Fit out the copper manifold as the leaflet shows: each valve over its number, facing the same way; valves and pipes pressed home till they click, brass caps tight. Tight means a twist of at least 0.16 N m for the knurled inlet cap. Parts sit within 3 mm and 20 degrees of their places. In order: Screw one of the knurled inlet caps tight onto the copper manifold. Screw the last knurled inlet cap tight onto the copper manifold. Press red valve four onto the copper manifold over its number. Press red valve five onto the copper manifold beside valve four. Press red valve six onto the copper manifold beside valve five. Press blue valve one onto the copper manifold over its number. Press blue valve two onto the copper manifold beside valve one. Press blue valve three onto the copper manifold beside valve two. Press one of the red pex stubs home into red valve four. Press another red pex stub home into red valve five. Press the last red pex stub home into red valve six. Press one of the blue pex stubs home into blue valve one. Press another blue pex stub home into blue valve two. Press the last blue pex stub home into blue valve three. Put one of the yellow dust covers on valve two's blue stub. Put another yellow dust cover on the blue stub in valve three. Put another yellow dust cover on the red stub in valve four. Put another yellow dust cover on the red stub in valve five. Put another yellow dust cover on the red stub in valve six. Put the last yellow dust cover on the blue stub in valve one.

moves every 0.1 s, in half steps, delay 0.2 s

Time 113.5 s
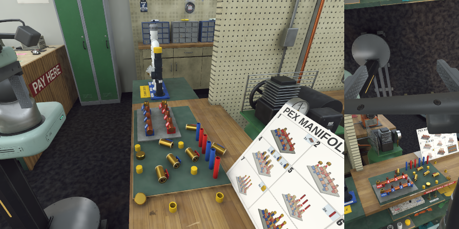C529 R416546331500600500516500401110e359463398

hold
R511500511502500500500
R526500530504500500500
R545498551504500502500
R560496566506500502500
R569498576506500502500
R571498580506500502500
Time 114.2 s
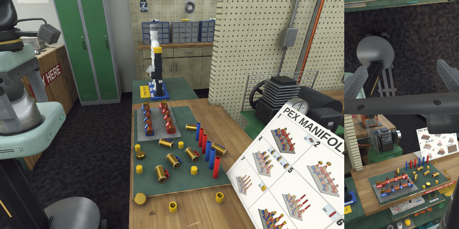C529 R423545339499600503516503401110e360463398

R573498580506500500500
R573500578508500499500
R571502580
R573504580506500500500
R571508580506500502500
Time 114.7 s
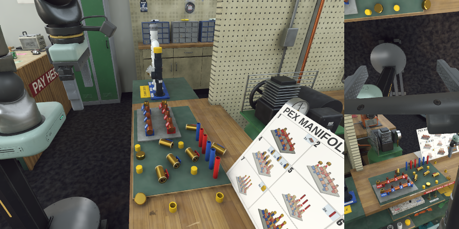C529 R443545361498600509516509402110e366464399

R571512578508500501500
R567516574508500499500
R560520568506500500500
R547520553506500500500
R534518538
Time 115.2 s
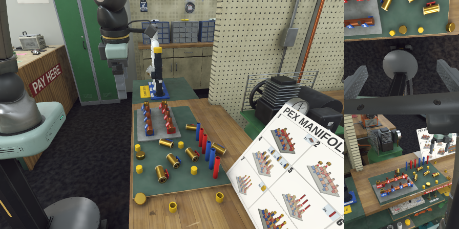C529 R461548383497599514516515402110e378467400

R519512521
R507506510502500500500
hold
hold
R500500498500498500500
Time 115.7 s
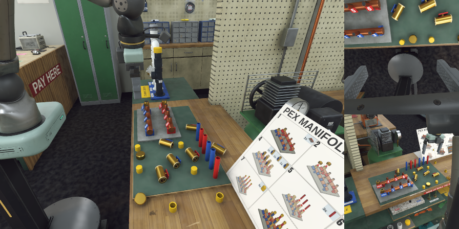C529 R468552390497598517516517403110e385470400

R499502492502492498500
R501502486506484498460
R501506478508476496460
R502512472510470495460
R502520464510466493478
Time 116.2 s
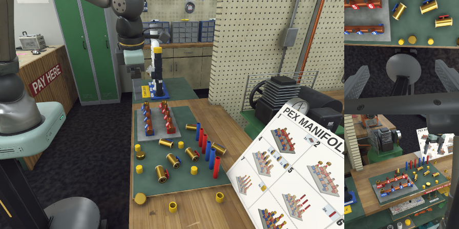C529 R468552388497598520525520405089e385471398

R503526458512466493500
R503530456512466493500
R503536454511468491500
R503542452511468491500
R503544448511468491500
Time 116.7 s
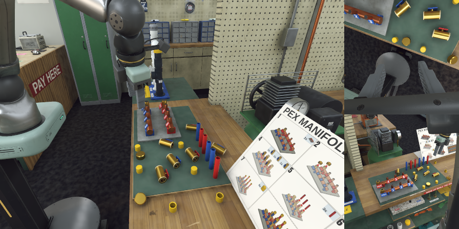C529 R469559377495596529554527420052e390475391

R503550448511466489500
R503552448511468489500
R503556448511468489500
R503558450511468487500
R503560450511470487500
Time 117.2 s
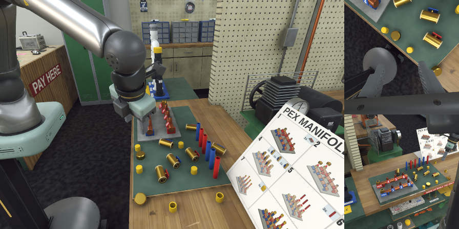C529 R470572363493592538578528444052e397483378

R503560452511470487500
R503564456511468485500
R501564460511470485500
R502564466511470485500
R500564468511470485500
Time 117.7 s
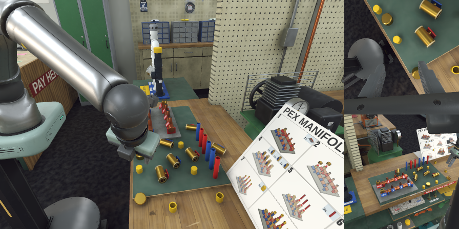C529 R471589350492589546594522474052e402497363

R500564474511470483500
R501562480513472483500
R499556488511474485500
R500550494509476485500
R500538500507482488500
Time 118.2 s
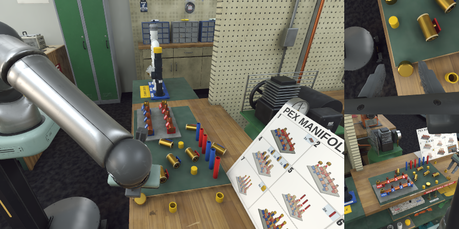C529 R471606343490584554600509504052e406513351

R498528500505488492500
R498514500504494496500
hold
hold
hold
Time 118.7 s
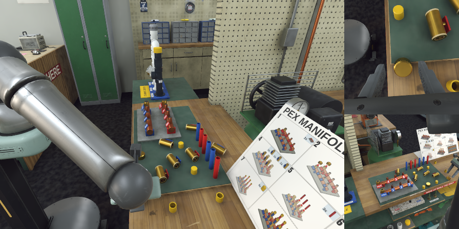C529 R471614342490582557599500517052e407522347

R500518506502500498500
R501536510
R501538510502502498500
R501530508
R498520504
R500512502
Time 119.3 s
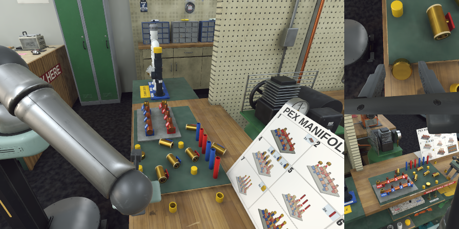C529 R471620344491581558599499516052e407525346

hold
R500502500
R500500500500500500460
R500500500500500500460
R500500500500500500460
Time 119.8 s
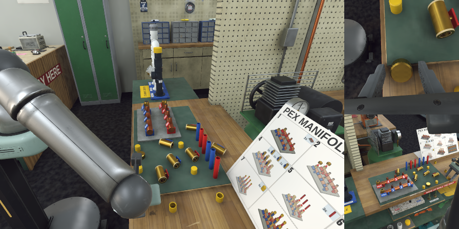C529 R471623345492581558599498516052e408526345

R500500500500500500490
R500500500500500500490
R500500500500500500490
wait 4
R500484506500498498500
R501468514498492496500
R504468536493484490500
R508478558491476485500
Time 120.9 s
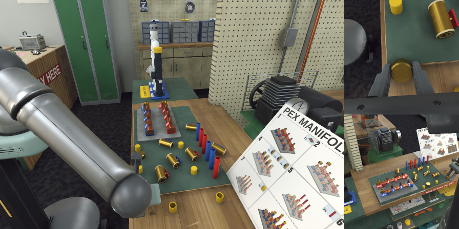C529 R471622345492581558599498516033e407525345

R509480576491470481500
R509480586491470481500
R510478592491470483500
R510476598491470483500
R510476600491470485500
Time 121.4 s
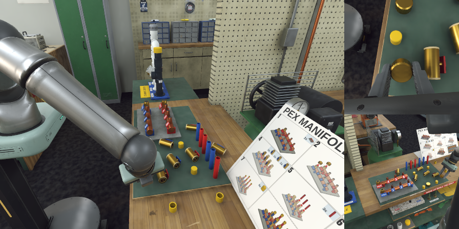C529 R472615362492586550591486539033e406511353

R510476600491470487500
R512478599491472487500
R512478601493472486500
R510478602493472488500
R510478602491474489500
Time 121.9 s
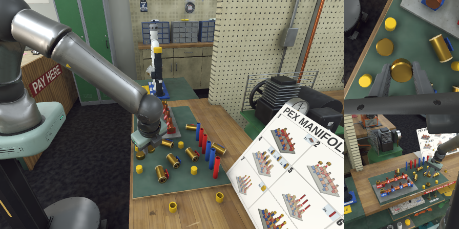C529 R475609389492591540574478564033e408500366

R510480602491474489500
R510482602493472490500
R512480601493472490500
R512480601491472491500
R510484602491470491500
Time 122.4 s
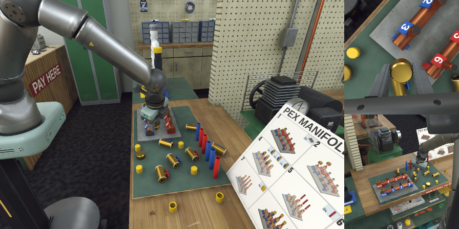C529 R478603417493595531552477582033e411494381

R510486602492470493500
R510486602492470493500
R510488602490468493500
R512490599490466493500
R512494595490464493500
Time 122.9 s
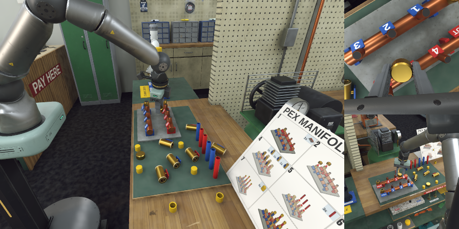C529 R480598445493598521525481595033e416494397

R510496588490464493500
R507500580490466495500
R508506570492466497500
R508510560492466497500
R505514546490468497500
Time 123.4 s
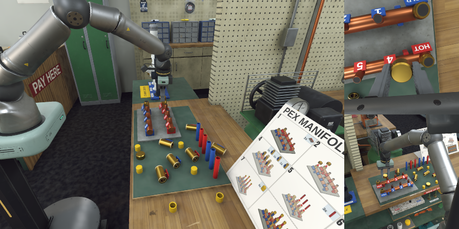C529 R483597471494599509491491599033e422499415

R504516534490470499500
R503514520494476500500
R501512512496484500500
R500506506498492498500
hold
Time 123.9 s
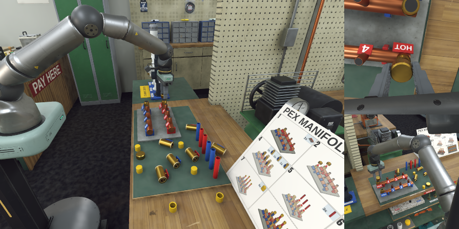C529 R484601482494600499462499593033e426507426

hold
hold
R500504498502500496500
R498508498503500490500
R498512500503500492500
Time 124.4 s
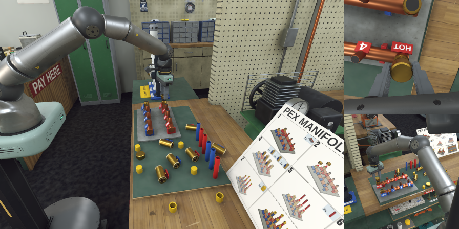C529 R484602483496600498459500591033e426508427

R500512500
R500514500
R500510500
R500508500
R500506500
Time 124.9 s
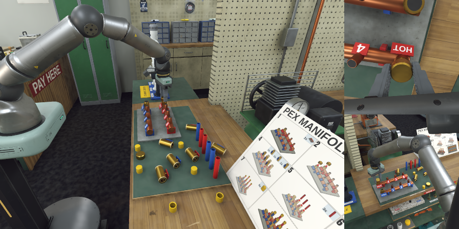C529 R484605483500600500459500591033e425507426

R500506500
R500506500
hold
hold
R500506500500544500500
R500506500500590500500e486488531
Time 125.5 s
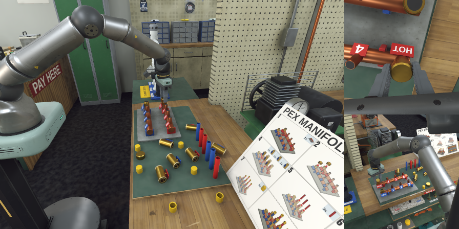C529 R484606483500600500459500591033e426507426

R500506500500606500500
R500506500500608500500
R500506500500608500500
R502506500500608500500
R502506500500608500500
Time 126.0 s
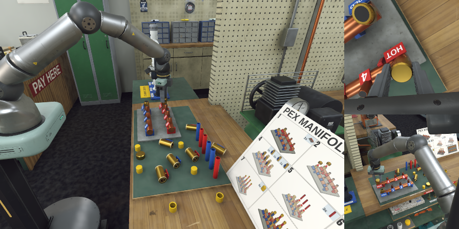C529 R484606483500600500540500592033e422504432

R502506500500608500500
R502506500500608500500
R502506500500608500500
R502504500500608500500
R502504498500608500500
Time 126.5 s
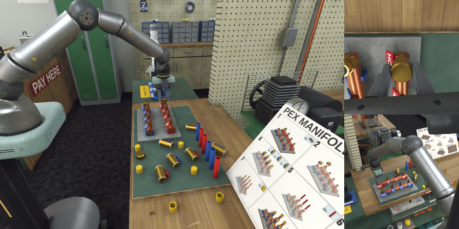C529 R484606483500600500599500514033e418502440

R502504498500608500500
R502504498500608500500
R502504498500608500500
R502504498500608500500
R502504498500608500500
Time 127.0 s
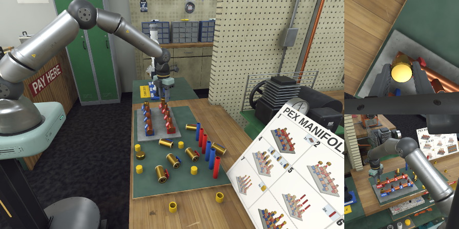C529 R484606483500600500564500423033e414502448

R500504498500608500500
R500502498500608500500
R500502498500610500500
R500502498500610500500
R500502498500606500500
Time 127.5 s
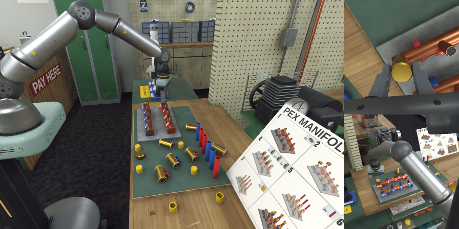C529 R485606483500600500468500405033e411503455

R500502498500606500500e484510533
R500502498500606500500
R500502498500608500500
R500502498500606500500
R500502500500606500500
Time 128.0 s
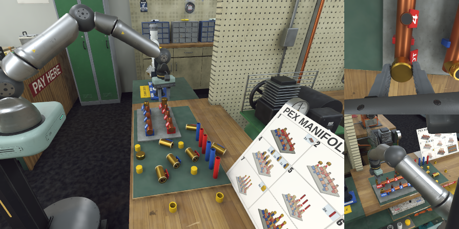C529 R484606483500600500403500477033e407506464

R500502500500606500500
R500502500498606500500
R500502500498608500500
R500502500500606500500
R500502500500598500511e488522527
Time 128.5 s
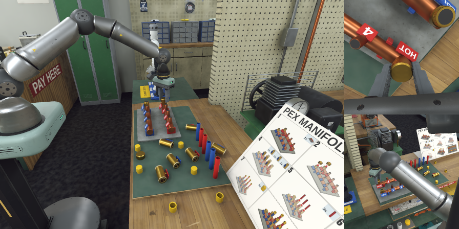C529 R484606483500600500430500571033e403509470

R500502500500562500500
hold
hold
R500500500498500500500
hold
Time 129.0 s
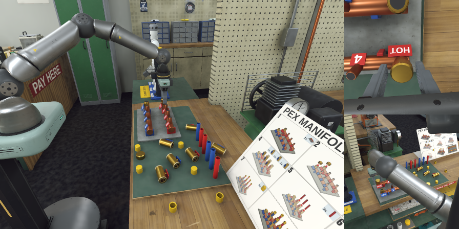C529 R484607483500600500480500598044e401513475

hold
R500500500500456500500
R500498500502412500500
R500496498502396500500
R500498500500396500500
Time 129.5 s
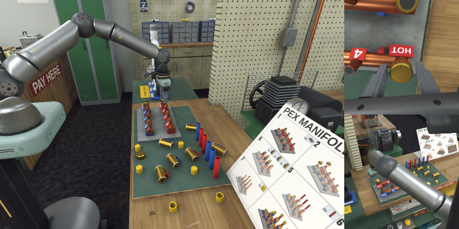C529 R484607483500600500459500591044e401513475

R500500500500396500500
R502500500500396500500
R500498500500396500500
R500500502500396500500
R500500500500398500500
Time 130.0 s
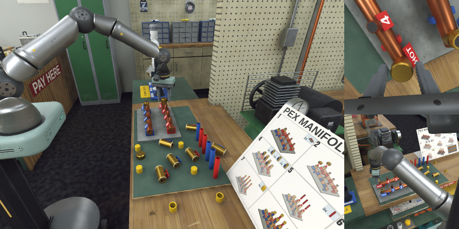C529 R484606482500600500401500515044e405507468

R500500498500396500500
R500500500500396500500
R500500500500398500500e511494477
R500500500500398500500
R500500500500396500500
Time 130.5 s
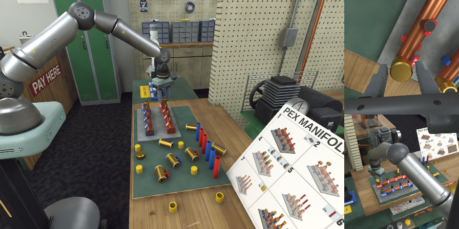C529 R484606483500600500433500426044e408504460

R500498500500396500500
R500500500500396500500
R500500500500396500500
R500500500500396502500
R500500500500398500500
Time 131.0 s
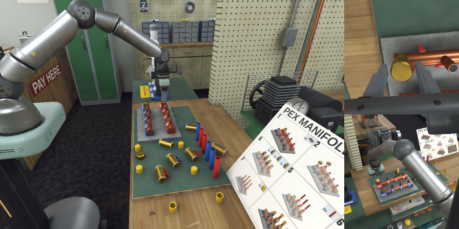C529 R484606483501600500526500403044e412502453

R500502500500398500500
R498500500500396500500
R500500500500396500500
R500500500500396500500
R500500500500398500500
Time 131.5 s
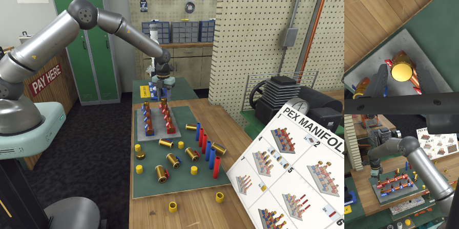C529 R484606483500600500595500469044e416502444

R500500500500398500500
R500500500500396500500e511504479
R500500500500396500500
R500500500500398500500
R500500498500398500500
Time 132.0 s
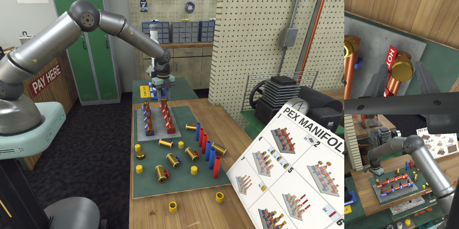C529 R484606483500600500578500562044e420503437

R500500500500396500500
R500500502502396500500
R500500500502396500500
R500500498500396500500
R500502500500404500500
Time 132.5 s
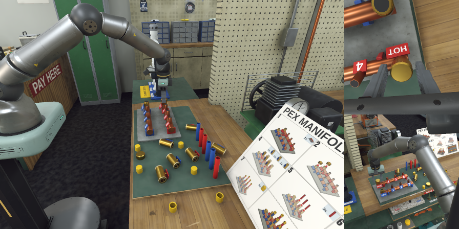C529 R484606483500600500491500600044e424506430

R502500502500442500500
R500500500500480500500
hold
R500500500500500500460
R500500500500502500460
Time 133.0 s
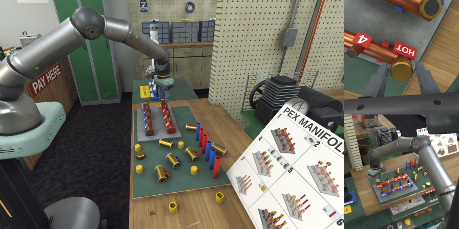C529 R484606483500600500439500579044e426508426

R500500500500502500467
hold
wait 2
R500500500500544500500
R500500500500588500500
R500500500500602500500
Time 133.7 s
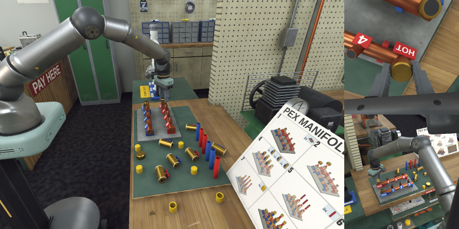C529 R484606483500600500439500579033e426508426

R500500500500602500500
R500500500500604500500
R500500500500604500500
R500500500500604500500
R500500500500604500500
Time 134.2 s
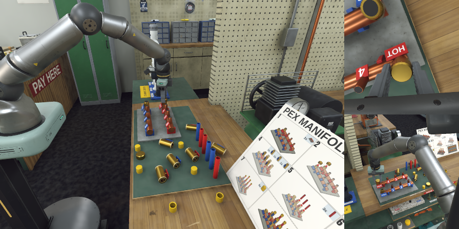C529 R484606483500600500526500596033e423505432

R500500500500604500500
R500500500500604500500
R500500498500602500500
R500500498500602500500
R500500498500604500500
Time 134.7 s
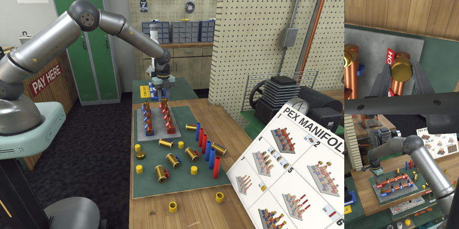C529 R484606483500600500595500530033e419503439

R500500498498604500500
R500500498498604500500
R500500498500604500500e482500535
R500500498500604500500
R500500498500604500500
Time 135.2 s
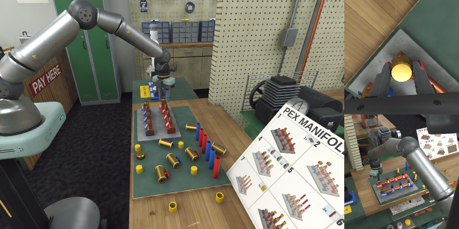C529 R484606483500600500578500437033e415502447

R500500498500604500500
R500500498500604500500
R500500498500604500500
R498500498500604500500
R498500498500604500500
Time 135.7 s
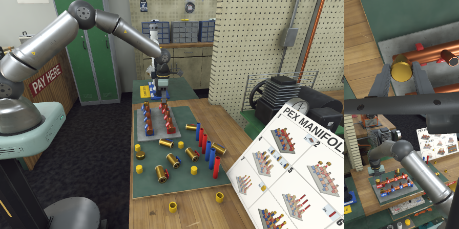C529 R484607483500600500490500401033e411503455

R498500498500602500500
R500500500500602500500
R498500500500604500500
R498500500500604500500
R498500500500604500500
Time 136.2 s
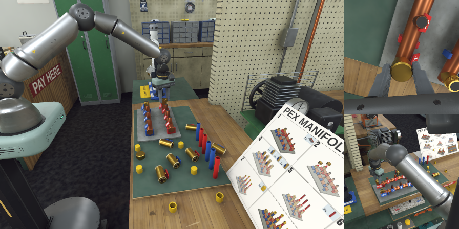C529 R484607483500600500411500454033e407505462

R500500500500602500500
R500500500500604500500
R500500500500604500500
R500500500500604500500e488520529
R500500500500602500500
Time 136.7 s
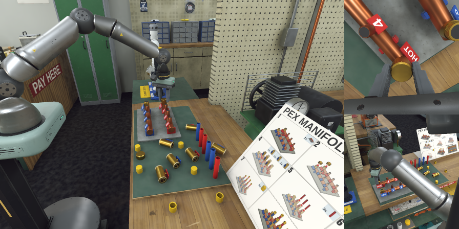C529 R484607483500600500413500549033e404509469

R500500500500596500511
R500500500500560500500
hold
R500500500500502500500
hold
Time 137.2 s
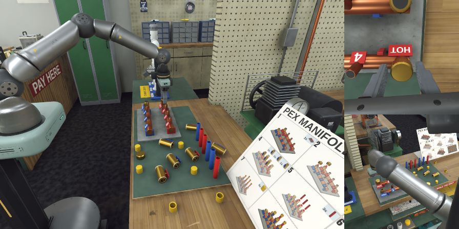C529 R484607483500600500479500598044e401513475

hold
R500500500500454500500
R500500500500410500500
R500500498500394500500
R500500500500392500500
R500500500500392500500
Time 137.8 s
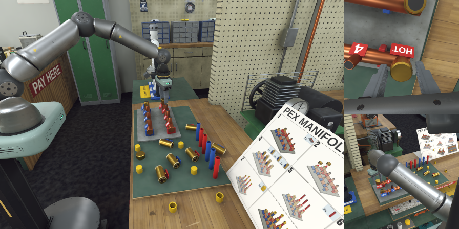C529 R484607483500600500449500586044e402511473

R500500500500394500500e511486477
R500500500500394500500
R500500500500394500500
R500498500500392500500
R500500500500392500500
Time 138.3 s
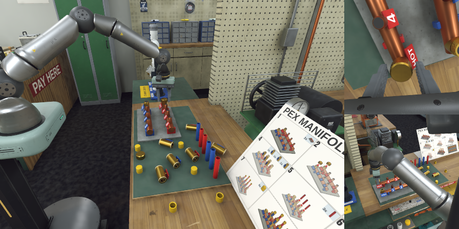C529 R484607483500600500400500501044e405507466

R500500500500394502500
R500500500500394502500
R500500500500394500500
R500500500500394500500
R500498500500392500500e511494477
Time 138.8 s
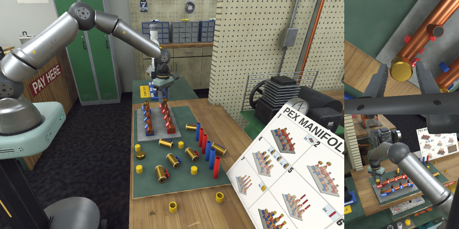C529 R484607483500600500447500415044e409504458

R500498500500392500500
R498500500500394500500
R500502500500394500500
R500500500500394500500
R500500500500394500500
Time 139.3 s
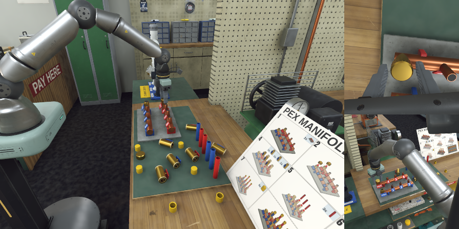C529 R484607483500600500545500411044e413502451

R500500500500394500500
R500502500500392500500
R500500500500392500500
R500500500500394500500
R500500500500394500500
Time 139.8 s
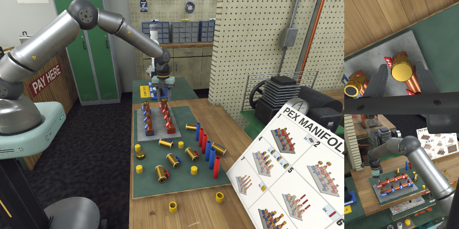C529 R484607483500600500600500492044e417502442

R500500500500394500500
R500500500500394500500
R500500500500394500500
R500500500500394500500
R500500500500392500500
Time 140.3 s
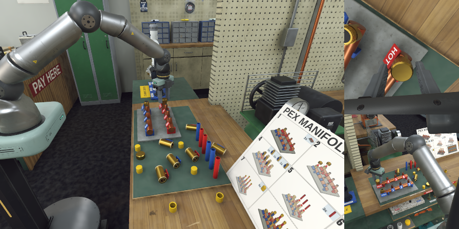C529 R484607483500600500559500581044e422504434

R500500500500392500500
R500500500500402500500
R500500500500440500500
R500500500500478500500
hold
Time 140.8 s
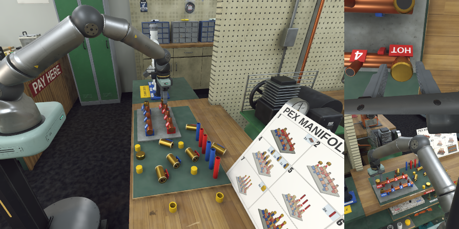C529 R484607483500600500464500593044e426507427

R500500500500500500460
R500500500500502500460
R500500500500502500460
R500500500500500500490
R500500500500500500490
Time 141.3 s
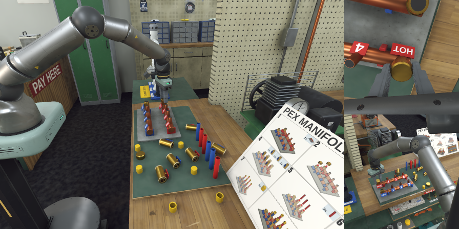C529 R484607483500600500455500589033e426508427

R500500500500500500490
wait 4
R500500500500546500500
R500500500500592500500
R500500500500606500500e482484531
R500500500500606500500
R500500500500606500500
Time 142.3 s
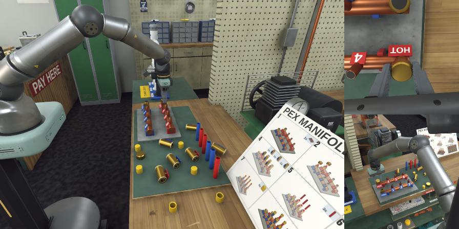C529 R484607483500600500488500599033e425506429

R500500500500608500500
R500500500500608500500
R500500500500606500500
R500500498500606500500
R500500498500606500500
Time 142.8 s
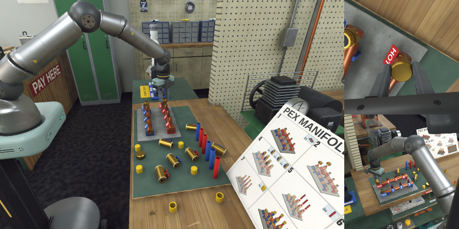C529 R484607483500600500578500562033e420503437

R500500498500608500500
R500500498498608500500
R500500498498606500500
R500500498500606500500
R500500498500608500500
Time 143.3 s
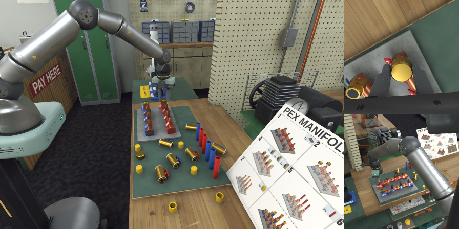C529 R484607483500600500594500465033e416502444

R500500498498608500500
R500500498498608500500
R498500498500606500500
R498500498500606500500
R498500498500608502500e482508535
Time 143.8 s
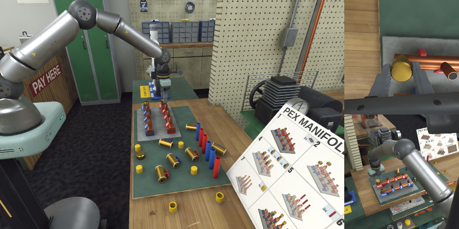C529 R485607483500600500519500402033e412502452

R498500498500606502500
R498500500500606500500
R498500500498608500500
R498500500500606500500
R498500500500606500500
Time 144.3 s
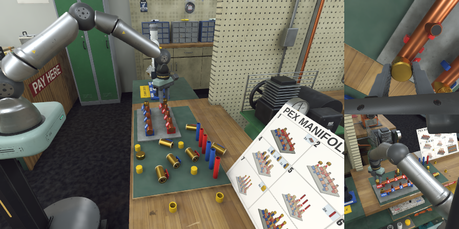C529 R484607483500600500426501432033e408504461

R498500500500608502500
R500500500500608500500
R500500500500606500500
R500500500500606500500
R500500500500608500500
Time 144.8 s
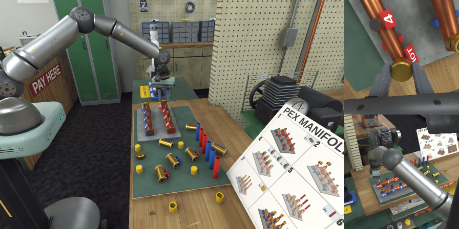C529 R484607483500600500404500528033e404508468

R500500500500608500500
R500500500500602500490
R500500500500564500490
R502500500500524500490
hold
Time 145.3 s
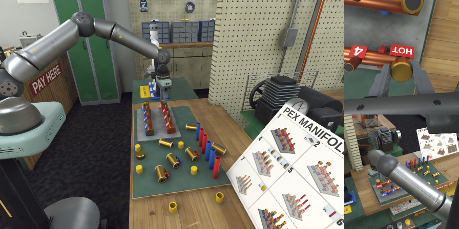C529 R484607483500600500470500595034e402512474

hold
hold
hold
R500500500500502500511
hold
hold
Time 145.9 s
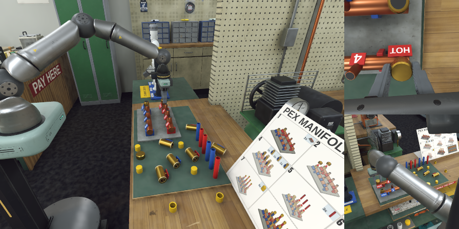C529 R484607483500600500479500598044e401513475

hold
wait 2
R500500500500456500500e500496496
R500500500500410500500
R500498500500394500500
R500496500500392500500
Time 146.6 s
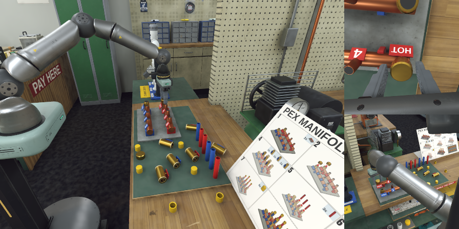C529 R484607483500600500458500591044e402513474

R500496500500392500500
R500498500500394500500
R500498500500392500500
R500500500500392500500
R502500500502394500500
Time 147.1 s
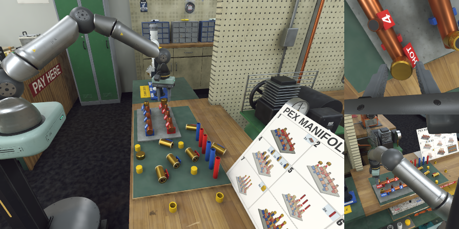C529 R484606483500600500401500511044e405508468

R500500500500394500500
R500500500500394500500
R498500500500392500500e511492477
R500500498500392500500
R500500500500392500500
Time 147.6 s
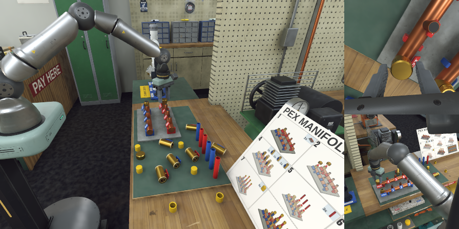C529 R484606483500600500439500421044e408504460

R502498500500394500500
R500498500500394500500
R500500500500392500500
R500502500500392500500
R500500500500394500500
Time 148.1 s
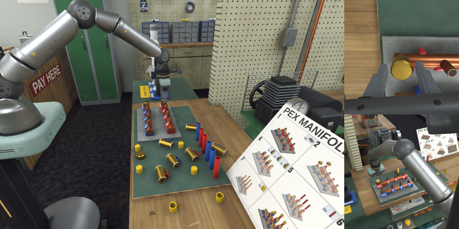C529 R484606483500600500536500407044e412502452

R500496500500402500500
R500476500500438500500
R500450500500478500508
R498420500
R500408496498500500500
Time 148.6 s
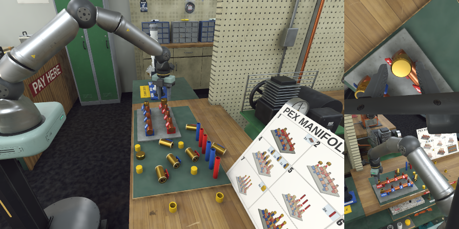C529 R484603483500600500592500460044e415501445

R495430480498488500500
R492462462500472502500
R489486447500466502500
R486496439500464500500
R484504431500462500500
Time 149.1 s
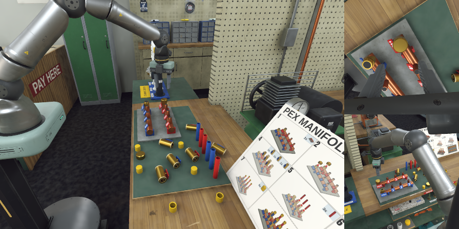C529 R483585477500600500596500473052e410492439

R483508425500462500500
R483514423500462500500
R481518419500462500500
R480522413500462500500
R480526413500462500500
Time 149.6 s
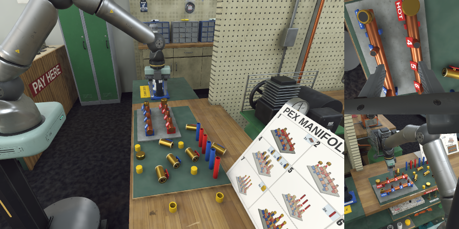C529 R479588457500600500600500509052e407485427

R480528413500462500500e493490460
R480530411500462500500
R478532409498462500500
R480534411498462500500
R481536415500464500500
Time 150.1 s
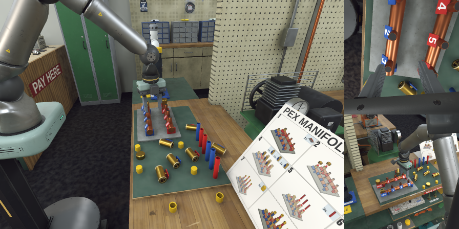C529 R473595433500600500590499545052e404481414

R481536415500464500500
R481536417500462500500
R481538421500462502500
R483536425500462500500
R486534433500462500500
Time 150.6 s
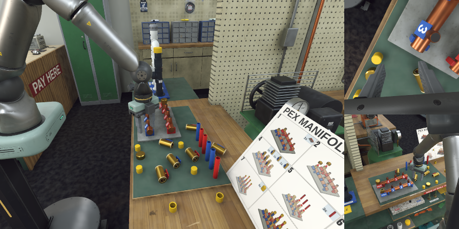C529 R468605409500600500568500573052e405482400

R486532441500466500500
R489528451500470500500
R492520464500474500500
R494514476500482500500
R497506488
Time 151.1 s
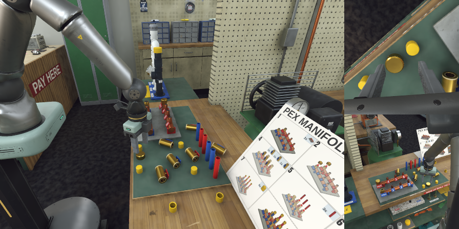C529 R465614393500600500541500591052e406486388

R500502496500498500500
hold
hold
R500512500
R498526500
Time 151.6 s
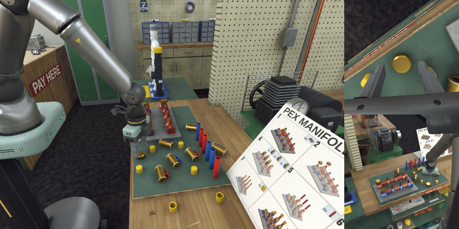C529 R464615390500600500535500594052e406488385

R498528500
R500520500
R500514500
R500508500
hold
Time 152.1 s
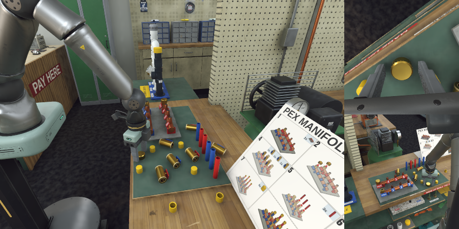C529 R464621390500600500535500594052e409490384

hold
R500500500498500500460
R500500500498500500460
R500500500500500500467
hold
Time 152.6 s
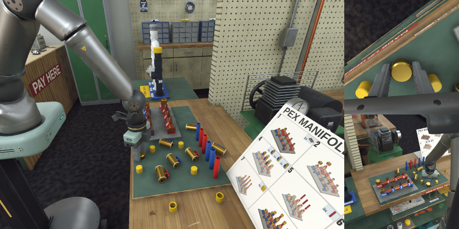C529 R464622390500600500535501594033e410491385

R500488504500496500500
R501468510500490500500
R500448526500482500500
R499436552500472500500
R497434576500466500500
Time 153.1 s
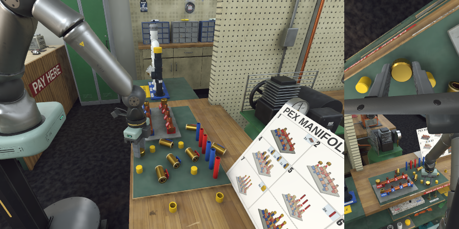C529 R464617392500600500530500595033e408489385

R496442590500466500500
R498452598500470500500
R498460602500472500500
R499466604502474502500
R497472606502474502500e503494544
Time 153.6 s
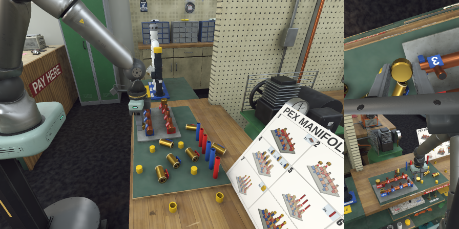C529 R463601415500600499501501600033e401481393

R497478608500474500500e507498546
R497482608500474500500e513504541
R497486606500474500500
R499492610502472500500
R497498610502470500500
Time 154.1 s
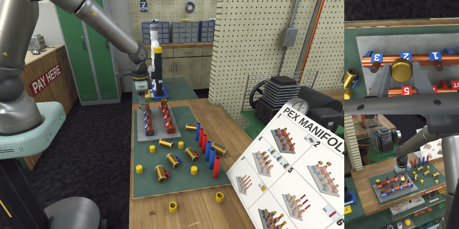C529 R462595444500600500476500597033e402480405

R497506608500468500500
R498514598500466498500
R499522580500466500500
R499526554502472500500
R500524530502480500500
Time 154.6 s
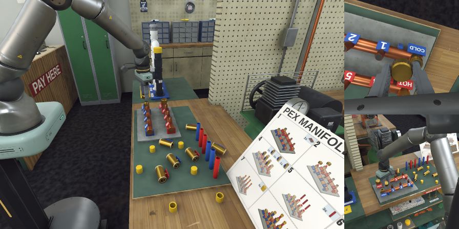C529 R461596473500600500448500585033e409486417

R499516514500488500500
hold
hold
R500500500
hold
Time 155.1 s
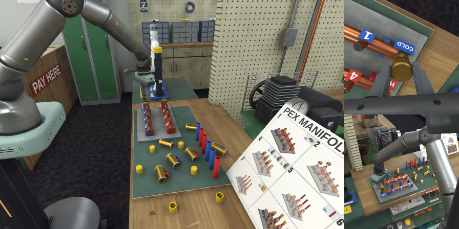C529 R461600479500600500437500577033e414491421

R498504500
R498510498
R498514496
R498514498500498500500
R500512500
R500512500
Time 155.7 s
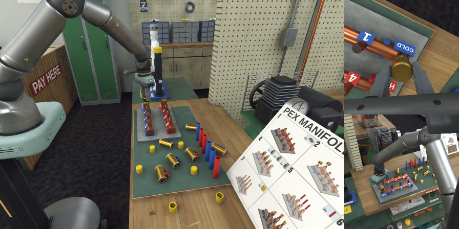C529 R461602479500600500437500578033e415491421

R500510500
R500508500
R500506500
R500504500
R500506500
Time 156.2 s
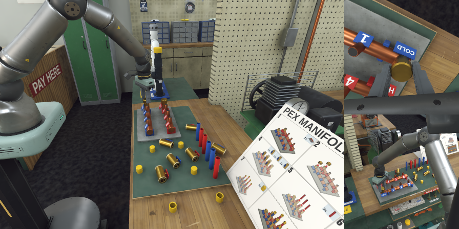C529 R461605479500600500436500577033e416493421

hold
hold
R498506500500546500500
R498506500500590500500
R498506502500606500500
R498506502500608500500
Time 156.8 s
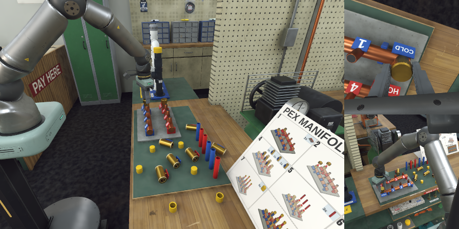C529 R461605479500600500456500590033e415492423

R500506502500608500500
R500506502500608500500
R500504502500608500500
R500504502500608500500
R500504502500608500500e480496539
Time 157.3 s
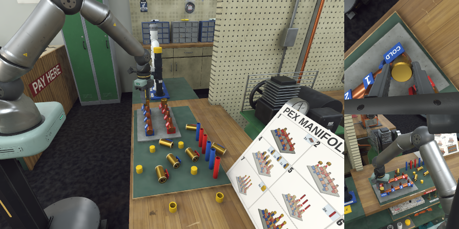C529 R461606479500600500553500585033e410489431

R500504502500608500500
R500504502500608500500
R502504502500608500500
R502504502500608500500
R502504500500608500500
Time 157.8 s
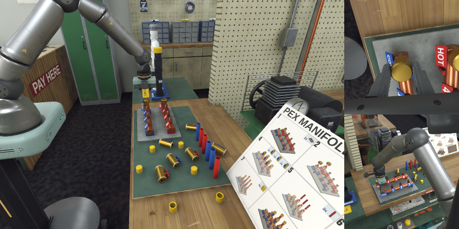C529 R461606479500600500600500500033e405488440

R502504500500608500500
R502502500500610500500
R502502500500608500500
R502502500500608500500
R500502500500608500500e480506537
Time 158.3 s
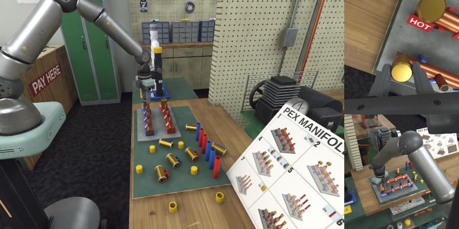C529 R461606479500600500552500415033e400488448

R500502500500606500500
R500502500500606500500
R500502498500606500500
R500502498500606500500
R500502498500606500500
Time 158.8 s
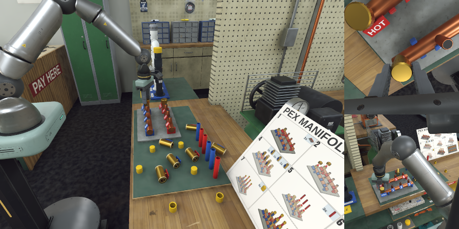C529 R461606479500600500455500411033e395489457

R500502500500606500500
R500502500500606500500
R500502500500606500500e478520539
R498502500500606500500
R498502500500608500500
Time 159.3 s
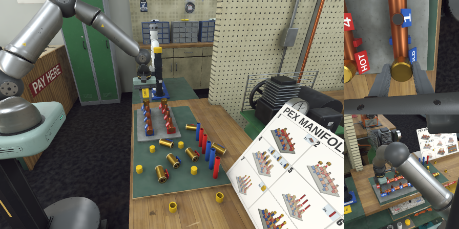C529 R461606479500600500400500491033e390492466

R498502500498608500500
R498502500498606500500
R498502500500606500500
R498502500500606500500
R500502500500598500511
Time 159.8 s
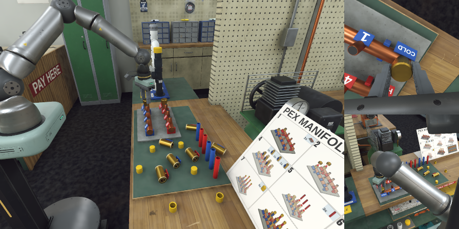C529 R461606479500600500441500580033e385498475

R500502500500560500500
R500502500500520500500
R500500500500504500500
hold
hold
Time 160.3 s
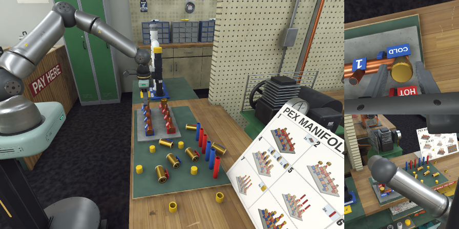C529 R461606479500600500494500600044e382503481

hold
R502500500500454500500
R502500500500408500500e513482479
R500500498500392500500
R498500500500390500500
R500498500500392500500
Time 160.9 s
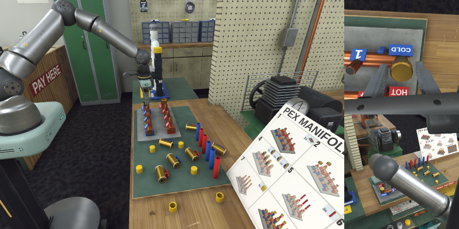C529 R461606479500600500461500592044e383501478

R502500500500392500500
R500500500500392500500
R500500500500392500500
R500500500500392500500
R500500500500394500500
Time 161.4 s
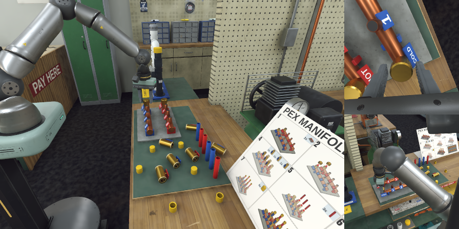C529 R461606479500600500401500513044e388494469

R500498500500392500500
R500500500500392500500e516490471
R500500500500392500500
R498500500500392500500
R500500500500394500500
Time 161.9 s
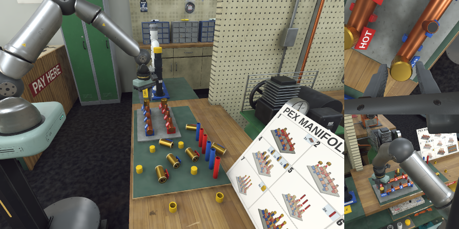C529 R461606479500600500438500422044e393490460

R502500500500392500500
R500500500500392500500
R500500498500392500500
R500500500498392500500
R500500500498392500500
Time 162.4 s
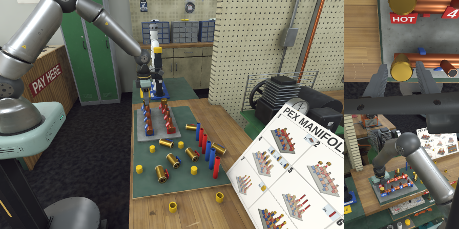C529 R461606479500600500536500407044e398488451

R500500500500392500500
R500500500500394502500e516500473
R500500500500392500500
R500500500500392500500
R500500498500392500500
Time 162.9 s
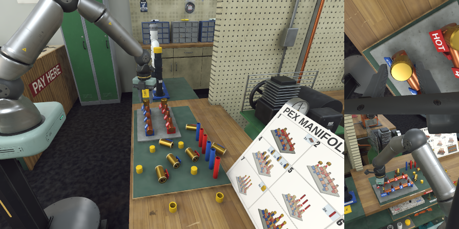C529 R461606479500600500599500483044e404488442

R500500500500392500500
R498500500500392500500
R500500500500392500500
R500500500500392500500
R500500500500392500500
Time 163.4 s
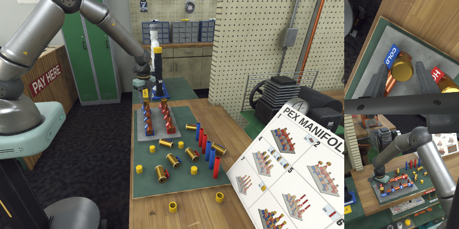C529 R461606479500600500565500576044e409489433

R500502500500392500500e518512473
R500502500500394500500
R500500500500394500500
R500500500500400502500e527524456
R502500500500438500500
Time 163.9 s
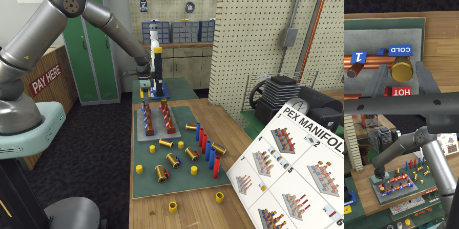C529 R461606479500600500468500595044e414492425

R502500500500478500500
hold
R500500500500502500460
R500500500500502500460
R498500500500500500467
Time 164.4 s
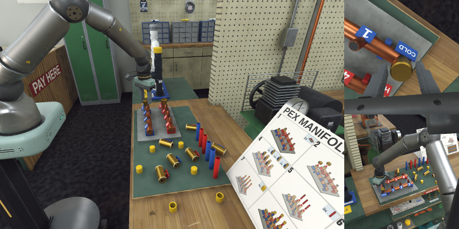C529 R461606479500600500427500568044e418495419

hold
hold
hold
R498500500500546500500
R498500500500592500500
R498500500500608500500
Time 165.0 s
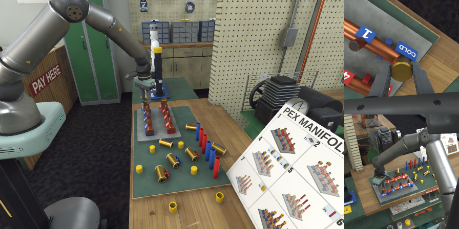C529 R461606479500600500430500572033e418495419

R498500500500610500500
R498500500500610500500
R500500500500610500500
R500500500500610500500
R500500502500608500500
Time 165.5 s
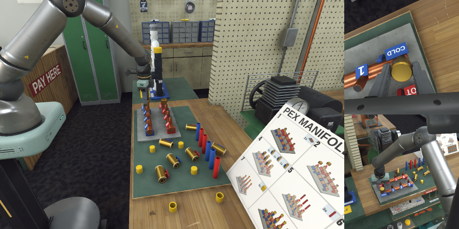C529 R461606479500600500524500597033e413491427

R500500502500608500500
R500500500500608500500
R500500500500608500500
R500500500500608500500
R500500500500608500500
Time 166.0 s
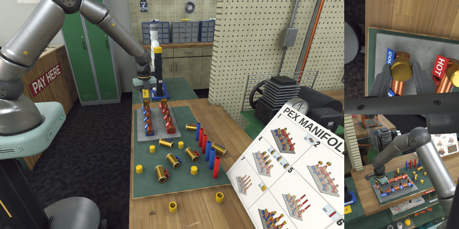C529 R461606479500600500596500528033e408489436

R500500500500608500500
R500500500500608500500
R500500500500606500500
R500500500500608500500
R500500500500608500500
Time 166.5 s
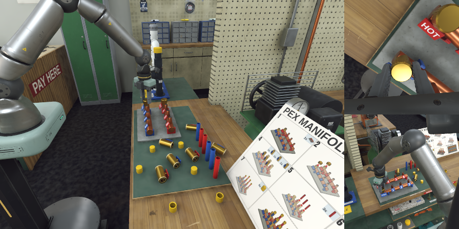C529 R461606479500600500573500432033e403488444

R500500500500608500500
R500500498500608500500
R500500498500608500500
R500500498500608500500
R500500498500608500500
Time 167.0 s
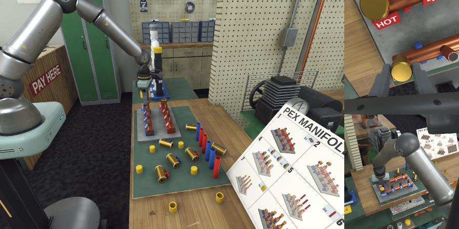C529 R461607479500600500479501402033e398488453

R500500498500608500500e478512539
R500500498500608500500
R500500498500608500500
R500500498500608500500
R498500498500606500500
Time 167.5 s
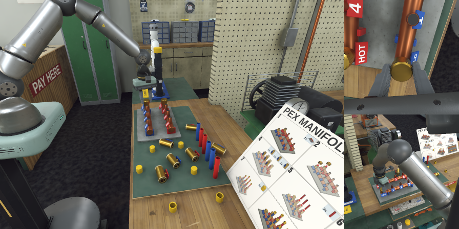C529 R461607479500600500405500468033e392491462

R498500498500608500500
R498500498500608502500
R498500498500608502500
R498500500498608502500
R498500500498608502500
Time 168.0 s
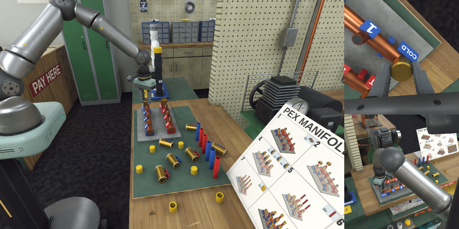C529 R461607479500600501423500564033e387495471

R498500500500600500511
R498500500500562500500
hold
R502500500500502500500
hold
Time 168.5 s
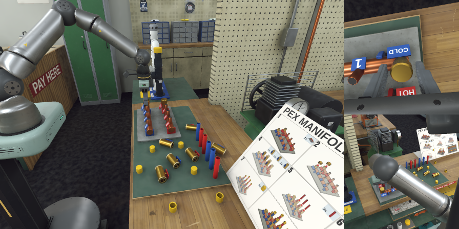C529 R461607479500600500492500600044e383501479

hold
R500500500500456500500e504494494
R500500500500414500500
R500500498500398500500
R500500500500398500500
R500500500500398500500
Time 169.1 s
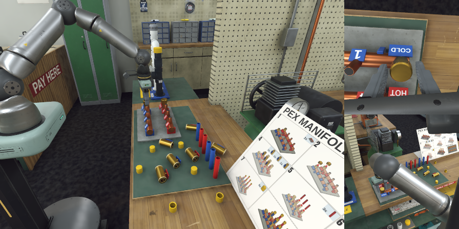C529 R461607479500600500461500592044e384499477

R500500500500398500500
R500498500500398500500
R500500500500398500500
R500500500500398500500
R500500500500398500500
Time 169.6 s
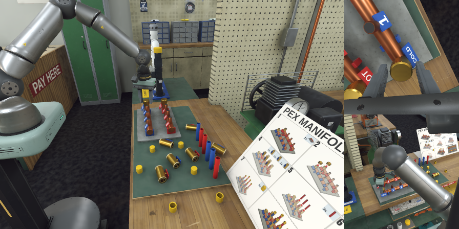C529 R461607479500600500402500519044e389494468

R498498500500398500500
R500500500500398500500
R500500500500400500500
R500500500500400502500
R500500500500398502500
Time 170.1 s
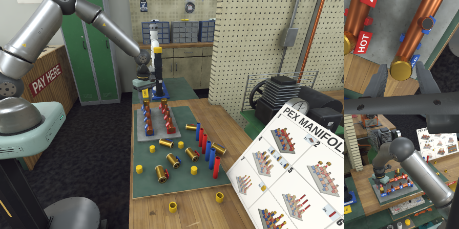C529 R461607479500600500430500429044e394490459

R500500500500398500500
R500500500500398500500e512496475
R500500500500398500500
R500500500500398500500
R500500498500398500500
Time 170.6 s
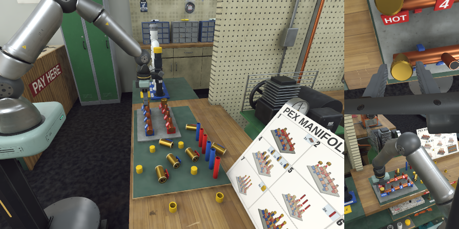C529 R461607479500600500519500402044e399488451

R500500500500398500500
R500500500500398500500
R500500500500398500500
R500500500500398500500
R500500500500398500500
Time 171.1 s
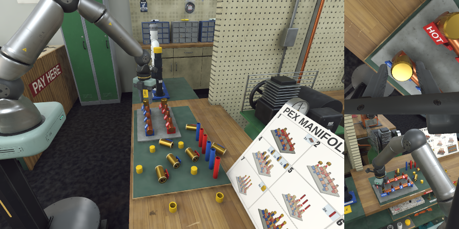C529 R461607479500600500592500461044e404488442

R500500500500398500500
R500500500500398500500
R500500500500400500500
R500500500500398500500
R500500500500404500500
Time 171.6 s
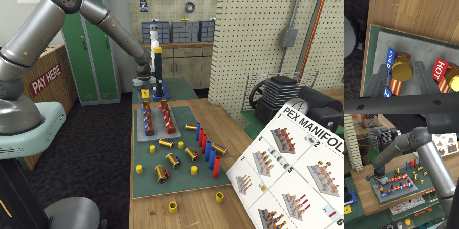C529 R461607479500600500584500555044e409489434

R500500500500442500500e507504490
hold
R500500502500498500500
R500500500500500500460
R500500500500500500460
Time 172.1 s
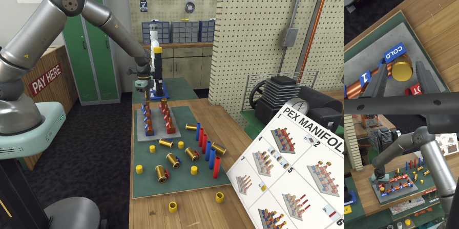C529 R461607479500600500533500594044e412490429

R500500500500500500467
hold
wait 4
R500500500500544500500
R500500500500588500500
R500500500500600500500
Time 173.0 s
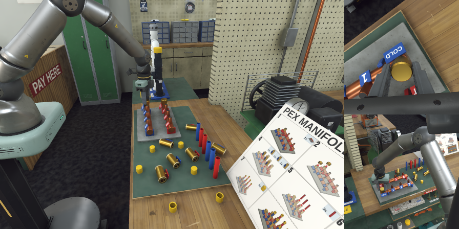C529 R461607479500600500533500594033e412490429

R500500500500602500500
R500500500500602500500
R500500500500602500500
R500500500500602500500
R500500500500600500500
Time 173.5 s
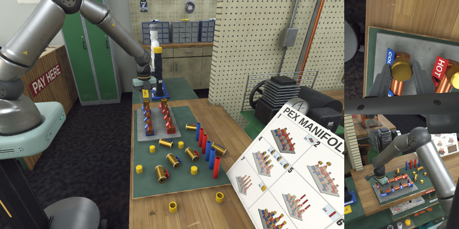C529 R461607479500600500595500532033e407489436

R500500500500602500500
R500500500500602500500
R500500500500602500500
R500500500500602500500
R500500500500602500500
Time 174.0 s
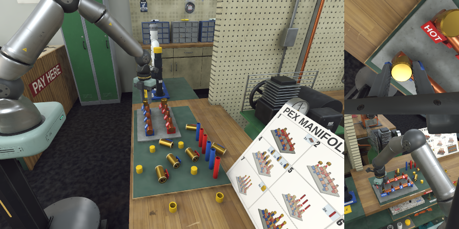C529 R461607479500600500579500439033e403488444

R500500498500600500500
R500500498500602500500
R500500498500602500500e480506537
R500500498500602500500
R500500498500602500500
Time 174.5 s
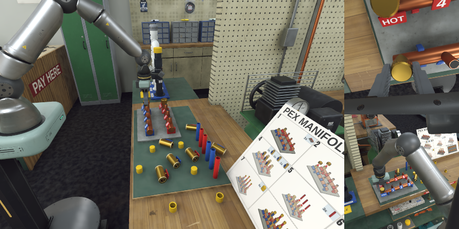C529 R461607479500600500494500400033e398489452

R500500498500602500500
R500500498500602500500
R500500498500602500500
R498500498500600500500
R498500498498602500500
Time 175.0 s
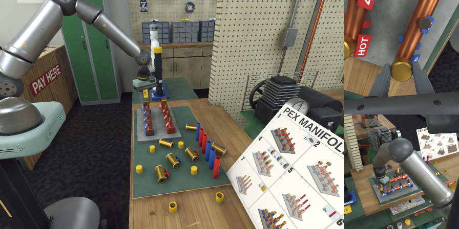C529 R461607479500600500414500449033e393491462

R498500500498602500500
R498500500500602500500
R500500500500602500500
R500500500500600500500
R498500500500602500500
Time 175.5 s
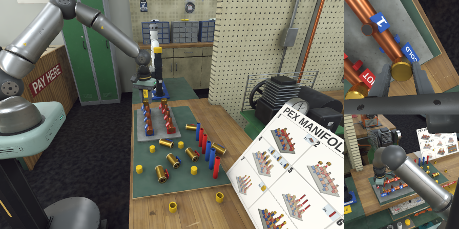C529 R461607479500600500409500542033e388495470

R498500500500604500500e480528537
R500500500500598500500
R502500500500562500500
R500500500
hold
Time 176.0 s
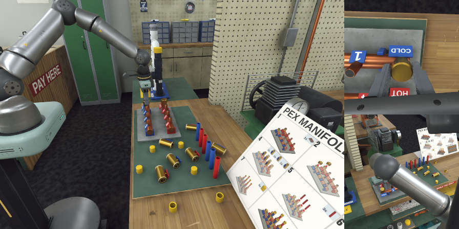C529 R461607479500600500481500598034e383501479

hold
R500500500498502500511
hold
hold
hold
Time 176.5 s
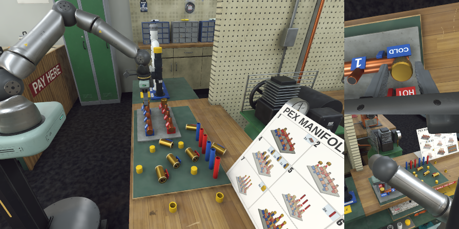C529 R461607479500600500490500600044e383502479

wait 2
R500478498500498500500
R502452494500496502506
R512432475498486504500
R527428454495476508500
R538438435493472510500
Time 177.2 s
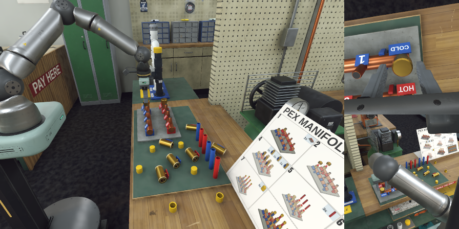C529 R461602478500600500489500599050e382499478

R543452423495474508500
R547464415497476508500
R550472411497478508500
R552482411497480508500
R552488411497480508500
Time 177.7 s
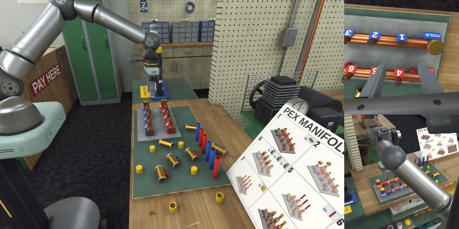C529 R471586460493600494466503594050e391495468

R550494411496480506500
R552498411496480506500
R552504409497480508500
R552512409499480508500
R550518411499480508500e561546450
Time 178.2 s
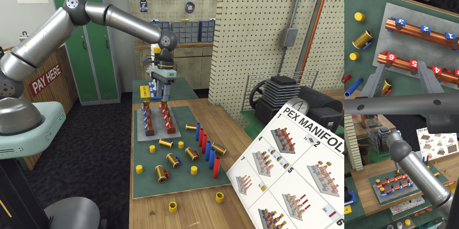C529 R486583436487599489448503585050e407500457

R549522413499480508500e559554450
R549532417499480510500e558558442
R547540419499478510500e556562438
R540550429499476510500
R531554446499478510500
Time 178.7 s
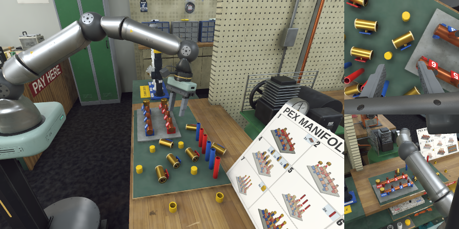C529 R500588411481597484432499574050e425514442

R520548463499482508500
R511538479500486506500
R504520494
hold
R500500500
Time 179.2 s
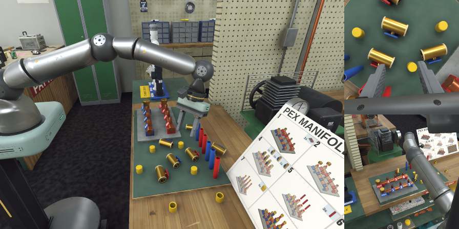C529 R507601398476595479420493560050e435529430

hold
R500498502500500500524
R505488516506496496500
R510478531512490493500
R516470555517486491500
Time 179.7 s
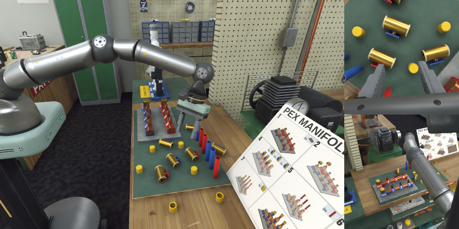C529 R507602398476595479420492559068e435529430

R523466579521482487500
R526476595523480485500
R528494598523480485500
R528524592523480483500
R523548581523482483500
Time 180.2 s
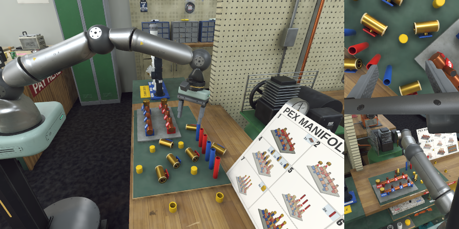C529 R512595415488599493411492546074e431521433

R518564559519484485500
R512568537513488487500
R507558522507492492500
R503540512506496496500
R500522504504498498500
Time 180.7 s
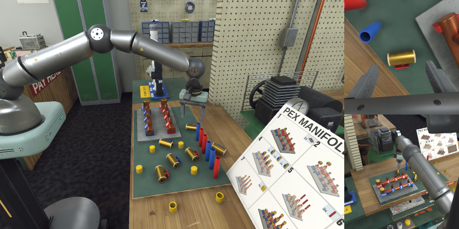C529 R518608434502599510405499530074e431522437

hold
hold
hold
R502518502500498500500
R502534502
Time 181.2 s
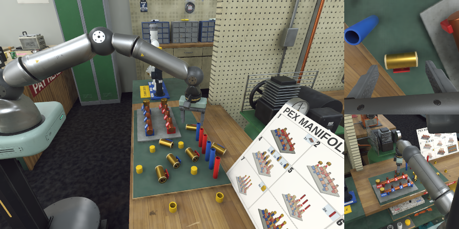C529 R518613436503599513404500528074e431524436

R500536502500498500500
R500526502
R500518500
R500512500
R500504500
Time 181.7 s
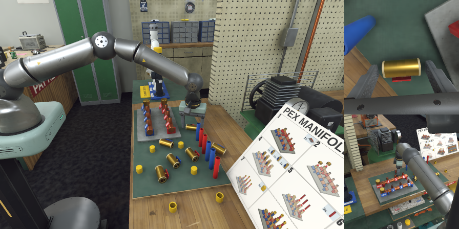C529 R518621436503599513403500526074e433528436

hold
R500500500500500500460
R500500500500500500460
R500500500500500500460
R500500500500500500490
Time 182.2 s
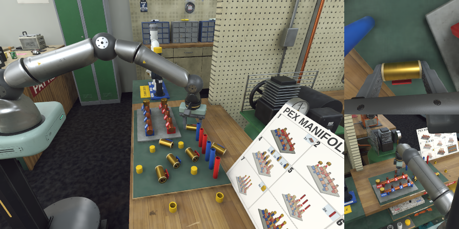C529 R518622436503599513403500526055e433529436

R500498500500498500490
R500486500500494498490e496494506
R500474500498486498500
R500472502496476500500
R500476500496468500500
R498480500498464498500
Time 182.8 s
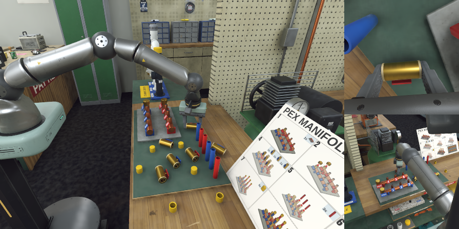C529 R518619436503599512402501521056e432527437

R496480502498462498500
R498484502496462500500
R498488502496462500500
R498494502498462500500
R498494504498462500500
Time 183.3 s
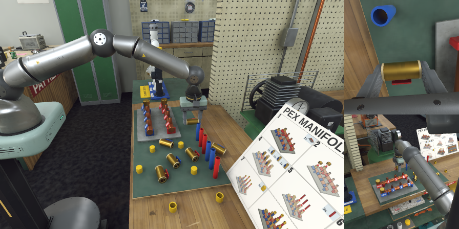C529 R518613437500600510401502487056e432526436

R498498502498462500500
R496500504498462500500
R496500504498462500500
R496502504498462500500
R498504504500462502500
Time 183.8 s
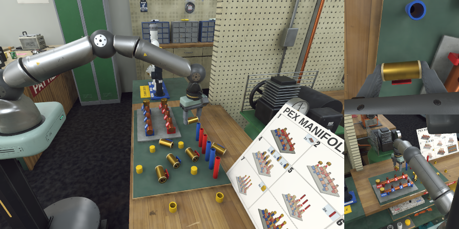C529 R517612437497600507412501452056e433526435

R498506504500462502500
R496506502498464502500
R496506502498464502500
R498508504500462502500
R498510504500462502500
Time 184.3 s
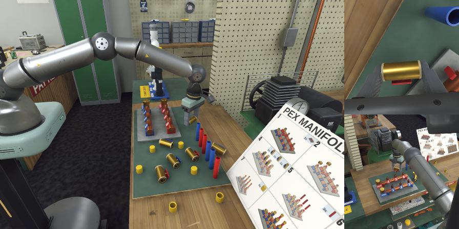C529 R516613439494600504435499424056e433528434

R496508504500462502500
R496508504500462502500
R496508504502462502500
R498508504502462502500
R498506504500462504500
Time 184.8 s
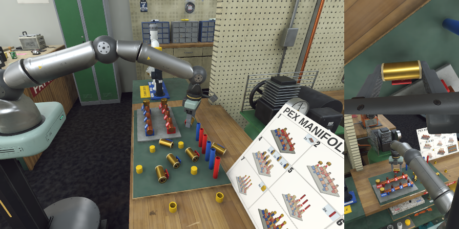C529 R516616440491600501467498406056e435531434

R498504502500464504500
R498504502502466502500
R498502500502468502500
R498502500500474502500
R498500502500482502500
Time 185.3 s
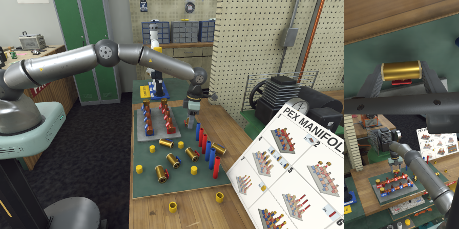C529 R515618441488599499502499400056e435534433

hold
R500500500500498502500
hold
hold
R500506500500500498500
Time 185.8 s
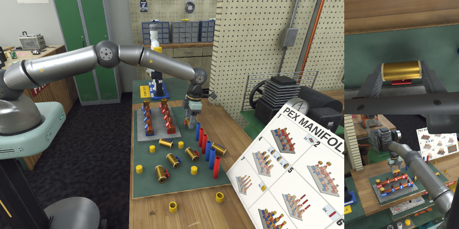C529 R515618441487599498516500401056e436535433

R500514500
R500516500
R498512500
hold
R500502500
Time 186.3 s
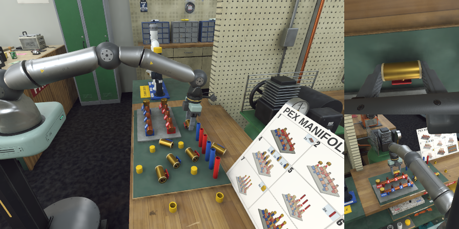C529 R515621441487599498516500401056e436536433

hold
hold
hold
R500500500498500500514
hold
hold
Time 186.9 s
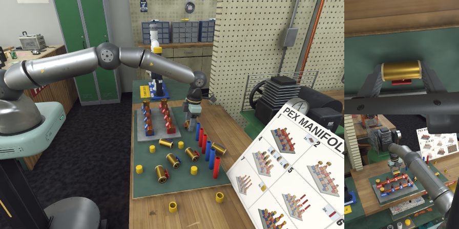C529 R515622441487599498516500401056e436537433

hold
R500490500500504500486
R500468500496508498500
R502450500492514497500
R502440500486522495500
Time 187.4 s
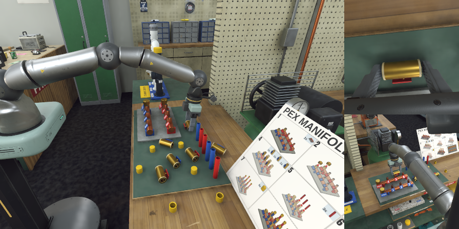C529 R515620441487599497514498401056e436536433

R502440498482528493500
R502448500481530491500
R500458500481530491500e486484531
R500468498481530489500e486488533
R500476500481530487500
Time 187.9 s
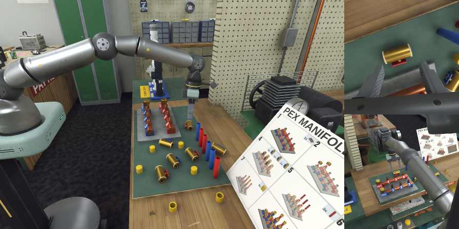C529 R515605440492598485490484402056e433529438

R500484500483532487500
R500490502483530487500
R498498500483530487500
R498504500483530485500
R498508500483528483500
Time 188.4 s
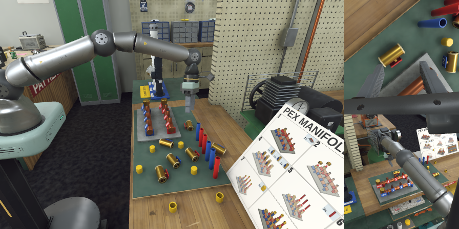C529 R515600440497595470460471413056e429527446

R498512502483528483500
R498514502485528483500
R498518500485528481500
R498520502485528479500
R498522502485526479500
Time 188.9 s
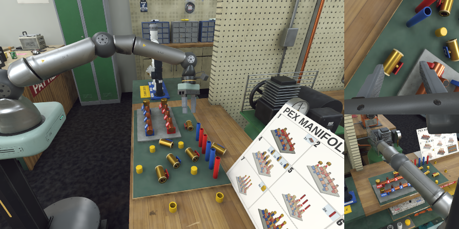C529 R515603441502590456433469433056e426530454

R498520500487526479500
R498520502487526479500
R498520502487526477500
R498518502487524477500
R498514500486524475500
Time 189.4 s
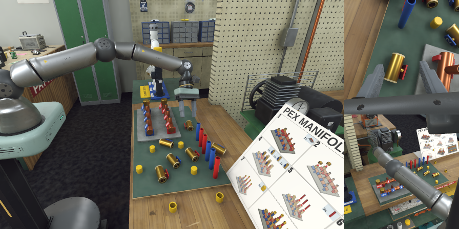C529 R514608441506582444413477457056e424536461

R498512500486524475500
R498508500489520477500
R500504500491516481500
R500502500493512486500
R500500500495508490500
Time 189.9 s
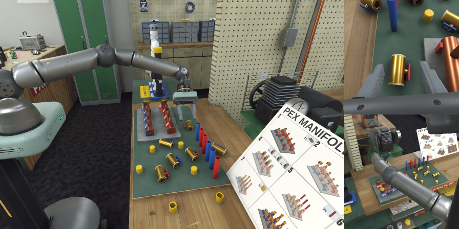C529 R513612441511573433402495478056e421543468

R500500500
hold
hold
hold
R504518494500506500500
R505534490500512500500
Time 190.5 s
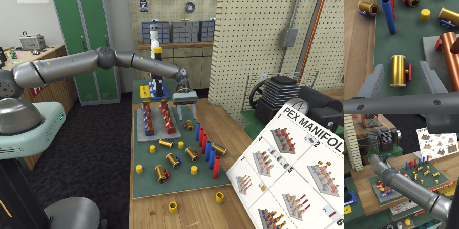C529 R513612441512571430401500483056e420546469

R503536488500510502500
R501526492
R502518496500502500500
R500512498
hold
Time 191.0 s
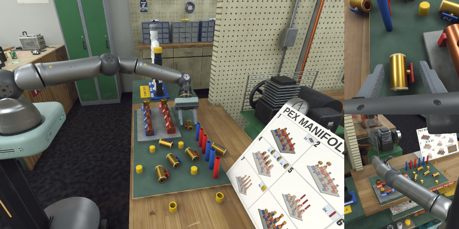C529 R514618439507571429401500490056e424553464

R500500500
hold
R500500500500500500460
R500500500500500500460
R500500500500500500460
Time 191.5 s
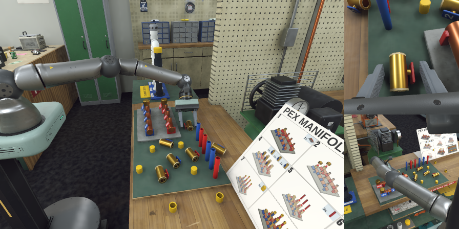C529 R514620439507571429400500490056e425554464

R500500500500500500490
R498492500504500500490
R498480502510498503490
R497468508518498507500
R491464511529498508500
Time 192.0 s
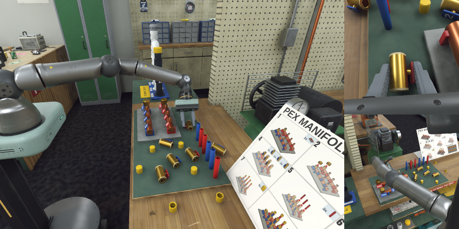C529 R514620439507571430400500490037e425553464

R485462515535498510500
R483462517537496512500
R481464519537496512500
R477464519537496512500
R475466524539496510500e492438474
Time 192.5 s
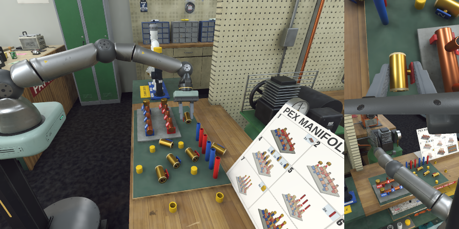C529 R511610442501588452401494486037e424535461

R473468524539498510500
R472468526537496510500
R470470526537496510500
R470474526539496510500
R470476526539496510500
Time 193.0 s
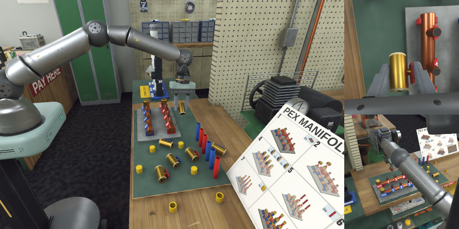C529 R504601448494599485403491480037e421518454

R470478526539496510500
R470480528539496508500
R470484526539496508500
R469486524539496508500
R473490524539496508500
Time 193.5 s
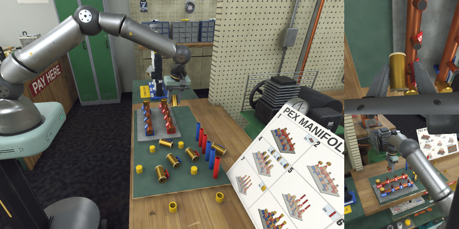C529 R496595456485597521404491472037e420506443

R473494524538496506500
R477498521536496506500
R481502517534498506500
R485506513530498504500
R489504509522498503500
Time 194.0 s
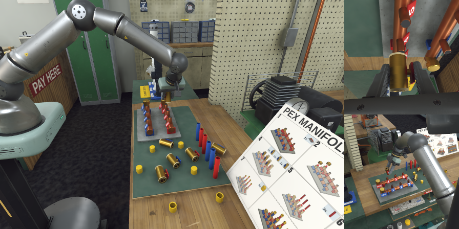C529 R488593462478582552406497466037e421502432

R494502504514498503500
R498500502506500502500
hold
hold
hold
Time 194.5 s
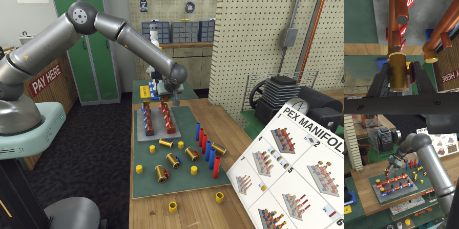C529 R486594464475571566406500465037e423504427

R500510500500504500500
R500518500500508500500
R500516500
R500514500
R500512500
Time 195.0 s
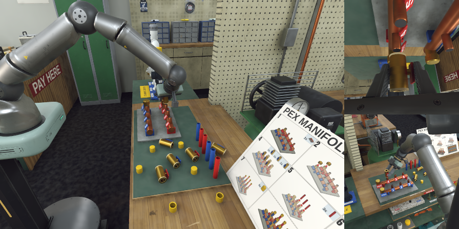C529 R486596465477571567405500468037e423504427

R500512500
R500514500
R500518500e507510510
R500520500e507512510
R500526500
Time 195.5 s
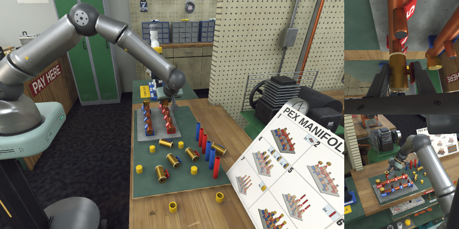C529 R486599465478571567405500469037e425506427

R500526500
R500530500
R500530500
R498518500
R500512500
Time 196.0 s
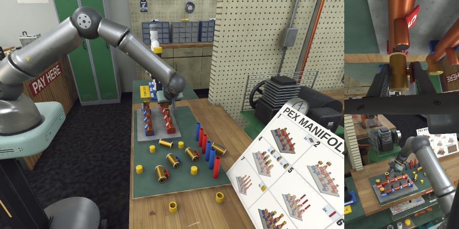C529 R486603465478570568405501468037e426508427

R498506500
R500504500
hold
hold
R500500500500500500500
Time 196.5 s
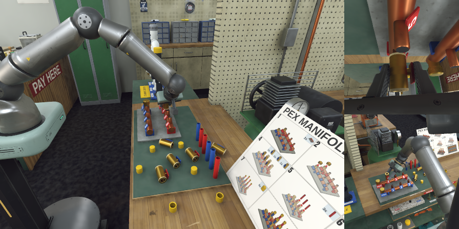C529 R486603465478570567405500468037e426508428

hold
hold
hold
R500500500500500500514
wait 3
R502492498
R501472492498500500500
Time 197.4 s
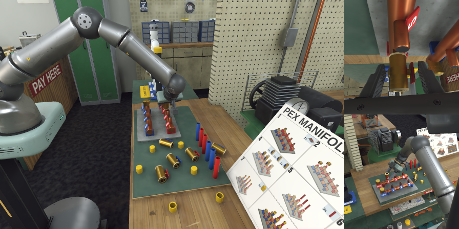C529 R486603465478570567405500468051e426508428

R503454478498500500505
R503444458
R506450435500502500500
R503472414
R500494400
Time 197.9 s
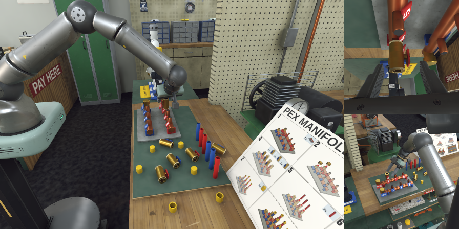C529 R487593458478571567405500469056e424504425

R499508396
R499514396
R500516398500502500500
R500518398e513522457
R498522398e515530457
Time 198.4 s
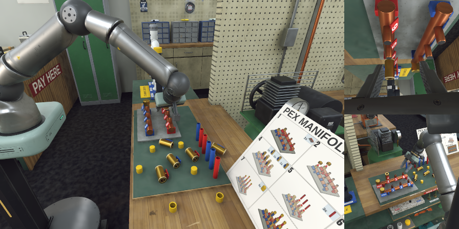C529 R487592430479571567405500470056e425503413

R500526400
R498528400500502500500
R498528400
R498530400
R500532402
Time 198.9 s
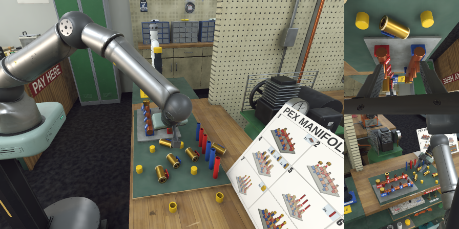C529 R487599402480571567404500471056e428511399

R498532402500502500500
R498534404
R497532414
R498530430
R499522446500502500500
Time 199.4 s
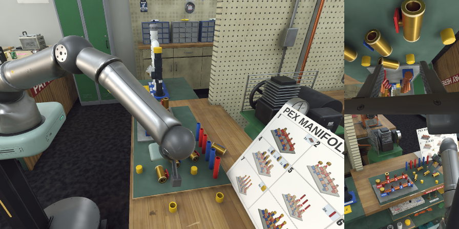C529 R487608375480571568404500472056e431525383

R500516466
R499508486
R500502498
hold
hold
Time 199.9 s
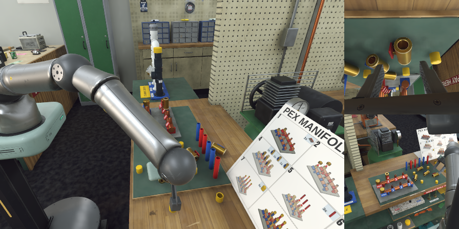C529 R486612365481571568404500473056e431535374

R498518504
R497534510500498500500
R499536510
R499528508
R498518504
R500510504
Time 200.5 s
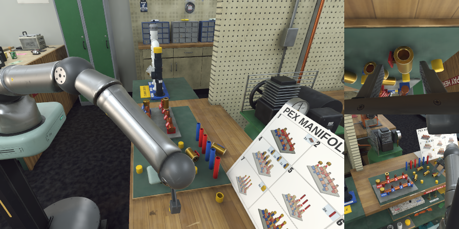C529 R486617366480571568404500472056e431537374

hold
R500502500
R500500498500500500460
R500500498500500500460
R500500500500500500460
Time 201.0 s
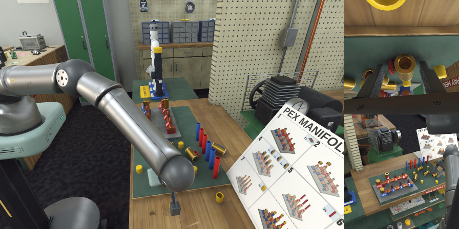C529 R486620367480571568404500472056e432538375

R500500502500500500490
R500498502500500500490
R500488502502496496490
R500478502503490490500e501486508
R498474506505482484500
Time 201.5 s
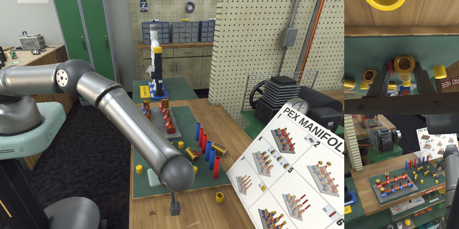C529 R486620367480571568404501471037e432538374

R499476512507476478500
R501476512506474476500
R501478516506472476500
R501480520508472475500
R501480522508472475500
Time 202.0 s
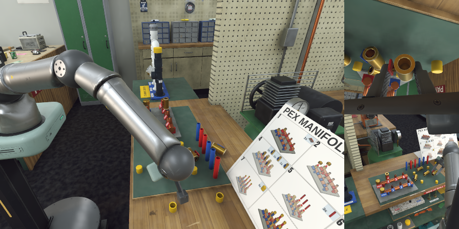C529 R486613370480571568414520454037e431533376

R502478524506472474500
R502478526506472474500
R500480528508474475500
R502482530508474475500
R502480532508472475500
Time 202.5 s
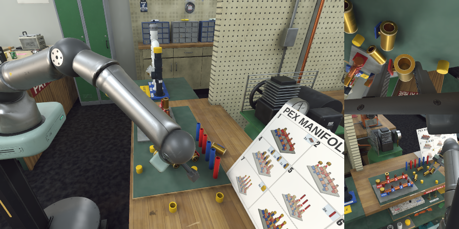C529 R486608376479571567437543436037e430526379

R502480534506472476500
R500482536508472475500
R500482536508472475500
R502482538508474475500
R503482540508474473500
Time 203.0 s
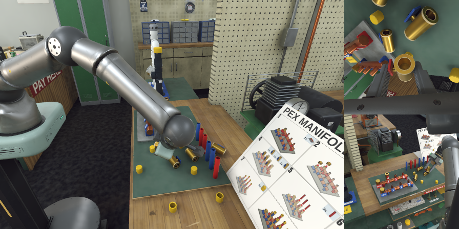C529 R486603386478571567468560427037e428519382

R501484542508472473500
R501484540506472476500
R503484542506474476500
R503484544508474475500
R503486544508472475500
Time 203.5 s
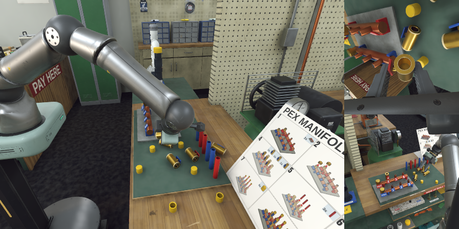C529 R487599397478571567503569428037e426513386

R503486544508472475500
R501488544508472475500e497484518
R501488544508474475500e497486518
R503490544508474475500
R503490544508472473500
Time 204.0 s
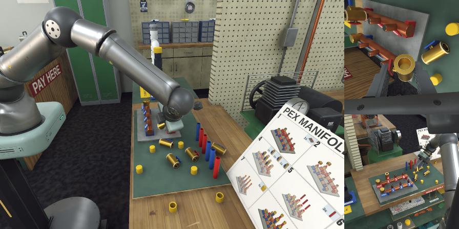C529 R487595409477571567538570439037e425508390

R503490544508472473500
R501490544508474475500
R501492542508474475500
R503494542508472475500
R503496540508472475500
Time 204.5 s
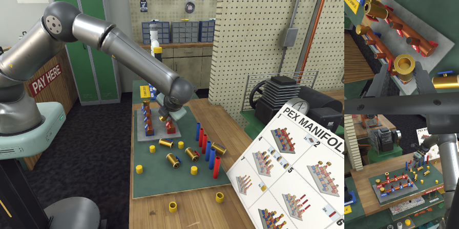C529 R488592421477571567567561458037e424505393

R503496540508474475500
R501496540510474475500
R501496540508472475500
R500498538508472475500
R502500536508474475500
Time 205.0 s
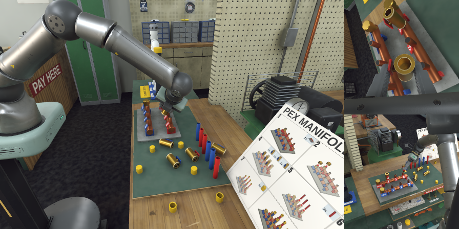C529 R488591433476570567588545484037e424504395

R502502534510474475500
R502502532510472475500
R502502530508472473500
R502502530508474473500
R500504526509476477500
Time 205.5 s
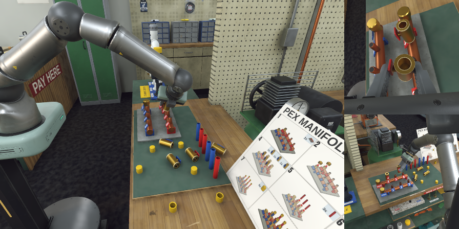C529 R488592442475570567597523512037e425505396

R499506520509476479500
R501504516507480482500
R501502512505486488500
R500502506502494494500
hold
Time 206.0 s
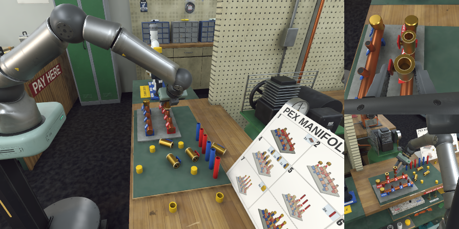C529 R488593448475570566594502533037e425507397

hold
hold
R500508498
R500514498500502498500
R500514498
R498510500
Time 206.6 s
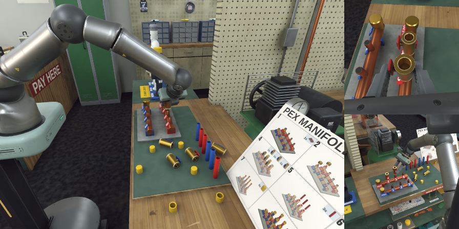C529 R488594449475571566594500535037e426507397

R500510500
R500512500
R500514500
R500518500
R500520498e506508508
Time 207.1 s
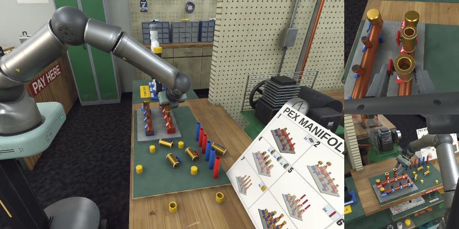C529 R488597449477571567594499534037e426508396

R500524498
R500526498
R500526498
R500526498
hold
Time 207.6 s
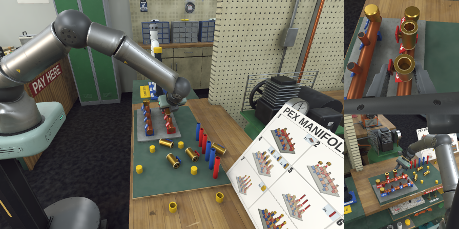C529 R488601449477570567594498534037e428510397

R500508498
R500502498
hold
R500500498
hold
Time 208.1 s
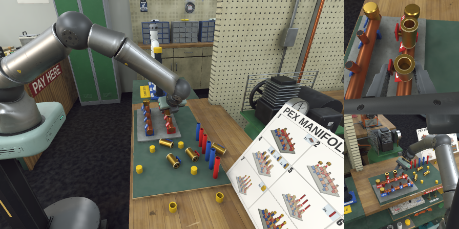C529 R488602449476570567594499534037e428511397

hold
R500502498498500500514
hold
hold
hold
R502486498
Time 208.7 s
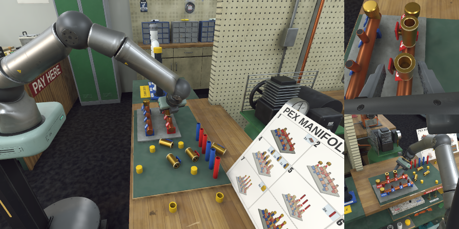C529 R488603448476571566594499534051e428511397

R503464492
R505450484498504502500
R508450475492510504500
R512462469487516509523
R514482467481520511500
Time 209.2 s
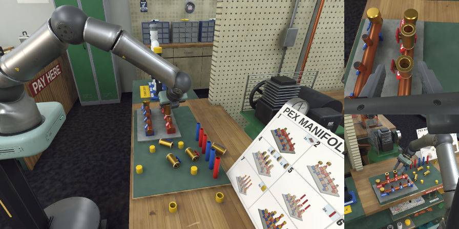C529 R489595446477572566595501532051e426507397

R516496463479524511500
R516502461479526511500
R517504459479528511500
R519508457481528509500
R519512453481528509500
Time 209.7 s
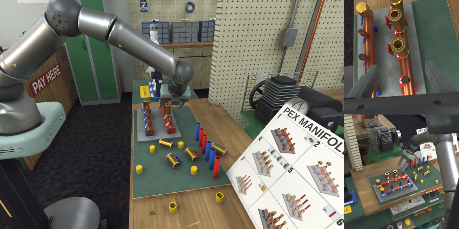C529 R494591436483581556599515509074e423503399

R519516451481530509500
R519518453480530507500
R521520451480530505500
R521522449482530505500
R521524451482532505500
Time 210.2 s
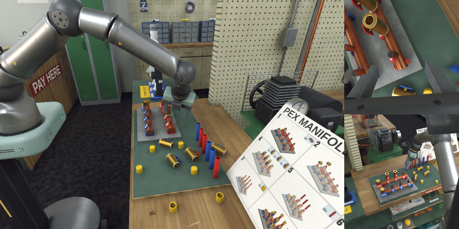C529 R499595423490589544595521478074e424503401

R521524451482532503500
R521526451482532503500
R521526449484532503500
R521526453484532501500
R519526455486532499500
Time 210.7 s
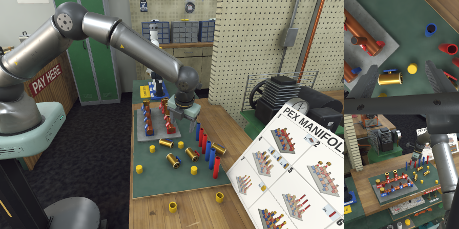C529 R505602409498595530583519447074e426505403

R519526457486532499500
R519526457486534499500
R518524461486534497500
R516524463488532497500e507512520
R512520469488528497500
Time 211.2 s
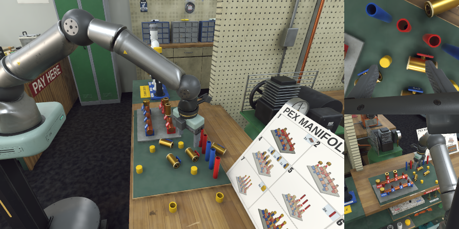C529 R511609397506598517562510422074e428510404

R510516475490524497500
R507510484494518496500
R505506490496512496500
hold
hold
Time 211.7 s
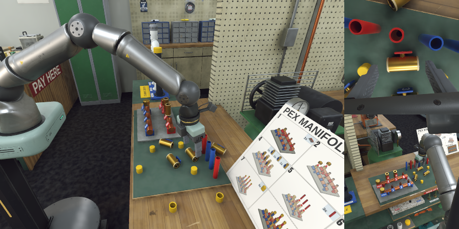C529 R514613390512599506543501410074e430512408

R500500498
hold
R500510500
R500526502
R502534502
R502532500
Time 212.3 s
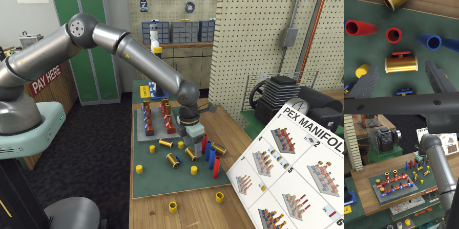C529 R514614389512599506542500409074e430513409

R500524500
R500514500
R500506500
hold
R500500500500500500460
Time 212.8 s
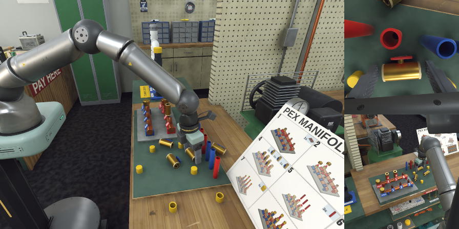C529 R514621390512599506542500409074e432517408

R500500500500500500460
R500500500500500500460
hold
hold
R500500500500500500490
R498498500500502500490
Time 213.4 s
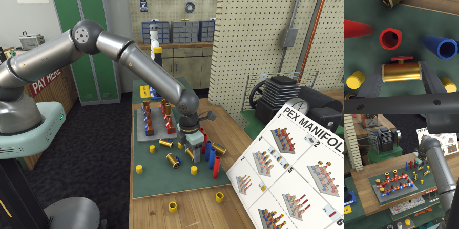C529 R514621389512599506542500409055e432517408

R494486496500506500490
R487472489500512502500
R472464474500522502500
R455464461500532502500
R445466453500536500500
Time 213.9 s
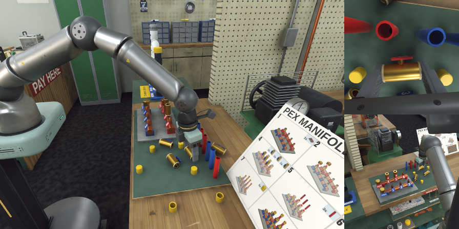C529 R512618388512599505535500406056e431514409

R439470448500536500500
R434480444500536502500
R434488442500538502500
R439500448500538500500
R445510451498536500500e490486501
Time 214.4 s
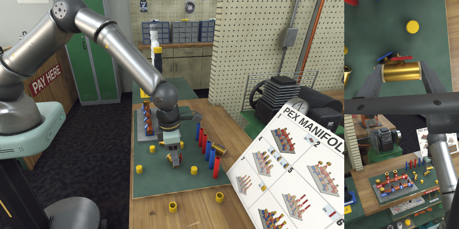C529 R496610374512599501501500400056e423501407

R458522463498532500500e500500502
R470530474500528500500e506508500
R481530481500524500500e508512499
R489524491500516500500
R496514498500508500500
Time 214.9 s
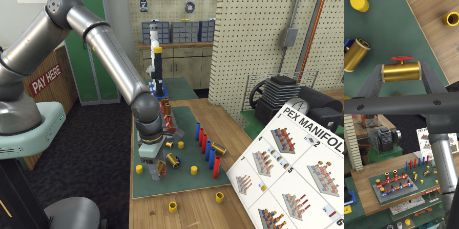C529 R484615363512599496470500405056e421498406

hold
R500500500
hold
R500500500
R500504500
R500510500
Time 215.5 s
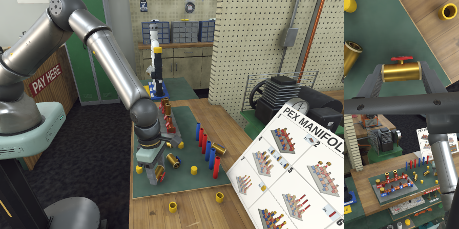C529 R483618362512599496465500406056e422500406

R500512500
R500510502
hold
R500502500
hold
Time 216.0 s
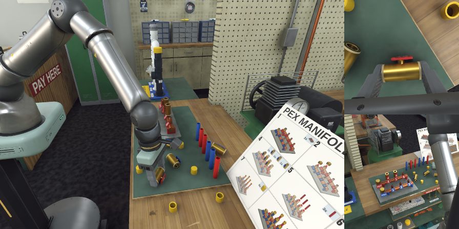C529 R483621362512599496465500406056e423501406

hold
hold
R500500500500500500514
hold
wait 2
R498494500500496500500
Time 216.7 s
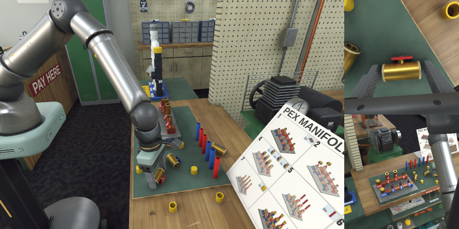C529 R483621362512599496465500406070e423501405

R498482500502492500500
R500476500506484498486
R500476500510472497500
R500478498514466495500
R500478498514464495497
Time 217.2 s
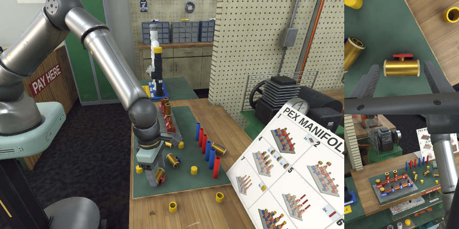C529 R483617362513599500474503403058e421499403

R500478498512464493500
R500480498511464491500
R500480494513466491500
R500482494511466489500
R500484496511466489500
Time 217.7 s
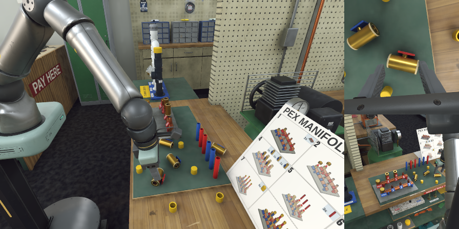C529 R483611362517597517509515402053e416495391

R498484496511466487503
R498488494511466487500
R500488494511466485500
R502492496511466483500
R500494496511468483500e492512466
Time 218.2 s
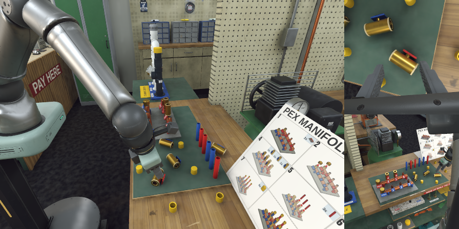C529 R482607360519593533542522412056e411495379

R500496498511468481500
R500500498511468481500
R500502498509470479500
R502504500509470479500
R502510502511470477500
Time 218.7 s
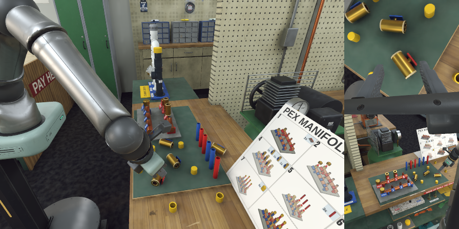C529 R483606359522585548571520432056e409499369

R502514502511472477500
R500516506509474477500
R502518508509476477500
R504518506507480480500
R502516504505484486500
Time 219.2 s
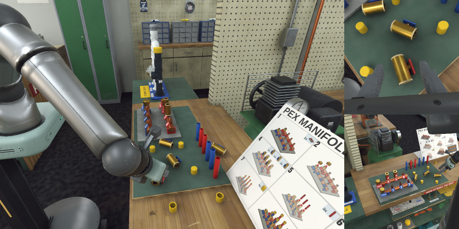C529 R483609361524575561589508456056e407506358

R500510504503490490500
R500504502
hold
hold
hold
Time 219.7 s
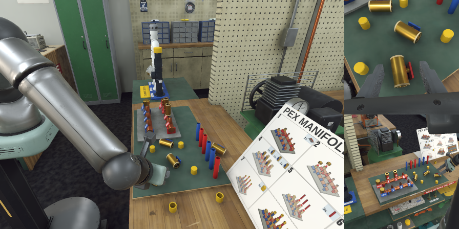C529 R483612361525570566594500465056e407512353

R500518506500486500500
R503534510500474500500
R505536510500480502500
R502526508
R500518506
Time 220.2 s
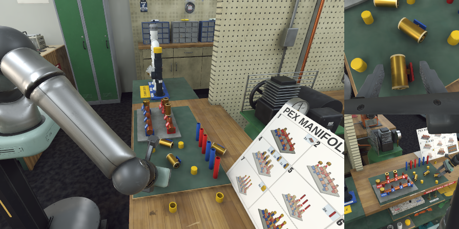C529 R484617363517570569597500476056e410517353

R500512504
hold
hold
R500500500500500500460
R500500500500500500460
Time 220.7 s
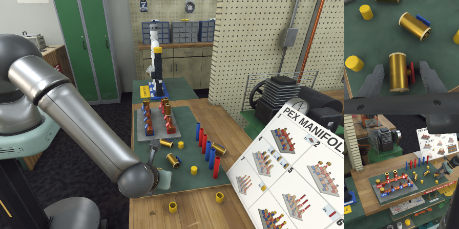C529 R484620364516571569597500477056e412520353

R500500500500500500460
R500500500500500500490
R500498500500500500490
R500488500500504504490
R500476502501508510500
R501474508503514520500
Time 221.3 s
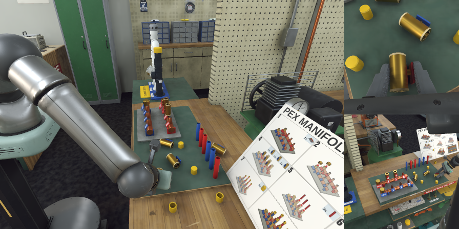C529 R484620364516571569597501477037e412520353

R501474510506520528500
R501474514506522530500
R501476518504522530500
R501476522504522530500
R504478524502522530500
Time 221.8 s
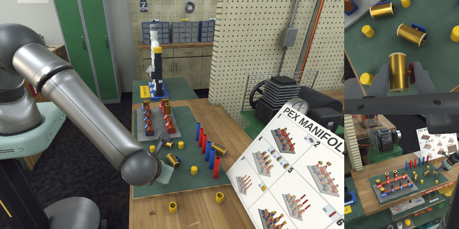C529 R484613367512571569590523462037e413516357

R504476526502524530500
R504476528502524530500
R502478530504522530500
R504480532502522530500
R504480536502524530500
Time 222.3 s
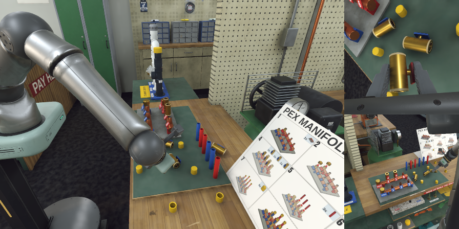C529 R485607374506573569569547444037e415511365

R504480538502524530500e510484537
R504480536502524530500
R505480540500522530500
R505482540500522530500
R505484540500524530500
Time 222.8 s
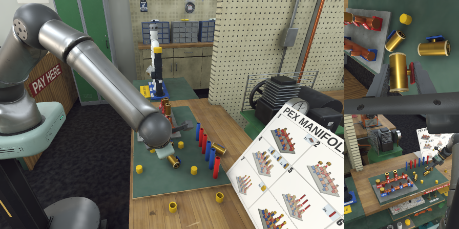C529 R486601384501573569538563433037e418507374

R505484542500524530500
R505484544500522528500
R505486544498522530500
R505486542498524530500
R507486544498524530500
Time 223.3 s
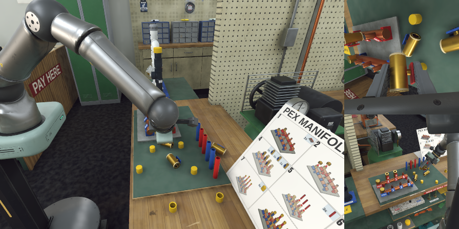C529 R487597395495573568504569427037e420504382

R507488544498524528500
R507490544498524528500
R505490542496524530500
R505492542496522530500
R505492542496522528500
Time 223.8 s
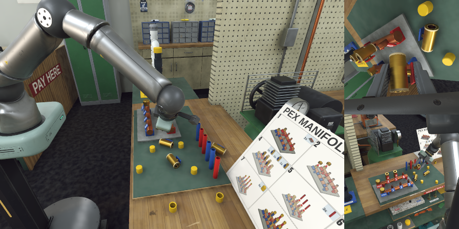C529 R489594407490573568468562429037e422503391

R505494540496524530500
R505494540496524530500
R504498538496524528500
R504498538494522528500
R504500536494522530500
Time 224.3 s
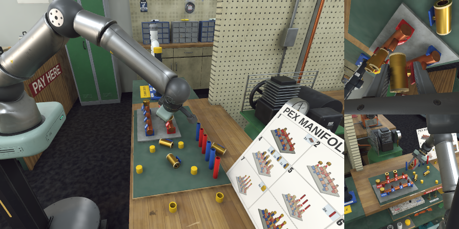C529 R490592419484572567437545437037e424503399

R504502534494524530500
R504502530494524528500
R502502528494522528500
R502506526494522526500
R503506522494520524500
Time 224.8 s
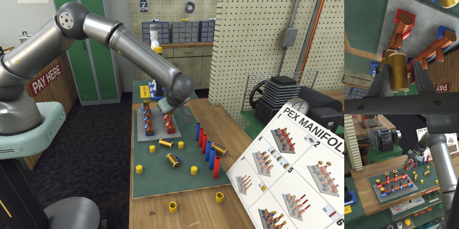C529 R491592428479571567415520452037e426506405

R503504516493516520500
R501504512495512514500
R500502506499506508500
hold
hold
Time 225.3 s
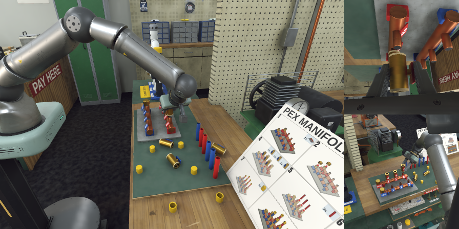C529 R491594433476571566406501465037e428508409

hold
R500508500498506500500
R500516500498510500500
R498516500
R500514500
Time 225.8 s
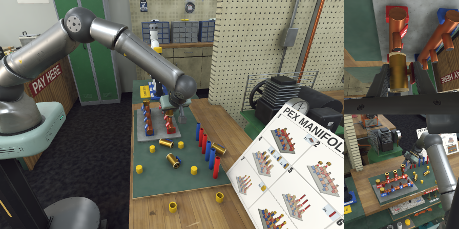C529 R491595433477571566405500468037e428509409

R500512500
R500512500
R500514500
R500518500
R500522500
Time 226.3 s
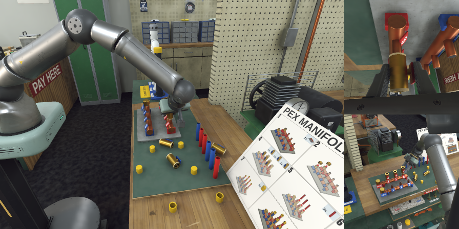C529 R491599433478571567405500469037e428510409

R500526502
R500524502e506514508
R500530502
R500530502
hold
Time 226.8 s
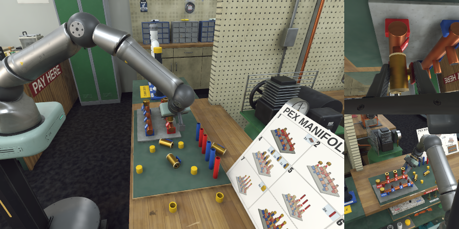C529 R491602433478571567405500469037e430512409

R500512502
R500506502
R500504502
hold
hold
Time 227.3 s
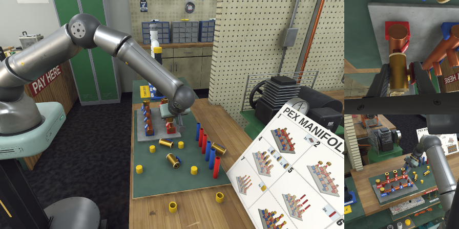C529 R491603433478571567405500469037e430513409

R500500500500500500500
hold
hold
hold
R500500500500500500514
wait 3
R502492498
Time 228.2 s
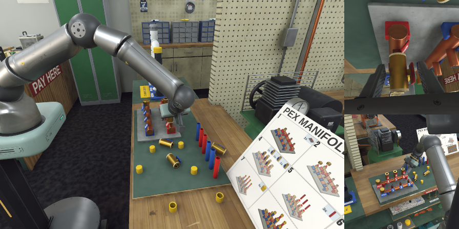C529 R491603433478571567405500469051e430512410

R503470492498500500500
R507450484498498498500
R513444479495494490500
R521454479491490483524
R529470478489484477500
R535482478486480473500
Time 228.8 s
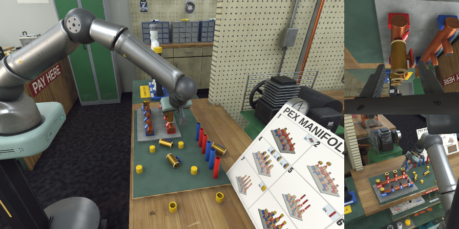C529 R493594429479573565406502467051e428508409

R539488476484478473500
R541488475482478473500
R544490473482478473500
R546492473482476475500
R548494471482476475500
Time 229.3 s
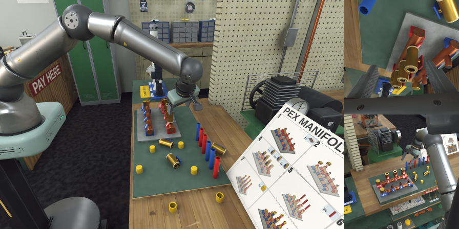C529 R503588423488585551416519449075e427507410

R550496471483476477500
R550500471481476477500
R550504471479474477500
R548508473479474479500
R548512473479474481500
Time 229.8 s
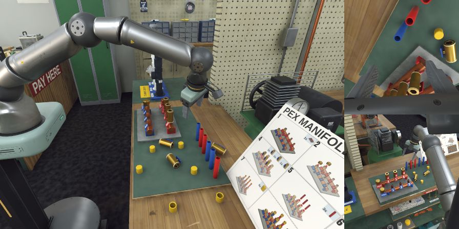C529 R516587415498594534436525427075e430513410

R548518473479474481500
R546522473479474481500
R543528475477474483500
R541534477475474486500
R539542480475474486500
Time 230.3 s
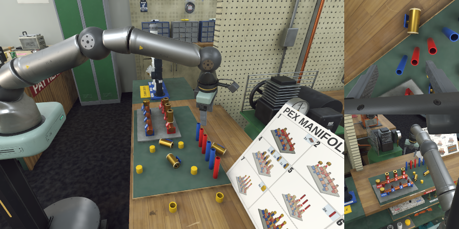C529 R529591408509598516461518410075e435523411

R535546480475474486500
R527550482477476487500
R519548487479480491500
R515540491484484493500
R510528495490490495500
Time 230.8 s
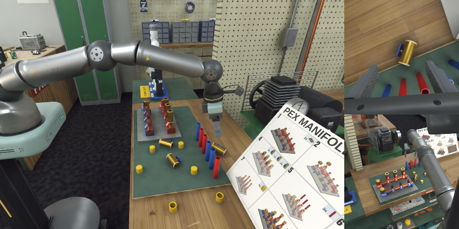C529 R539602402521598497486500401075e438533413

R502514498494496498500
hold
R500498500500500500500
hold
R500504500
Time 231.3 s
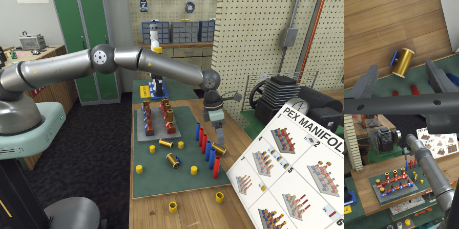C529 R541609401524596490495491401075e438535416

R502518500
R502530500
R504536498
R504538498
R504538498
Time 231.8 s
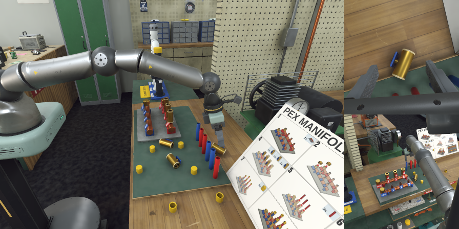C529 R541612401524597490495491401075e439538415

R502532500
R502524500
R502516500
R502510500
hold
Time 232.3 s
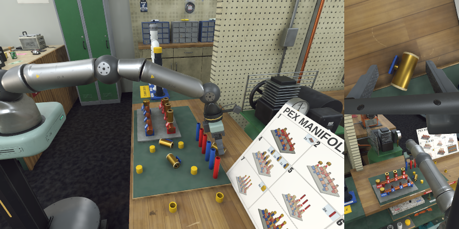C529 R542621400524597490495491401075e440544414

R500502500
R500500500500498498460
R500500500500498498460
R500500500500500500460
R500500500500502500490
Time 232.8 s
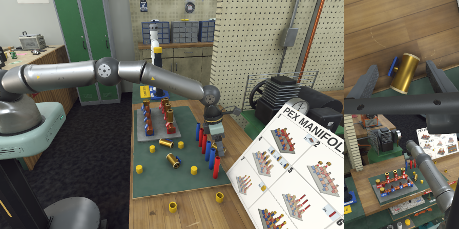C529 R542622400525596491495491400070e440545414

R500502500500500500490
R500502500500500500490
R500500500500500500490
hold
hold
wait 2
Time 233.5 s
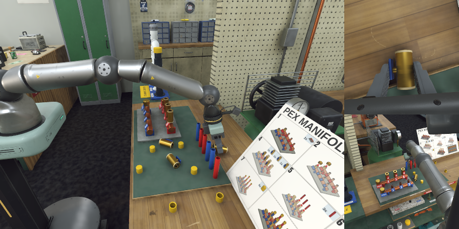C529 R542622400525596490495491400036e440545414

R500474500
R500446500
R500416500
R498404498500498500500
R483404489504486500500
R463416478510474497500e465390490
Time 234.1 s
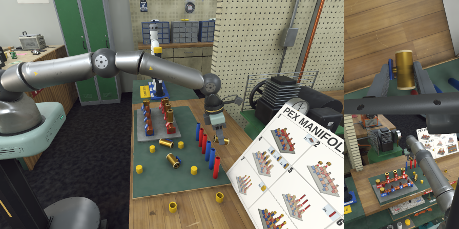C529 R542609400525596491495492400036e439538415

R440442464512468495500e453378481
R423472457510468493500e443384461
R415498449508470494500
R411512450508474494500
R413524451508476494500
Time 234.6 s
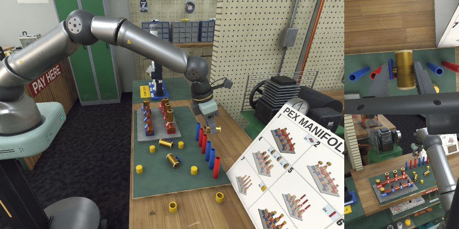C529 R528593392530595505520499402036e429510409

R415530449506476494500
R417538449506476494500
R419542453506478494500
R421546453505478492500
R423548453505476490500
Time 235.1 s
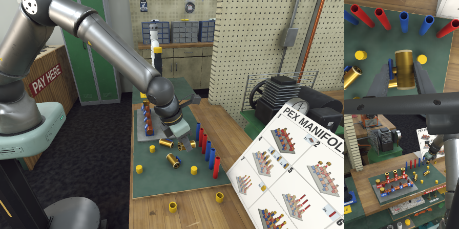C529 R505602378534592518542502409036e415495391

R429548456505476490500
R440546464505478490500
R454536475503482492500
R471526484504488494500
R486514493
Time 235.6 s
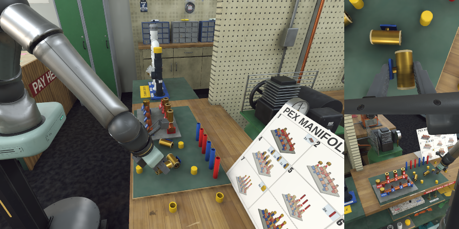C529 R486614366538588530560501420036e405496367

hold
R500498500500498500500
hold
R500500500
hold
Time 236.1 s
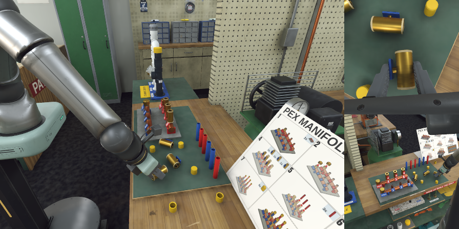C529 R483617365538587533564501423036e402499361

R498506498
R496512496
R498512496
R498508498
R500506500
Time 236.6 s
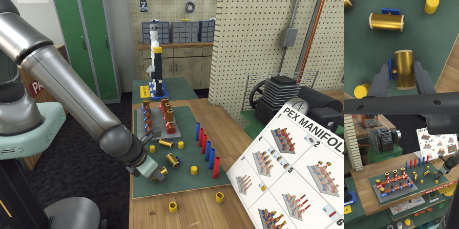C529 R483619364538586533564501423036e402500360

hold
hold
hold
R500500500500500500514
hold
hold
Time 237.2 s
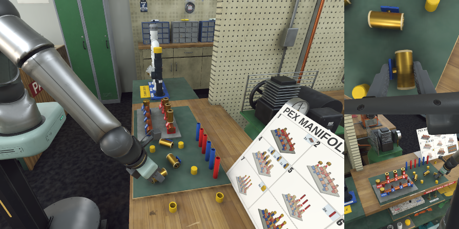C529 R483620364538586533564501423036e403501360

hold
R500498498
R498488498496500504500
R496478496493500508505
R496478500487500517500
R498482498479500523500
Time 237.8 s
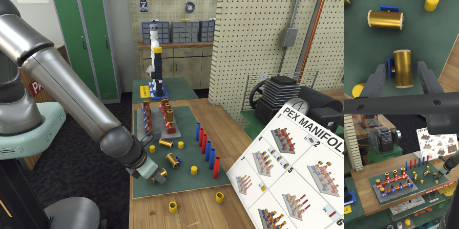C529 R482619364537587532564501423050e403499361

R500482502478498527500
R500482502478500529500e542492592
R500486500476500530500
R502488502476500528500
R502490502476500528500
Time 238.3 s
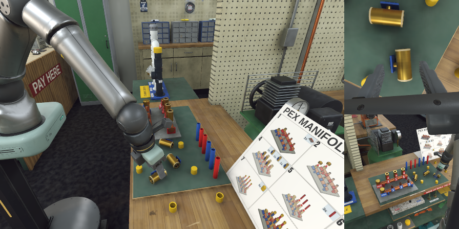C529 R482613364517597516564502423055e411494381

R502490502476500530500
R502492504476500530500
R502496502476500530500
R502496502476500528500
R502498502478500527500
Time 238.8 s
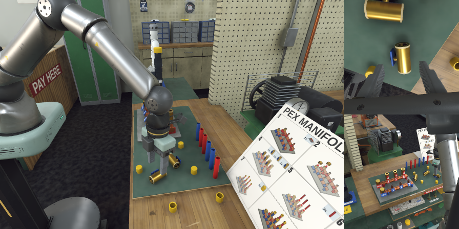C529 R482610364491599494564501423055e421499399

R502500502478500527500
R502504502476500528500
R500506500476500528500
R498506498478500527500
R498508498480500525500
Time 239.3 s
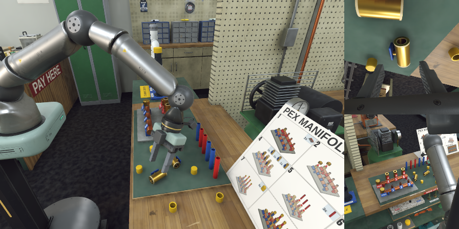C529 R483610365466590472563500423055e430512410

R498508500481500523500
R496508498485498519500
R498506498489498513500
R498502498494500506500
hold
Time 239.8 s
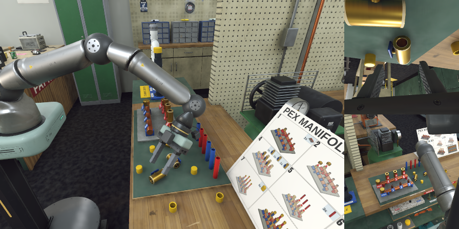C529 R482612364448573457564500423055e436528415

hold
hold
R498520500
R496536498
R494538496
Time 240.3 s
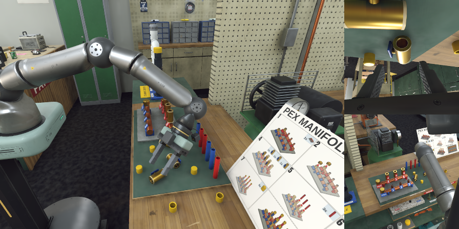C529 R482612364446571455564500423055e437530415

R494528496
R496518498
R498510498
hold
R498502500
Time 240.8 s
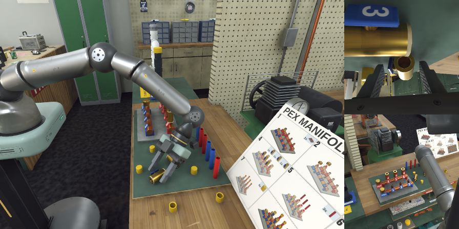C529 R481620363446571455564500423055e438534415

R500502500500500500460
R500500500500500500460
R500500500500500500460
R500500500500500500490
R500498500500500500490
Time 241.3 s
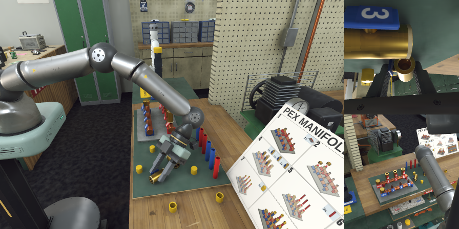C529 R481620363446571455564500423037e438534415

R500486504506498500490
R499474508512496501500
R497468518522492501500
R496468528530490502500
R493464541534488502500
R491466549536486502500
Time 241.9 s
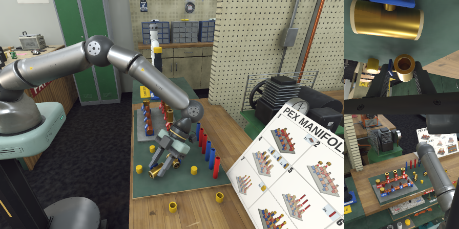C529 R480615366447576462567510427037e436528413

R492466557536486500500
R490466563534486498500e476448500
R488466569534486498500e474450504
R487468575534486498500
R485468579534486496500
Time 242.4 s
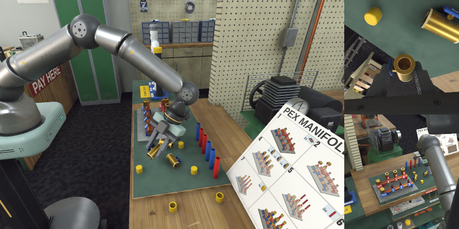C529 R477606381451585482576532443037e430513411

R485470581534486496500
R485470585534484494500
R483472587534484494500
R482472589534486492500
R483476587534486492500
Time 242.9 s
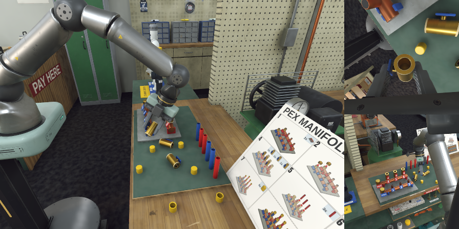C529 R473598404456590503584543468037e422500411

R485478587534484492500
R485482587533484490500
R483484585533486488500
R485484581531486488500
R487488579531486486500
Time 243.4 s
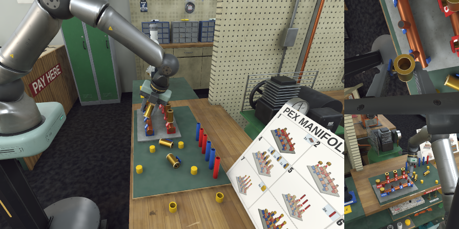C529 R468592428461589525591541495037e415492410

R487492575533486486500e488488497
R488496569533486484500
R490500565531486484500
R489504555529486484500
R491508549529486482500
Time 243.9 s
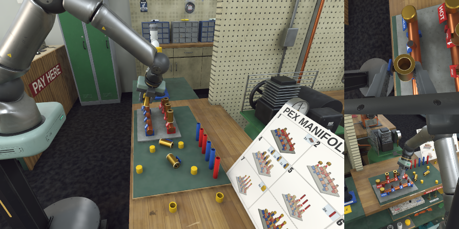C529 R464590449468583547595526518037e411488408

R494510538529488482500
R498512528525490484500
R499512518519492487500
R499510512515496491500
R498506504508498496500
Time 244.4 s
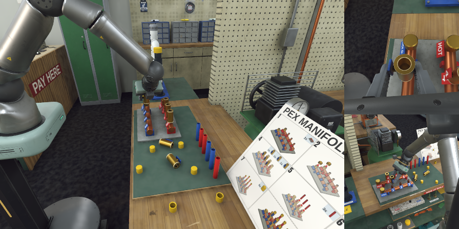C529 R463592460474573563594505534037e413490403

R500502500
hold
hold
R500508498
R500514498500500498500
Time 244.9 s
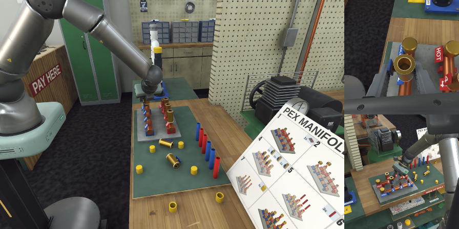C529 R462593461475571566594500535037e414491400

R500514500
R500512500
R500512500
R500512500
R500514500
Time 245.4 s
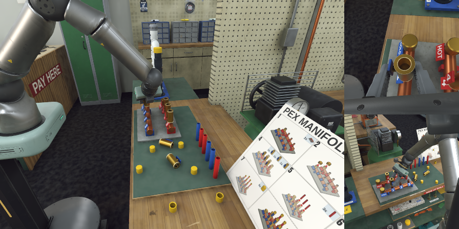C529 R462597461475571566594499535037e415492400

R500516500
R500518498
R500524498
R500526500
R500526500
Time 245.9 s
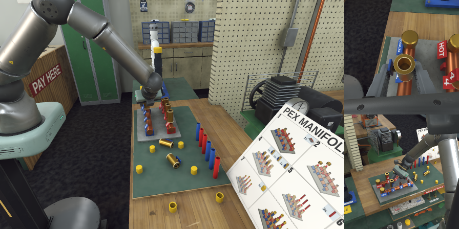C529 R462601461475571566594499535037e417495399

R500526500
hold
R500508498
R500502498
R500500500
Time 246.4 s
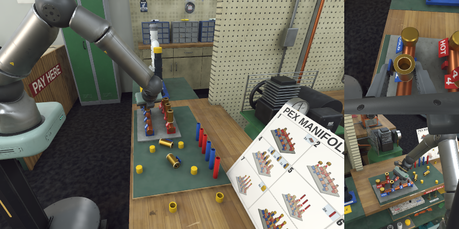C529 R462603461475570567594499535037e419497399

hold
hold
R500500498498502500514
hold
R500500500500500500500
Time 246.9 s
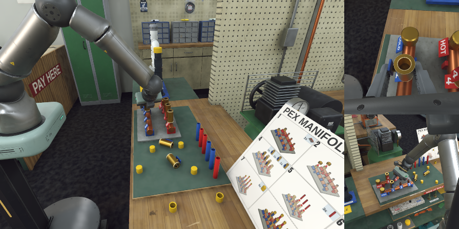C529 R462603461475571566594500535038e418496399

hold
R502488496
R503464490
R505446486498502504500
R507446484495508510500
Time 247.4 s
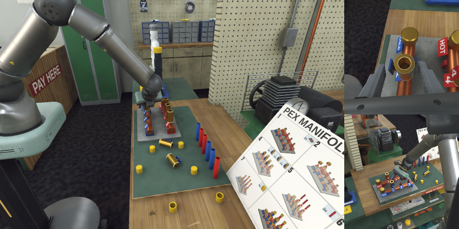C529 R463601460476571566594500535051e418495399

R507458484491514517505
R507470484487520523500
R509482483484522525500
R511486481484522525500
R513488479484524525500
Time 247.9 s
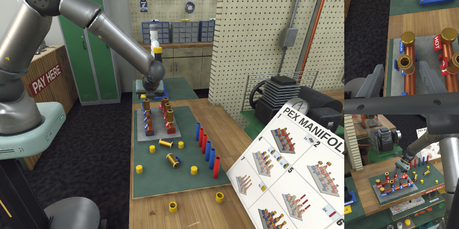C529 R464589456473573563596516522056e412489401

R513490477484524525500
R514492475484524525500
R516496473483524523500
R516498471483524523500
R518498471483524523500
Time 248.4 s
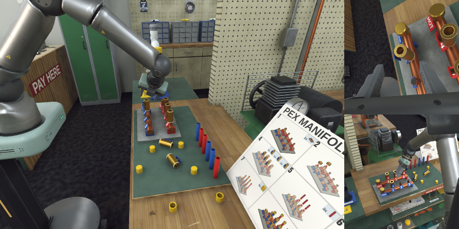C529 R468586449470576558592540496056e413489404

R520500469483524523500
R520502467483524523500
R520504467481524521500
R520506467481524521500
R520508465481524521500
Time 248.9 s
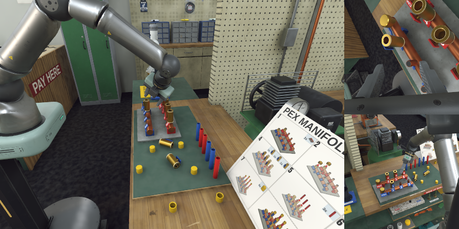C529 R473586441466578553577556468056e416493406

R522510463481524521500e519524511
R522510467481524519500
R522512467481526519500
R520514463481526519500
R520516465481524519500
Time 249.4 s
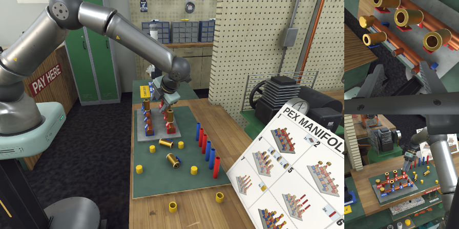C529 R479588431462580547554560441056e421499408

R520516467479526519500
R520518467479526519500
R518520469479524517500
R518522469479526517500
R516522471479526517500
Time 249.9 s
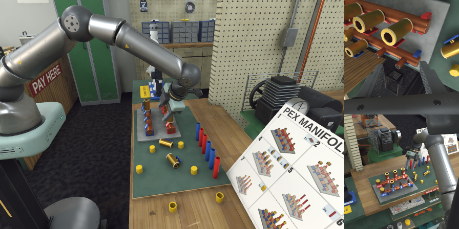C529 R485593421458581541526554420056e427507408

R516524471479526515500
R514524473479526515500
R512526473479526515500
R510528475479526515500
R509528481477526515500
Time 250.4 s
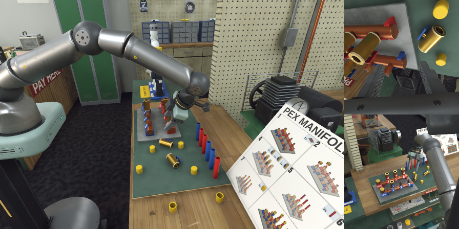C529 R489599414455582535497538408056e432518408

R507528484477526515500
R505530486477526515500
R503530486479524513500
R499530492479522511500
R498526494483520509500
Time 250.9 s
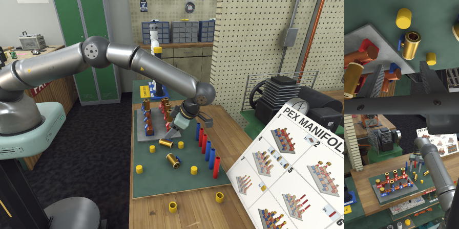C529 R491607408451582529469515406056e436528408

R500520496486516507500
R500512496490510505500
hold
hold
R500500500
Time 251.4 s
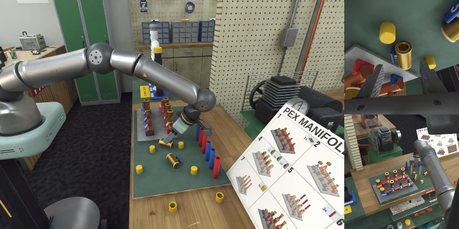C529 R491612407449582525455500410056e438533410

hold
R498510502
R494528502
R494536502
R494532502
R494522502
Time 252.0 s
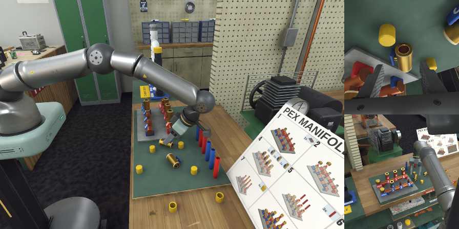C529 R491615407449582525456500410056e438534410

R496514502
hold
R500502500
R502500500500502500460
R502500500500502500460
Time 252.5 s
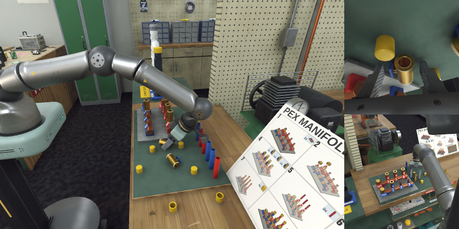C529 R489620408449582525456500410056e438536411

R500500500500500500460
R500500500500500500490
R500498500500498500490
R498486502504496498490
R498472502510492495500
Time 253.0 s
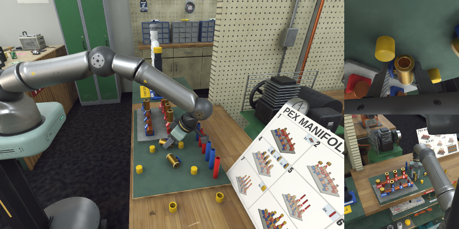C529 R490621408449582526455500411037e439536410

R498466504516484493500
R498468506521478491500
R497466508525476488500
R493466508525476488500
R493468512523476487500
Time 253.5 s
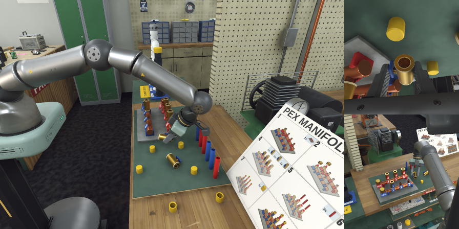C529 R489613409451582530468515406037e437530409

R493470514523476487500
R491472515523476487500e488470499
R489474515525476484500
R489474519525476484500
R489474517523476485500
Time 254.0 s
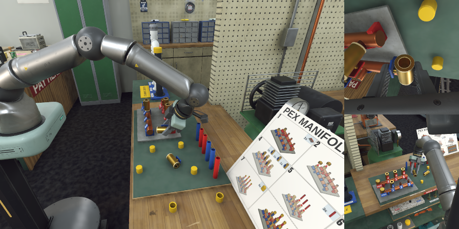C529 R487605413453580538494539408037e434521407

R489476519523476485500
R487478519523478485500
R485480519523478483500
R485478523523478483500
R485480521521478483500
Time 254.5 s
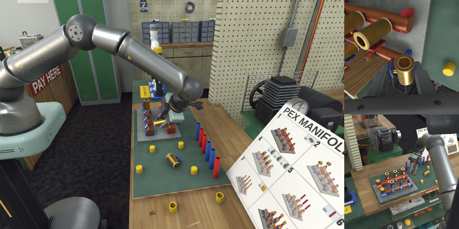C529 R483599418456577545521558421037e430513405

R487484521521478481500
R485484523523478481500
R483484523523478481500
R485486521521478481500
R485488523521478481500
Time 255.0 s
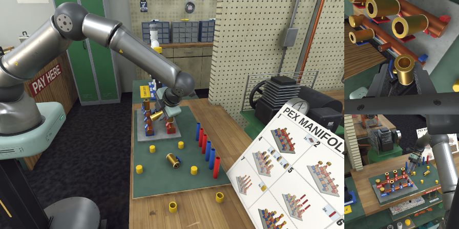C529 R479594424459575553547567442037e426506402

R485488523521478479500
R483488523521478479500
R483490523521478479500
R485494523521480477500
R485494521521480477500
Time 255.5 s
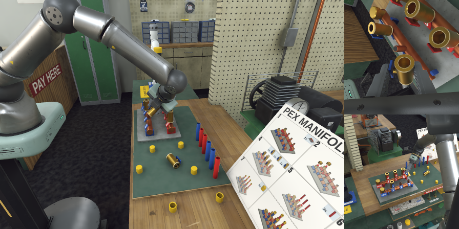C529 R475591431462571559570564468037e421500399

R485494521521480477500
R485496521521480477500
R485498521521480477500
R487498519521480477500e494494492
R487498519518482475500
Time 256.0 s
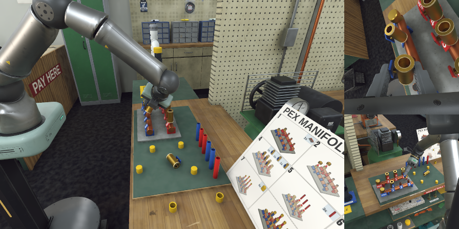C529 R471590437465567566587549495037e418497395

R487502519518482475500
R487502517518482475500
R489504517518482475500
R489504517518482475500
R491504513518484475500
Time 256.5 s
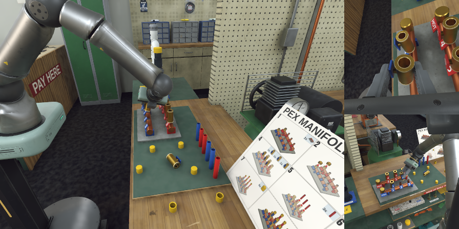C529 R467590442469562572595526519037e416496392

R495504510517486477500
R495504508513488481500
R496504506509492487500
R498502502504496494500
hold
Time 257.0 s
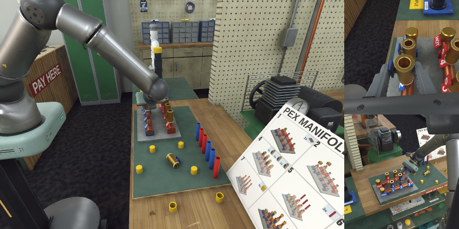C529 R465591445471557576594502534037e416497387

hold
R500508500
R500514498502502498500
R500514498
R500510498500500500500
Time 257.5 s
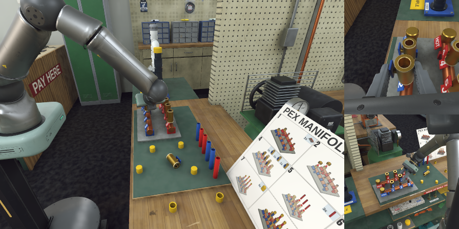C529 R465593445471557577594500535037e416498387

R500512500
R500512500
R500514500
R500518500
R500520500
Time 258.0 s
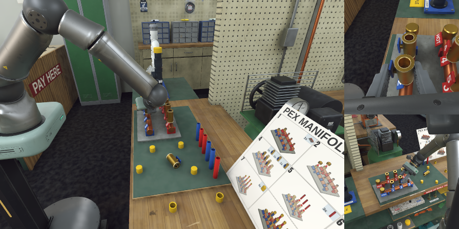C529 R465596445472557577594500535037e418500386

R500524500
R500524500
R500526500
R502526500
hold
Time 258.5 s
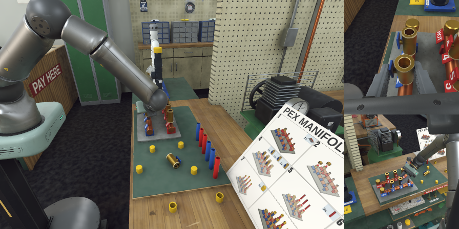C529 R465600445472556578594499535037e420502385

R502510500
R500502500
hold
hold
R500500500500500500500
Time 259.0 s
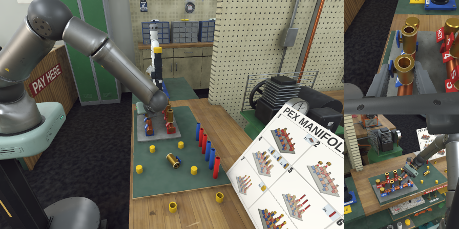C529 R465601445472557577594500535037e420503385

hold
hold
hold
R500500500500500500514
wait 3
R500498500
R503480492
R507458482498500500505
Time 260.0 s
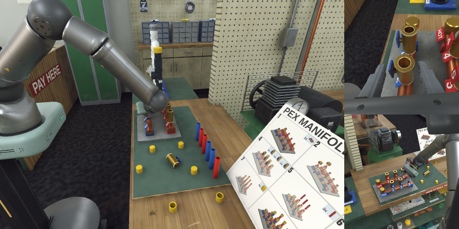C529 R465601445472557577594500535051e420503385

R517452459496498498500
R530458436492496497500
R541480417490494495500
R546502409490494495500
R548520405492494497500
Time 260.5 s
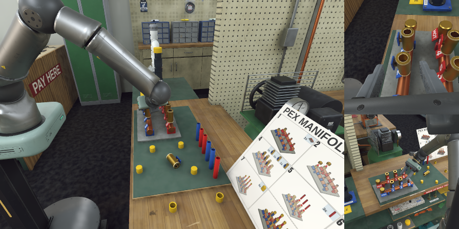C529 R469591436471560575593500536056e416499384

R548530403492494497500
R546536407492496497500
R546540409490496497500
R546544409490494495500
R544546411490494495500
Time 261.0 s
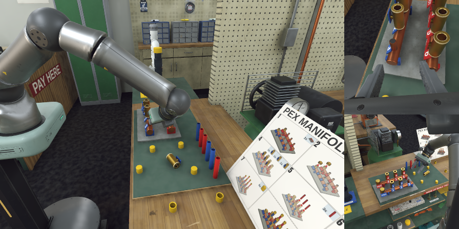C529 R482596410470567568591499541056e422511378

R541546417492494497500
R538546427492494497500
R530540442492496497500
R520528461492496497500
R511516481
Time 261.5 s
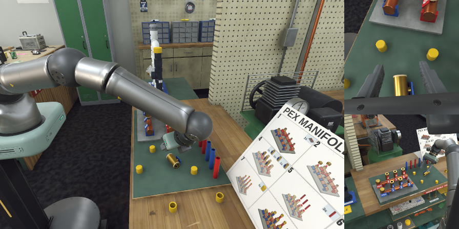C529 R494608387469574560589500546056e430534373

hold
hold
hold
R498516502
R496532506
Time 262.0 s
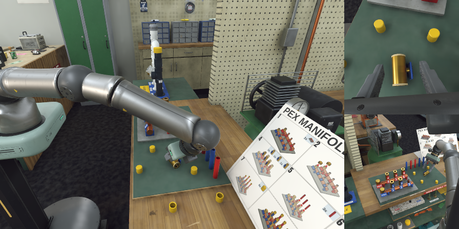C529 R497612381469577557588500548056e432542374

R497536508
R498528506
R498518504
R498510502
hold
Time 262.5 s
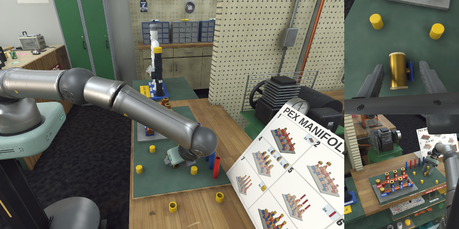C529 R496619383469576557588500548056e432544374

hold
R500500500500500500460
R500500500500500500460
R500500500500500500460
R500500500500500500490
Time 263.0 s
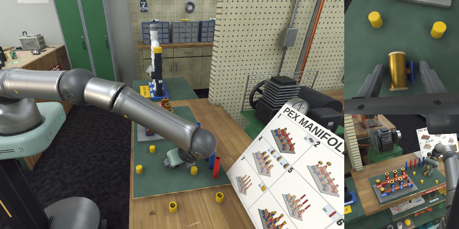C529 R496620383469577557588500548051e432544374

R500498502500500500490
R500488502498504504490
R500478502497510508500
R498476502495518512500
R496478504493526518500
R496478506491528521500
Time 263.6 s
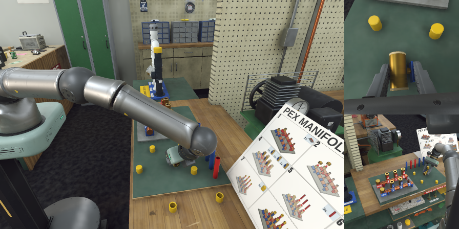C529 R496618383469576557589503545037e432543374

R495480510491528523500
R493480510491528523500e497472514
R493480510491530523500
R493478512491528523500
R491480515491528523500
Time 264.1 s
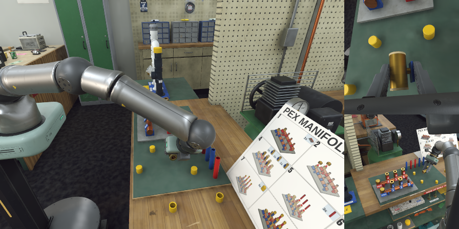C529 R495612385469575559595524519037e432536375

R491480517491528523500
R491482517491528523500
R491482515491528523500
R489482517491528523500
R487482519491526523500
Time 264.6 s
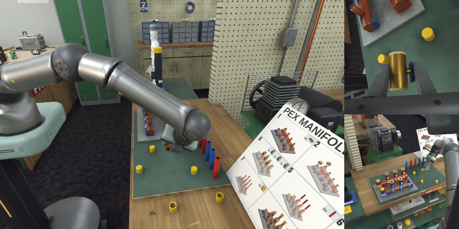C529 R492607389470574560589544490037e430528378

R487482521491526523500
R489482521491528523500
R487484521491528523500
R485486521491526523500
R487484521491526523500
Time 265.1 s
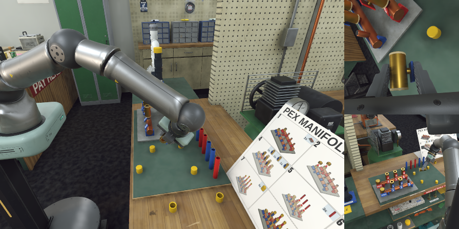C529 R489602395471573562571560464037e428520382

R487484521492528525500
R485486521492528525500
R486486525492526525500
R486486525492526525500
R485488523493526522500
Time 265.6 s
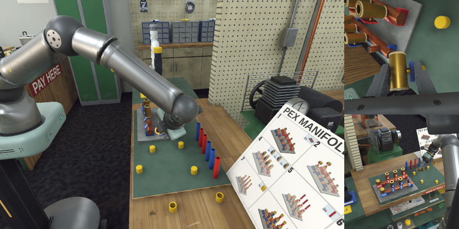C529 R485598401471572564544569443037e426513386

R485488523493526522500
R485490523492528525500
R485490523492528525500
R485490523492526525500
R485490523492526525500
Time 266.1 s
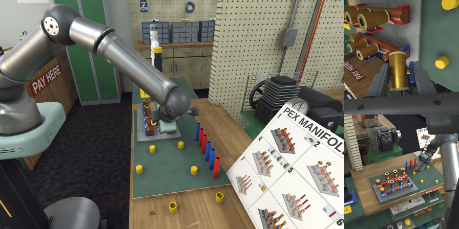C529 R481595407472570565511570430037e424506391

R486492525492526525500
R487492523494526524500
R485494523494524524500
R485494523492524527500
R487494521492526527500
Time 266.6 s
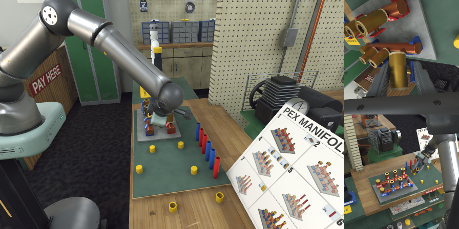C529 R477593414472569567477563426037e422502396

R487496521494526524500
R487498521494526524500
R487498521492526527500
R487498521492524527500
R489500519492524525500e497492522
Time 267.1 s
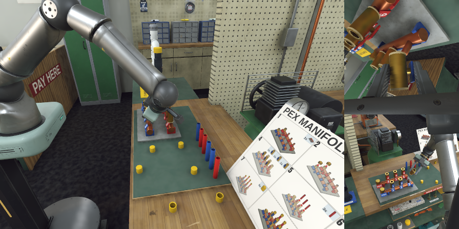C529 R473592420472567569445548431037e420498401

R489500517492526525500e497494522
R489502517494526526500
R489502517494524526500
R491504515492524527500
R493504512492524525500
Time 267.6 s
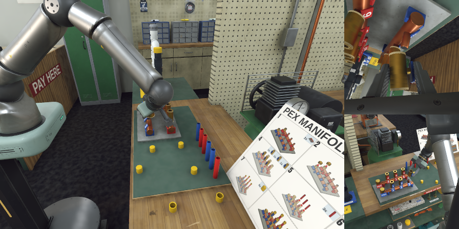C529 R470592425473566570421526445037e419497406

R493504510493522522500
R495504508495516518500
R496504506497512512500
R498502504498506506500
R500500502500502502500
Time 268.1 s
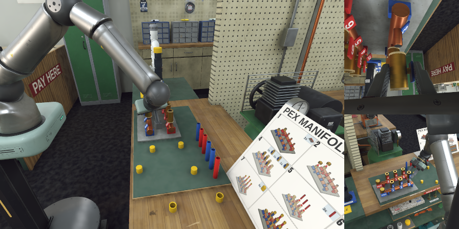C529 R468593428473565571408503462037e419496409

hold
hold
R500506500498504500500
R500514500498506500500
R500516500500504500500
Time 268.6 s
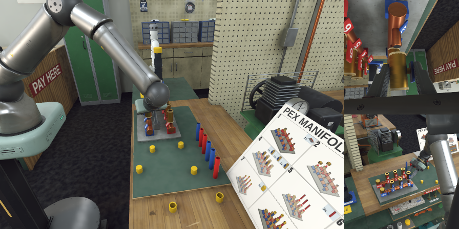C529 R468593429473564572406500465037e419496409

R500514500500502500500
R500512500
R500512500
R500514500
R500516500
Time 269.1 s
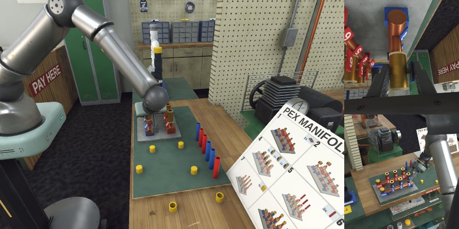C529 R468597429475565572405500468037e420497409

R500520500
R500526500
R500524500
R500528502
R500526502
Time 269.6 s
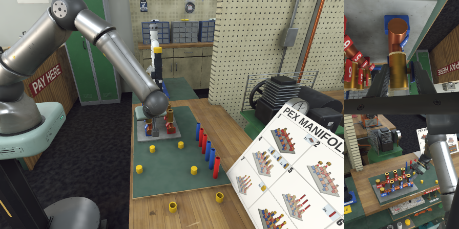C529 R468601429475564573405500468037e422500408

hold
R500512502
R500506502
R500504502
hold
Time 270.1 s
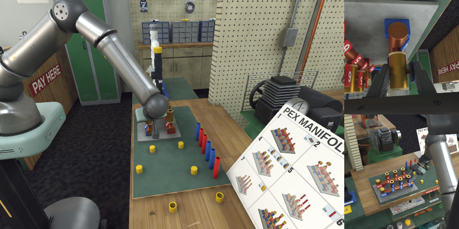C529 R468602429475564573405500468037e423501408

hold
R500500500500500500500
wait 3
R500500500500500500514
hold
hold
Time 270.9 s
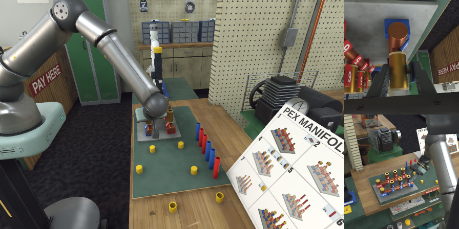C529 R468602429475564572405500468037e422501408

hold
R502492498
R503472492498500500500
R509454483496500498500
R519446479492498495500
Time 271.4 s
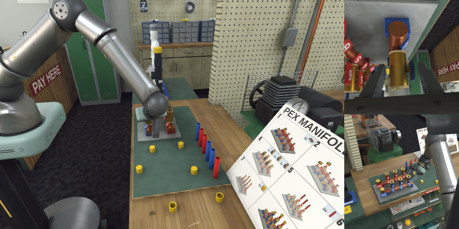C529 R468601428475564572405500468051e422500408

R534452474485494489483
R551468475477492485500
R564486474473490482500
R576496473471488482500
R582500473471488482500
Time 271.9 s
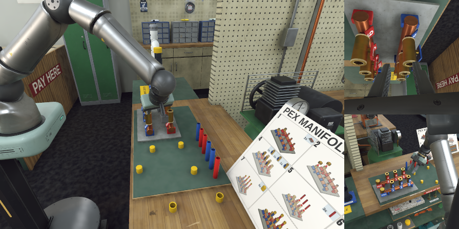C529 R477589422479576561407504463034e418495410

R584504471471488482500
R586510469469488482500
R586516471469488482500
R584518473469488484500
R582522471469486486500
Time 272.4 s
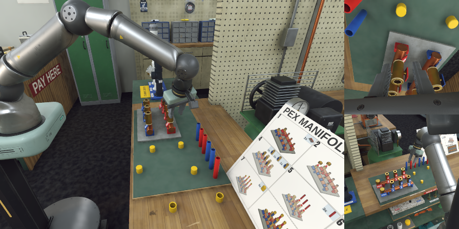C529 R500590414487593535413507451034e424503414

R574528473469486486500
R563530478473488486500
R549526481475490490500
R535522486482492493500
R522514493488494495500
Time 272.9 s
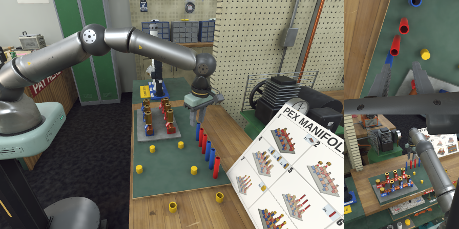C529 R520596407497600508421503439034e433520417

hold
R502502500
hold
hold
R500518500
R500534500
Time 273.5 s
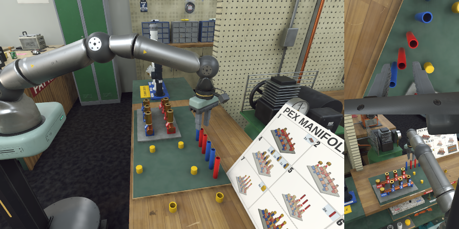C529 R524599406500600500423500436034e435526418

R500538500
R500532500
R498528500
R500520500
R500510500
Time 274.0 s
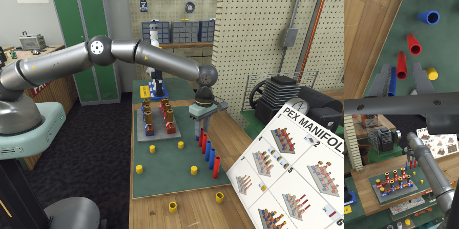C529 R524607406500600500423500436034e436529419

R500506500
hold
hold
R500500500500500500466
hold
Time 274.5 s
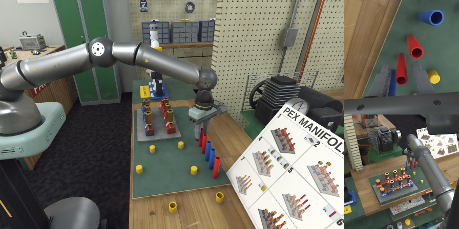C529 R524610406500600500423500436034e437530419

hold
hold
R500496500
R500476500
R500452500
R496426504
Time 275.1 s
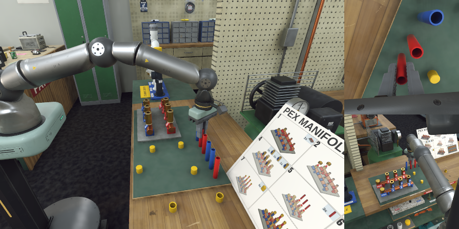C529 R524609406500600500423500436015e437530419

R493412510500498500500
R487404521500494500500e481454517
R482406529500494500500
R473416544500494500500
R465426554500494500500
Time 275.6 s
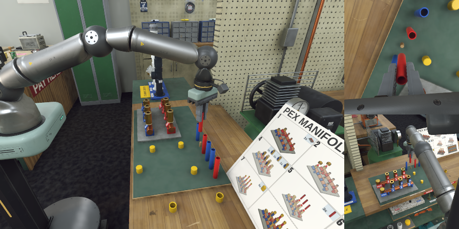C529 R522589408500600500424500435015e433520420

R460442569500494502500
R455456577498494502500
R449472581498492500500
R447484585500492500500
R447498585500494502500
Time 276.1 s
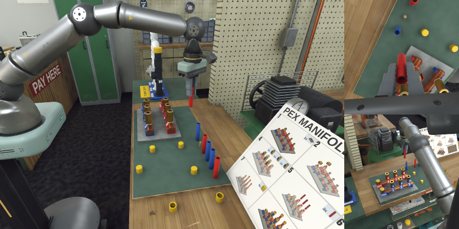C529 R512571424500600500428500430015e422504431

R449508585500494502500
R447516585500492500500
R449522583500492500500
R455526575500494500500
R462526565502494500500
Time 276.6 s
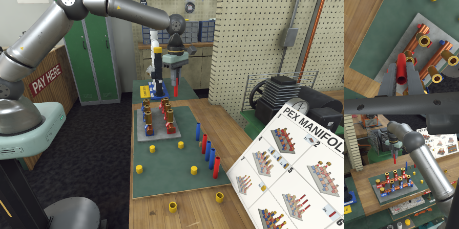C529 R498571448500600500433500426015e409493442

R471522548502494500500
R480516533500496500500
R489510517
hold
R500500500
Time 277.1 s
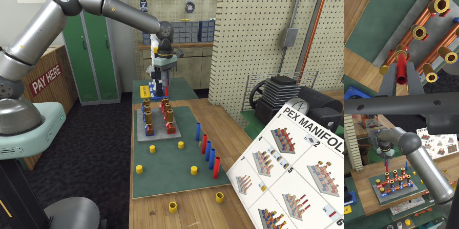C529 R488577463500600500437500422015e403491449

hold
hold
R500506500
R500514500e502508508
R500516500e502508508
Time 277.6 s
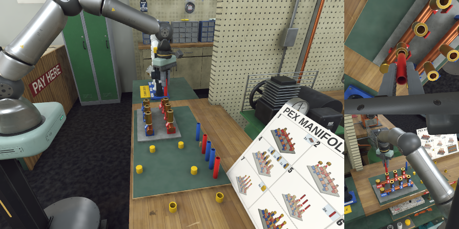C529 R487577464500600500437500422015e403491449

R500512502e502504504
R500510500e504502502
R500512500e504504502
R500514500e504506504
R500518500
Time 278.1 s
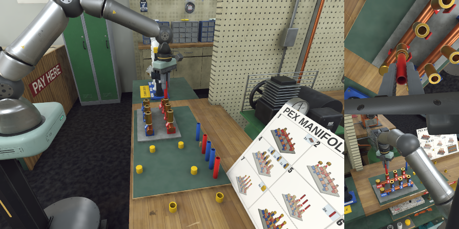C529 R487581464500600500437500422015e403492450

R500520500
R500520500
R500520500
R500520500
R500518500
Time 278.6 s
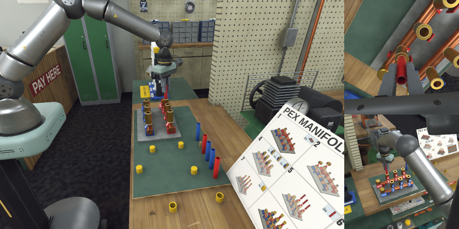C529 R488586464500600500437500422015e404494451

hold
R500510500
R500502500
R500500500
hold
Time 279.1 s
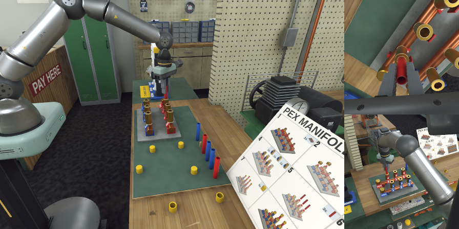C529 R487587464500600500437500422015e405494451

hold
R500500500500500500514
hold
hold
hold
R500486500
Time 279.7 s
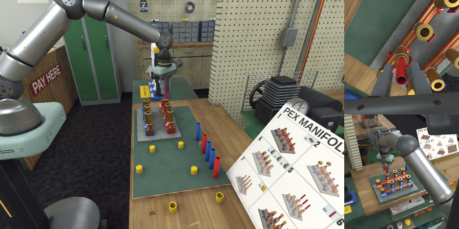C529 R487587464500600500437500422029e404494451

R500460500
R507442486500498500505
R523440458
R538460431500498500500
R547490415
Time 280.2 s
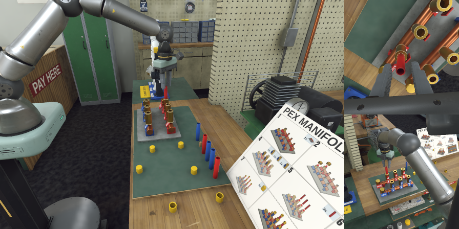C529 R489577462501600500438500421034e403492450

R550514409500498502500
R552526407
R550532407500498500500
R548536409
R548540409500498498500
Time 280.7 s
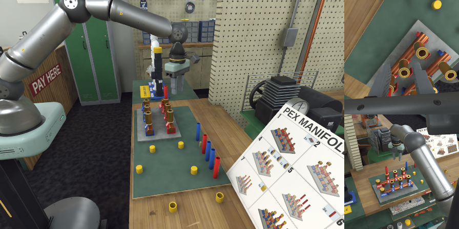C529 R502578438499600500439500420034e413496439

R550544411
R549544413
R548546411500498500500
R545544415
R541542423
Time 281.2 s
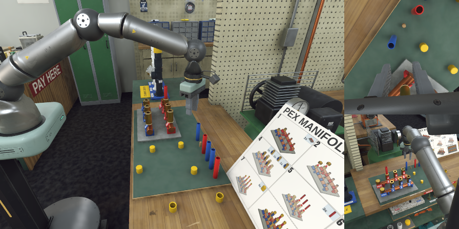C529 R516589414500600500441500420034e427509426

R534536438500498498500
R525528452
R516516471
R507508490
hold
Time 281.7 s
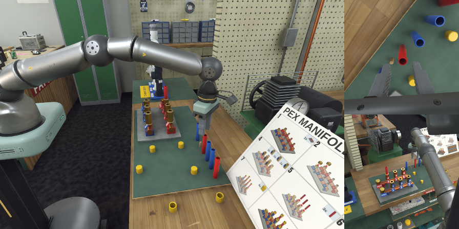C529 R525599396500600500442500419034e436528412

hold
R500498500
hold
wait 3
R500516500
R500532500
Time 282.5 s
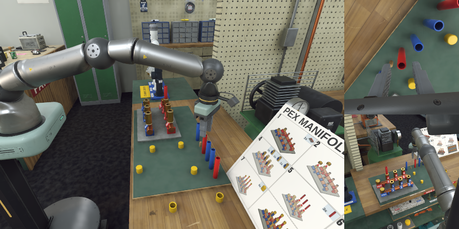C529 R526599395500600500442500419034e437530411

R500538500
R500534500
R500528500
R502518500
R500510500
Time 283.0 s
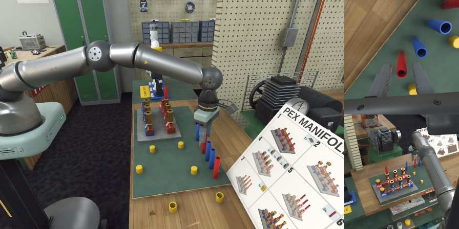C529 R526606395500600500442500419034e438532411

R500506500
hold
hold
R500500500500500500466
hold
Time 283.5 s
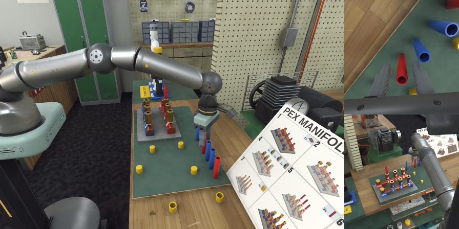C529 R526609395500600500442500419034e438534411

hold
hold
R498496500
R498476500
R498452504
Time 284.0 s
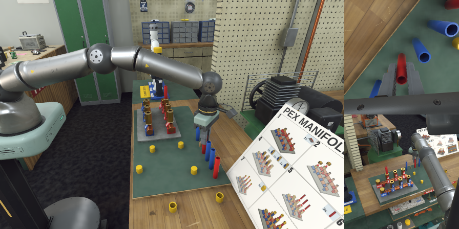C529 R526609395500600500442500419015e438534411

R486438525500496500500
R469436550500492502500e471426550
R456438565500492500500
R451444573500492500500
R449448575500492502500
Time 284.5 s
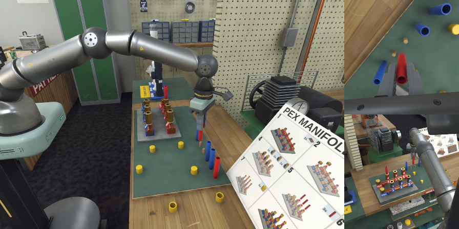C529 R521595403501600500445500417015e434522416

R449450579500492502500
R447454580500492502500
R445458582500492500500
R447464581500492500500
R447470581498492502500
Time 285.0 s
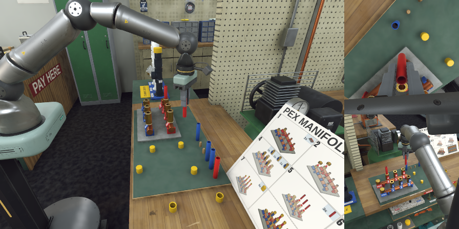C529 R506582424500600500451501413015e421501430

R449480579500492502500
R454492571500492500500
R465502552500492500500
R476508536500494502500
R489506517
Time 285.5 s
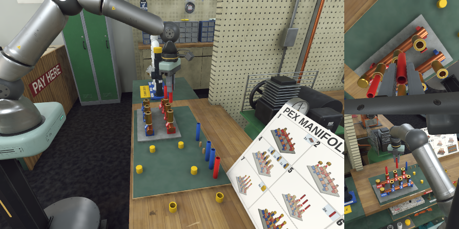C529 R493576445501600500458500409015e407490439

R496502504
hold
hold
R500506500
R500512502502500500500
R500514502
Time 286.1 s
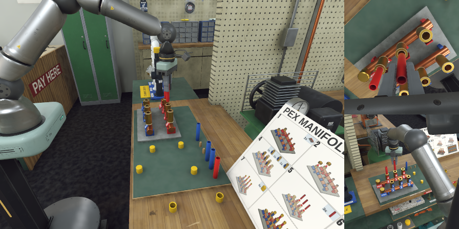C529 R490577448500600500460500408015e405489441

R500512500
R500510500
R502512500
R500514500
R500518500
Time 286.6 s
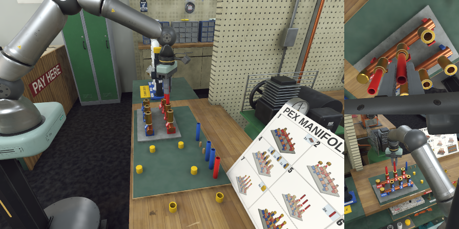C529 R490580448500600501460501408015e406490441

R500520500
R500522500
R500520500
R500520500
R500518500
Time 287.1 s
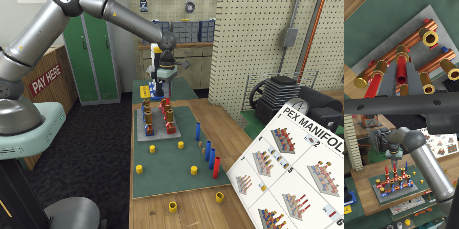C529 R490585448500600501460501408015e407491442

hold
R500508500
R500502500
R500500500
hold
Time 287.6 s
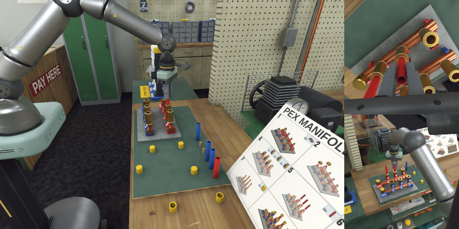C529 R490586448500600501460501408015e408492442

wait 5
R500502500500500500514
hold
hold
hold
R500486500
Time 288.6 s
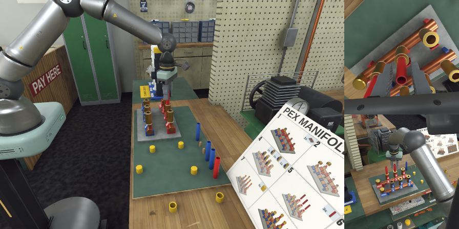C529 R490586448500600501460501408029e408492442

R500464500
R505440492498500498505
R514426473496504494500
R525436448496508492500e491488489
R535462424496508492500
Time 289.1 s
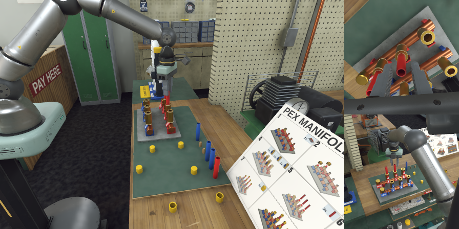C529 R491579447500600500460500408034e406489441

R544488411496506494500
R546506407496506494500
R544520407496506492500
R542526409496506492500
R544530409496506494500
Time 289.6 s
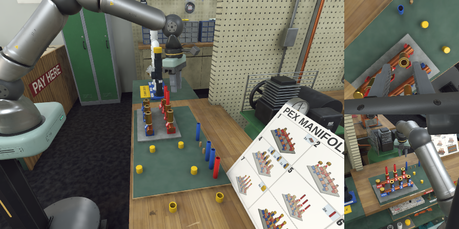C529 R501570427507600496454499411034e409490435

R542536409496506494500
R542538411496504494500
R543538413496504494500
R543540413498504494500
R541542413498504492500
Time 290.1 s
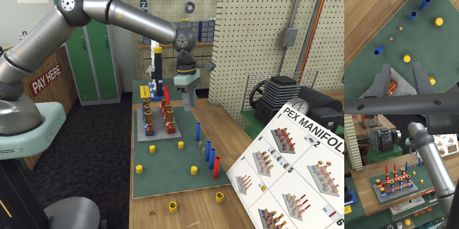C529 R513579402512599491449499414034e420499425

R541544413496506492500
R541544415496506494500
R539544419498504494500
R535540426498504492500
R530532438498504492500
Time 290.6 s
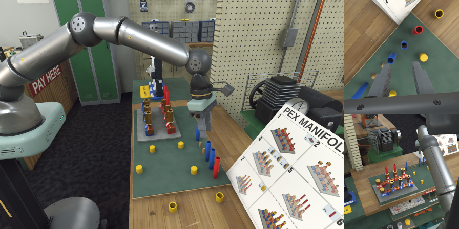C529 R524591379516598488445499416034e430514412

R523522454498504494500
R512512473498504496500
R505504490
hold
hold
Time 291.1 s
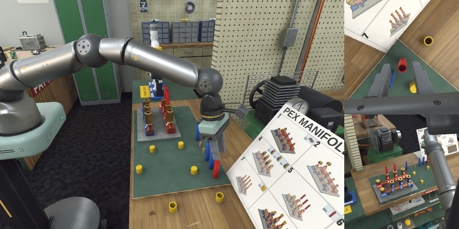C529 R532598364521597485442500419034e435526402

hold
R500518502
R500536500
R500540500
R500534500
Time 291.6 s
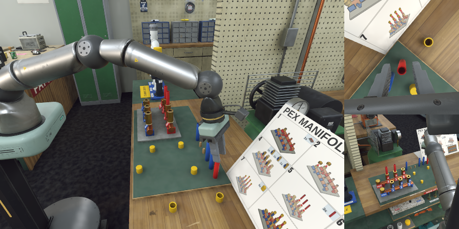C529 R532601364521597485442500419034e435527402

R500528502
R500520500
R500510500
R500506500
hold
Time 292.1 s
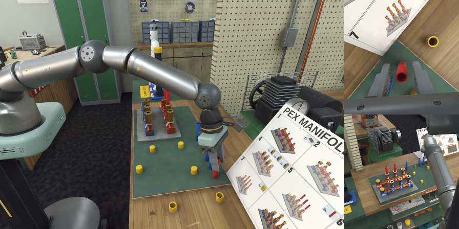C529 R532609364521597485442500419034e437530402

R500500500500500500466
R500500500
hold
hold
R500496500
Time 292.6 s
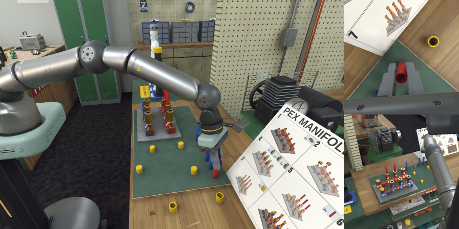C529 R532609364521597485442500419015e437531402

R500474500
R500448500
R496420506500498500500
R491404515500496500500e483448519
R484398529500494500500e478438529
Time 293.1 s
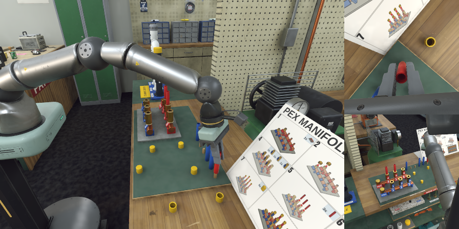C529 R532602364521597485442500419015e436528402

R479406541500494500500e470430532
R469416556500494500500
R462430571500494502500
R455446583500494502500
R451462587500494502500
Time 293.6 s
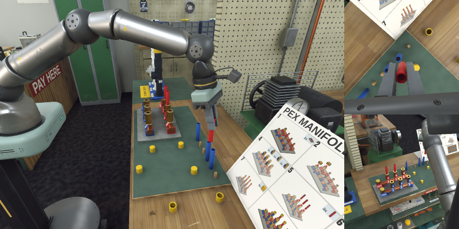C529 R526576375523596486447501415015e428510410

R450478591500494502500
R450490595500494500500
R448500595500494500500
R448506595500492502500
R450516595500492502500
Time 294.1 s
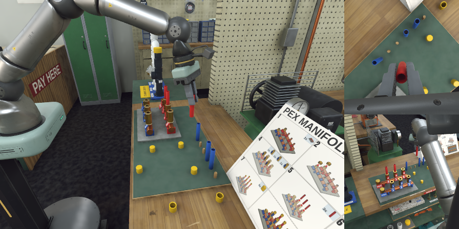C529 R512569400523596488452500412015e414492425

R450522591500494500500
R453524585500494500500
R459526575500494502500
R469524556500494502500
R478518539
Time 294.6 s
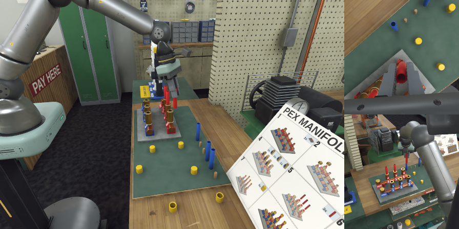C529 R498574424524596489458500409015e401484436

R489510521500498500500e491500515
hold
hold
hold
hold
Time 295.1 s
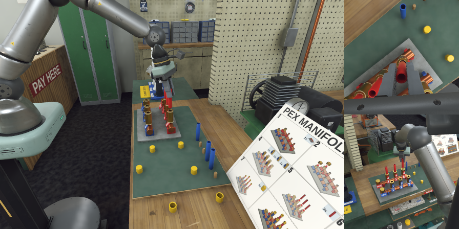C529 R494577432524597489460500408015e398483440

R498506500
R498514500502500500500
R500514502
R500512500
R500510500
R500512500
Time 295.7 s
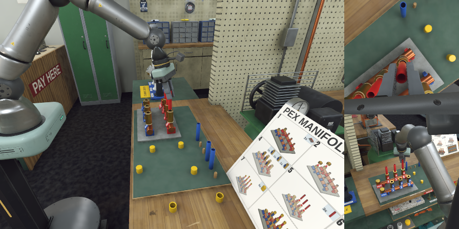C529 R494579432524597490460501408015e399483440

R500514500
R500518500
R500522500
R500522500
R500520500
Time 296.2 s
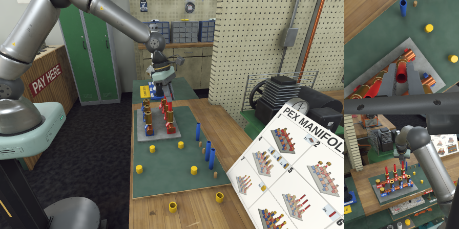C529 R494583432524597490460500408015e400484441

R500520500
R498518500
hold
R500510502
R500502502
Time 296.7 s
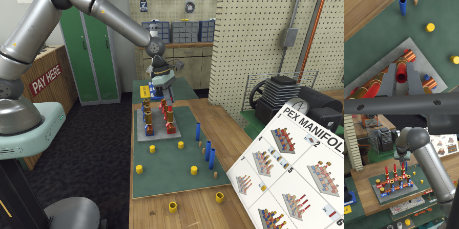C529 R494586432524597490460501408015e401485441

R500500502
hold
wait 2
R500500502500500500514
hold
R500500500
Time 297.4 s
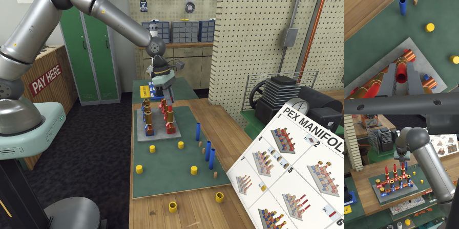C529 R494586432524597490460500408015e401485441

hold
R500496498
R500478500
R502458498500498500500
R510450493500490504500
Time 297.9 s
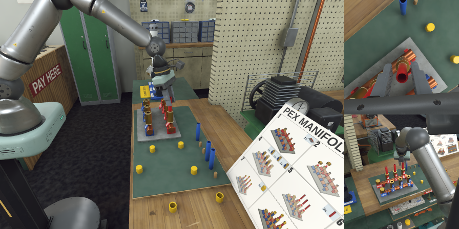C529 R494586432524597490460500408029e401485441

R523458487499484510505
R539484480499476514500
R550514473501470514500
R560536466501470514500
R564550464501470514500
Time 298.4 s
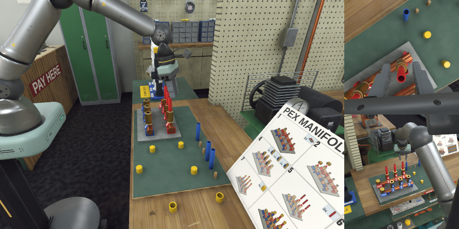C529 R499576429519598492471497404034e404486437

R564562466503468514500
R558566466505470514500
R548560471505472512500
R539550478503476510500
R527536484502482506500
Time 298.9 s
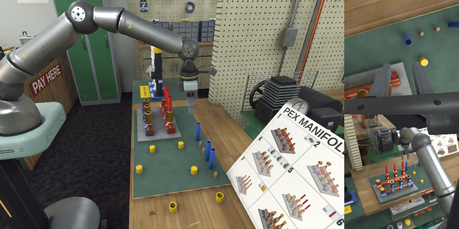C529 R516590420506600497501497400034e425507426

R517526491502488504500
R508512498502494502500
hold
hold
R500498500
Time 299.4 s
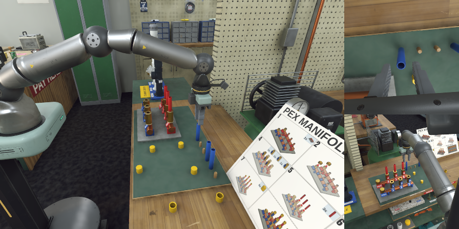C529 R522599416500600500516500401034e434522420

R502502500
R500516500
R500532500
R500538500
R500534500
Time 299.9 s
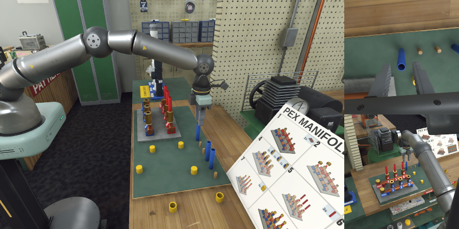C529 R522601416500600500516500401034e434522420

R500526500
R500518500
R500512500
R500506500
R500502500
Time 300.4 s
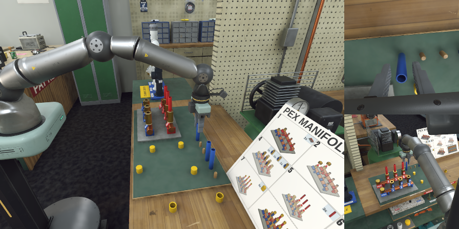C529 R522609416500600500516500401034e435526420

R500502500498500500466
hold
R500500500
hold
R500496500
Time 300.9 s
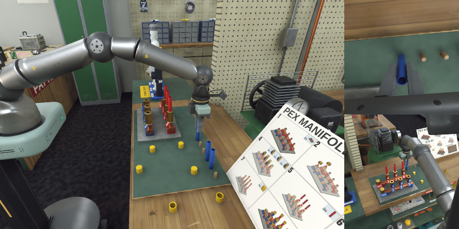C529 R522610416500600500516500401015e435526421

R500476500
R498450500
R496424502500498500500
R492406506
R485400513500496500500
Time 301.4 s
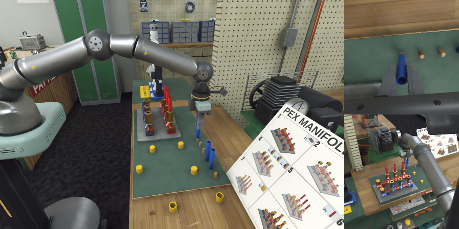C529 R522604416500600500516500401015e434524420

R477400517500496500500
R467406524500496502500e465442518
R460412531500494502500e457438523
R449422541500494500500
R439432548500494500500
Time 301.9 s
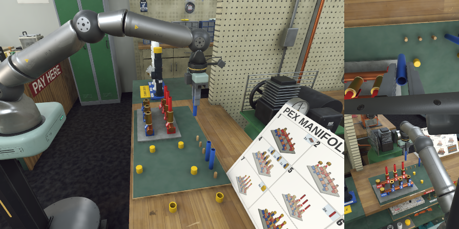C529 R517578420500600500519500402015e427509423

R429450555500494502500
R424466559500494502500
R420480561500494500500
R418494563500494500500
R418510563500494502500
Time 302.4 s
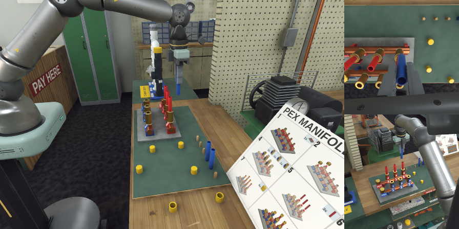C529 R500562434501600500525500403015e410489429

R420520561500494502500
R422530561500494502500
R425538557500494500500
R437546550500492500500
R449548541500492500500
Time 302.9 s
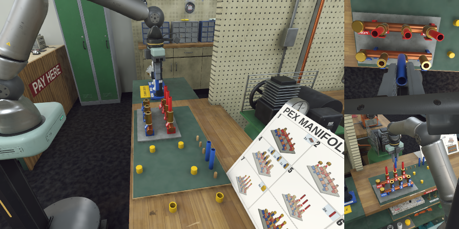C529 R477565451500600500531500405015e393477433

R464544528500494502500
R479534515
R492520506500498500500
R498506502
hold
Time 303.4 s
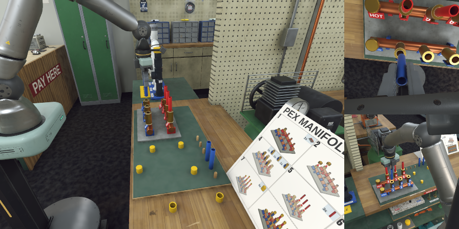C529 R464577460500600500536500407015e388476436

hold
R500508500
R500514500
R500514500
R502512502
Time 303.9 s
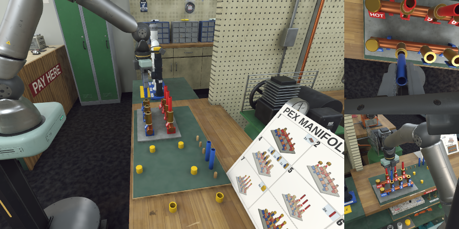C529 R464578460500600500537500407015e388476437

R502510502
R500510500
R498514498
R500518500
R500520500
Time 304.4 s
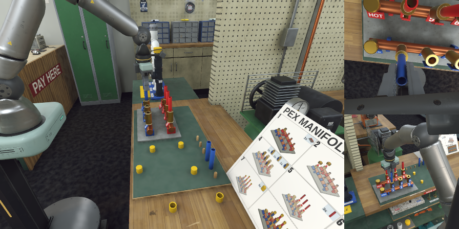C529 R464581460500600500537500407015e390477437

R500520500
R500522500
R500522500
R500518500
R500516500
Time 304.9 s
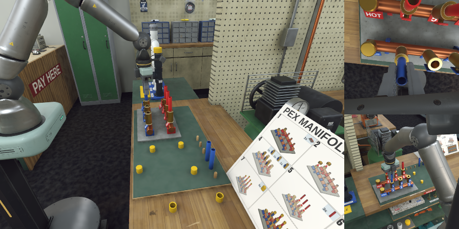C529 R464586460500600500537500407015e392478438

R500508500
R500502498
R500500498
hold
hold
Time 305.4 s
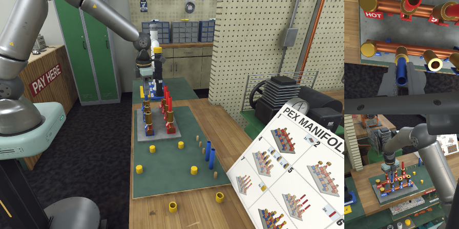C529 R464587460500600500537500407015e392478438

R500500500500500500514
hold
hold
hold
R500486500
R500462500
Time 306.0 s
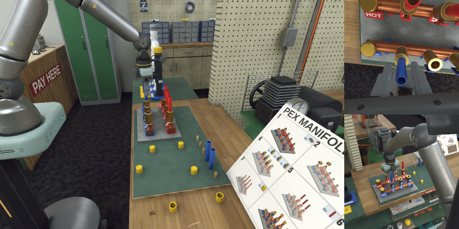C529 R464587460500600500537500407029e392478438

R509442487500494498505
R528436466502486498500
R548446443504482498500e506496476
R561470426504480498500
R567488420504482498500
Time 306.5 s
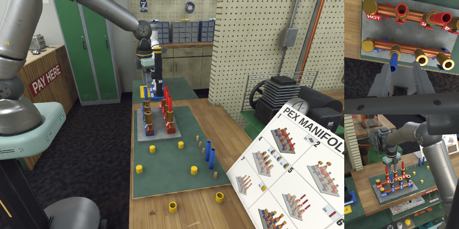C529 R468574455502600501543500410034e389475434

R571498417502484498500
R569504417502486498500
R569510417502486496500
R569514415502486496500
R569518417502488496500
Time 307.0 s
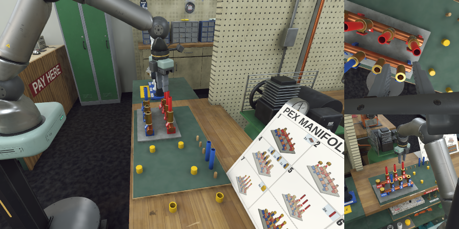C529 R487572433503600504557502418034e400480427

R569522419502488496500
R567526420502488498500
R567530420502488498500
R565534420502486496500
R563540424502486496500
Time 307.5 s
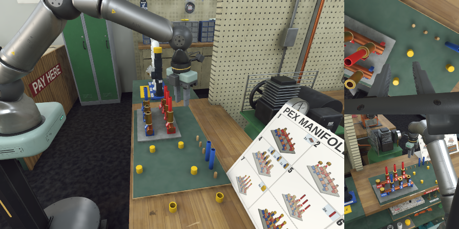C529 R506578411504600507567502426034e415492416

R563546426502486496500
R558554432502484494500
R548558441504484494500
R535554458502486496500
R524548474502488496500
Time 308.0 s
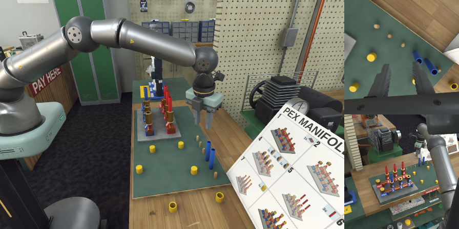C529 R523590391507599510577501436034e430514402

R513530489
R504512494500498498500
hold
hold
hold
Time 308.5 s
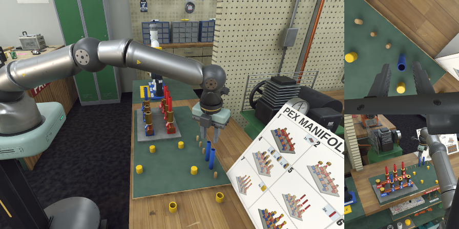C529 R528599386508599511581500442034e435528397

R500518500
R500534500
R500540500
R500534500
R500528500
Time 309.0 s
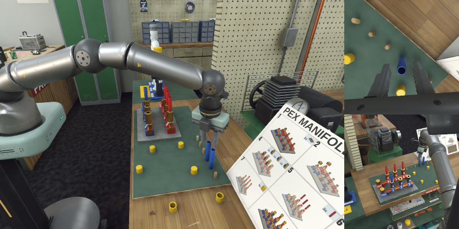C529 R528603386508599511581500442034e435529397

R500520500
R500510502
R500506502
hold
hold
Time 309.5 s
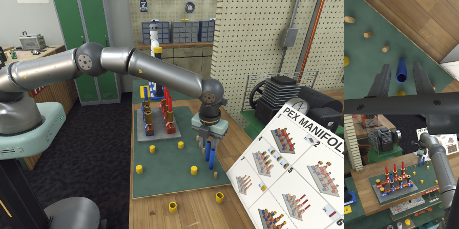C529 R528609386508599511581500442034e436531396

R500500500500500500466
hold
hold
hold
R500496500
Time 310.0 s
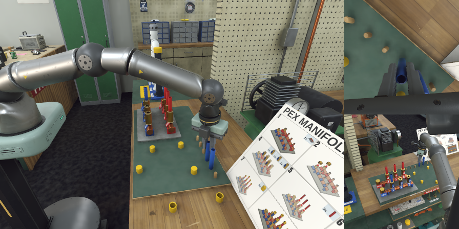C529 R528609386508599511581500442015e436531397

R500476500
R496454502
R479442519500502500500
R460444541500506500500
R445448556500508500500e457394545
R436454562500506502500
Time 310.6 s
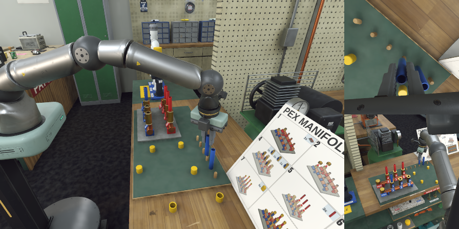C529 R526601388508599511581500441015e434524398

R432458564500506502500
R432460566500506502500
R434462566500506502500
R434464566500506500500
R432466566500506500500
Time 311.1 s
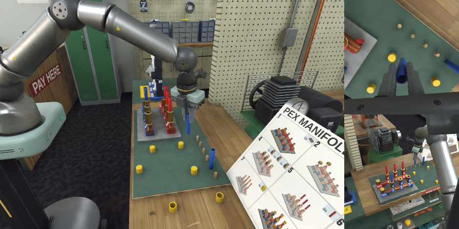C529 R509589404509599511577500436015e420497409

R430466569500504502500
R430470569500504502500
R430474571500506502500
R430480571500506500500
R430484571500506500500
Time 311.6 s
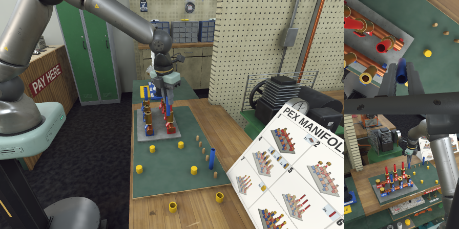C529 R490579423510599510573500432015e403481418

R436492564500506502500
R444500558500506502500
R457506543500506502500
R470508528500504500500
R487506515
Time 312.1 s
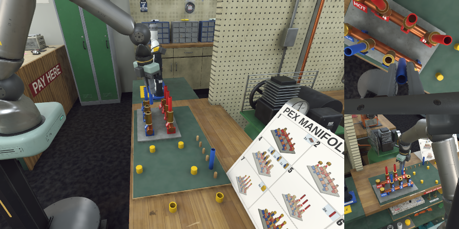C529 R471576441510599509569500428015e388472424

hold
R500500500
hold
hold
R500506500
R500514500
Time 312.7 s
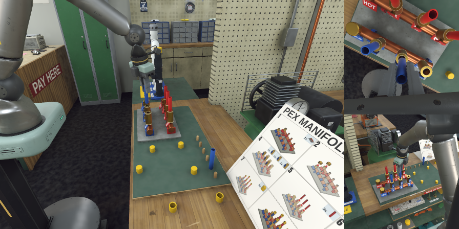C529 R467577445510599509568500427015e386471425

R500514500
R500512500502502500500
R500510500
R500512500500500500500
R500514500
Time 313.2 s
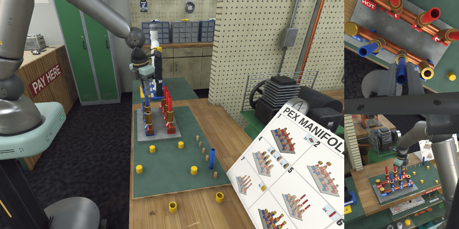C529 R467580445510599510567500426015e387472425

R500518500
R500520500
R500520500
R500520500
R500520500
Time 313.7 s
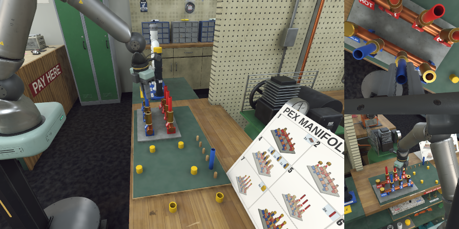C529 R467584445510599510567500426015e389473425

R500518500
hold
R500510500
R500502500
R500500500
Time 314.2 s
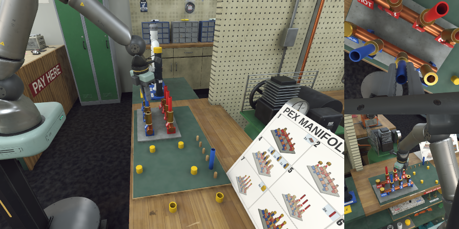C529 R467586445511599510567500426015e390474426

hold
hold
R500500500500500500514
hold
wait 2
R500486500
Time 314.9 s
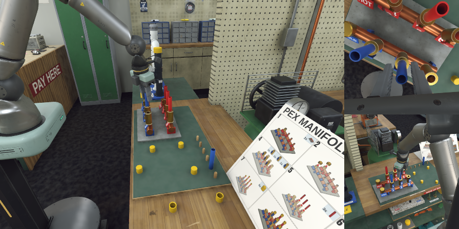C529 R467586445510599510567500426029e390474426

R500464500
R507440492500502500505
R519426479500506500500
R535434458500510502500
R554460438500512502500e522510495
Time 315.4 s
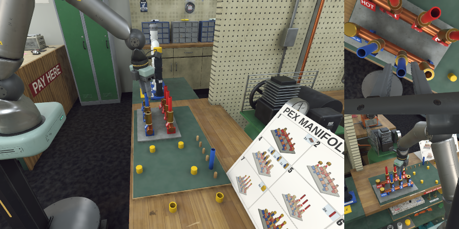C529 R468579444511599510567500426034e387472424

R567488426500510500500
R567508424500510500500
R567520420500510500500
R567526424498508500500
R567530426498508498500
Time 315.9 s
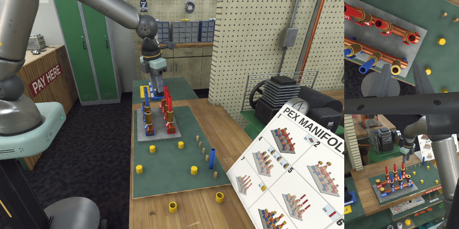C529 R482570428511599509559501420034e394475421

R565536426500508498500
R565538426500508500500
R564540428500508500500
R562542428500506498500
R564542428500506498500
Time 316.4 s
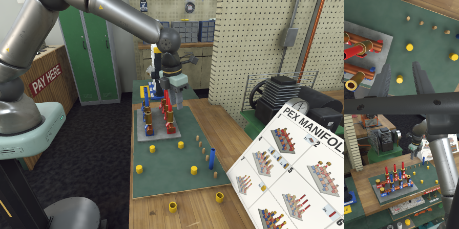C529 R501579407511599508553501415034e411488415

R564544430500508498500
R564546430500508498500
R558544432500508498500
R554540438500508498500
R545532449500508498500
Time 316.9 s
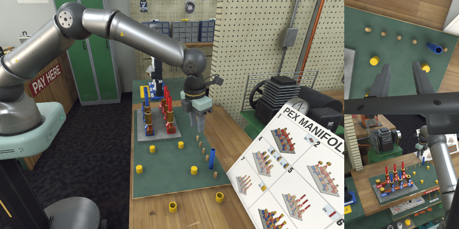C529 R519591387512599507547500412034e427508404

R534524462500506500500
R521514477500504500500
hold
R502502500
R500500502
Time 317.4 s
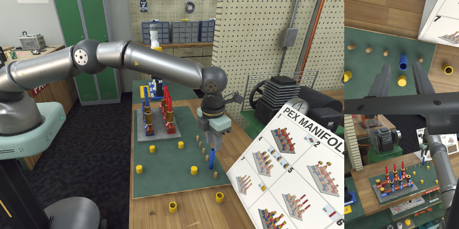C529 R529599375512599506542501409034e435530395

hold
hold
hold
R500518500
R500534500
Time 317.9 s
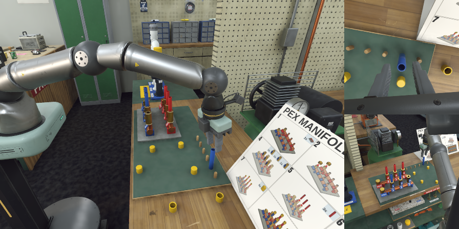C529 R530599375513599506542500409034e435530395

R502540500
R500534500
R500526500
R500518500
R500512500
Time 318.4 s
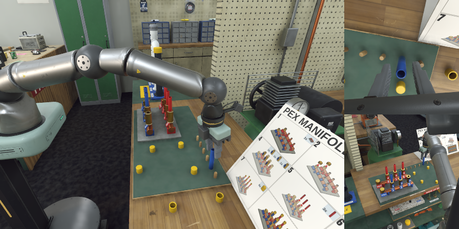C529 R530606375512599506542500409034e436533395

hold
R500502500
R500500500500500500466
hold
hold
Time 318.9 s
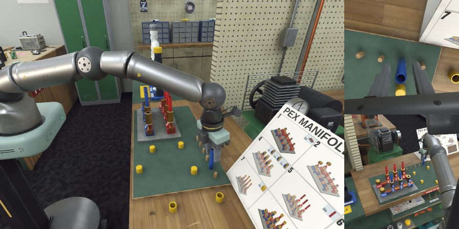C529 R530609375512599506542500409034e437534395

hold
R500496500
R500474500
R496450504
R475440524
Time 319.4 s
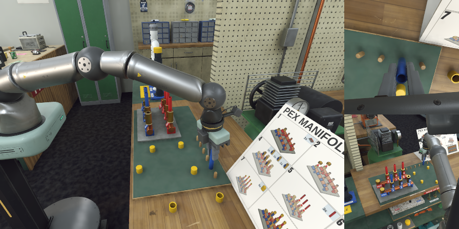C529 R530609375512599506542501409015e437534395

R451442545
R434444560498500500500e452378557
R428450565
R426454567
R426456567
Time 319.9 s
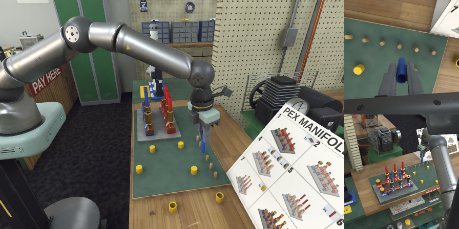C529 R520594383513599506542500409015e429511403

R424460569
R424462569
R424464569
R424468569
R422474571
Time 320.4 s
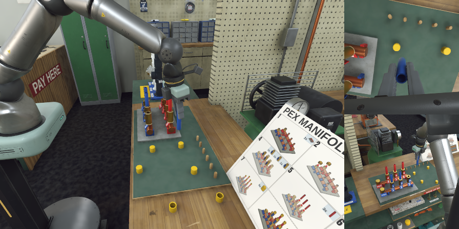C529 R500583402513599505542499409015e411487414

R422478571
R426488567
R434496560
R451504547
R466508532
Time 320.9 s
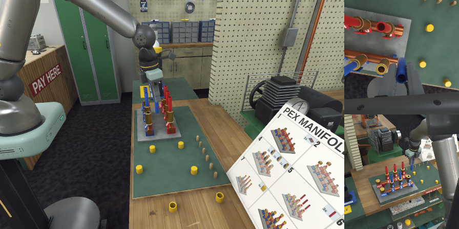C529 R478576421513599505542499409015e392474421

R483508515
hold
R500500500
hold
R500500500
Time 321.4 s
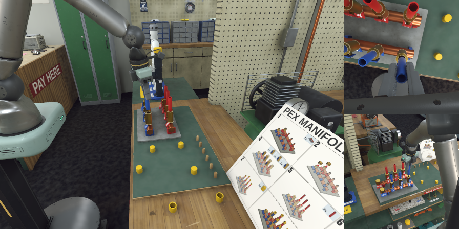C529 R470577428513599506542500409015e386471423

R500508500
R500514500
R500514500
R500510500
R500510500
R500512500
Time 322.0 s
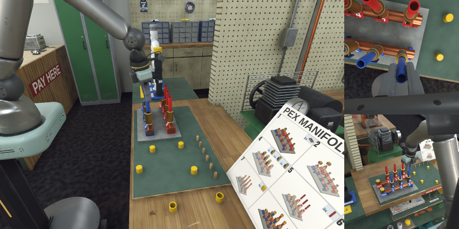C529 R470580429512599506542500409015e387472423

R500514500
R500518500
R500520500
R500520498
R500520500
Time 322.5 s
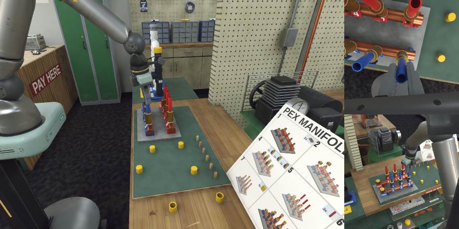C529 R470583429513599506542500409015e389473423

R500520500
R500518500
hold
R500510500
R500504500
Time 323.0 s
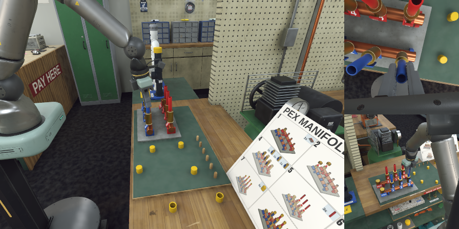C529 R470586428513599506542500409015e391474423

R500502500
hold
hold
R500502500500500500514
hold
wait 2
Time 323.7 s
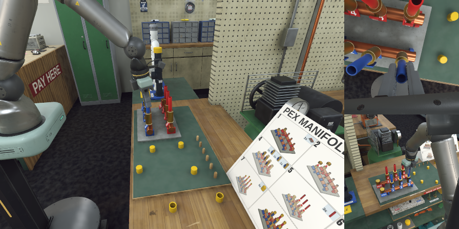C529 R470586428513599506542500409026e390474423

R500486500
R500462500
R503440490502498496511
R508428469507496490500
R514438443511492485500
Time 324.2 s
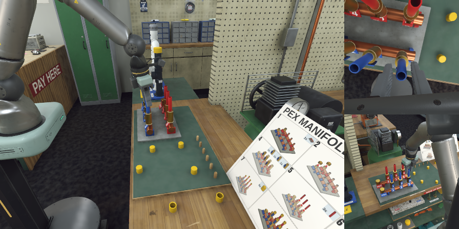C529 R470583428513599506542500409029e388473423

R517468419513490483500
R522496404513492483500
R522514400511494485500e520508463
R520526403509494487500
R520532405507494488500
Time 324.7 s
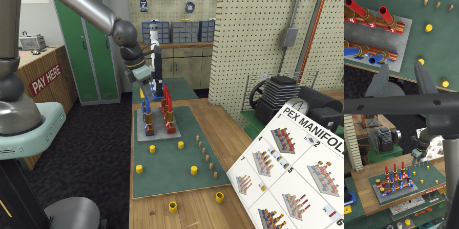C529 R474571411525595517548503412040e382469412

R518536403507494488500
R518540405507494488500
R518544409507496490500
R520546409507496490500
R518548411505496488500
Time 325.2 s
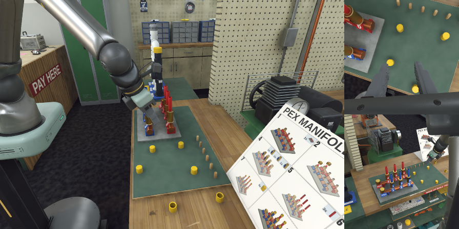C529 R480580385534590526553504415040e392474399

R518550411505496488500
R519552415507496488500
R521556417507494488500
R521558417507494488500
R521560421507496486500e525572426
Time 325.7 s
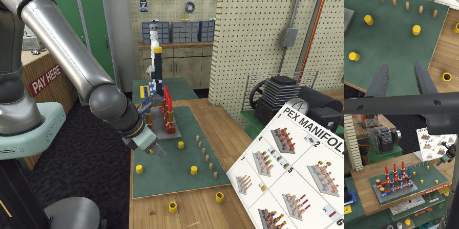C529 R485593361542584533557504418040e402487379

R520560429507496484500
R520560439507496484500
R519554453507496486500
R516542473505496488500
R509526487503498492500
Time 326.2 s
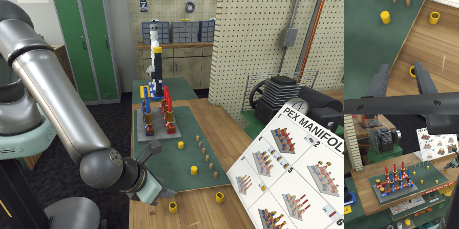C529 R491610340551575541562502421040e408507359

R504510496502500496500
hold
hold
hold
R504516504
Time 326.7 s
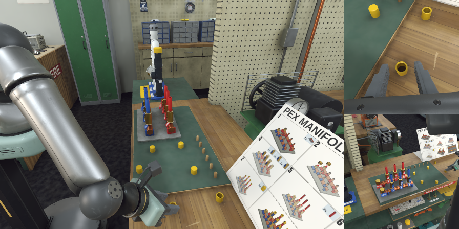C529 R494616336555571545563500423040e408515353

R506528506
R506530506
R506522504
R504516504
R502508502
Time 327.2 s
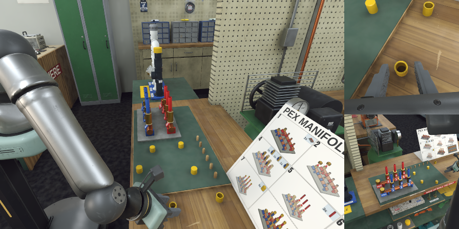C529 R495621337555571545563500423040e410518352

hold
hold
R500500500500500500460
hold
hold
hold
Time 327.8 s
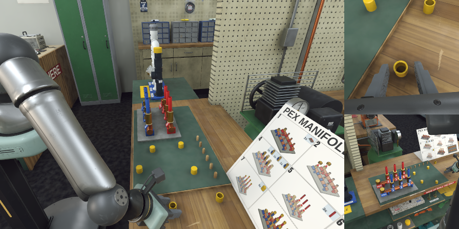C529 R495623337555571545563500423038e410520352

R500496502498498500500
R498486504492498502500
R499480508484498507500
R499482514475496514500
R499486520469494516500
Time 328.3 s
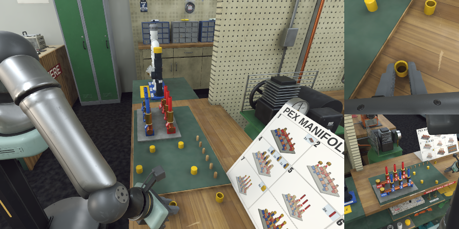C529 R495622338554572543564498423020e410518353

R499486522467494516500
R499488522467494518500
R500490526467494518500
R500492528467494518500
R498492528467492520500
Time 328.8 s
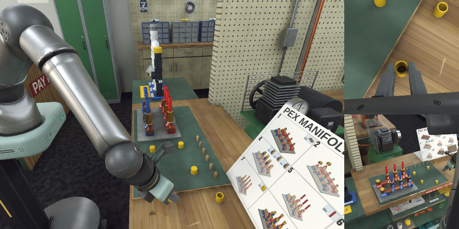C529 R495617343541588524569487429020e415507370

R500492530469492520500
R500494530469492520500
R498496530469492522500
R498496532469492522500
R498496532469492522500e526526601
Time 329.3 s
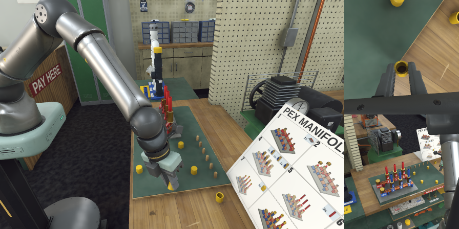C529 R494615351524597498577480439020e422503393

R500500530469494522500
R500500532471494524500
R498500530471492524500
R498502528471492524500
R500504528471494524500
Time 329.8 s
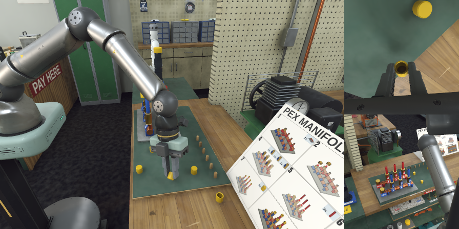C529 R494614359505596471585481450020e428509419

R498506526472494526500
R498506524474492526500
R499506522476494526500
R497508518475496524500
R499508514479496519500
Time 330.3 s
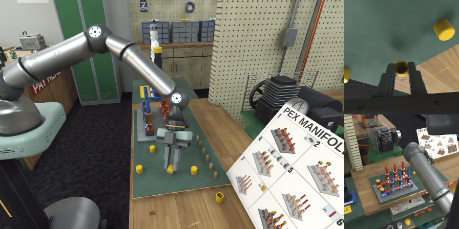C529 R493615367487584447591489461020e431523436

R499506508485496515500
R498504504493498508500
hold
hold
R500502500500500500500
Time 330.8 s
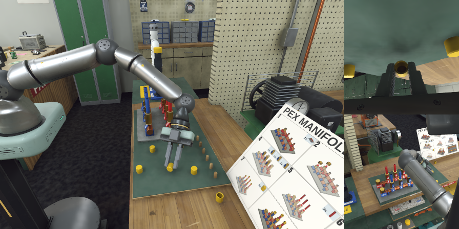C529 R493616370477571434594498465020e433535442

hold
R500506500498500502500
R500514500
R500518500498500500500
R500514500498500500500
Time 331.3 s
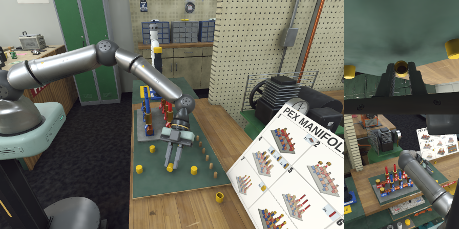C529 R493618370476570433594499465020e433535442

R500508502
hold
R500502500
hold
hold
R500500500500500500514
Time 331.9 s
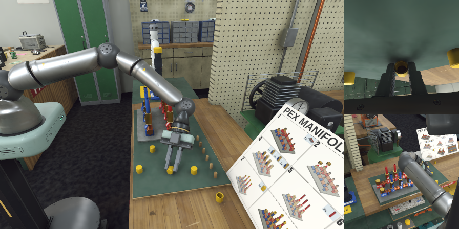C529 R493620370476570432594498465020e433538442

hold
hold
hold
R500498500
R502490502506500498500
R502480506514500495506
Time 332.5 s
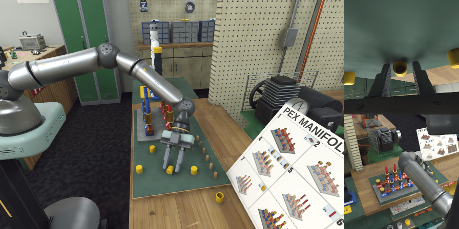C529 R493620370476570432594498465034e433538442

R500478504523500491500e493450484
R502482502531500488500e490438471
R500486500535500488500
R500488500537500488500
R500488500537500486500
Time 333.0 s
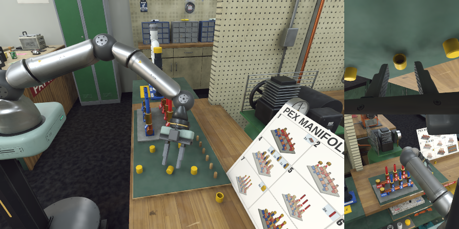C529 R494616371481581445594498465040e432528438

R500488498537500486500
R498488496537500486500
R500490496537500486500
R500492496537500486500
R500494496537500488500
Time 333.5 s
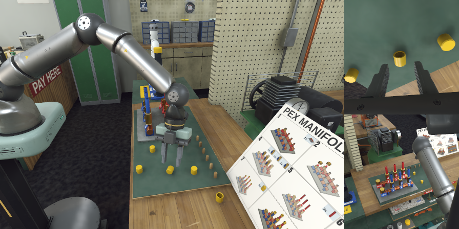C529 R493613371492597476594499465040e429511421

R498494498537500486500
R498496496537500486500
R498496496537500486500e486494431
R500500498537500486500
R500500500537498486500
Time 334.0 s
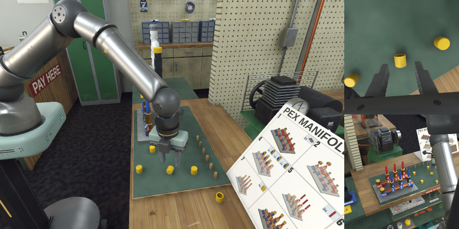C529 R493611370505599511593499465040e424504401

R500502496537498486500
R500504498537500488500
R500506502537500488500
R500506502535500488500
R500508502531500488500
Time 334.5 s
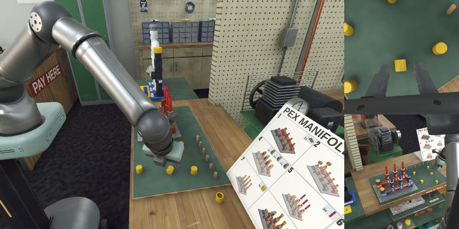C529 R493611369517588544594500465040e421506382

R500508504525500490500
R500506502518500493500
R500502500510500495500
hold
hold
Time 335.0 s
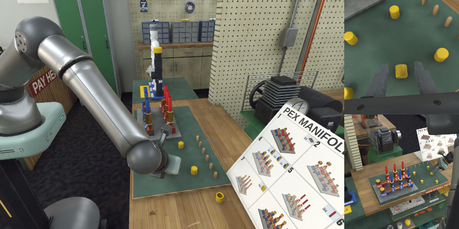C529 R493613370524572565594500465040e419514369

hold
R500514506
R501528512
R501530512
R500524506
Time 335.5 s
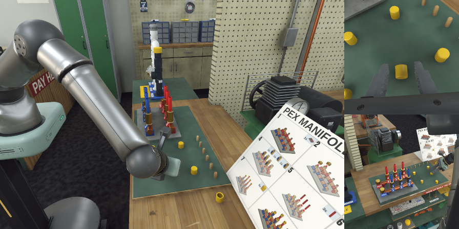C529 R493615371525571566594500465040e419515368

R502516504
R502508502
hold
R500502500500500500460
hold
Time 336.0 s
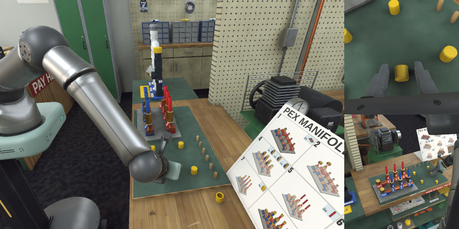C529 R493620373525571566594500465040e421518368

hold
hold
R500496500498500502500
R498480502494500502500
R496458506488500505500
R493440514477500509500e492432563
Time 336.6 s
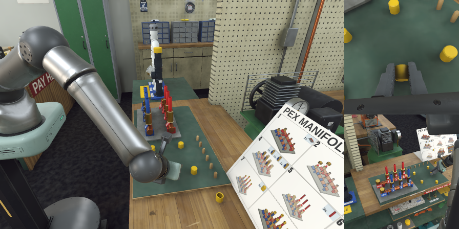C529 R493620373524571566594500465021e421518368

R488432529467498512500
R485428543463498514500
R479428549463500514500
R478432562465500514500
R476434570465500514500
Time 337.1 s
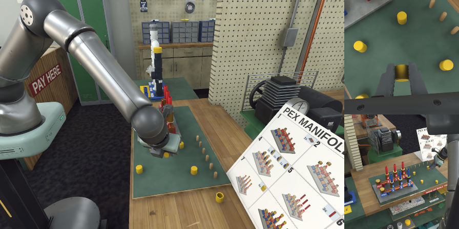C529 R491604378518586548594500466021e417499385

R475438576463500514500
R471442582463500514500
R471448586463500516500
R471450586463500516500
R471454588463500514500e466488590
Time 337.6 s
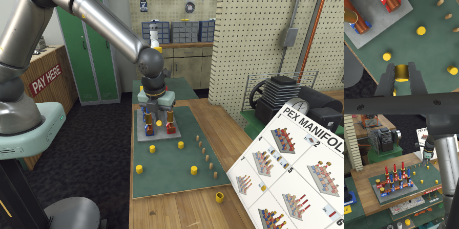C529 R484586398507598516594499465021e406483412

R469460588463500514500e471498588
R469466588463500514500
R471472584463500514500
R473478578463500514500
R476486572463500516500
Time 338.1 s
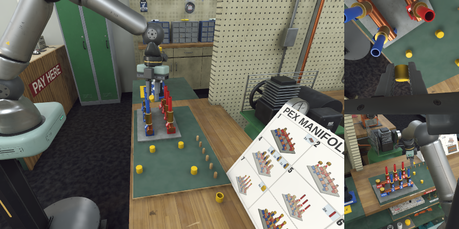C529 R475575421494598481594499465021e396480435

R478494562463500516500
R479500553465500514500
R485506541467500512500
R488512529469500512500
R493514516477500509500
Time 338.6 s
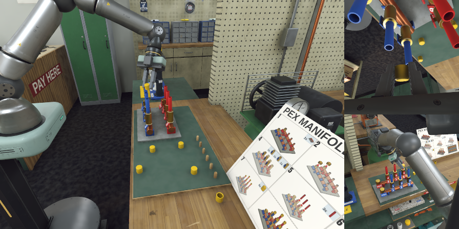C529 R469571440482584449594500466021e397489453

R495512508484500507500
R498506502492500504500
R500504500
hold
hold
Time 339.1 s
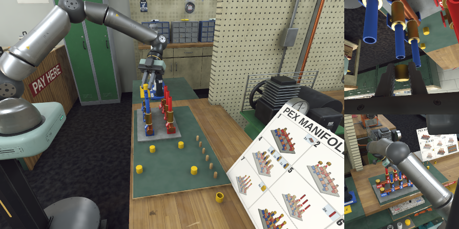C529 R467574444476571434594500466021e400498462

R500506500
R500514500
R500516500
R500514500e499508510
R500512500
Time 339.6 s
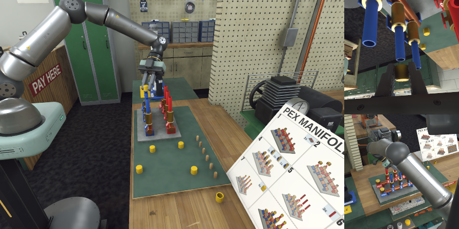C529 R467575444476571434594500466021e400498462

R500512502
R500514498
R500518498
R500522500
R500522500
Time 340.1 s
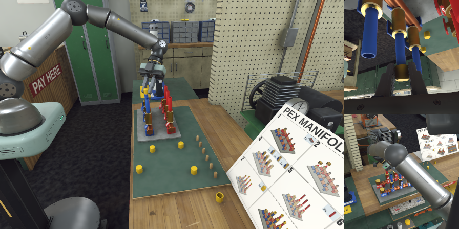C529 R467579444476571434594500466021e401500464

R500510500
R500500500500500500500
R500498500
hold
hold
hold
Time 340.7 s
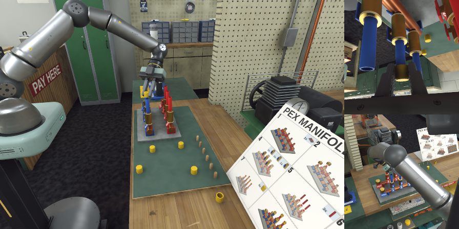C529 R467582444476571434594500466021e401501465

R500500500500500500514
hold
hold
hold
R500488504
R503464510
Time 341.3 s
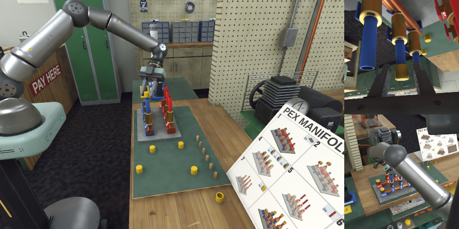C529 R467582444476571434594500466035e401501465

R508454507504502494500
R516460495513504485500
R523474477521504479505
R527484458524506474500
R533496444526506474500
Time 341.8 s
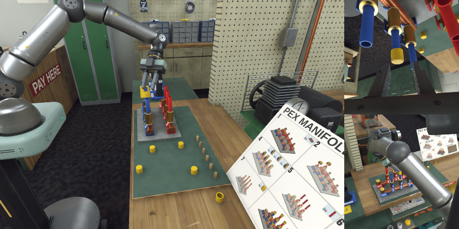C529 R469573444480577439593496464035e399497462

R540504427528506474500
R545510419526508474500
R547514413525508476500
R546520411525506478500e515486445
R546522409525506478500e520492443
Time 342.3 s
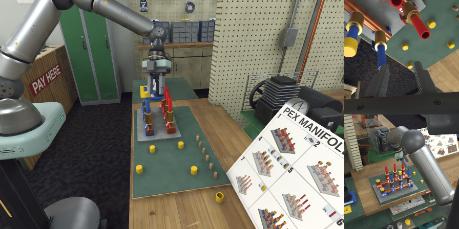C529 R480574426497592461588484455040e398486447

R546524411523506481500e526498438
R546526411523506483500e530504434
R546528411523506483500e532510432
R544530411523506483500
R545532413521506483500
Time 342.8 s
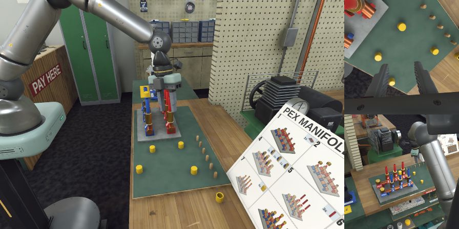C529 R493580401512598482582480446040e405485430

R545534415521504485500
R547536415523504485500
R547540415525506484500
R547542417525506484500
R547542419525506484500
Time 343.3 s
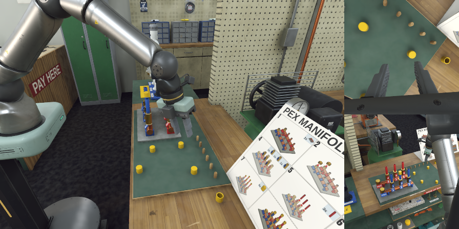C529 R506590377526597502575481437040e414491409

R547546421527506482500
R547548425529506482500
R548552429531506482500
R546554435531506482500
R541554449531506484500
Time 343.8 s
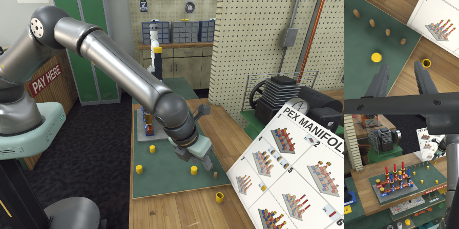C529 R519602355541588523569487428040e422508382

R536550466531506484500
R529542480527504486500
R517530491519502489500
R510518499512502493500
R504508502
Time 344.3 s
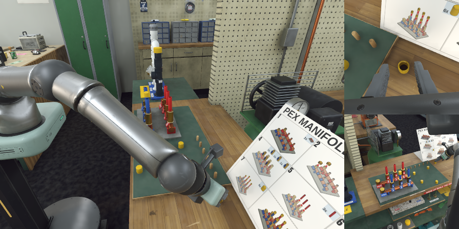C529 R528615344553574542564498423040e424536362

hold
hold
R504516504
R506530506
R506532508502500500500
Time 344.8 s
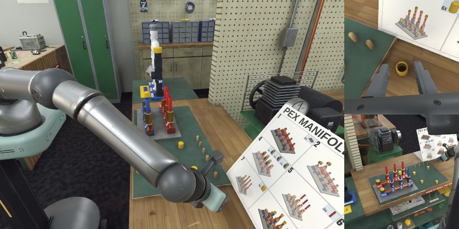C529 R529616344555571544563500422040e424540360

R506522506
R504516504
R502508502
hold
hold
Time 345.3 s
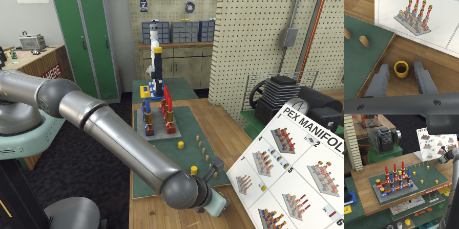C529 R531623345555571545563500423040e426547360

R500500500500500500460
hold
hold
hold
R500498500498500500500
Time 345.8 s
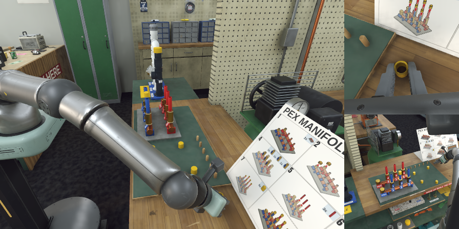C529 R531623345555571545563500423020e426547360

R498490500494498502500
R494482502488498505500
R488480507479496509500e510444533
R481484509471494514500
R477486509469494518500
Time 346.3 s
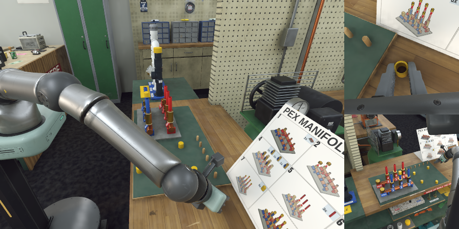C529 R530621346553575541564497423020e426543362

R475488510467494518500
R473490512467494518500
R471490514467494520500
R471490514469492520500
R471490516469492520500
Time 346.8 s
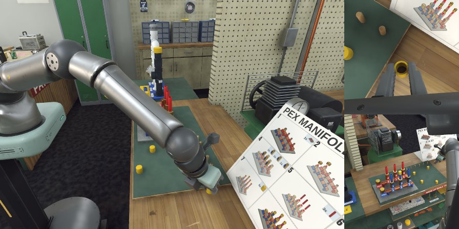C529 R523617348538591518570485430020e429526376

R469492514469492520500
R467494516469492520500
R467496516469492522500
R467498516469492524500
R467498516469492524500
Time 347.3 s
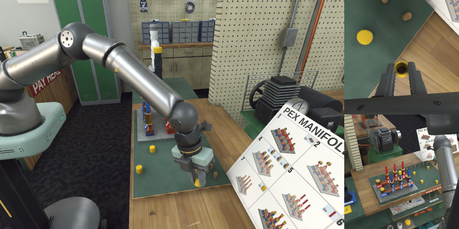C529 R514615352520598493578479441020e431518393

R467500516471492524500
R469502516471492524500
R469504516471492524500
R469502516471492524500
R471502514472494526500e508534564
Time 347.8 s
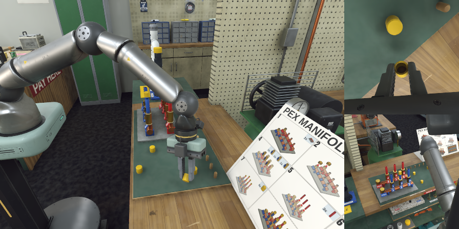C529 R505615356501594466587483453020e433518412

R473506512474494526500e510542560
R475508512474494526500
R477506509475494524500
R483508509477494521500
R486506505483496519500
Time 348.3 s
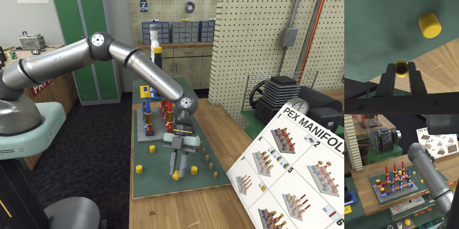C529 R497616360483581443592493462020e434527428

R490506503489498513500
R494502502494500506500
hold
hold
hold
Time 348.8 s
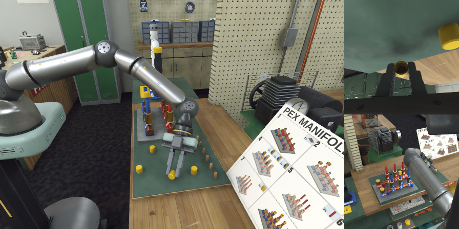C529 R495617361475571434594500465020e435535434

R500512500
R500520500498500500500
R500518500
R500510500
R500506500
hold
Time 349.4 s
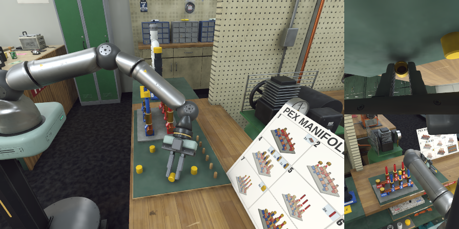C529 R494620361475570433594500465020e436537434

hold
R500500500500500500514
hold
hold
hold
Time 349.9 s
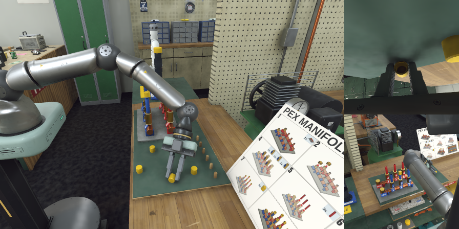C529 R494621361475570433594500465033e436538434

R502498500
R502490504506500498500
R502480506514500495506
R502478504524500493500
R500484502531500488500
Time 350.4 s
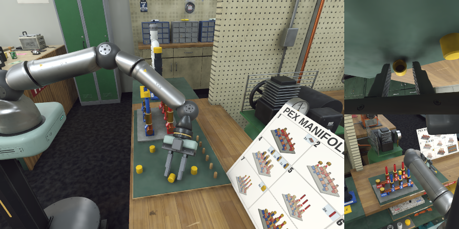C529 R495619362476573435594500465034e436536433

R500484500535500486500
R500484500537500486500
R500488498537500486500
R498488498537500486500
R498490498537500488500
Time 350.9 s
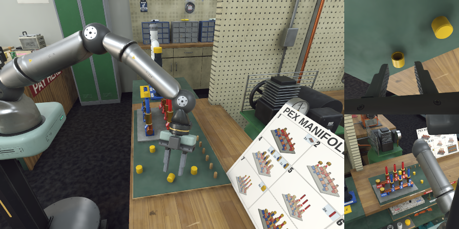C529 R495614362486591461594500465040e433520422

R500492498537500486500
R500492496537500486500
R498492496537500486500e482480433
R498496496537500486500
R500496498535500488500
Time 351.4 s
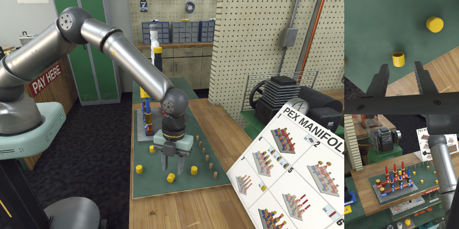C529 R495612361498600494594500465040e427508403

R500496496535500488500
R500500498537500486500
R498502498537500486500
R498502498537500486500
R500504500537500486500
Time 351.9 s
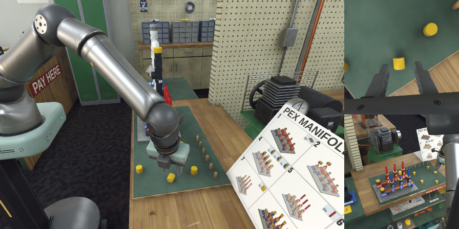C529 R494611361511595528594500465040e423507385

R500506500537500486500
R500508502535500488500
R500508502531500488500
R500506504525500490500
R500504502518500493500
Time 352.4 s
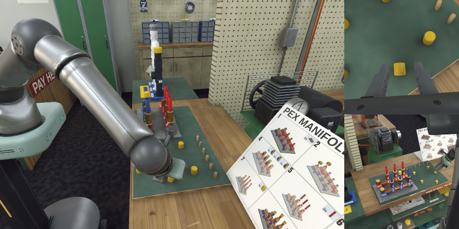C529 R494613361521579558594500465040e419514367

R502502502
R500502500504500500500
hold
hold
R496514506498502500500
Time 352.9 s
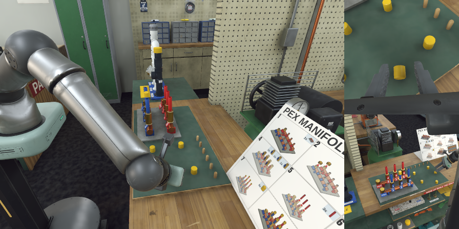C529 R495613361524570567594500465040e417519361

R495528510
R497530510500502500500
R500524506
R500514504
R500508502
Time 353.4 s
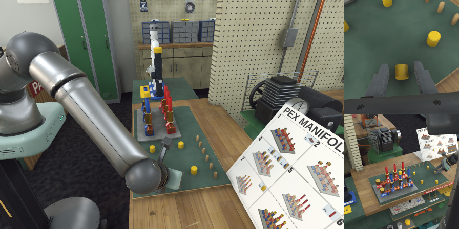C529 R494618363525571566593500464040e418521361

R500504502
hold
R500500500500500500460
hold
hold
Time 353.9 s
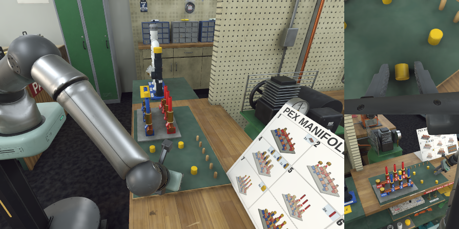C529 R494620364525571566593500464040e418522360

hold
R500498500
R500486502494500502500
R498470504486500505500
R493460512477500509500
R489458521469500512500e501428574
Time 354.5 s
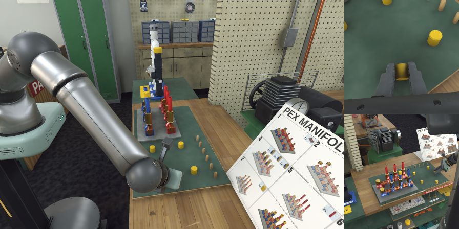C529 R494618364525573564593500464021e418520361

R488454533465500514500
R485450541463498516500
R481448547463498516500
R479448553465500514500
R478446560465500514500
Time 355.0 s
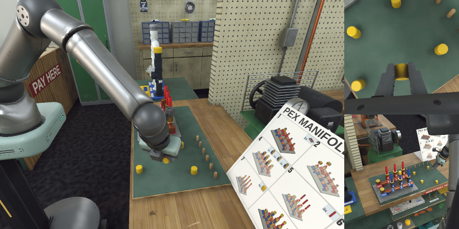C529 R490605372515591539593500464021e417501381

R476446566463500516500
R476448570463500516500
R474450572463500514500
R475450574463500514500
R475452576463500516500
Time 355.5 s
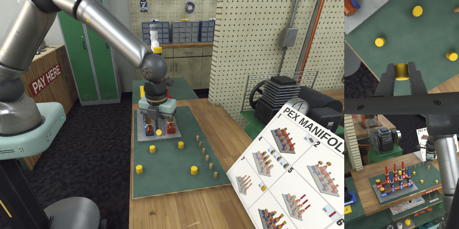C529 R484591389502600506593500464021e410487408

R475458574463500516500e480496589
R475460574463500516500e481504585
R474464572463500516500e485510579
R476470568463500514500
R478478564463500514500
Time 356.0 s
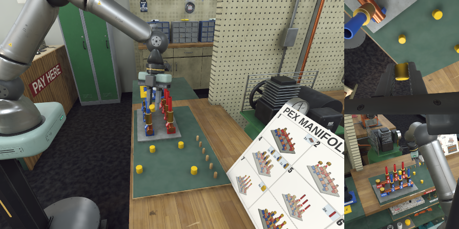C529 R477579409489595472593500464021e402483432

R478484560463500516500
R483490549467500514500
R487496541471500512500
R490502527477500509500
R493504516482500507500
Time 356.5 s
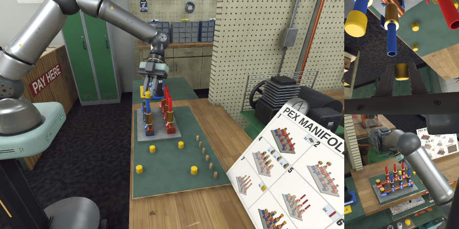C529 R471573425478579442593500464020e401490450

R495502508490500505500
hold
R500500500
hold
hold
R500508500
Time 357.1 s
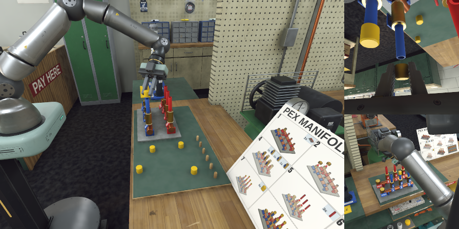C529 R469574428475571434593500464020e402495456

R500514498
R500514498
R500512500
R500512500
R500512500
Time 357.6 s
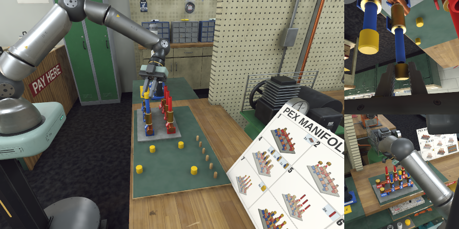C529 R469576428475571434593500464020e403496457

R500514500
R500518500
R500522500
R500522500
hold
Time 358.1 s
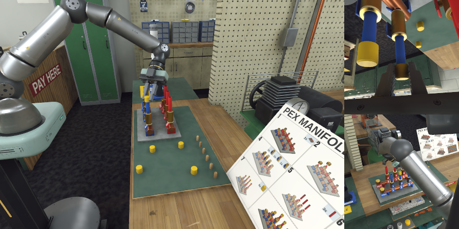C529 R469581428475571434593500464020e404497457

R500502500502500500500
hold
R500502500
hold
hold
R500502500500500500514
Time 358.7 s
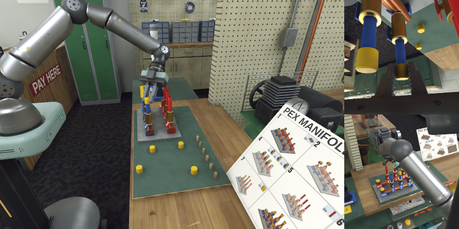C529 R469582428475571434593500464020e405498457

hold
hold
hold
R502486504
R505464512
R512454507506502496505
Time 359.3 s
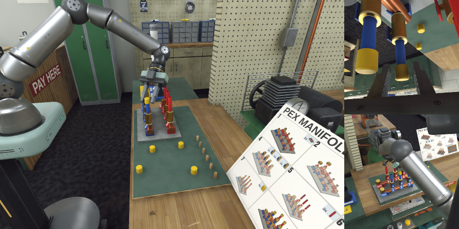C529 R469582428475571434593500464034e405498457

R528458492517504489500
R540468473525508484500
R552480463529510482500
R559494454529510482500e521492451
R565506448531508482500e527502450
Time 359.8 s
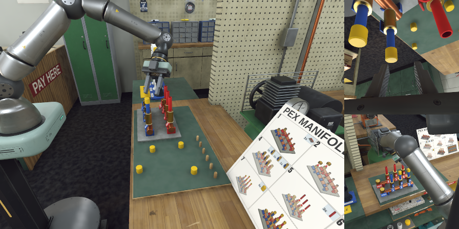C529 R475572427478579443592498461039e404493451

R565524448531510482500e535510444
R565546448531510482500e540516441
R559566454529510484500
R548582463527510486500
R538592472525508486500
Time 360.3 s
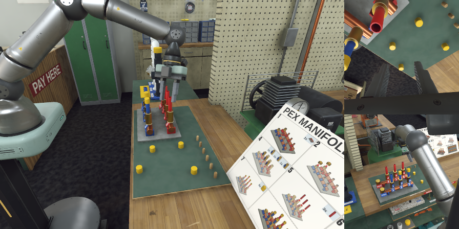C529 R492576413488595470587496451039e413494436

R529600478523506489500
R521600487519506491500
R514594493516506493500
R508580498512504495500
R504562500510502495500
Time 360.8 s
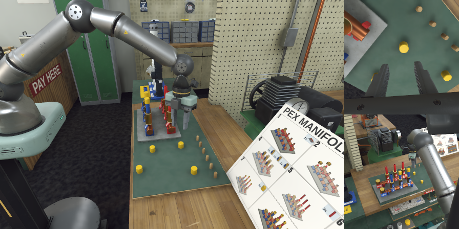C529 R503601406497600493583499444039e424504424

R502538500506502496500
R500514500
hold
hold
R500516500
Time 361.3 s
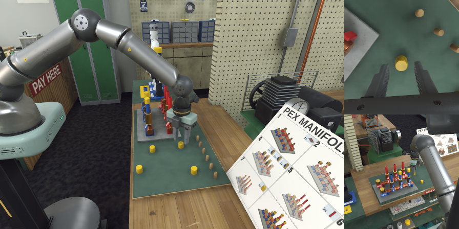C529 R504615405500600500581500442039e428509420

R500530500e510518505
R500530500e510520505
R500522500
R500514500
R500508500
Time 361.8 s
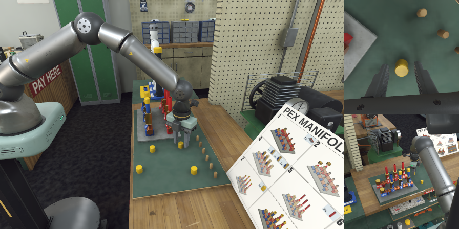C529 R504620405500600500581500442039e429512421

R500504500
hold
hold
R500500500500500500461
hold
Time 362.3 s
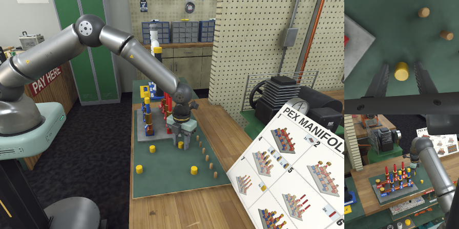C529 R504622405500600500581500442039e430513421

hold
hold
R500486502
R500462502500502500500
R498436504500504500500
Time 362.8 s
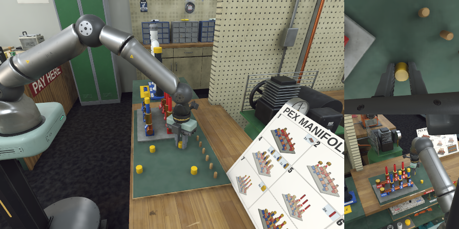C529 R504622405500600500581500442021e430513421

R497416508500506500500
R497402514500508502500
R495398520500508502500
R494400526500510500500
R490402535500512500500e465460522
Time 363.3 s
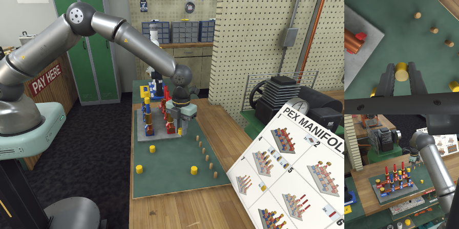C529 R503604407500600500579500438021e424504422

R487408545500512502500e466464526
R485416555500514502500e468468526
R482426565500516500500e466472530
R481438577500516500500e466476534
R478456590500518500500
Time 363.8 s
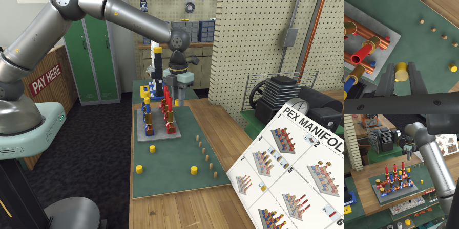C529 R500577418500600500571500429021e414493427

R474474596500518502500
R474492598500518502500
R474508600500520500500
R476522594500520500500
R477528584500520500500
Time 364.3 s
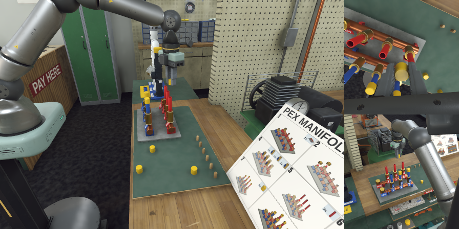C529 R494567442500600500558500418021e406488438

R482528567502518500500
R487522549502514500500
R494514528500508500500
R497506512500504500500
hold
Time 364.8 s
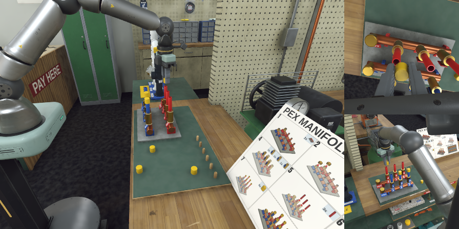C529 R488573463500600500543500410021e402489447

R500500498
hold
hold
R500508500
R500516500
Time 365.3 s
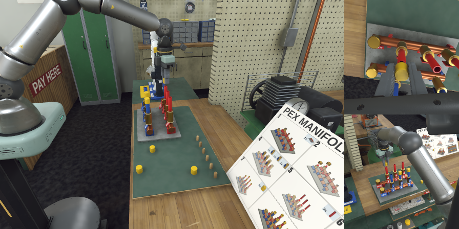C529 R488574464500600500541500409021e402490448

R500516500
R500512500
R500512500e499504508
R500512500
R500514500
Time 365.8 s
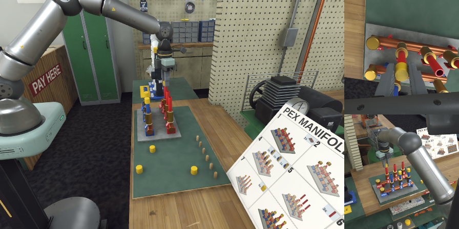C529 R488578464500600500541500409021e403491448

R500518498
R500520500
R500518500
hold
R500500500
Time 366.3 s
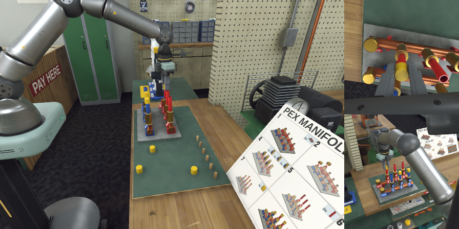C529 R487582464500600500541500409021e404492450

hold
hold
R500500500500500500514
hold
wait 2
R500486500
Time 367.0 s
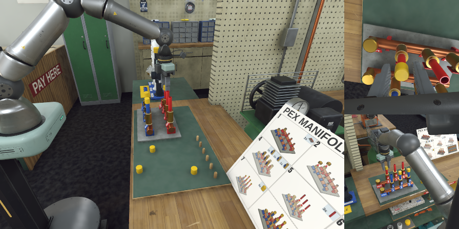C529 R487583464500600500541500409035e404492450

R500462500
R494448476500500500505
R488450439
R482458409500500500500
R480464401
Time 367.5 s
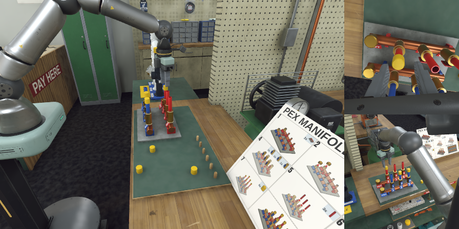C529 R487575461500600500541500409040e402489448

R479474397
R479484395
R479500395e488482467
R479516397
R480536403
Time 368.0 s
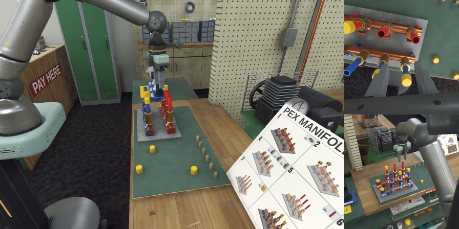C529 R481567433500600500541500409040e396480435

R482554409
R485572423
R488584439
R491594450
R494600462
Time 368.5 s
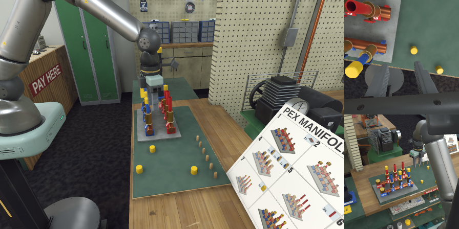C529 R477582408500600500541500409040e398479427

R494600472
R495594480e546540497
R497580488
R500564494
R500540496
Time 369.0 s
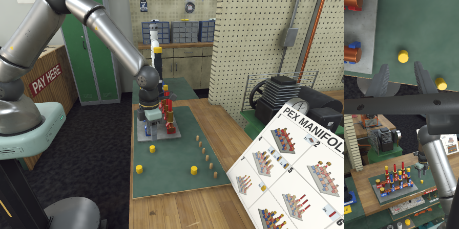C529 R475608400500600500541500409040e411488424

R498516498
hold
hold
hold
R502514500
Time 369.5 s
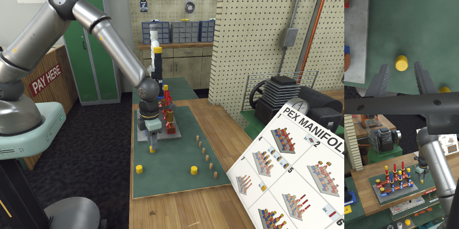C529 R475615399500600500541500409040e415493423

R502528500
R500530500
R500522500
R500516500
R500510500
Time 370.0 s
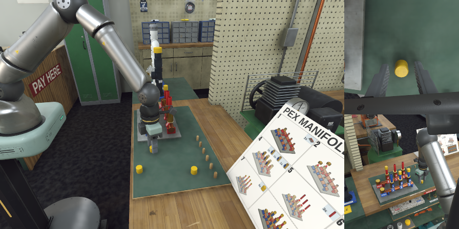C529 R475620399500600500541500409040e417495423

hold
hold
R500500500500500500460
hold
hold
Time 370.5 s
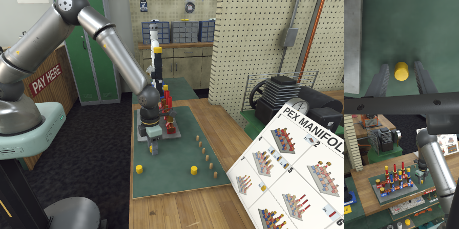C529 R475622399500600500541500409039e419497423

hold
R500496502
R500476504
R502452508
R505428520
R510414531
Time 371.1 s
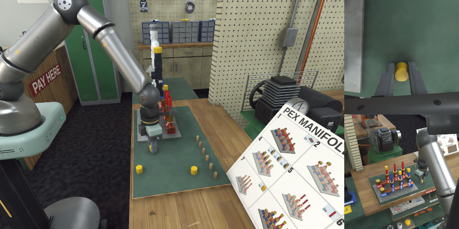C529 R475620399500600500541500409021e417495423

R515410545
R517414553e464474530
R520420561e470480532
R522424567e474486528
R525430573
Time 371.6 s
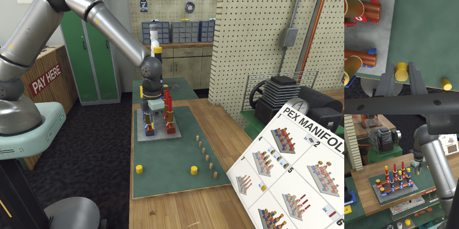C529 R478598409500600500541500409021e407486428

R525434577
R525442581
R527450584
R527464582
R525480577
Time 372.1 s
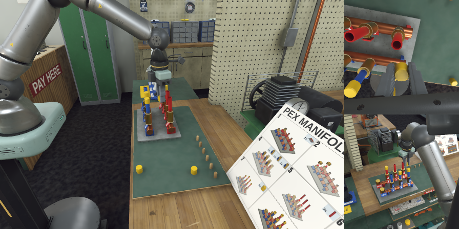C529 R485578430500600500541500409021e401484436

R518496557
R512506539
R507506520
hold
R500500502
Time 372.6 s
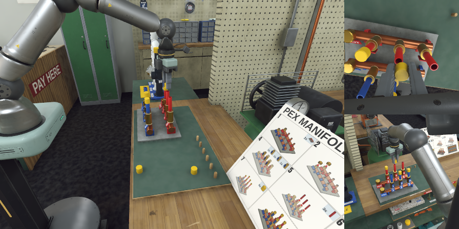C529 R490574447500600500541500409021e404488442

hold
R500502500
R500508498
R500514498
R500516500
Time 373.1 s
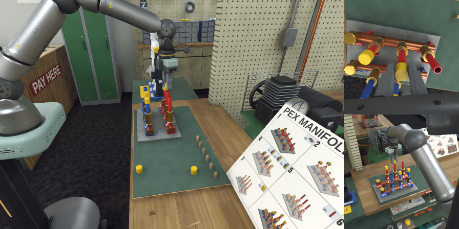C529 R490574448500600500541500409021e404489442

R500514500
R500512500
R500512500
R500514500
R500518500
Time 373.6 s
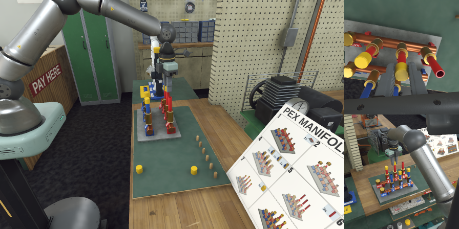C529 R490578448500600500541500409021e405490443

R500520500
R500518500
hold
hold
R500500500
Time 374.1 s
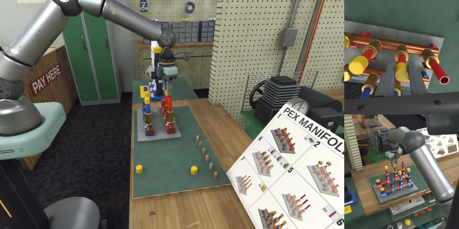C529 R490583448500600500541500409021e406491443

hold
hold
R500500500500500500514
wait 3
R500486500
R500464500e490490503
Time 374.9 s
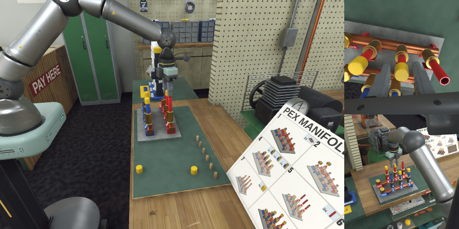C529 R490583448500600500541500409035e406491443

R493454480500500500505e484482493
R483460447e478472475
R475480417e478468465
R470506406
R468526406
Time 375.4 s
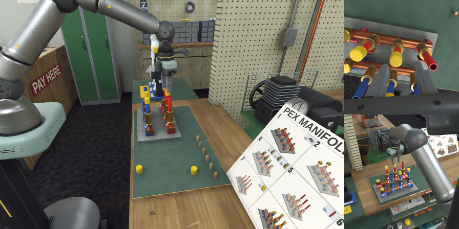C529 R489575443500600500541500409040e403487441

R468534406
R470540408
R470544410
R470548410
R470548412
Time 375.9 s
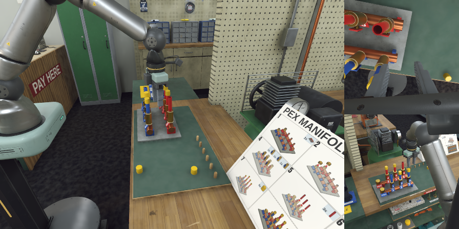C529 R480581417500600500541500409040e401482430

R473552414
R473556416e524514470
R473558416
R475560419
R475562425
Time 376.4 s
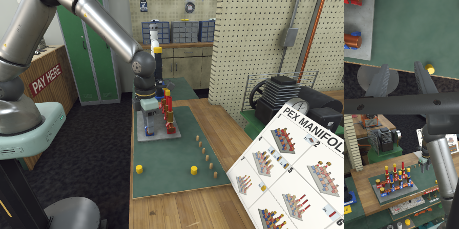C529 R473595393500600500541500409040e405483421

R478562437
R483554453
R490542469
R495526482
R498512494
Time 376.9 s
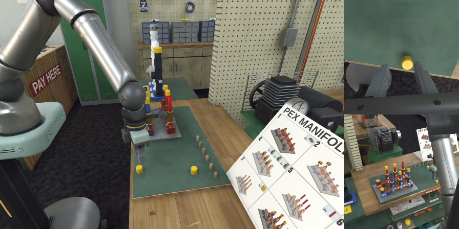C529 R467612374500600500541500409040e413489410

hold
hold
hold
R502514500
R502528500
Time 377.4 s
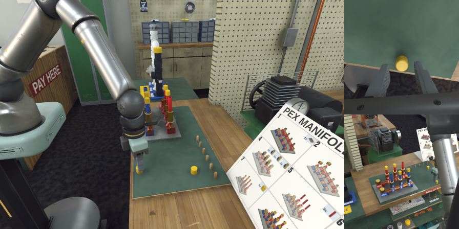C529 R466615372500600500541500409040e415491408

R500530500
R498524500
R500514500
R500508500
R500504500
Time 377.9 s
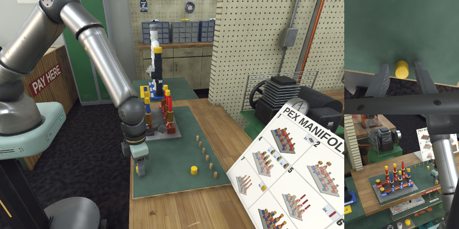C529 R466621372500600500541500409040e417494407

hold
hold
R500500500500500500461
hold
hold
hold
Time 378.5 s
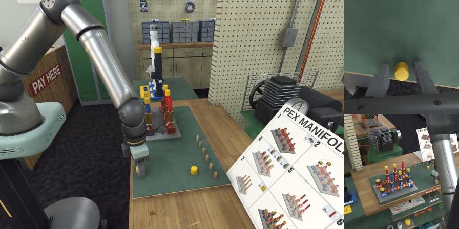C529 R466622372500600500541500409034e418495407

R500496500
R502478504
R505456512
R512434529e472470536
R521424545
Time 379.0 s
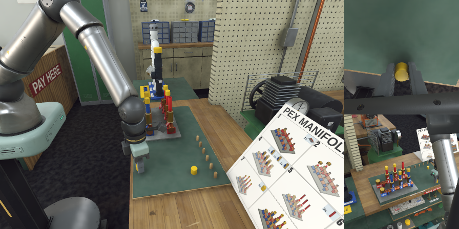C529 R466619373500600500541500409021e417494407

R528422556
R528426560
R530430568
R533432572
R535436572
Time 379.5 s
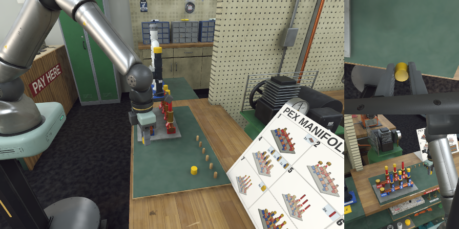C529 R473598387500600500541500409021e408486417

R535440574
R535444578
R537448580
R539454584
R539462584e506514536
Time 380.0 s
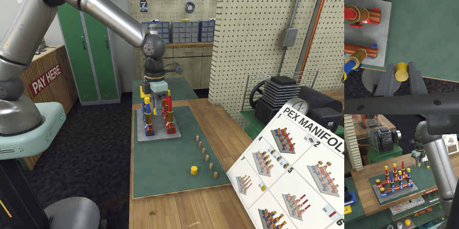C529 R482581407500600500541500409021e403482426

R535472580e512518535
R533484572
R525496555
R516506537
R509506519
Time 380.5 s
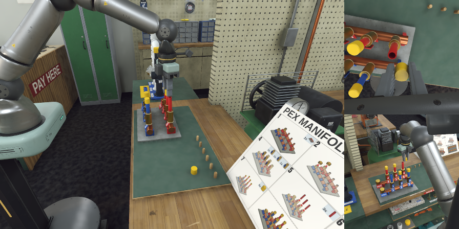C529 R492573429500600500541500409021e405486435

hold
hold
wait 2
R500508500
R500514500
R500516500
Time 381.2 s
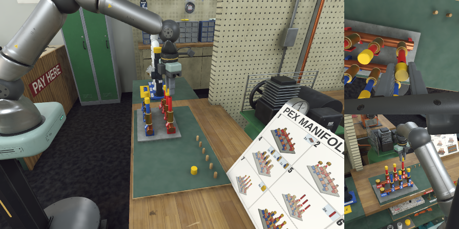C529 R493574432500600500541500409021e407488436

R498514498
R498512498
R500512500
R502514500
R502518500
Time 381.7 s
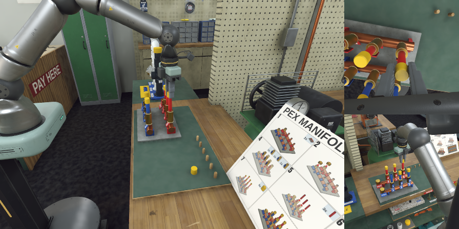C529 R493578432500600500541500409021e408489437

R500520500
R500518500
hold
hold
hold
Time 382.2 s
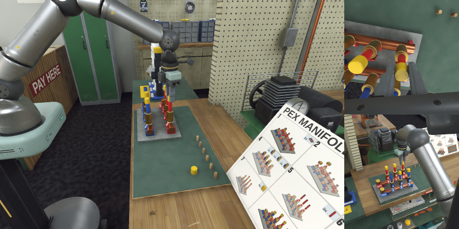C529 R493583432500600500541500409021e409491437

R500500500500500500514
hold
hold
hold
R500486500
R498464500
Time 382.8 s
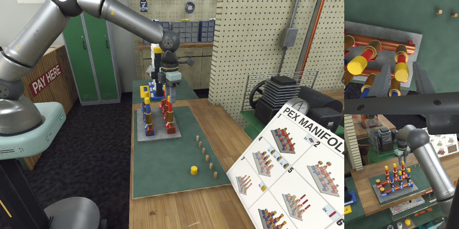C529 R493583432500600500541500409035e409491437

R505454482500500500505
R517462447
R527486420
R530514410
R530536410e540532467
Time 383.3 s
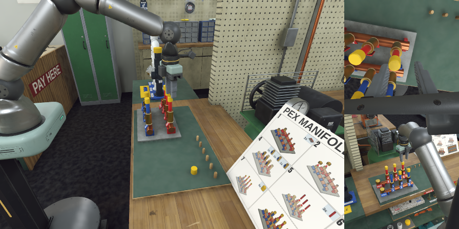C529 R495575427500600500541500409040e408489434

R528546410e540538467
R527550414
R527554414
R527560416
R527562420
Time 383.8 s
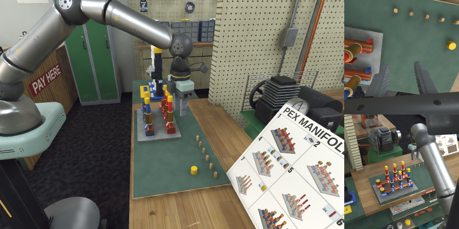C529 R503583403500600500541500409040e419498424

R525564422
R523568424
R522570432
R518568441
R513558455
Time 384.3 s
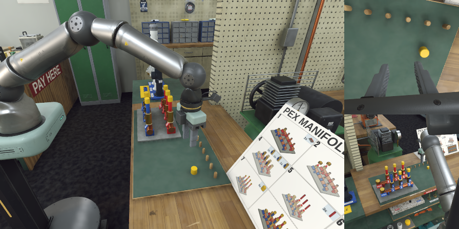C529 R510601380500600500541501409040e430513410

R510544471
R505528488
R502512496
R500502500
hold
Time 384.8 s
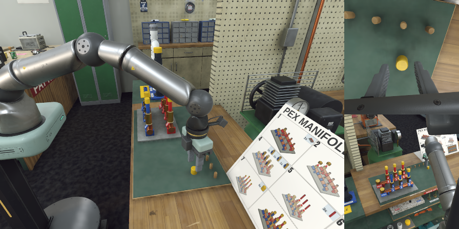C529 R514615370500600500541500409040e435525402

hold
R500514500
R500528500
R500530500
R500522500
R500514500
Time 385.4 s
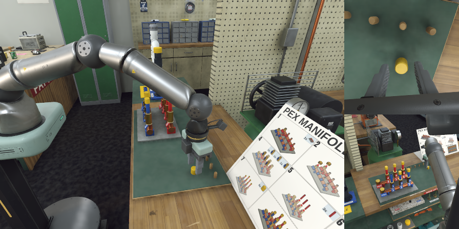C529 R514618370500600500541500409040e436527402

R500510500
hold
hold
R500500500500500500460
hold
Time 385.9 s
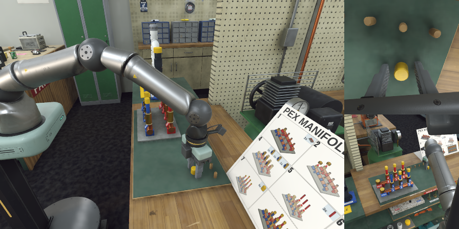C529 R514622370500600500541500409040e436529402

hold
hold
R498496502
R495476508
R489454519e490462525
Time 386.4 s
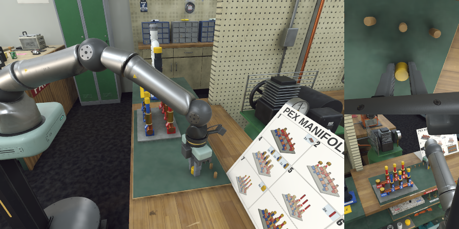C529 R514622370500600500541500409020e436529402

R479436541
R468430564
R461428575
R457434579
R455440583
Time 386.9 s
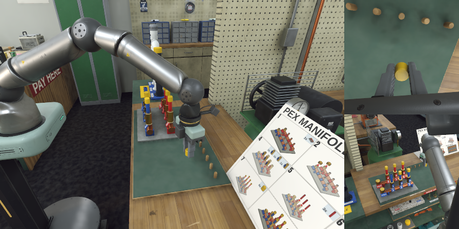C529 R508607381501600500541500409020e431515410

R455442585
R455444585
R453448587
R452450589e445452550
R452452589
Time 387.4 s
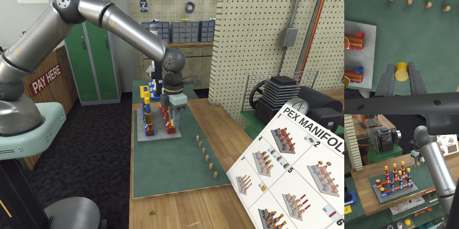C529 R495591404501600500541500409020e417496424

R454454591
R454458589
R452460591
R450462593
R450468593
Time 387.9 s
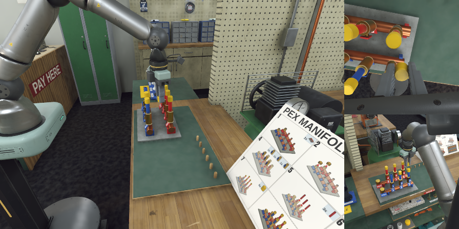C529 R482578428500600500541500409020e401483434

R450474593
R454484589
R457496581e468492526
R470510560
R480518537
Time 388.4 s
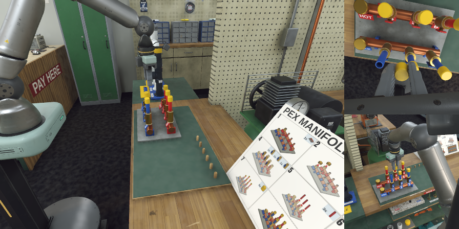C529 R468572453500600500541500409020e387476440

R491514515
hold
hold
hold
R500508502
R500516502
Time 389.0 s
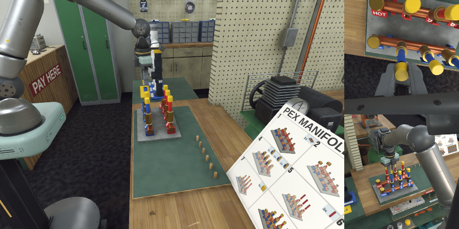C529 R464574460500600500541500409020e384476444

R500516500
R500512500
R500512500
R500512500
R500514500
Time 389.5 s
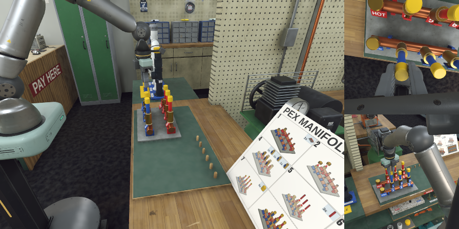C529 R464577460500600500541500409020e385477445

R500518500
R500520500
R500518500
hold
R500502498
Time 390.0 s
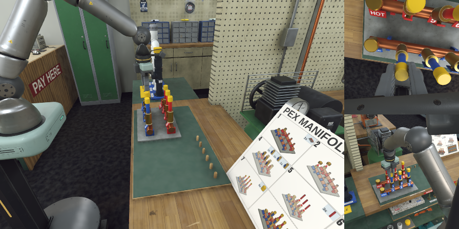C529 R464582460500600500541500409020e387478446

hold
hold
R500502500500500500514
hold
R500500500
hold
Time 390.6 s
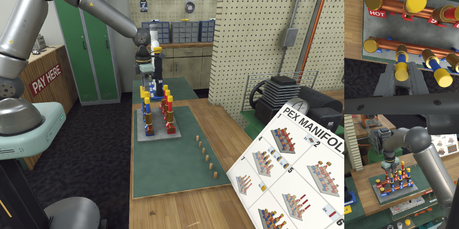C529 R464583460500600500541500409034e387479446

R500496500
R500480500
R500460496500500500540
R497440486500500500540
R492428474500500500540
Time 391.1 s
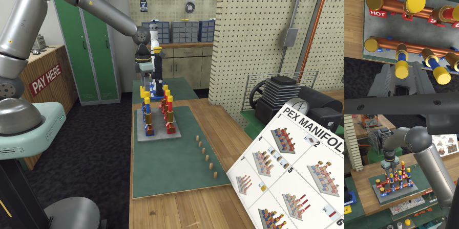C529 R464580460500600500541500409034e387478445

R488424463500500500536
R485426457
R485438455
R485456457
R488484465
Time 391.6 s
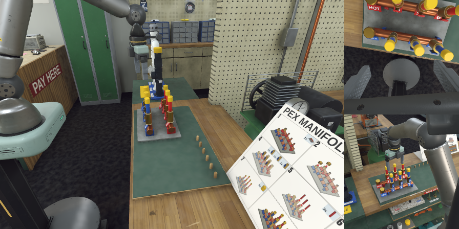C529 R462560451501600501541500409100e379471437

R492504474
R497508488
hold
hold
R500500500
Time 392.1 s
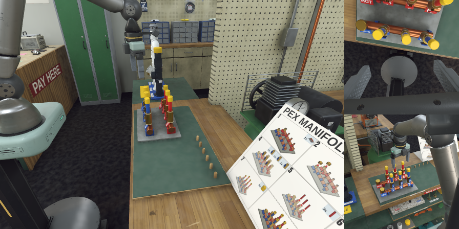C529 R459557444500600501541500409100e375469431

hold
hold
hold
hold
hold
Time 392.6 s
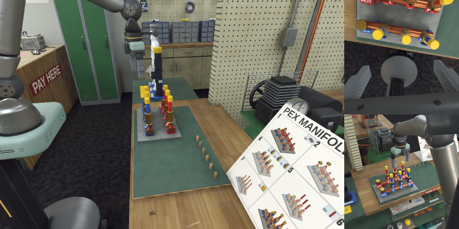C529 R459557444500600500541500409100e375469431

hold
hold
hold
hold
hold
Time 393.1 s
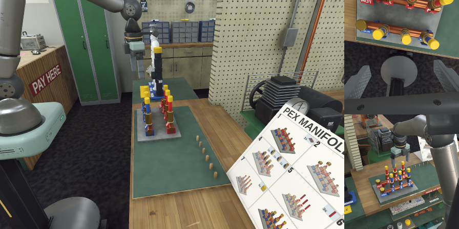C529 R459557444500600500541500409100e375469431

done
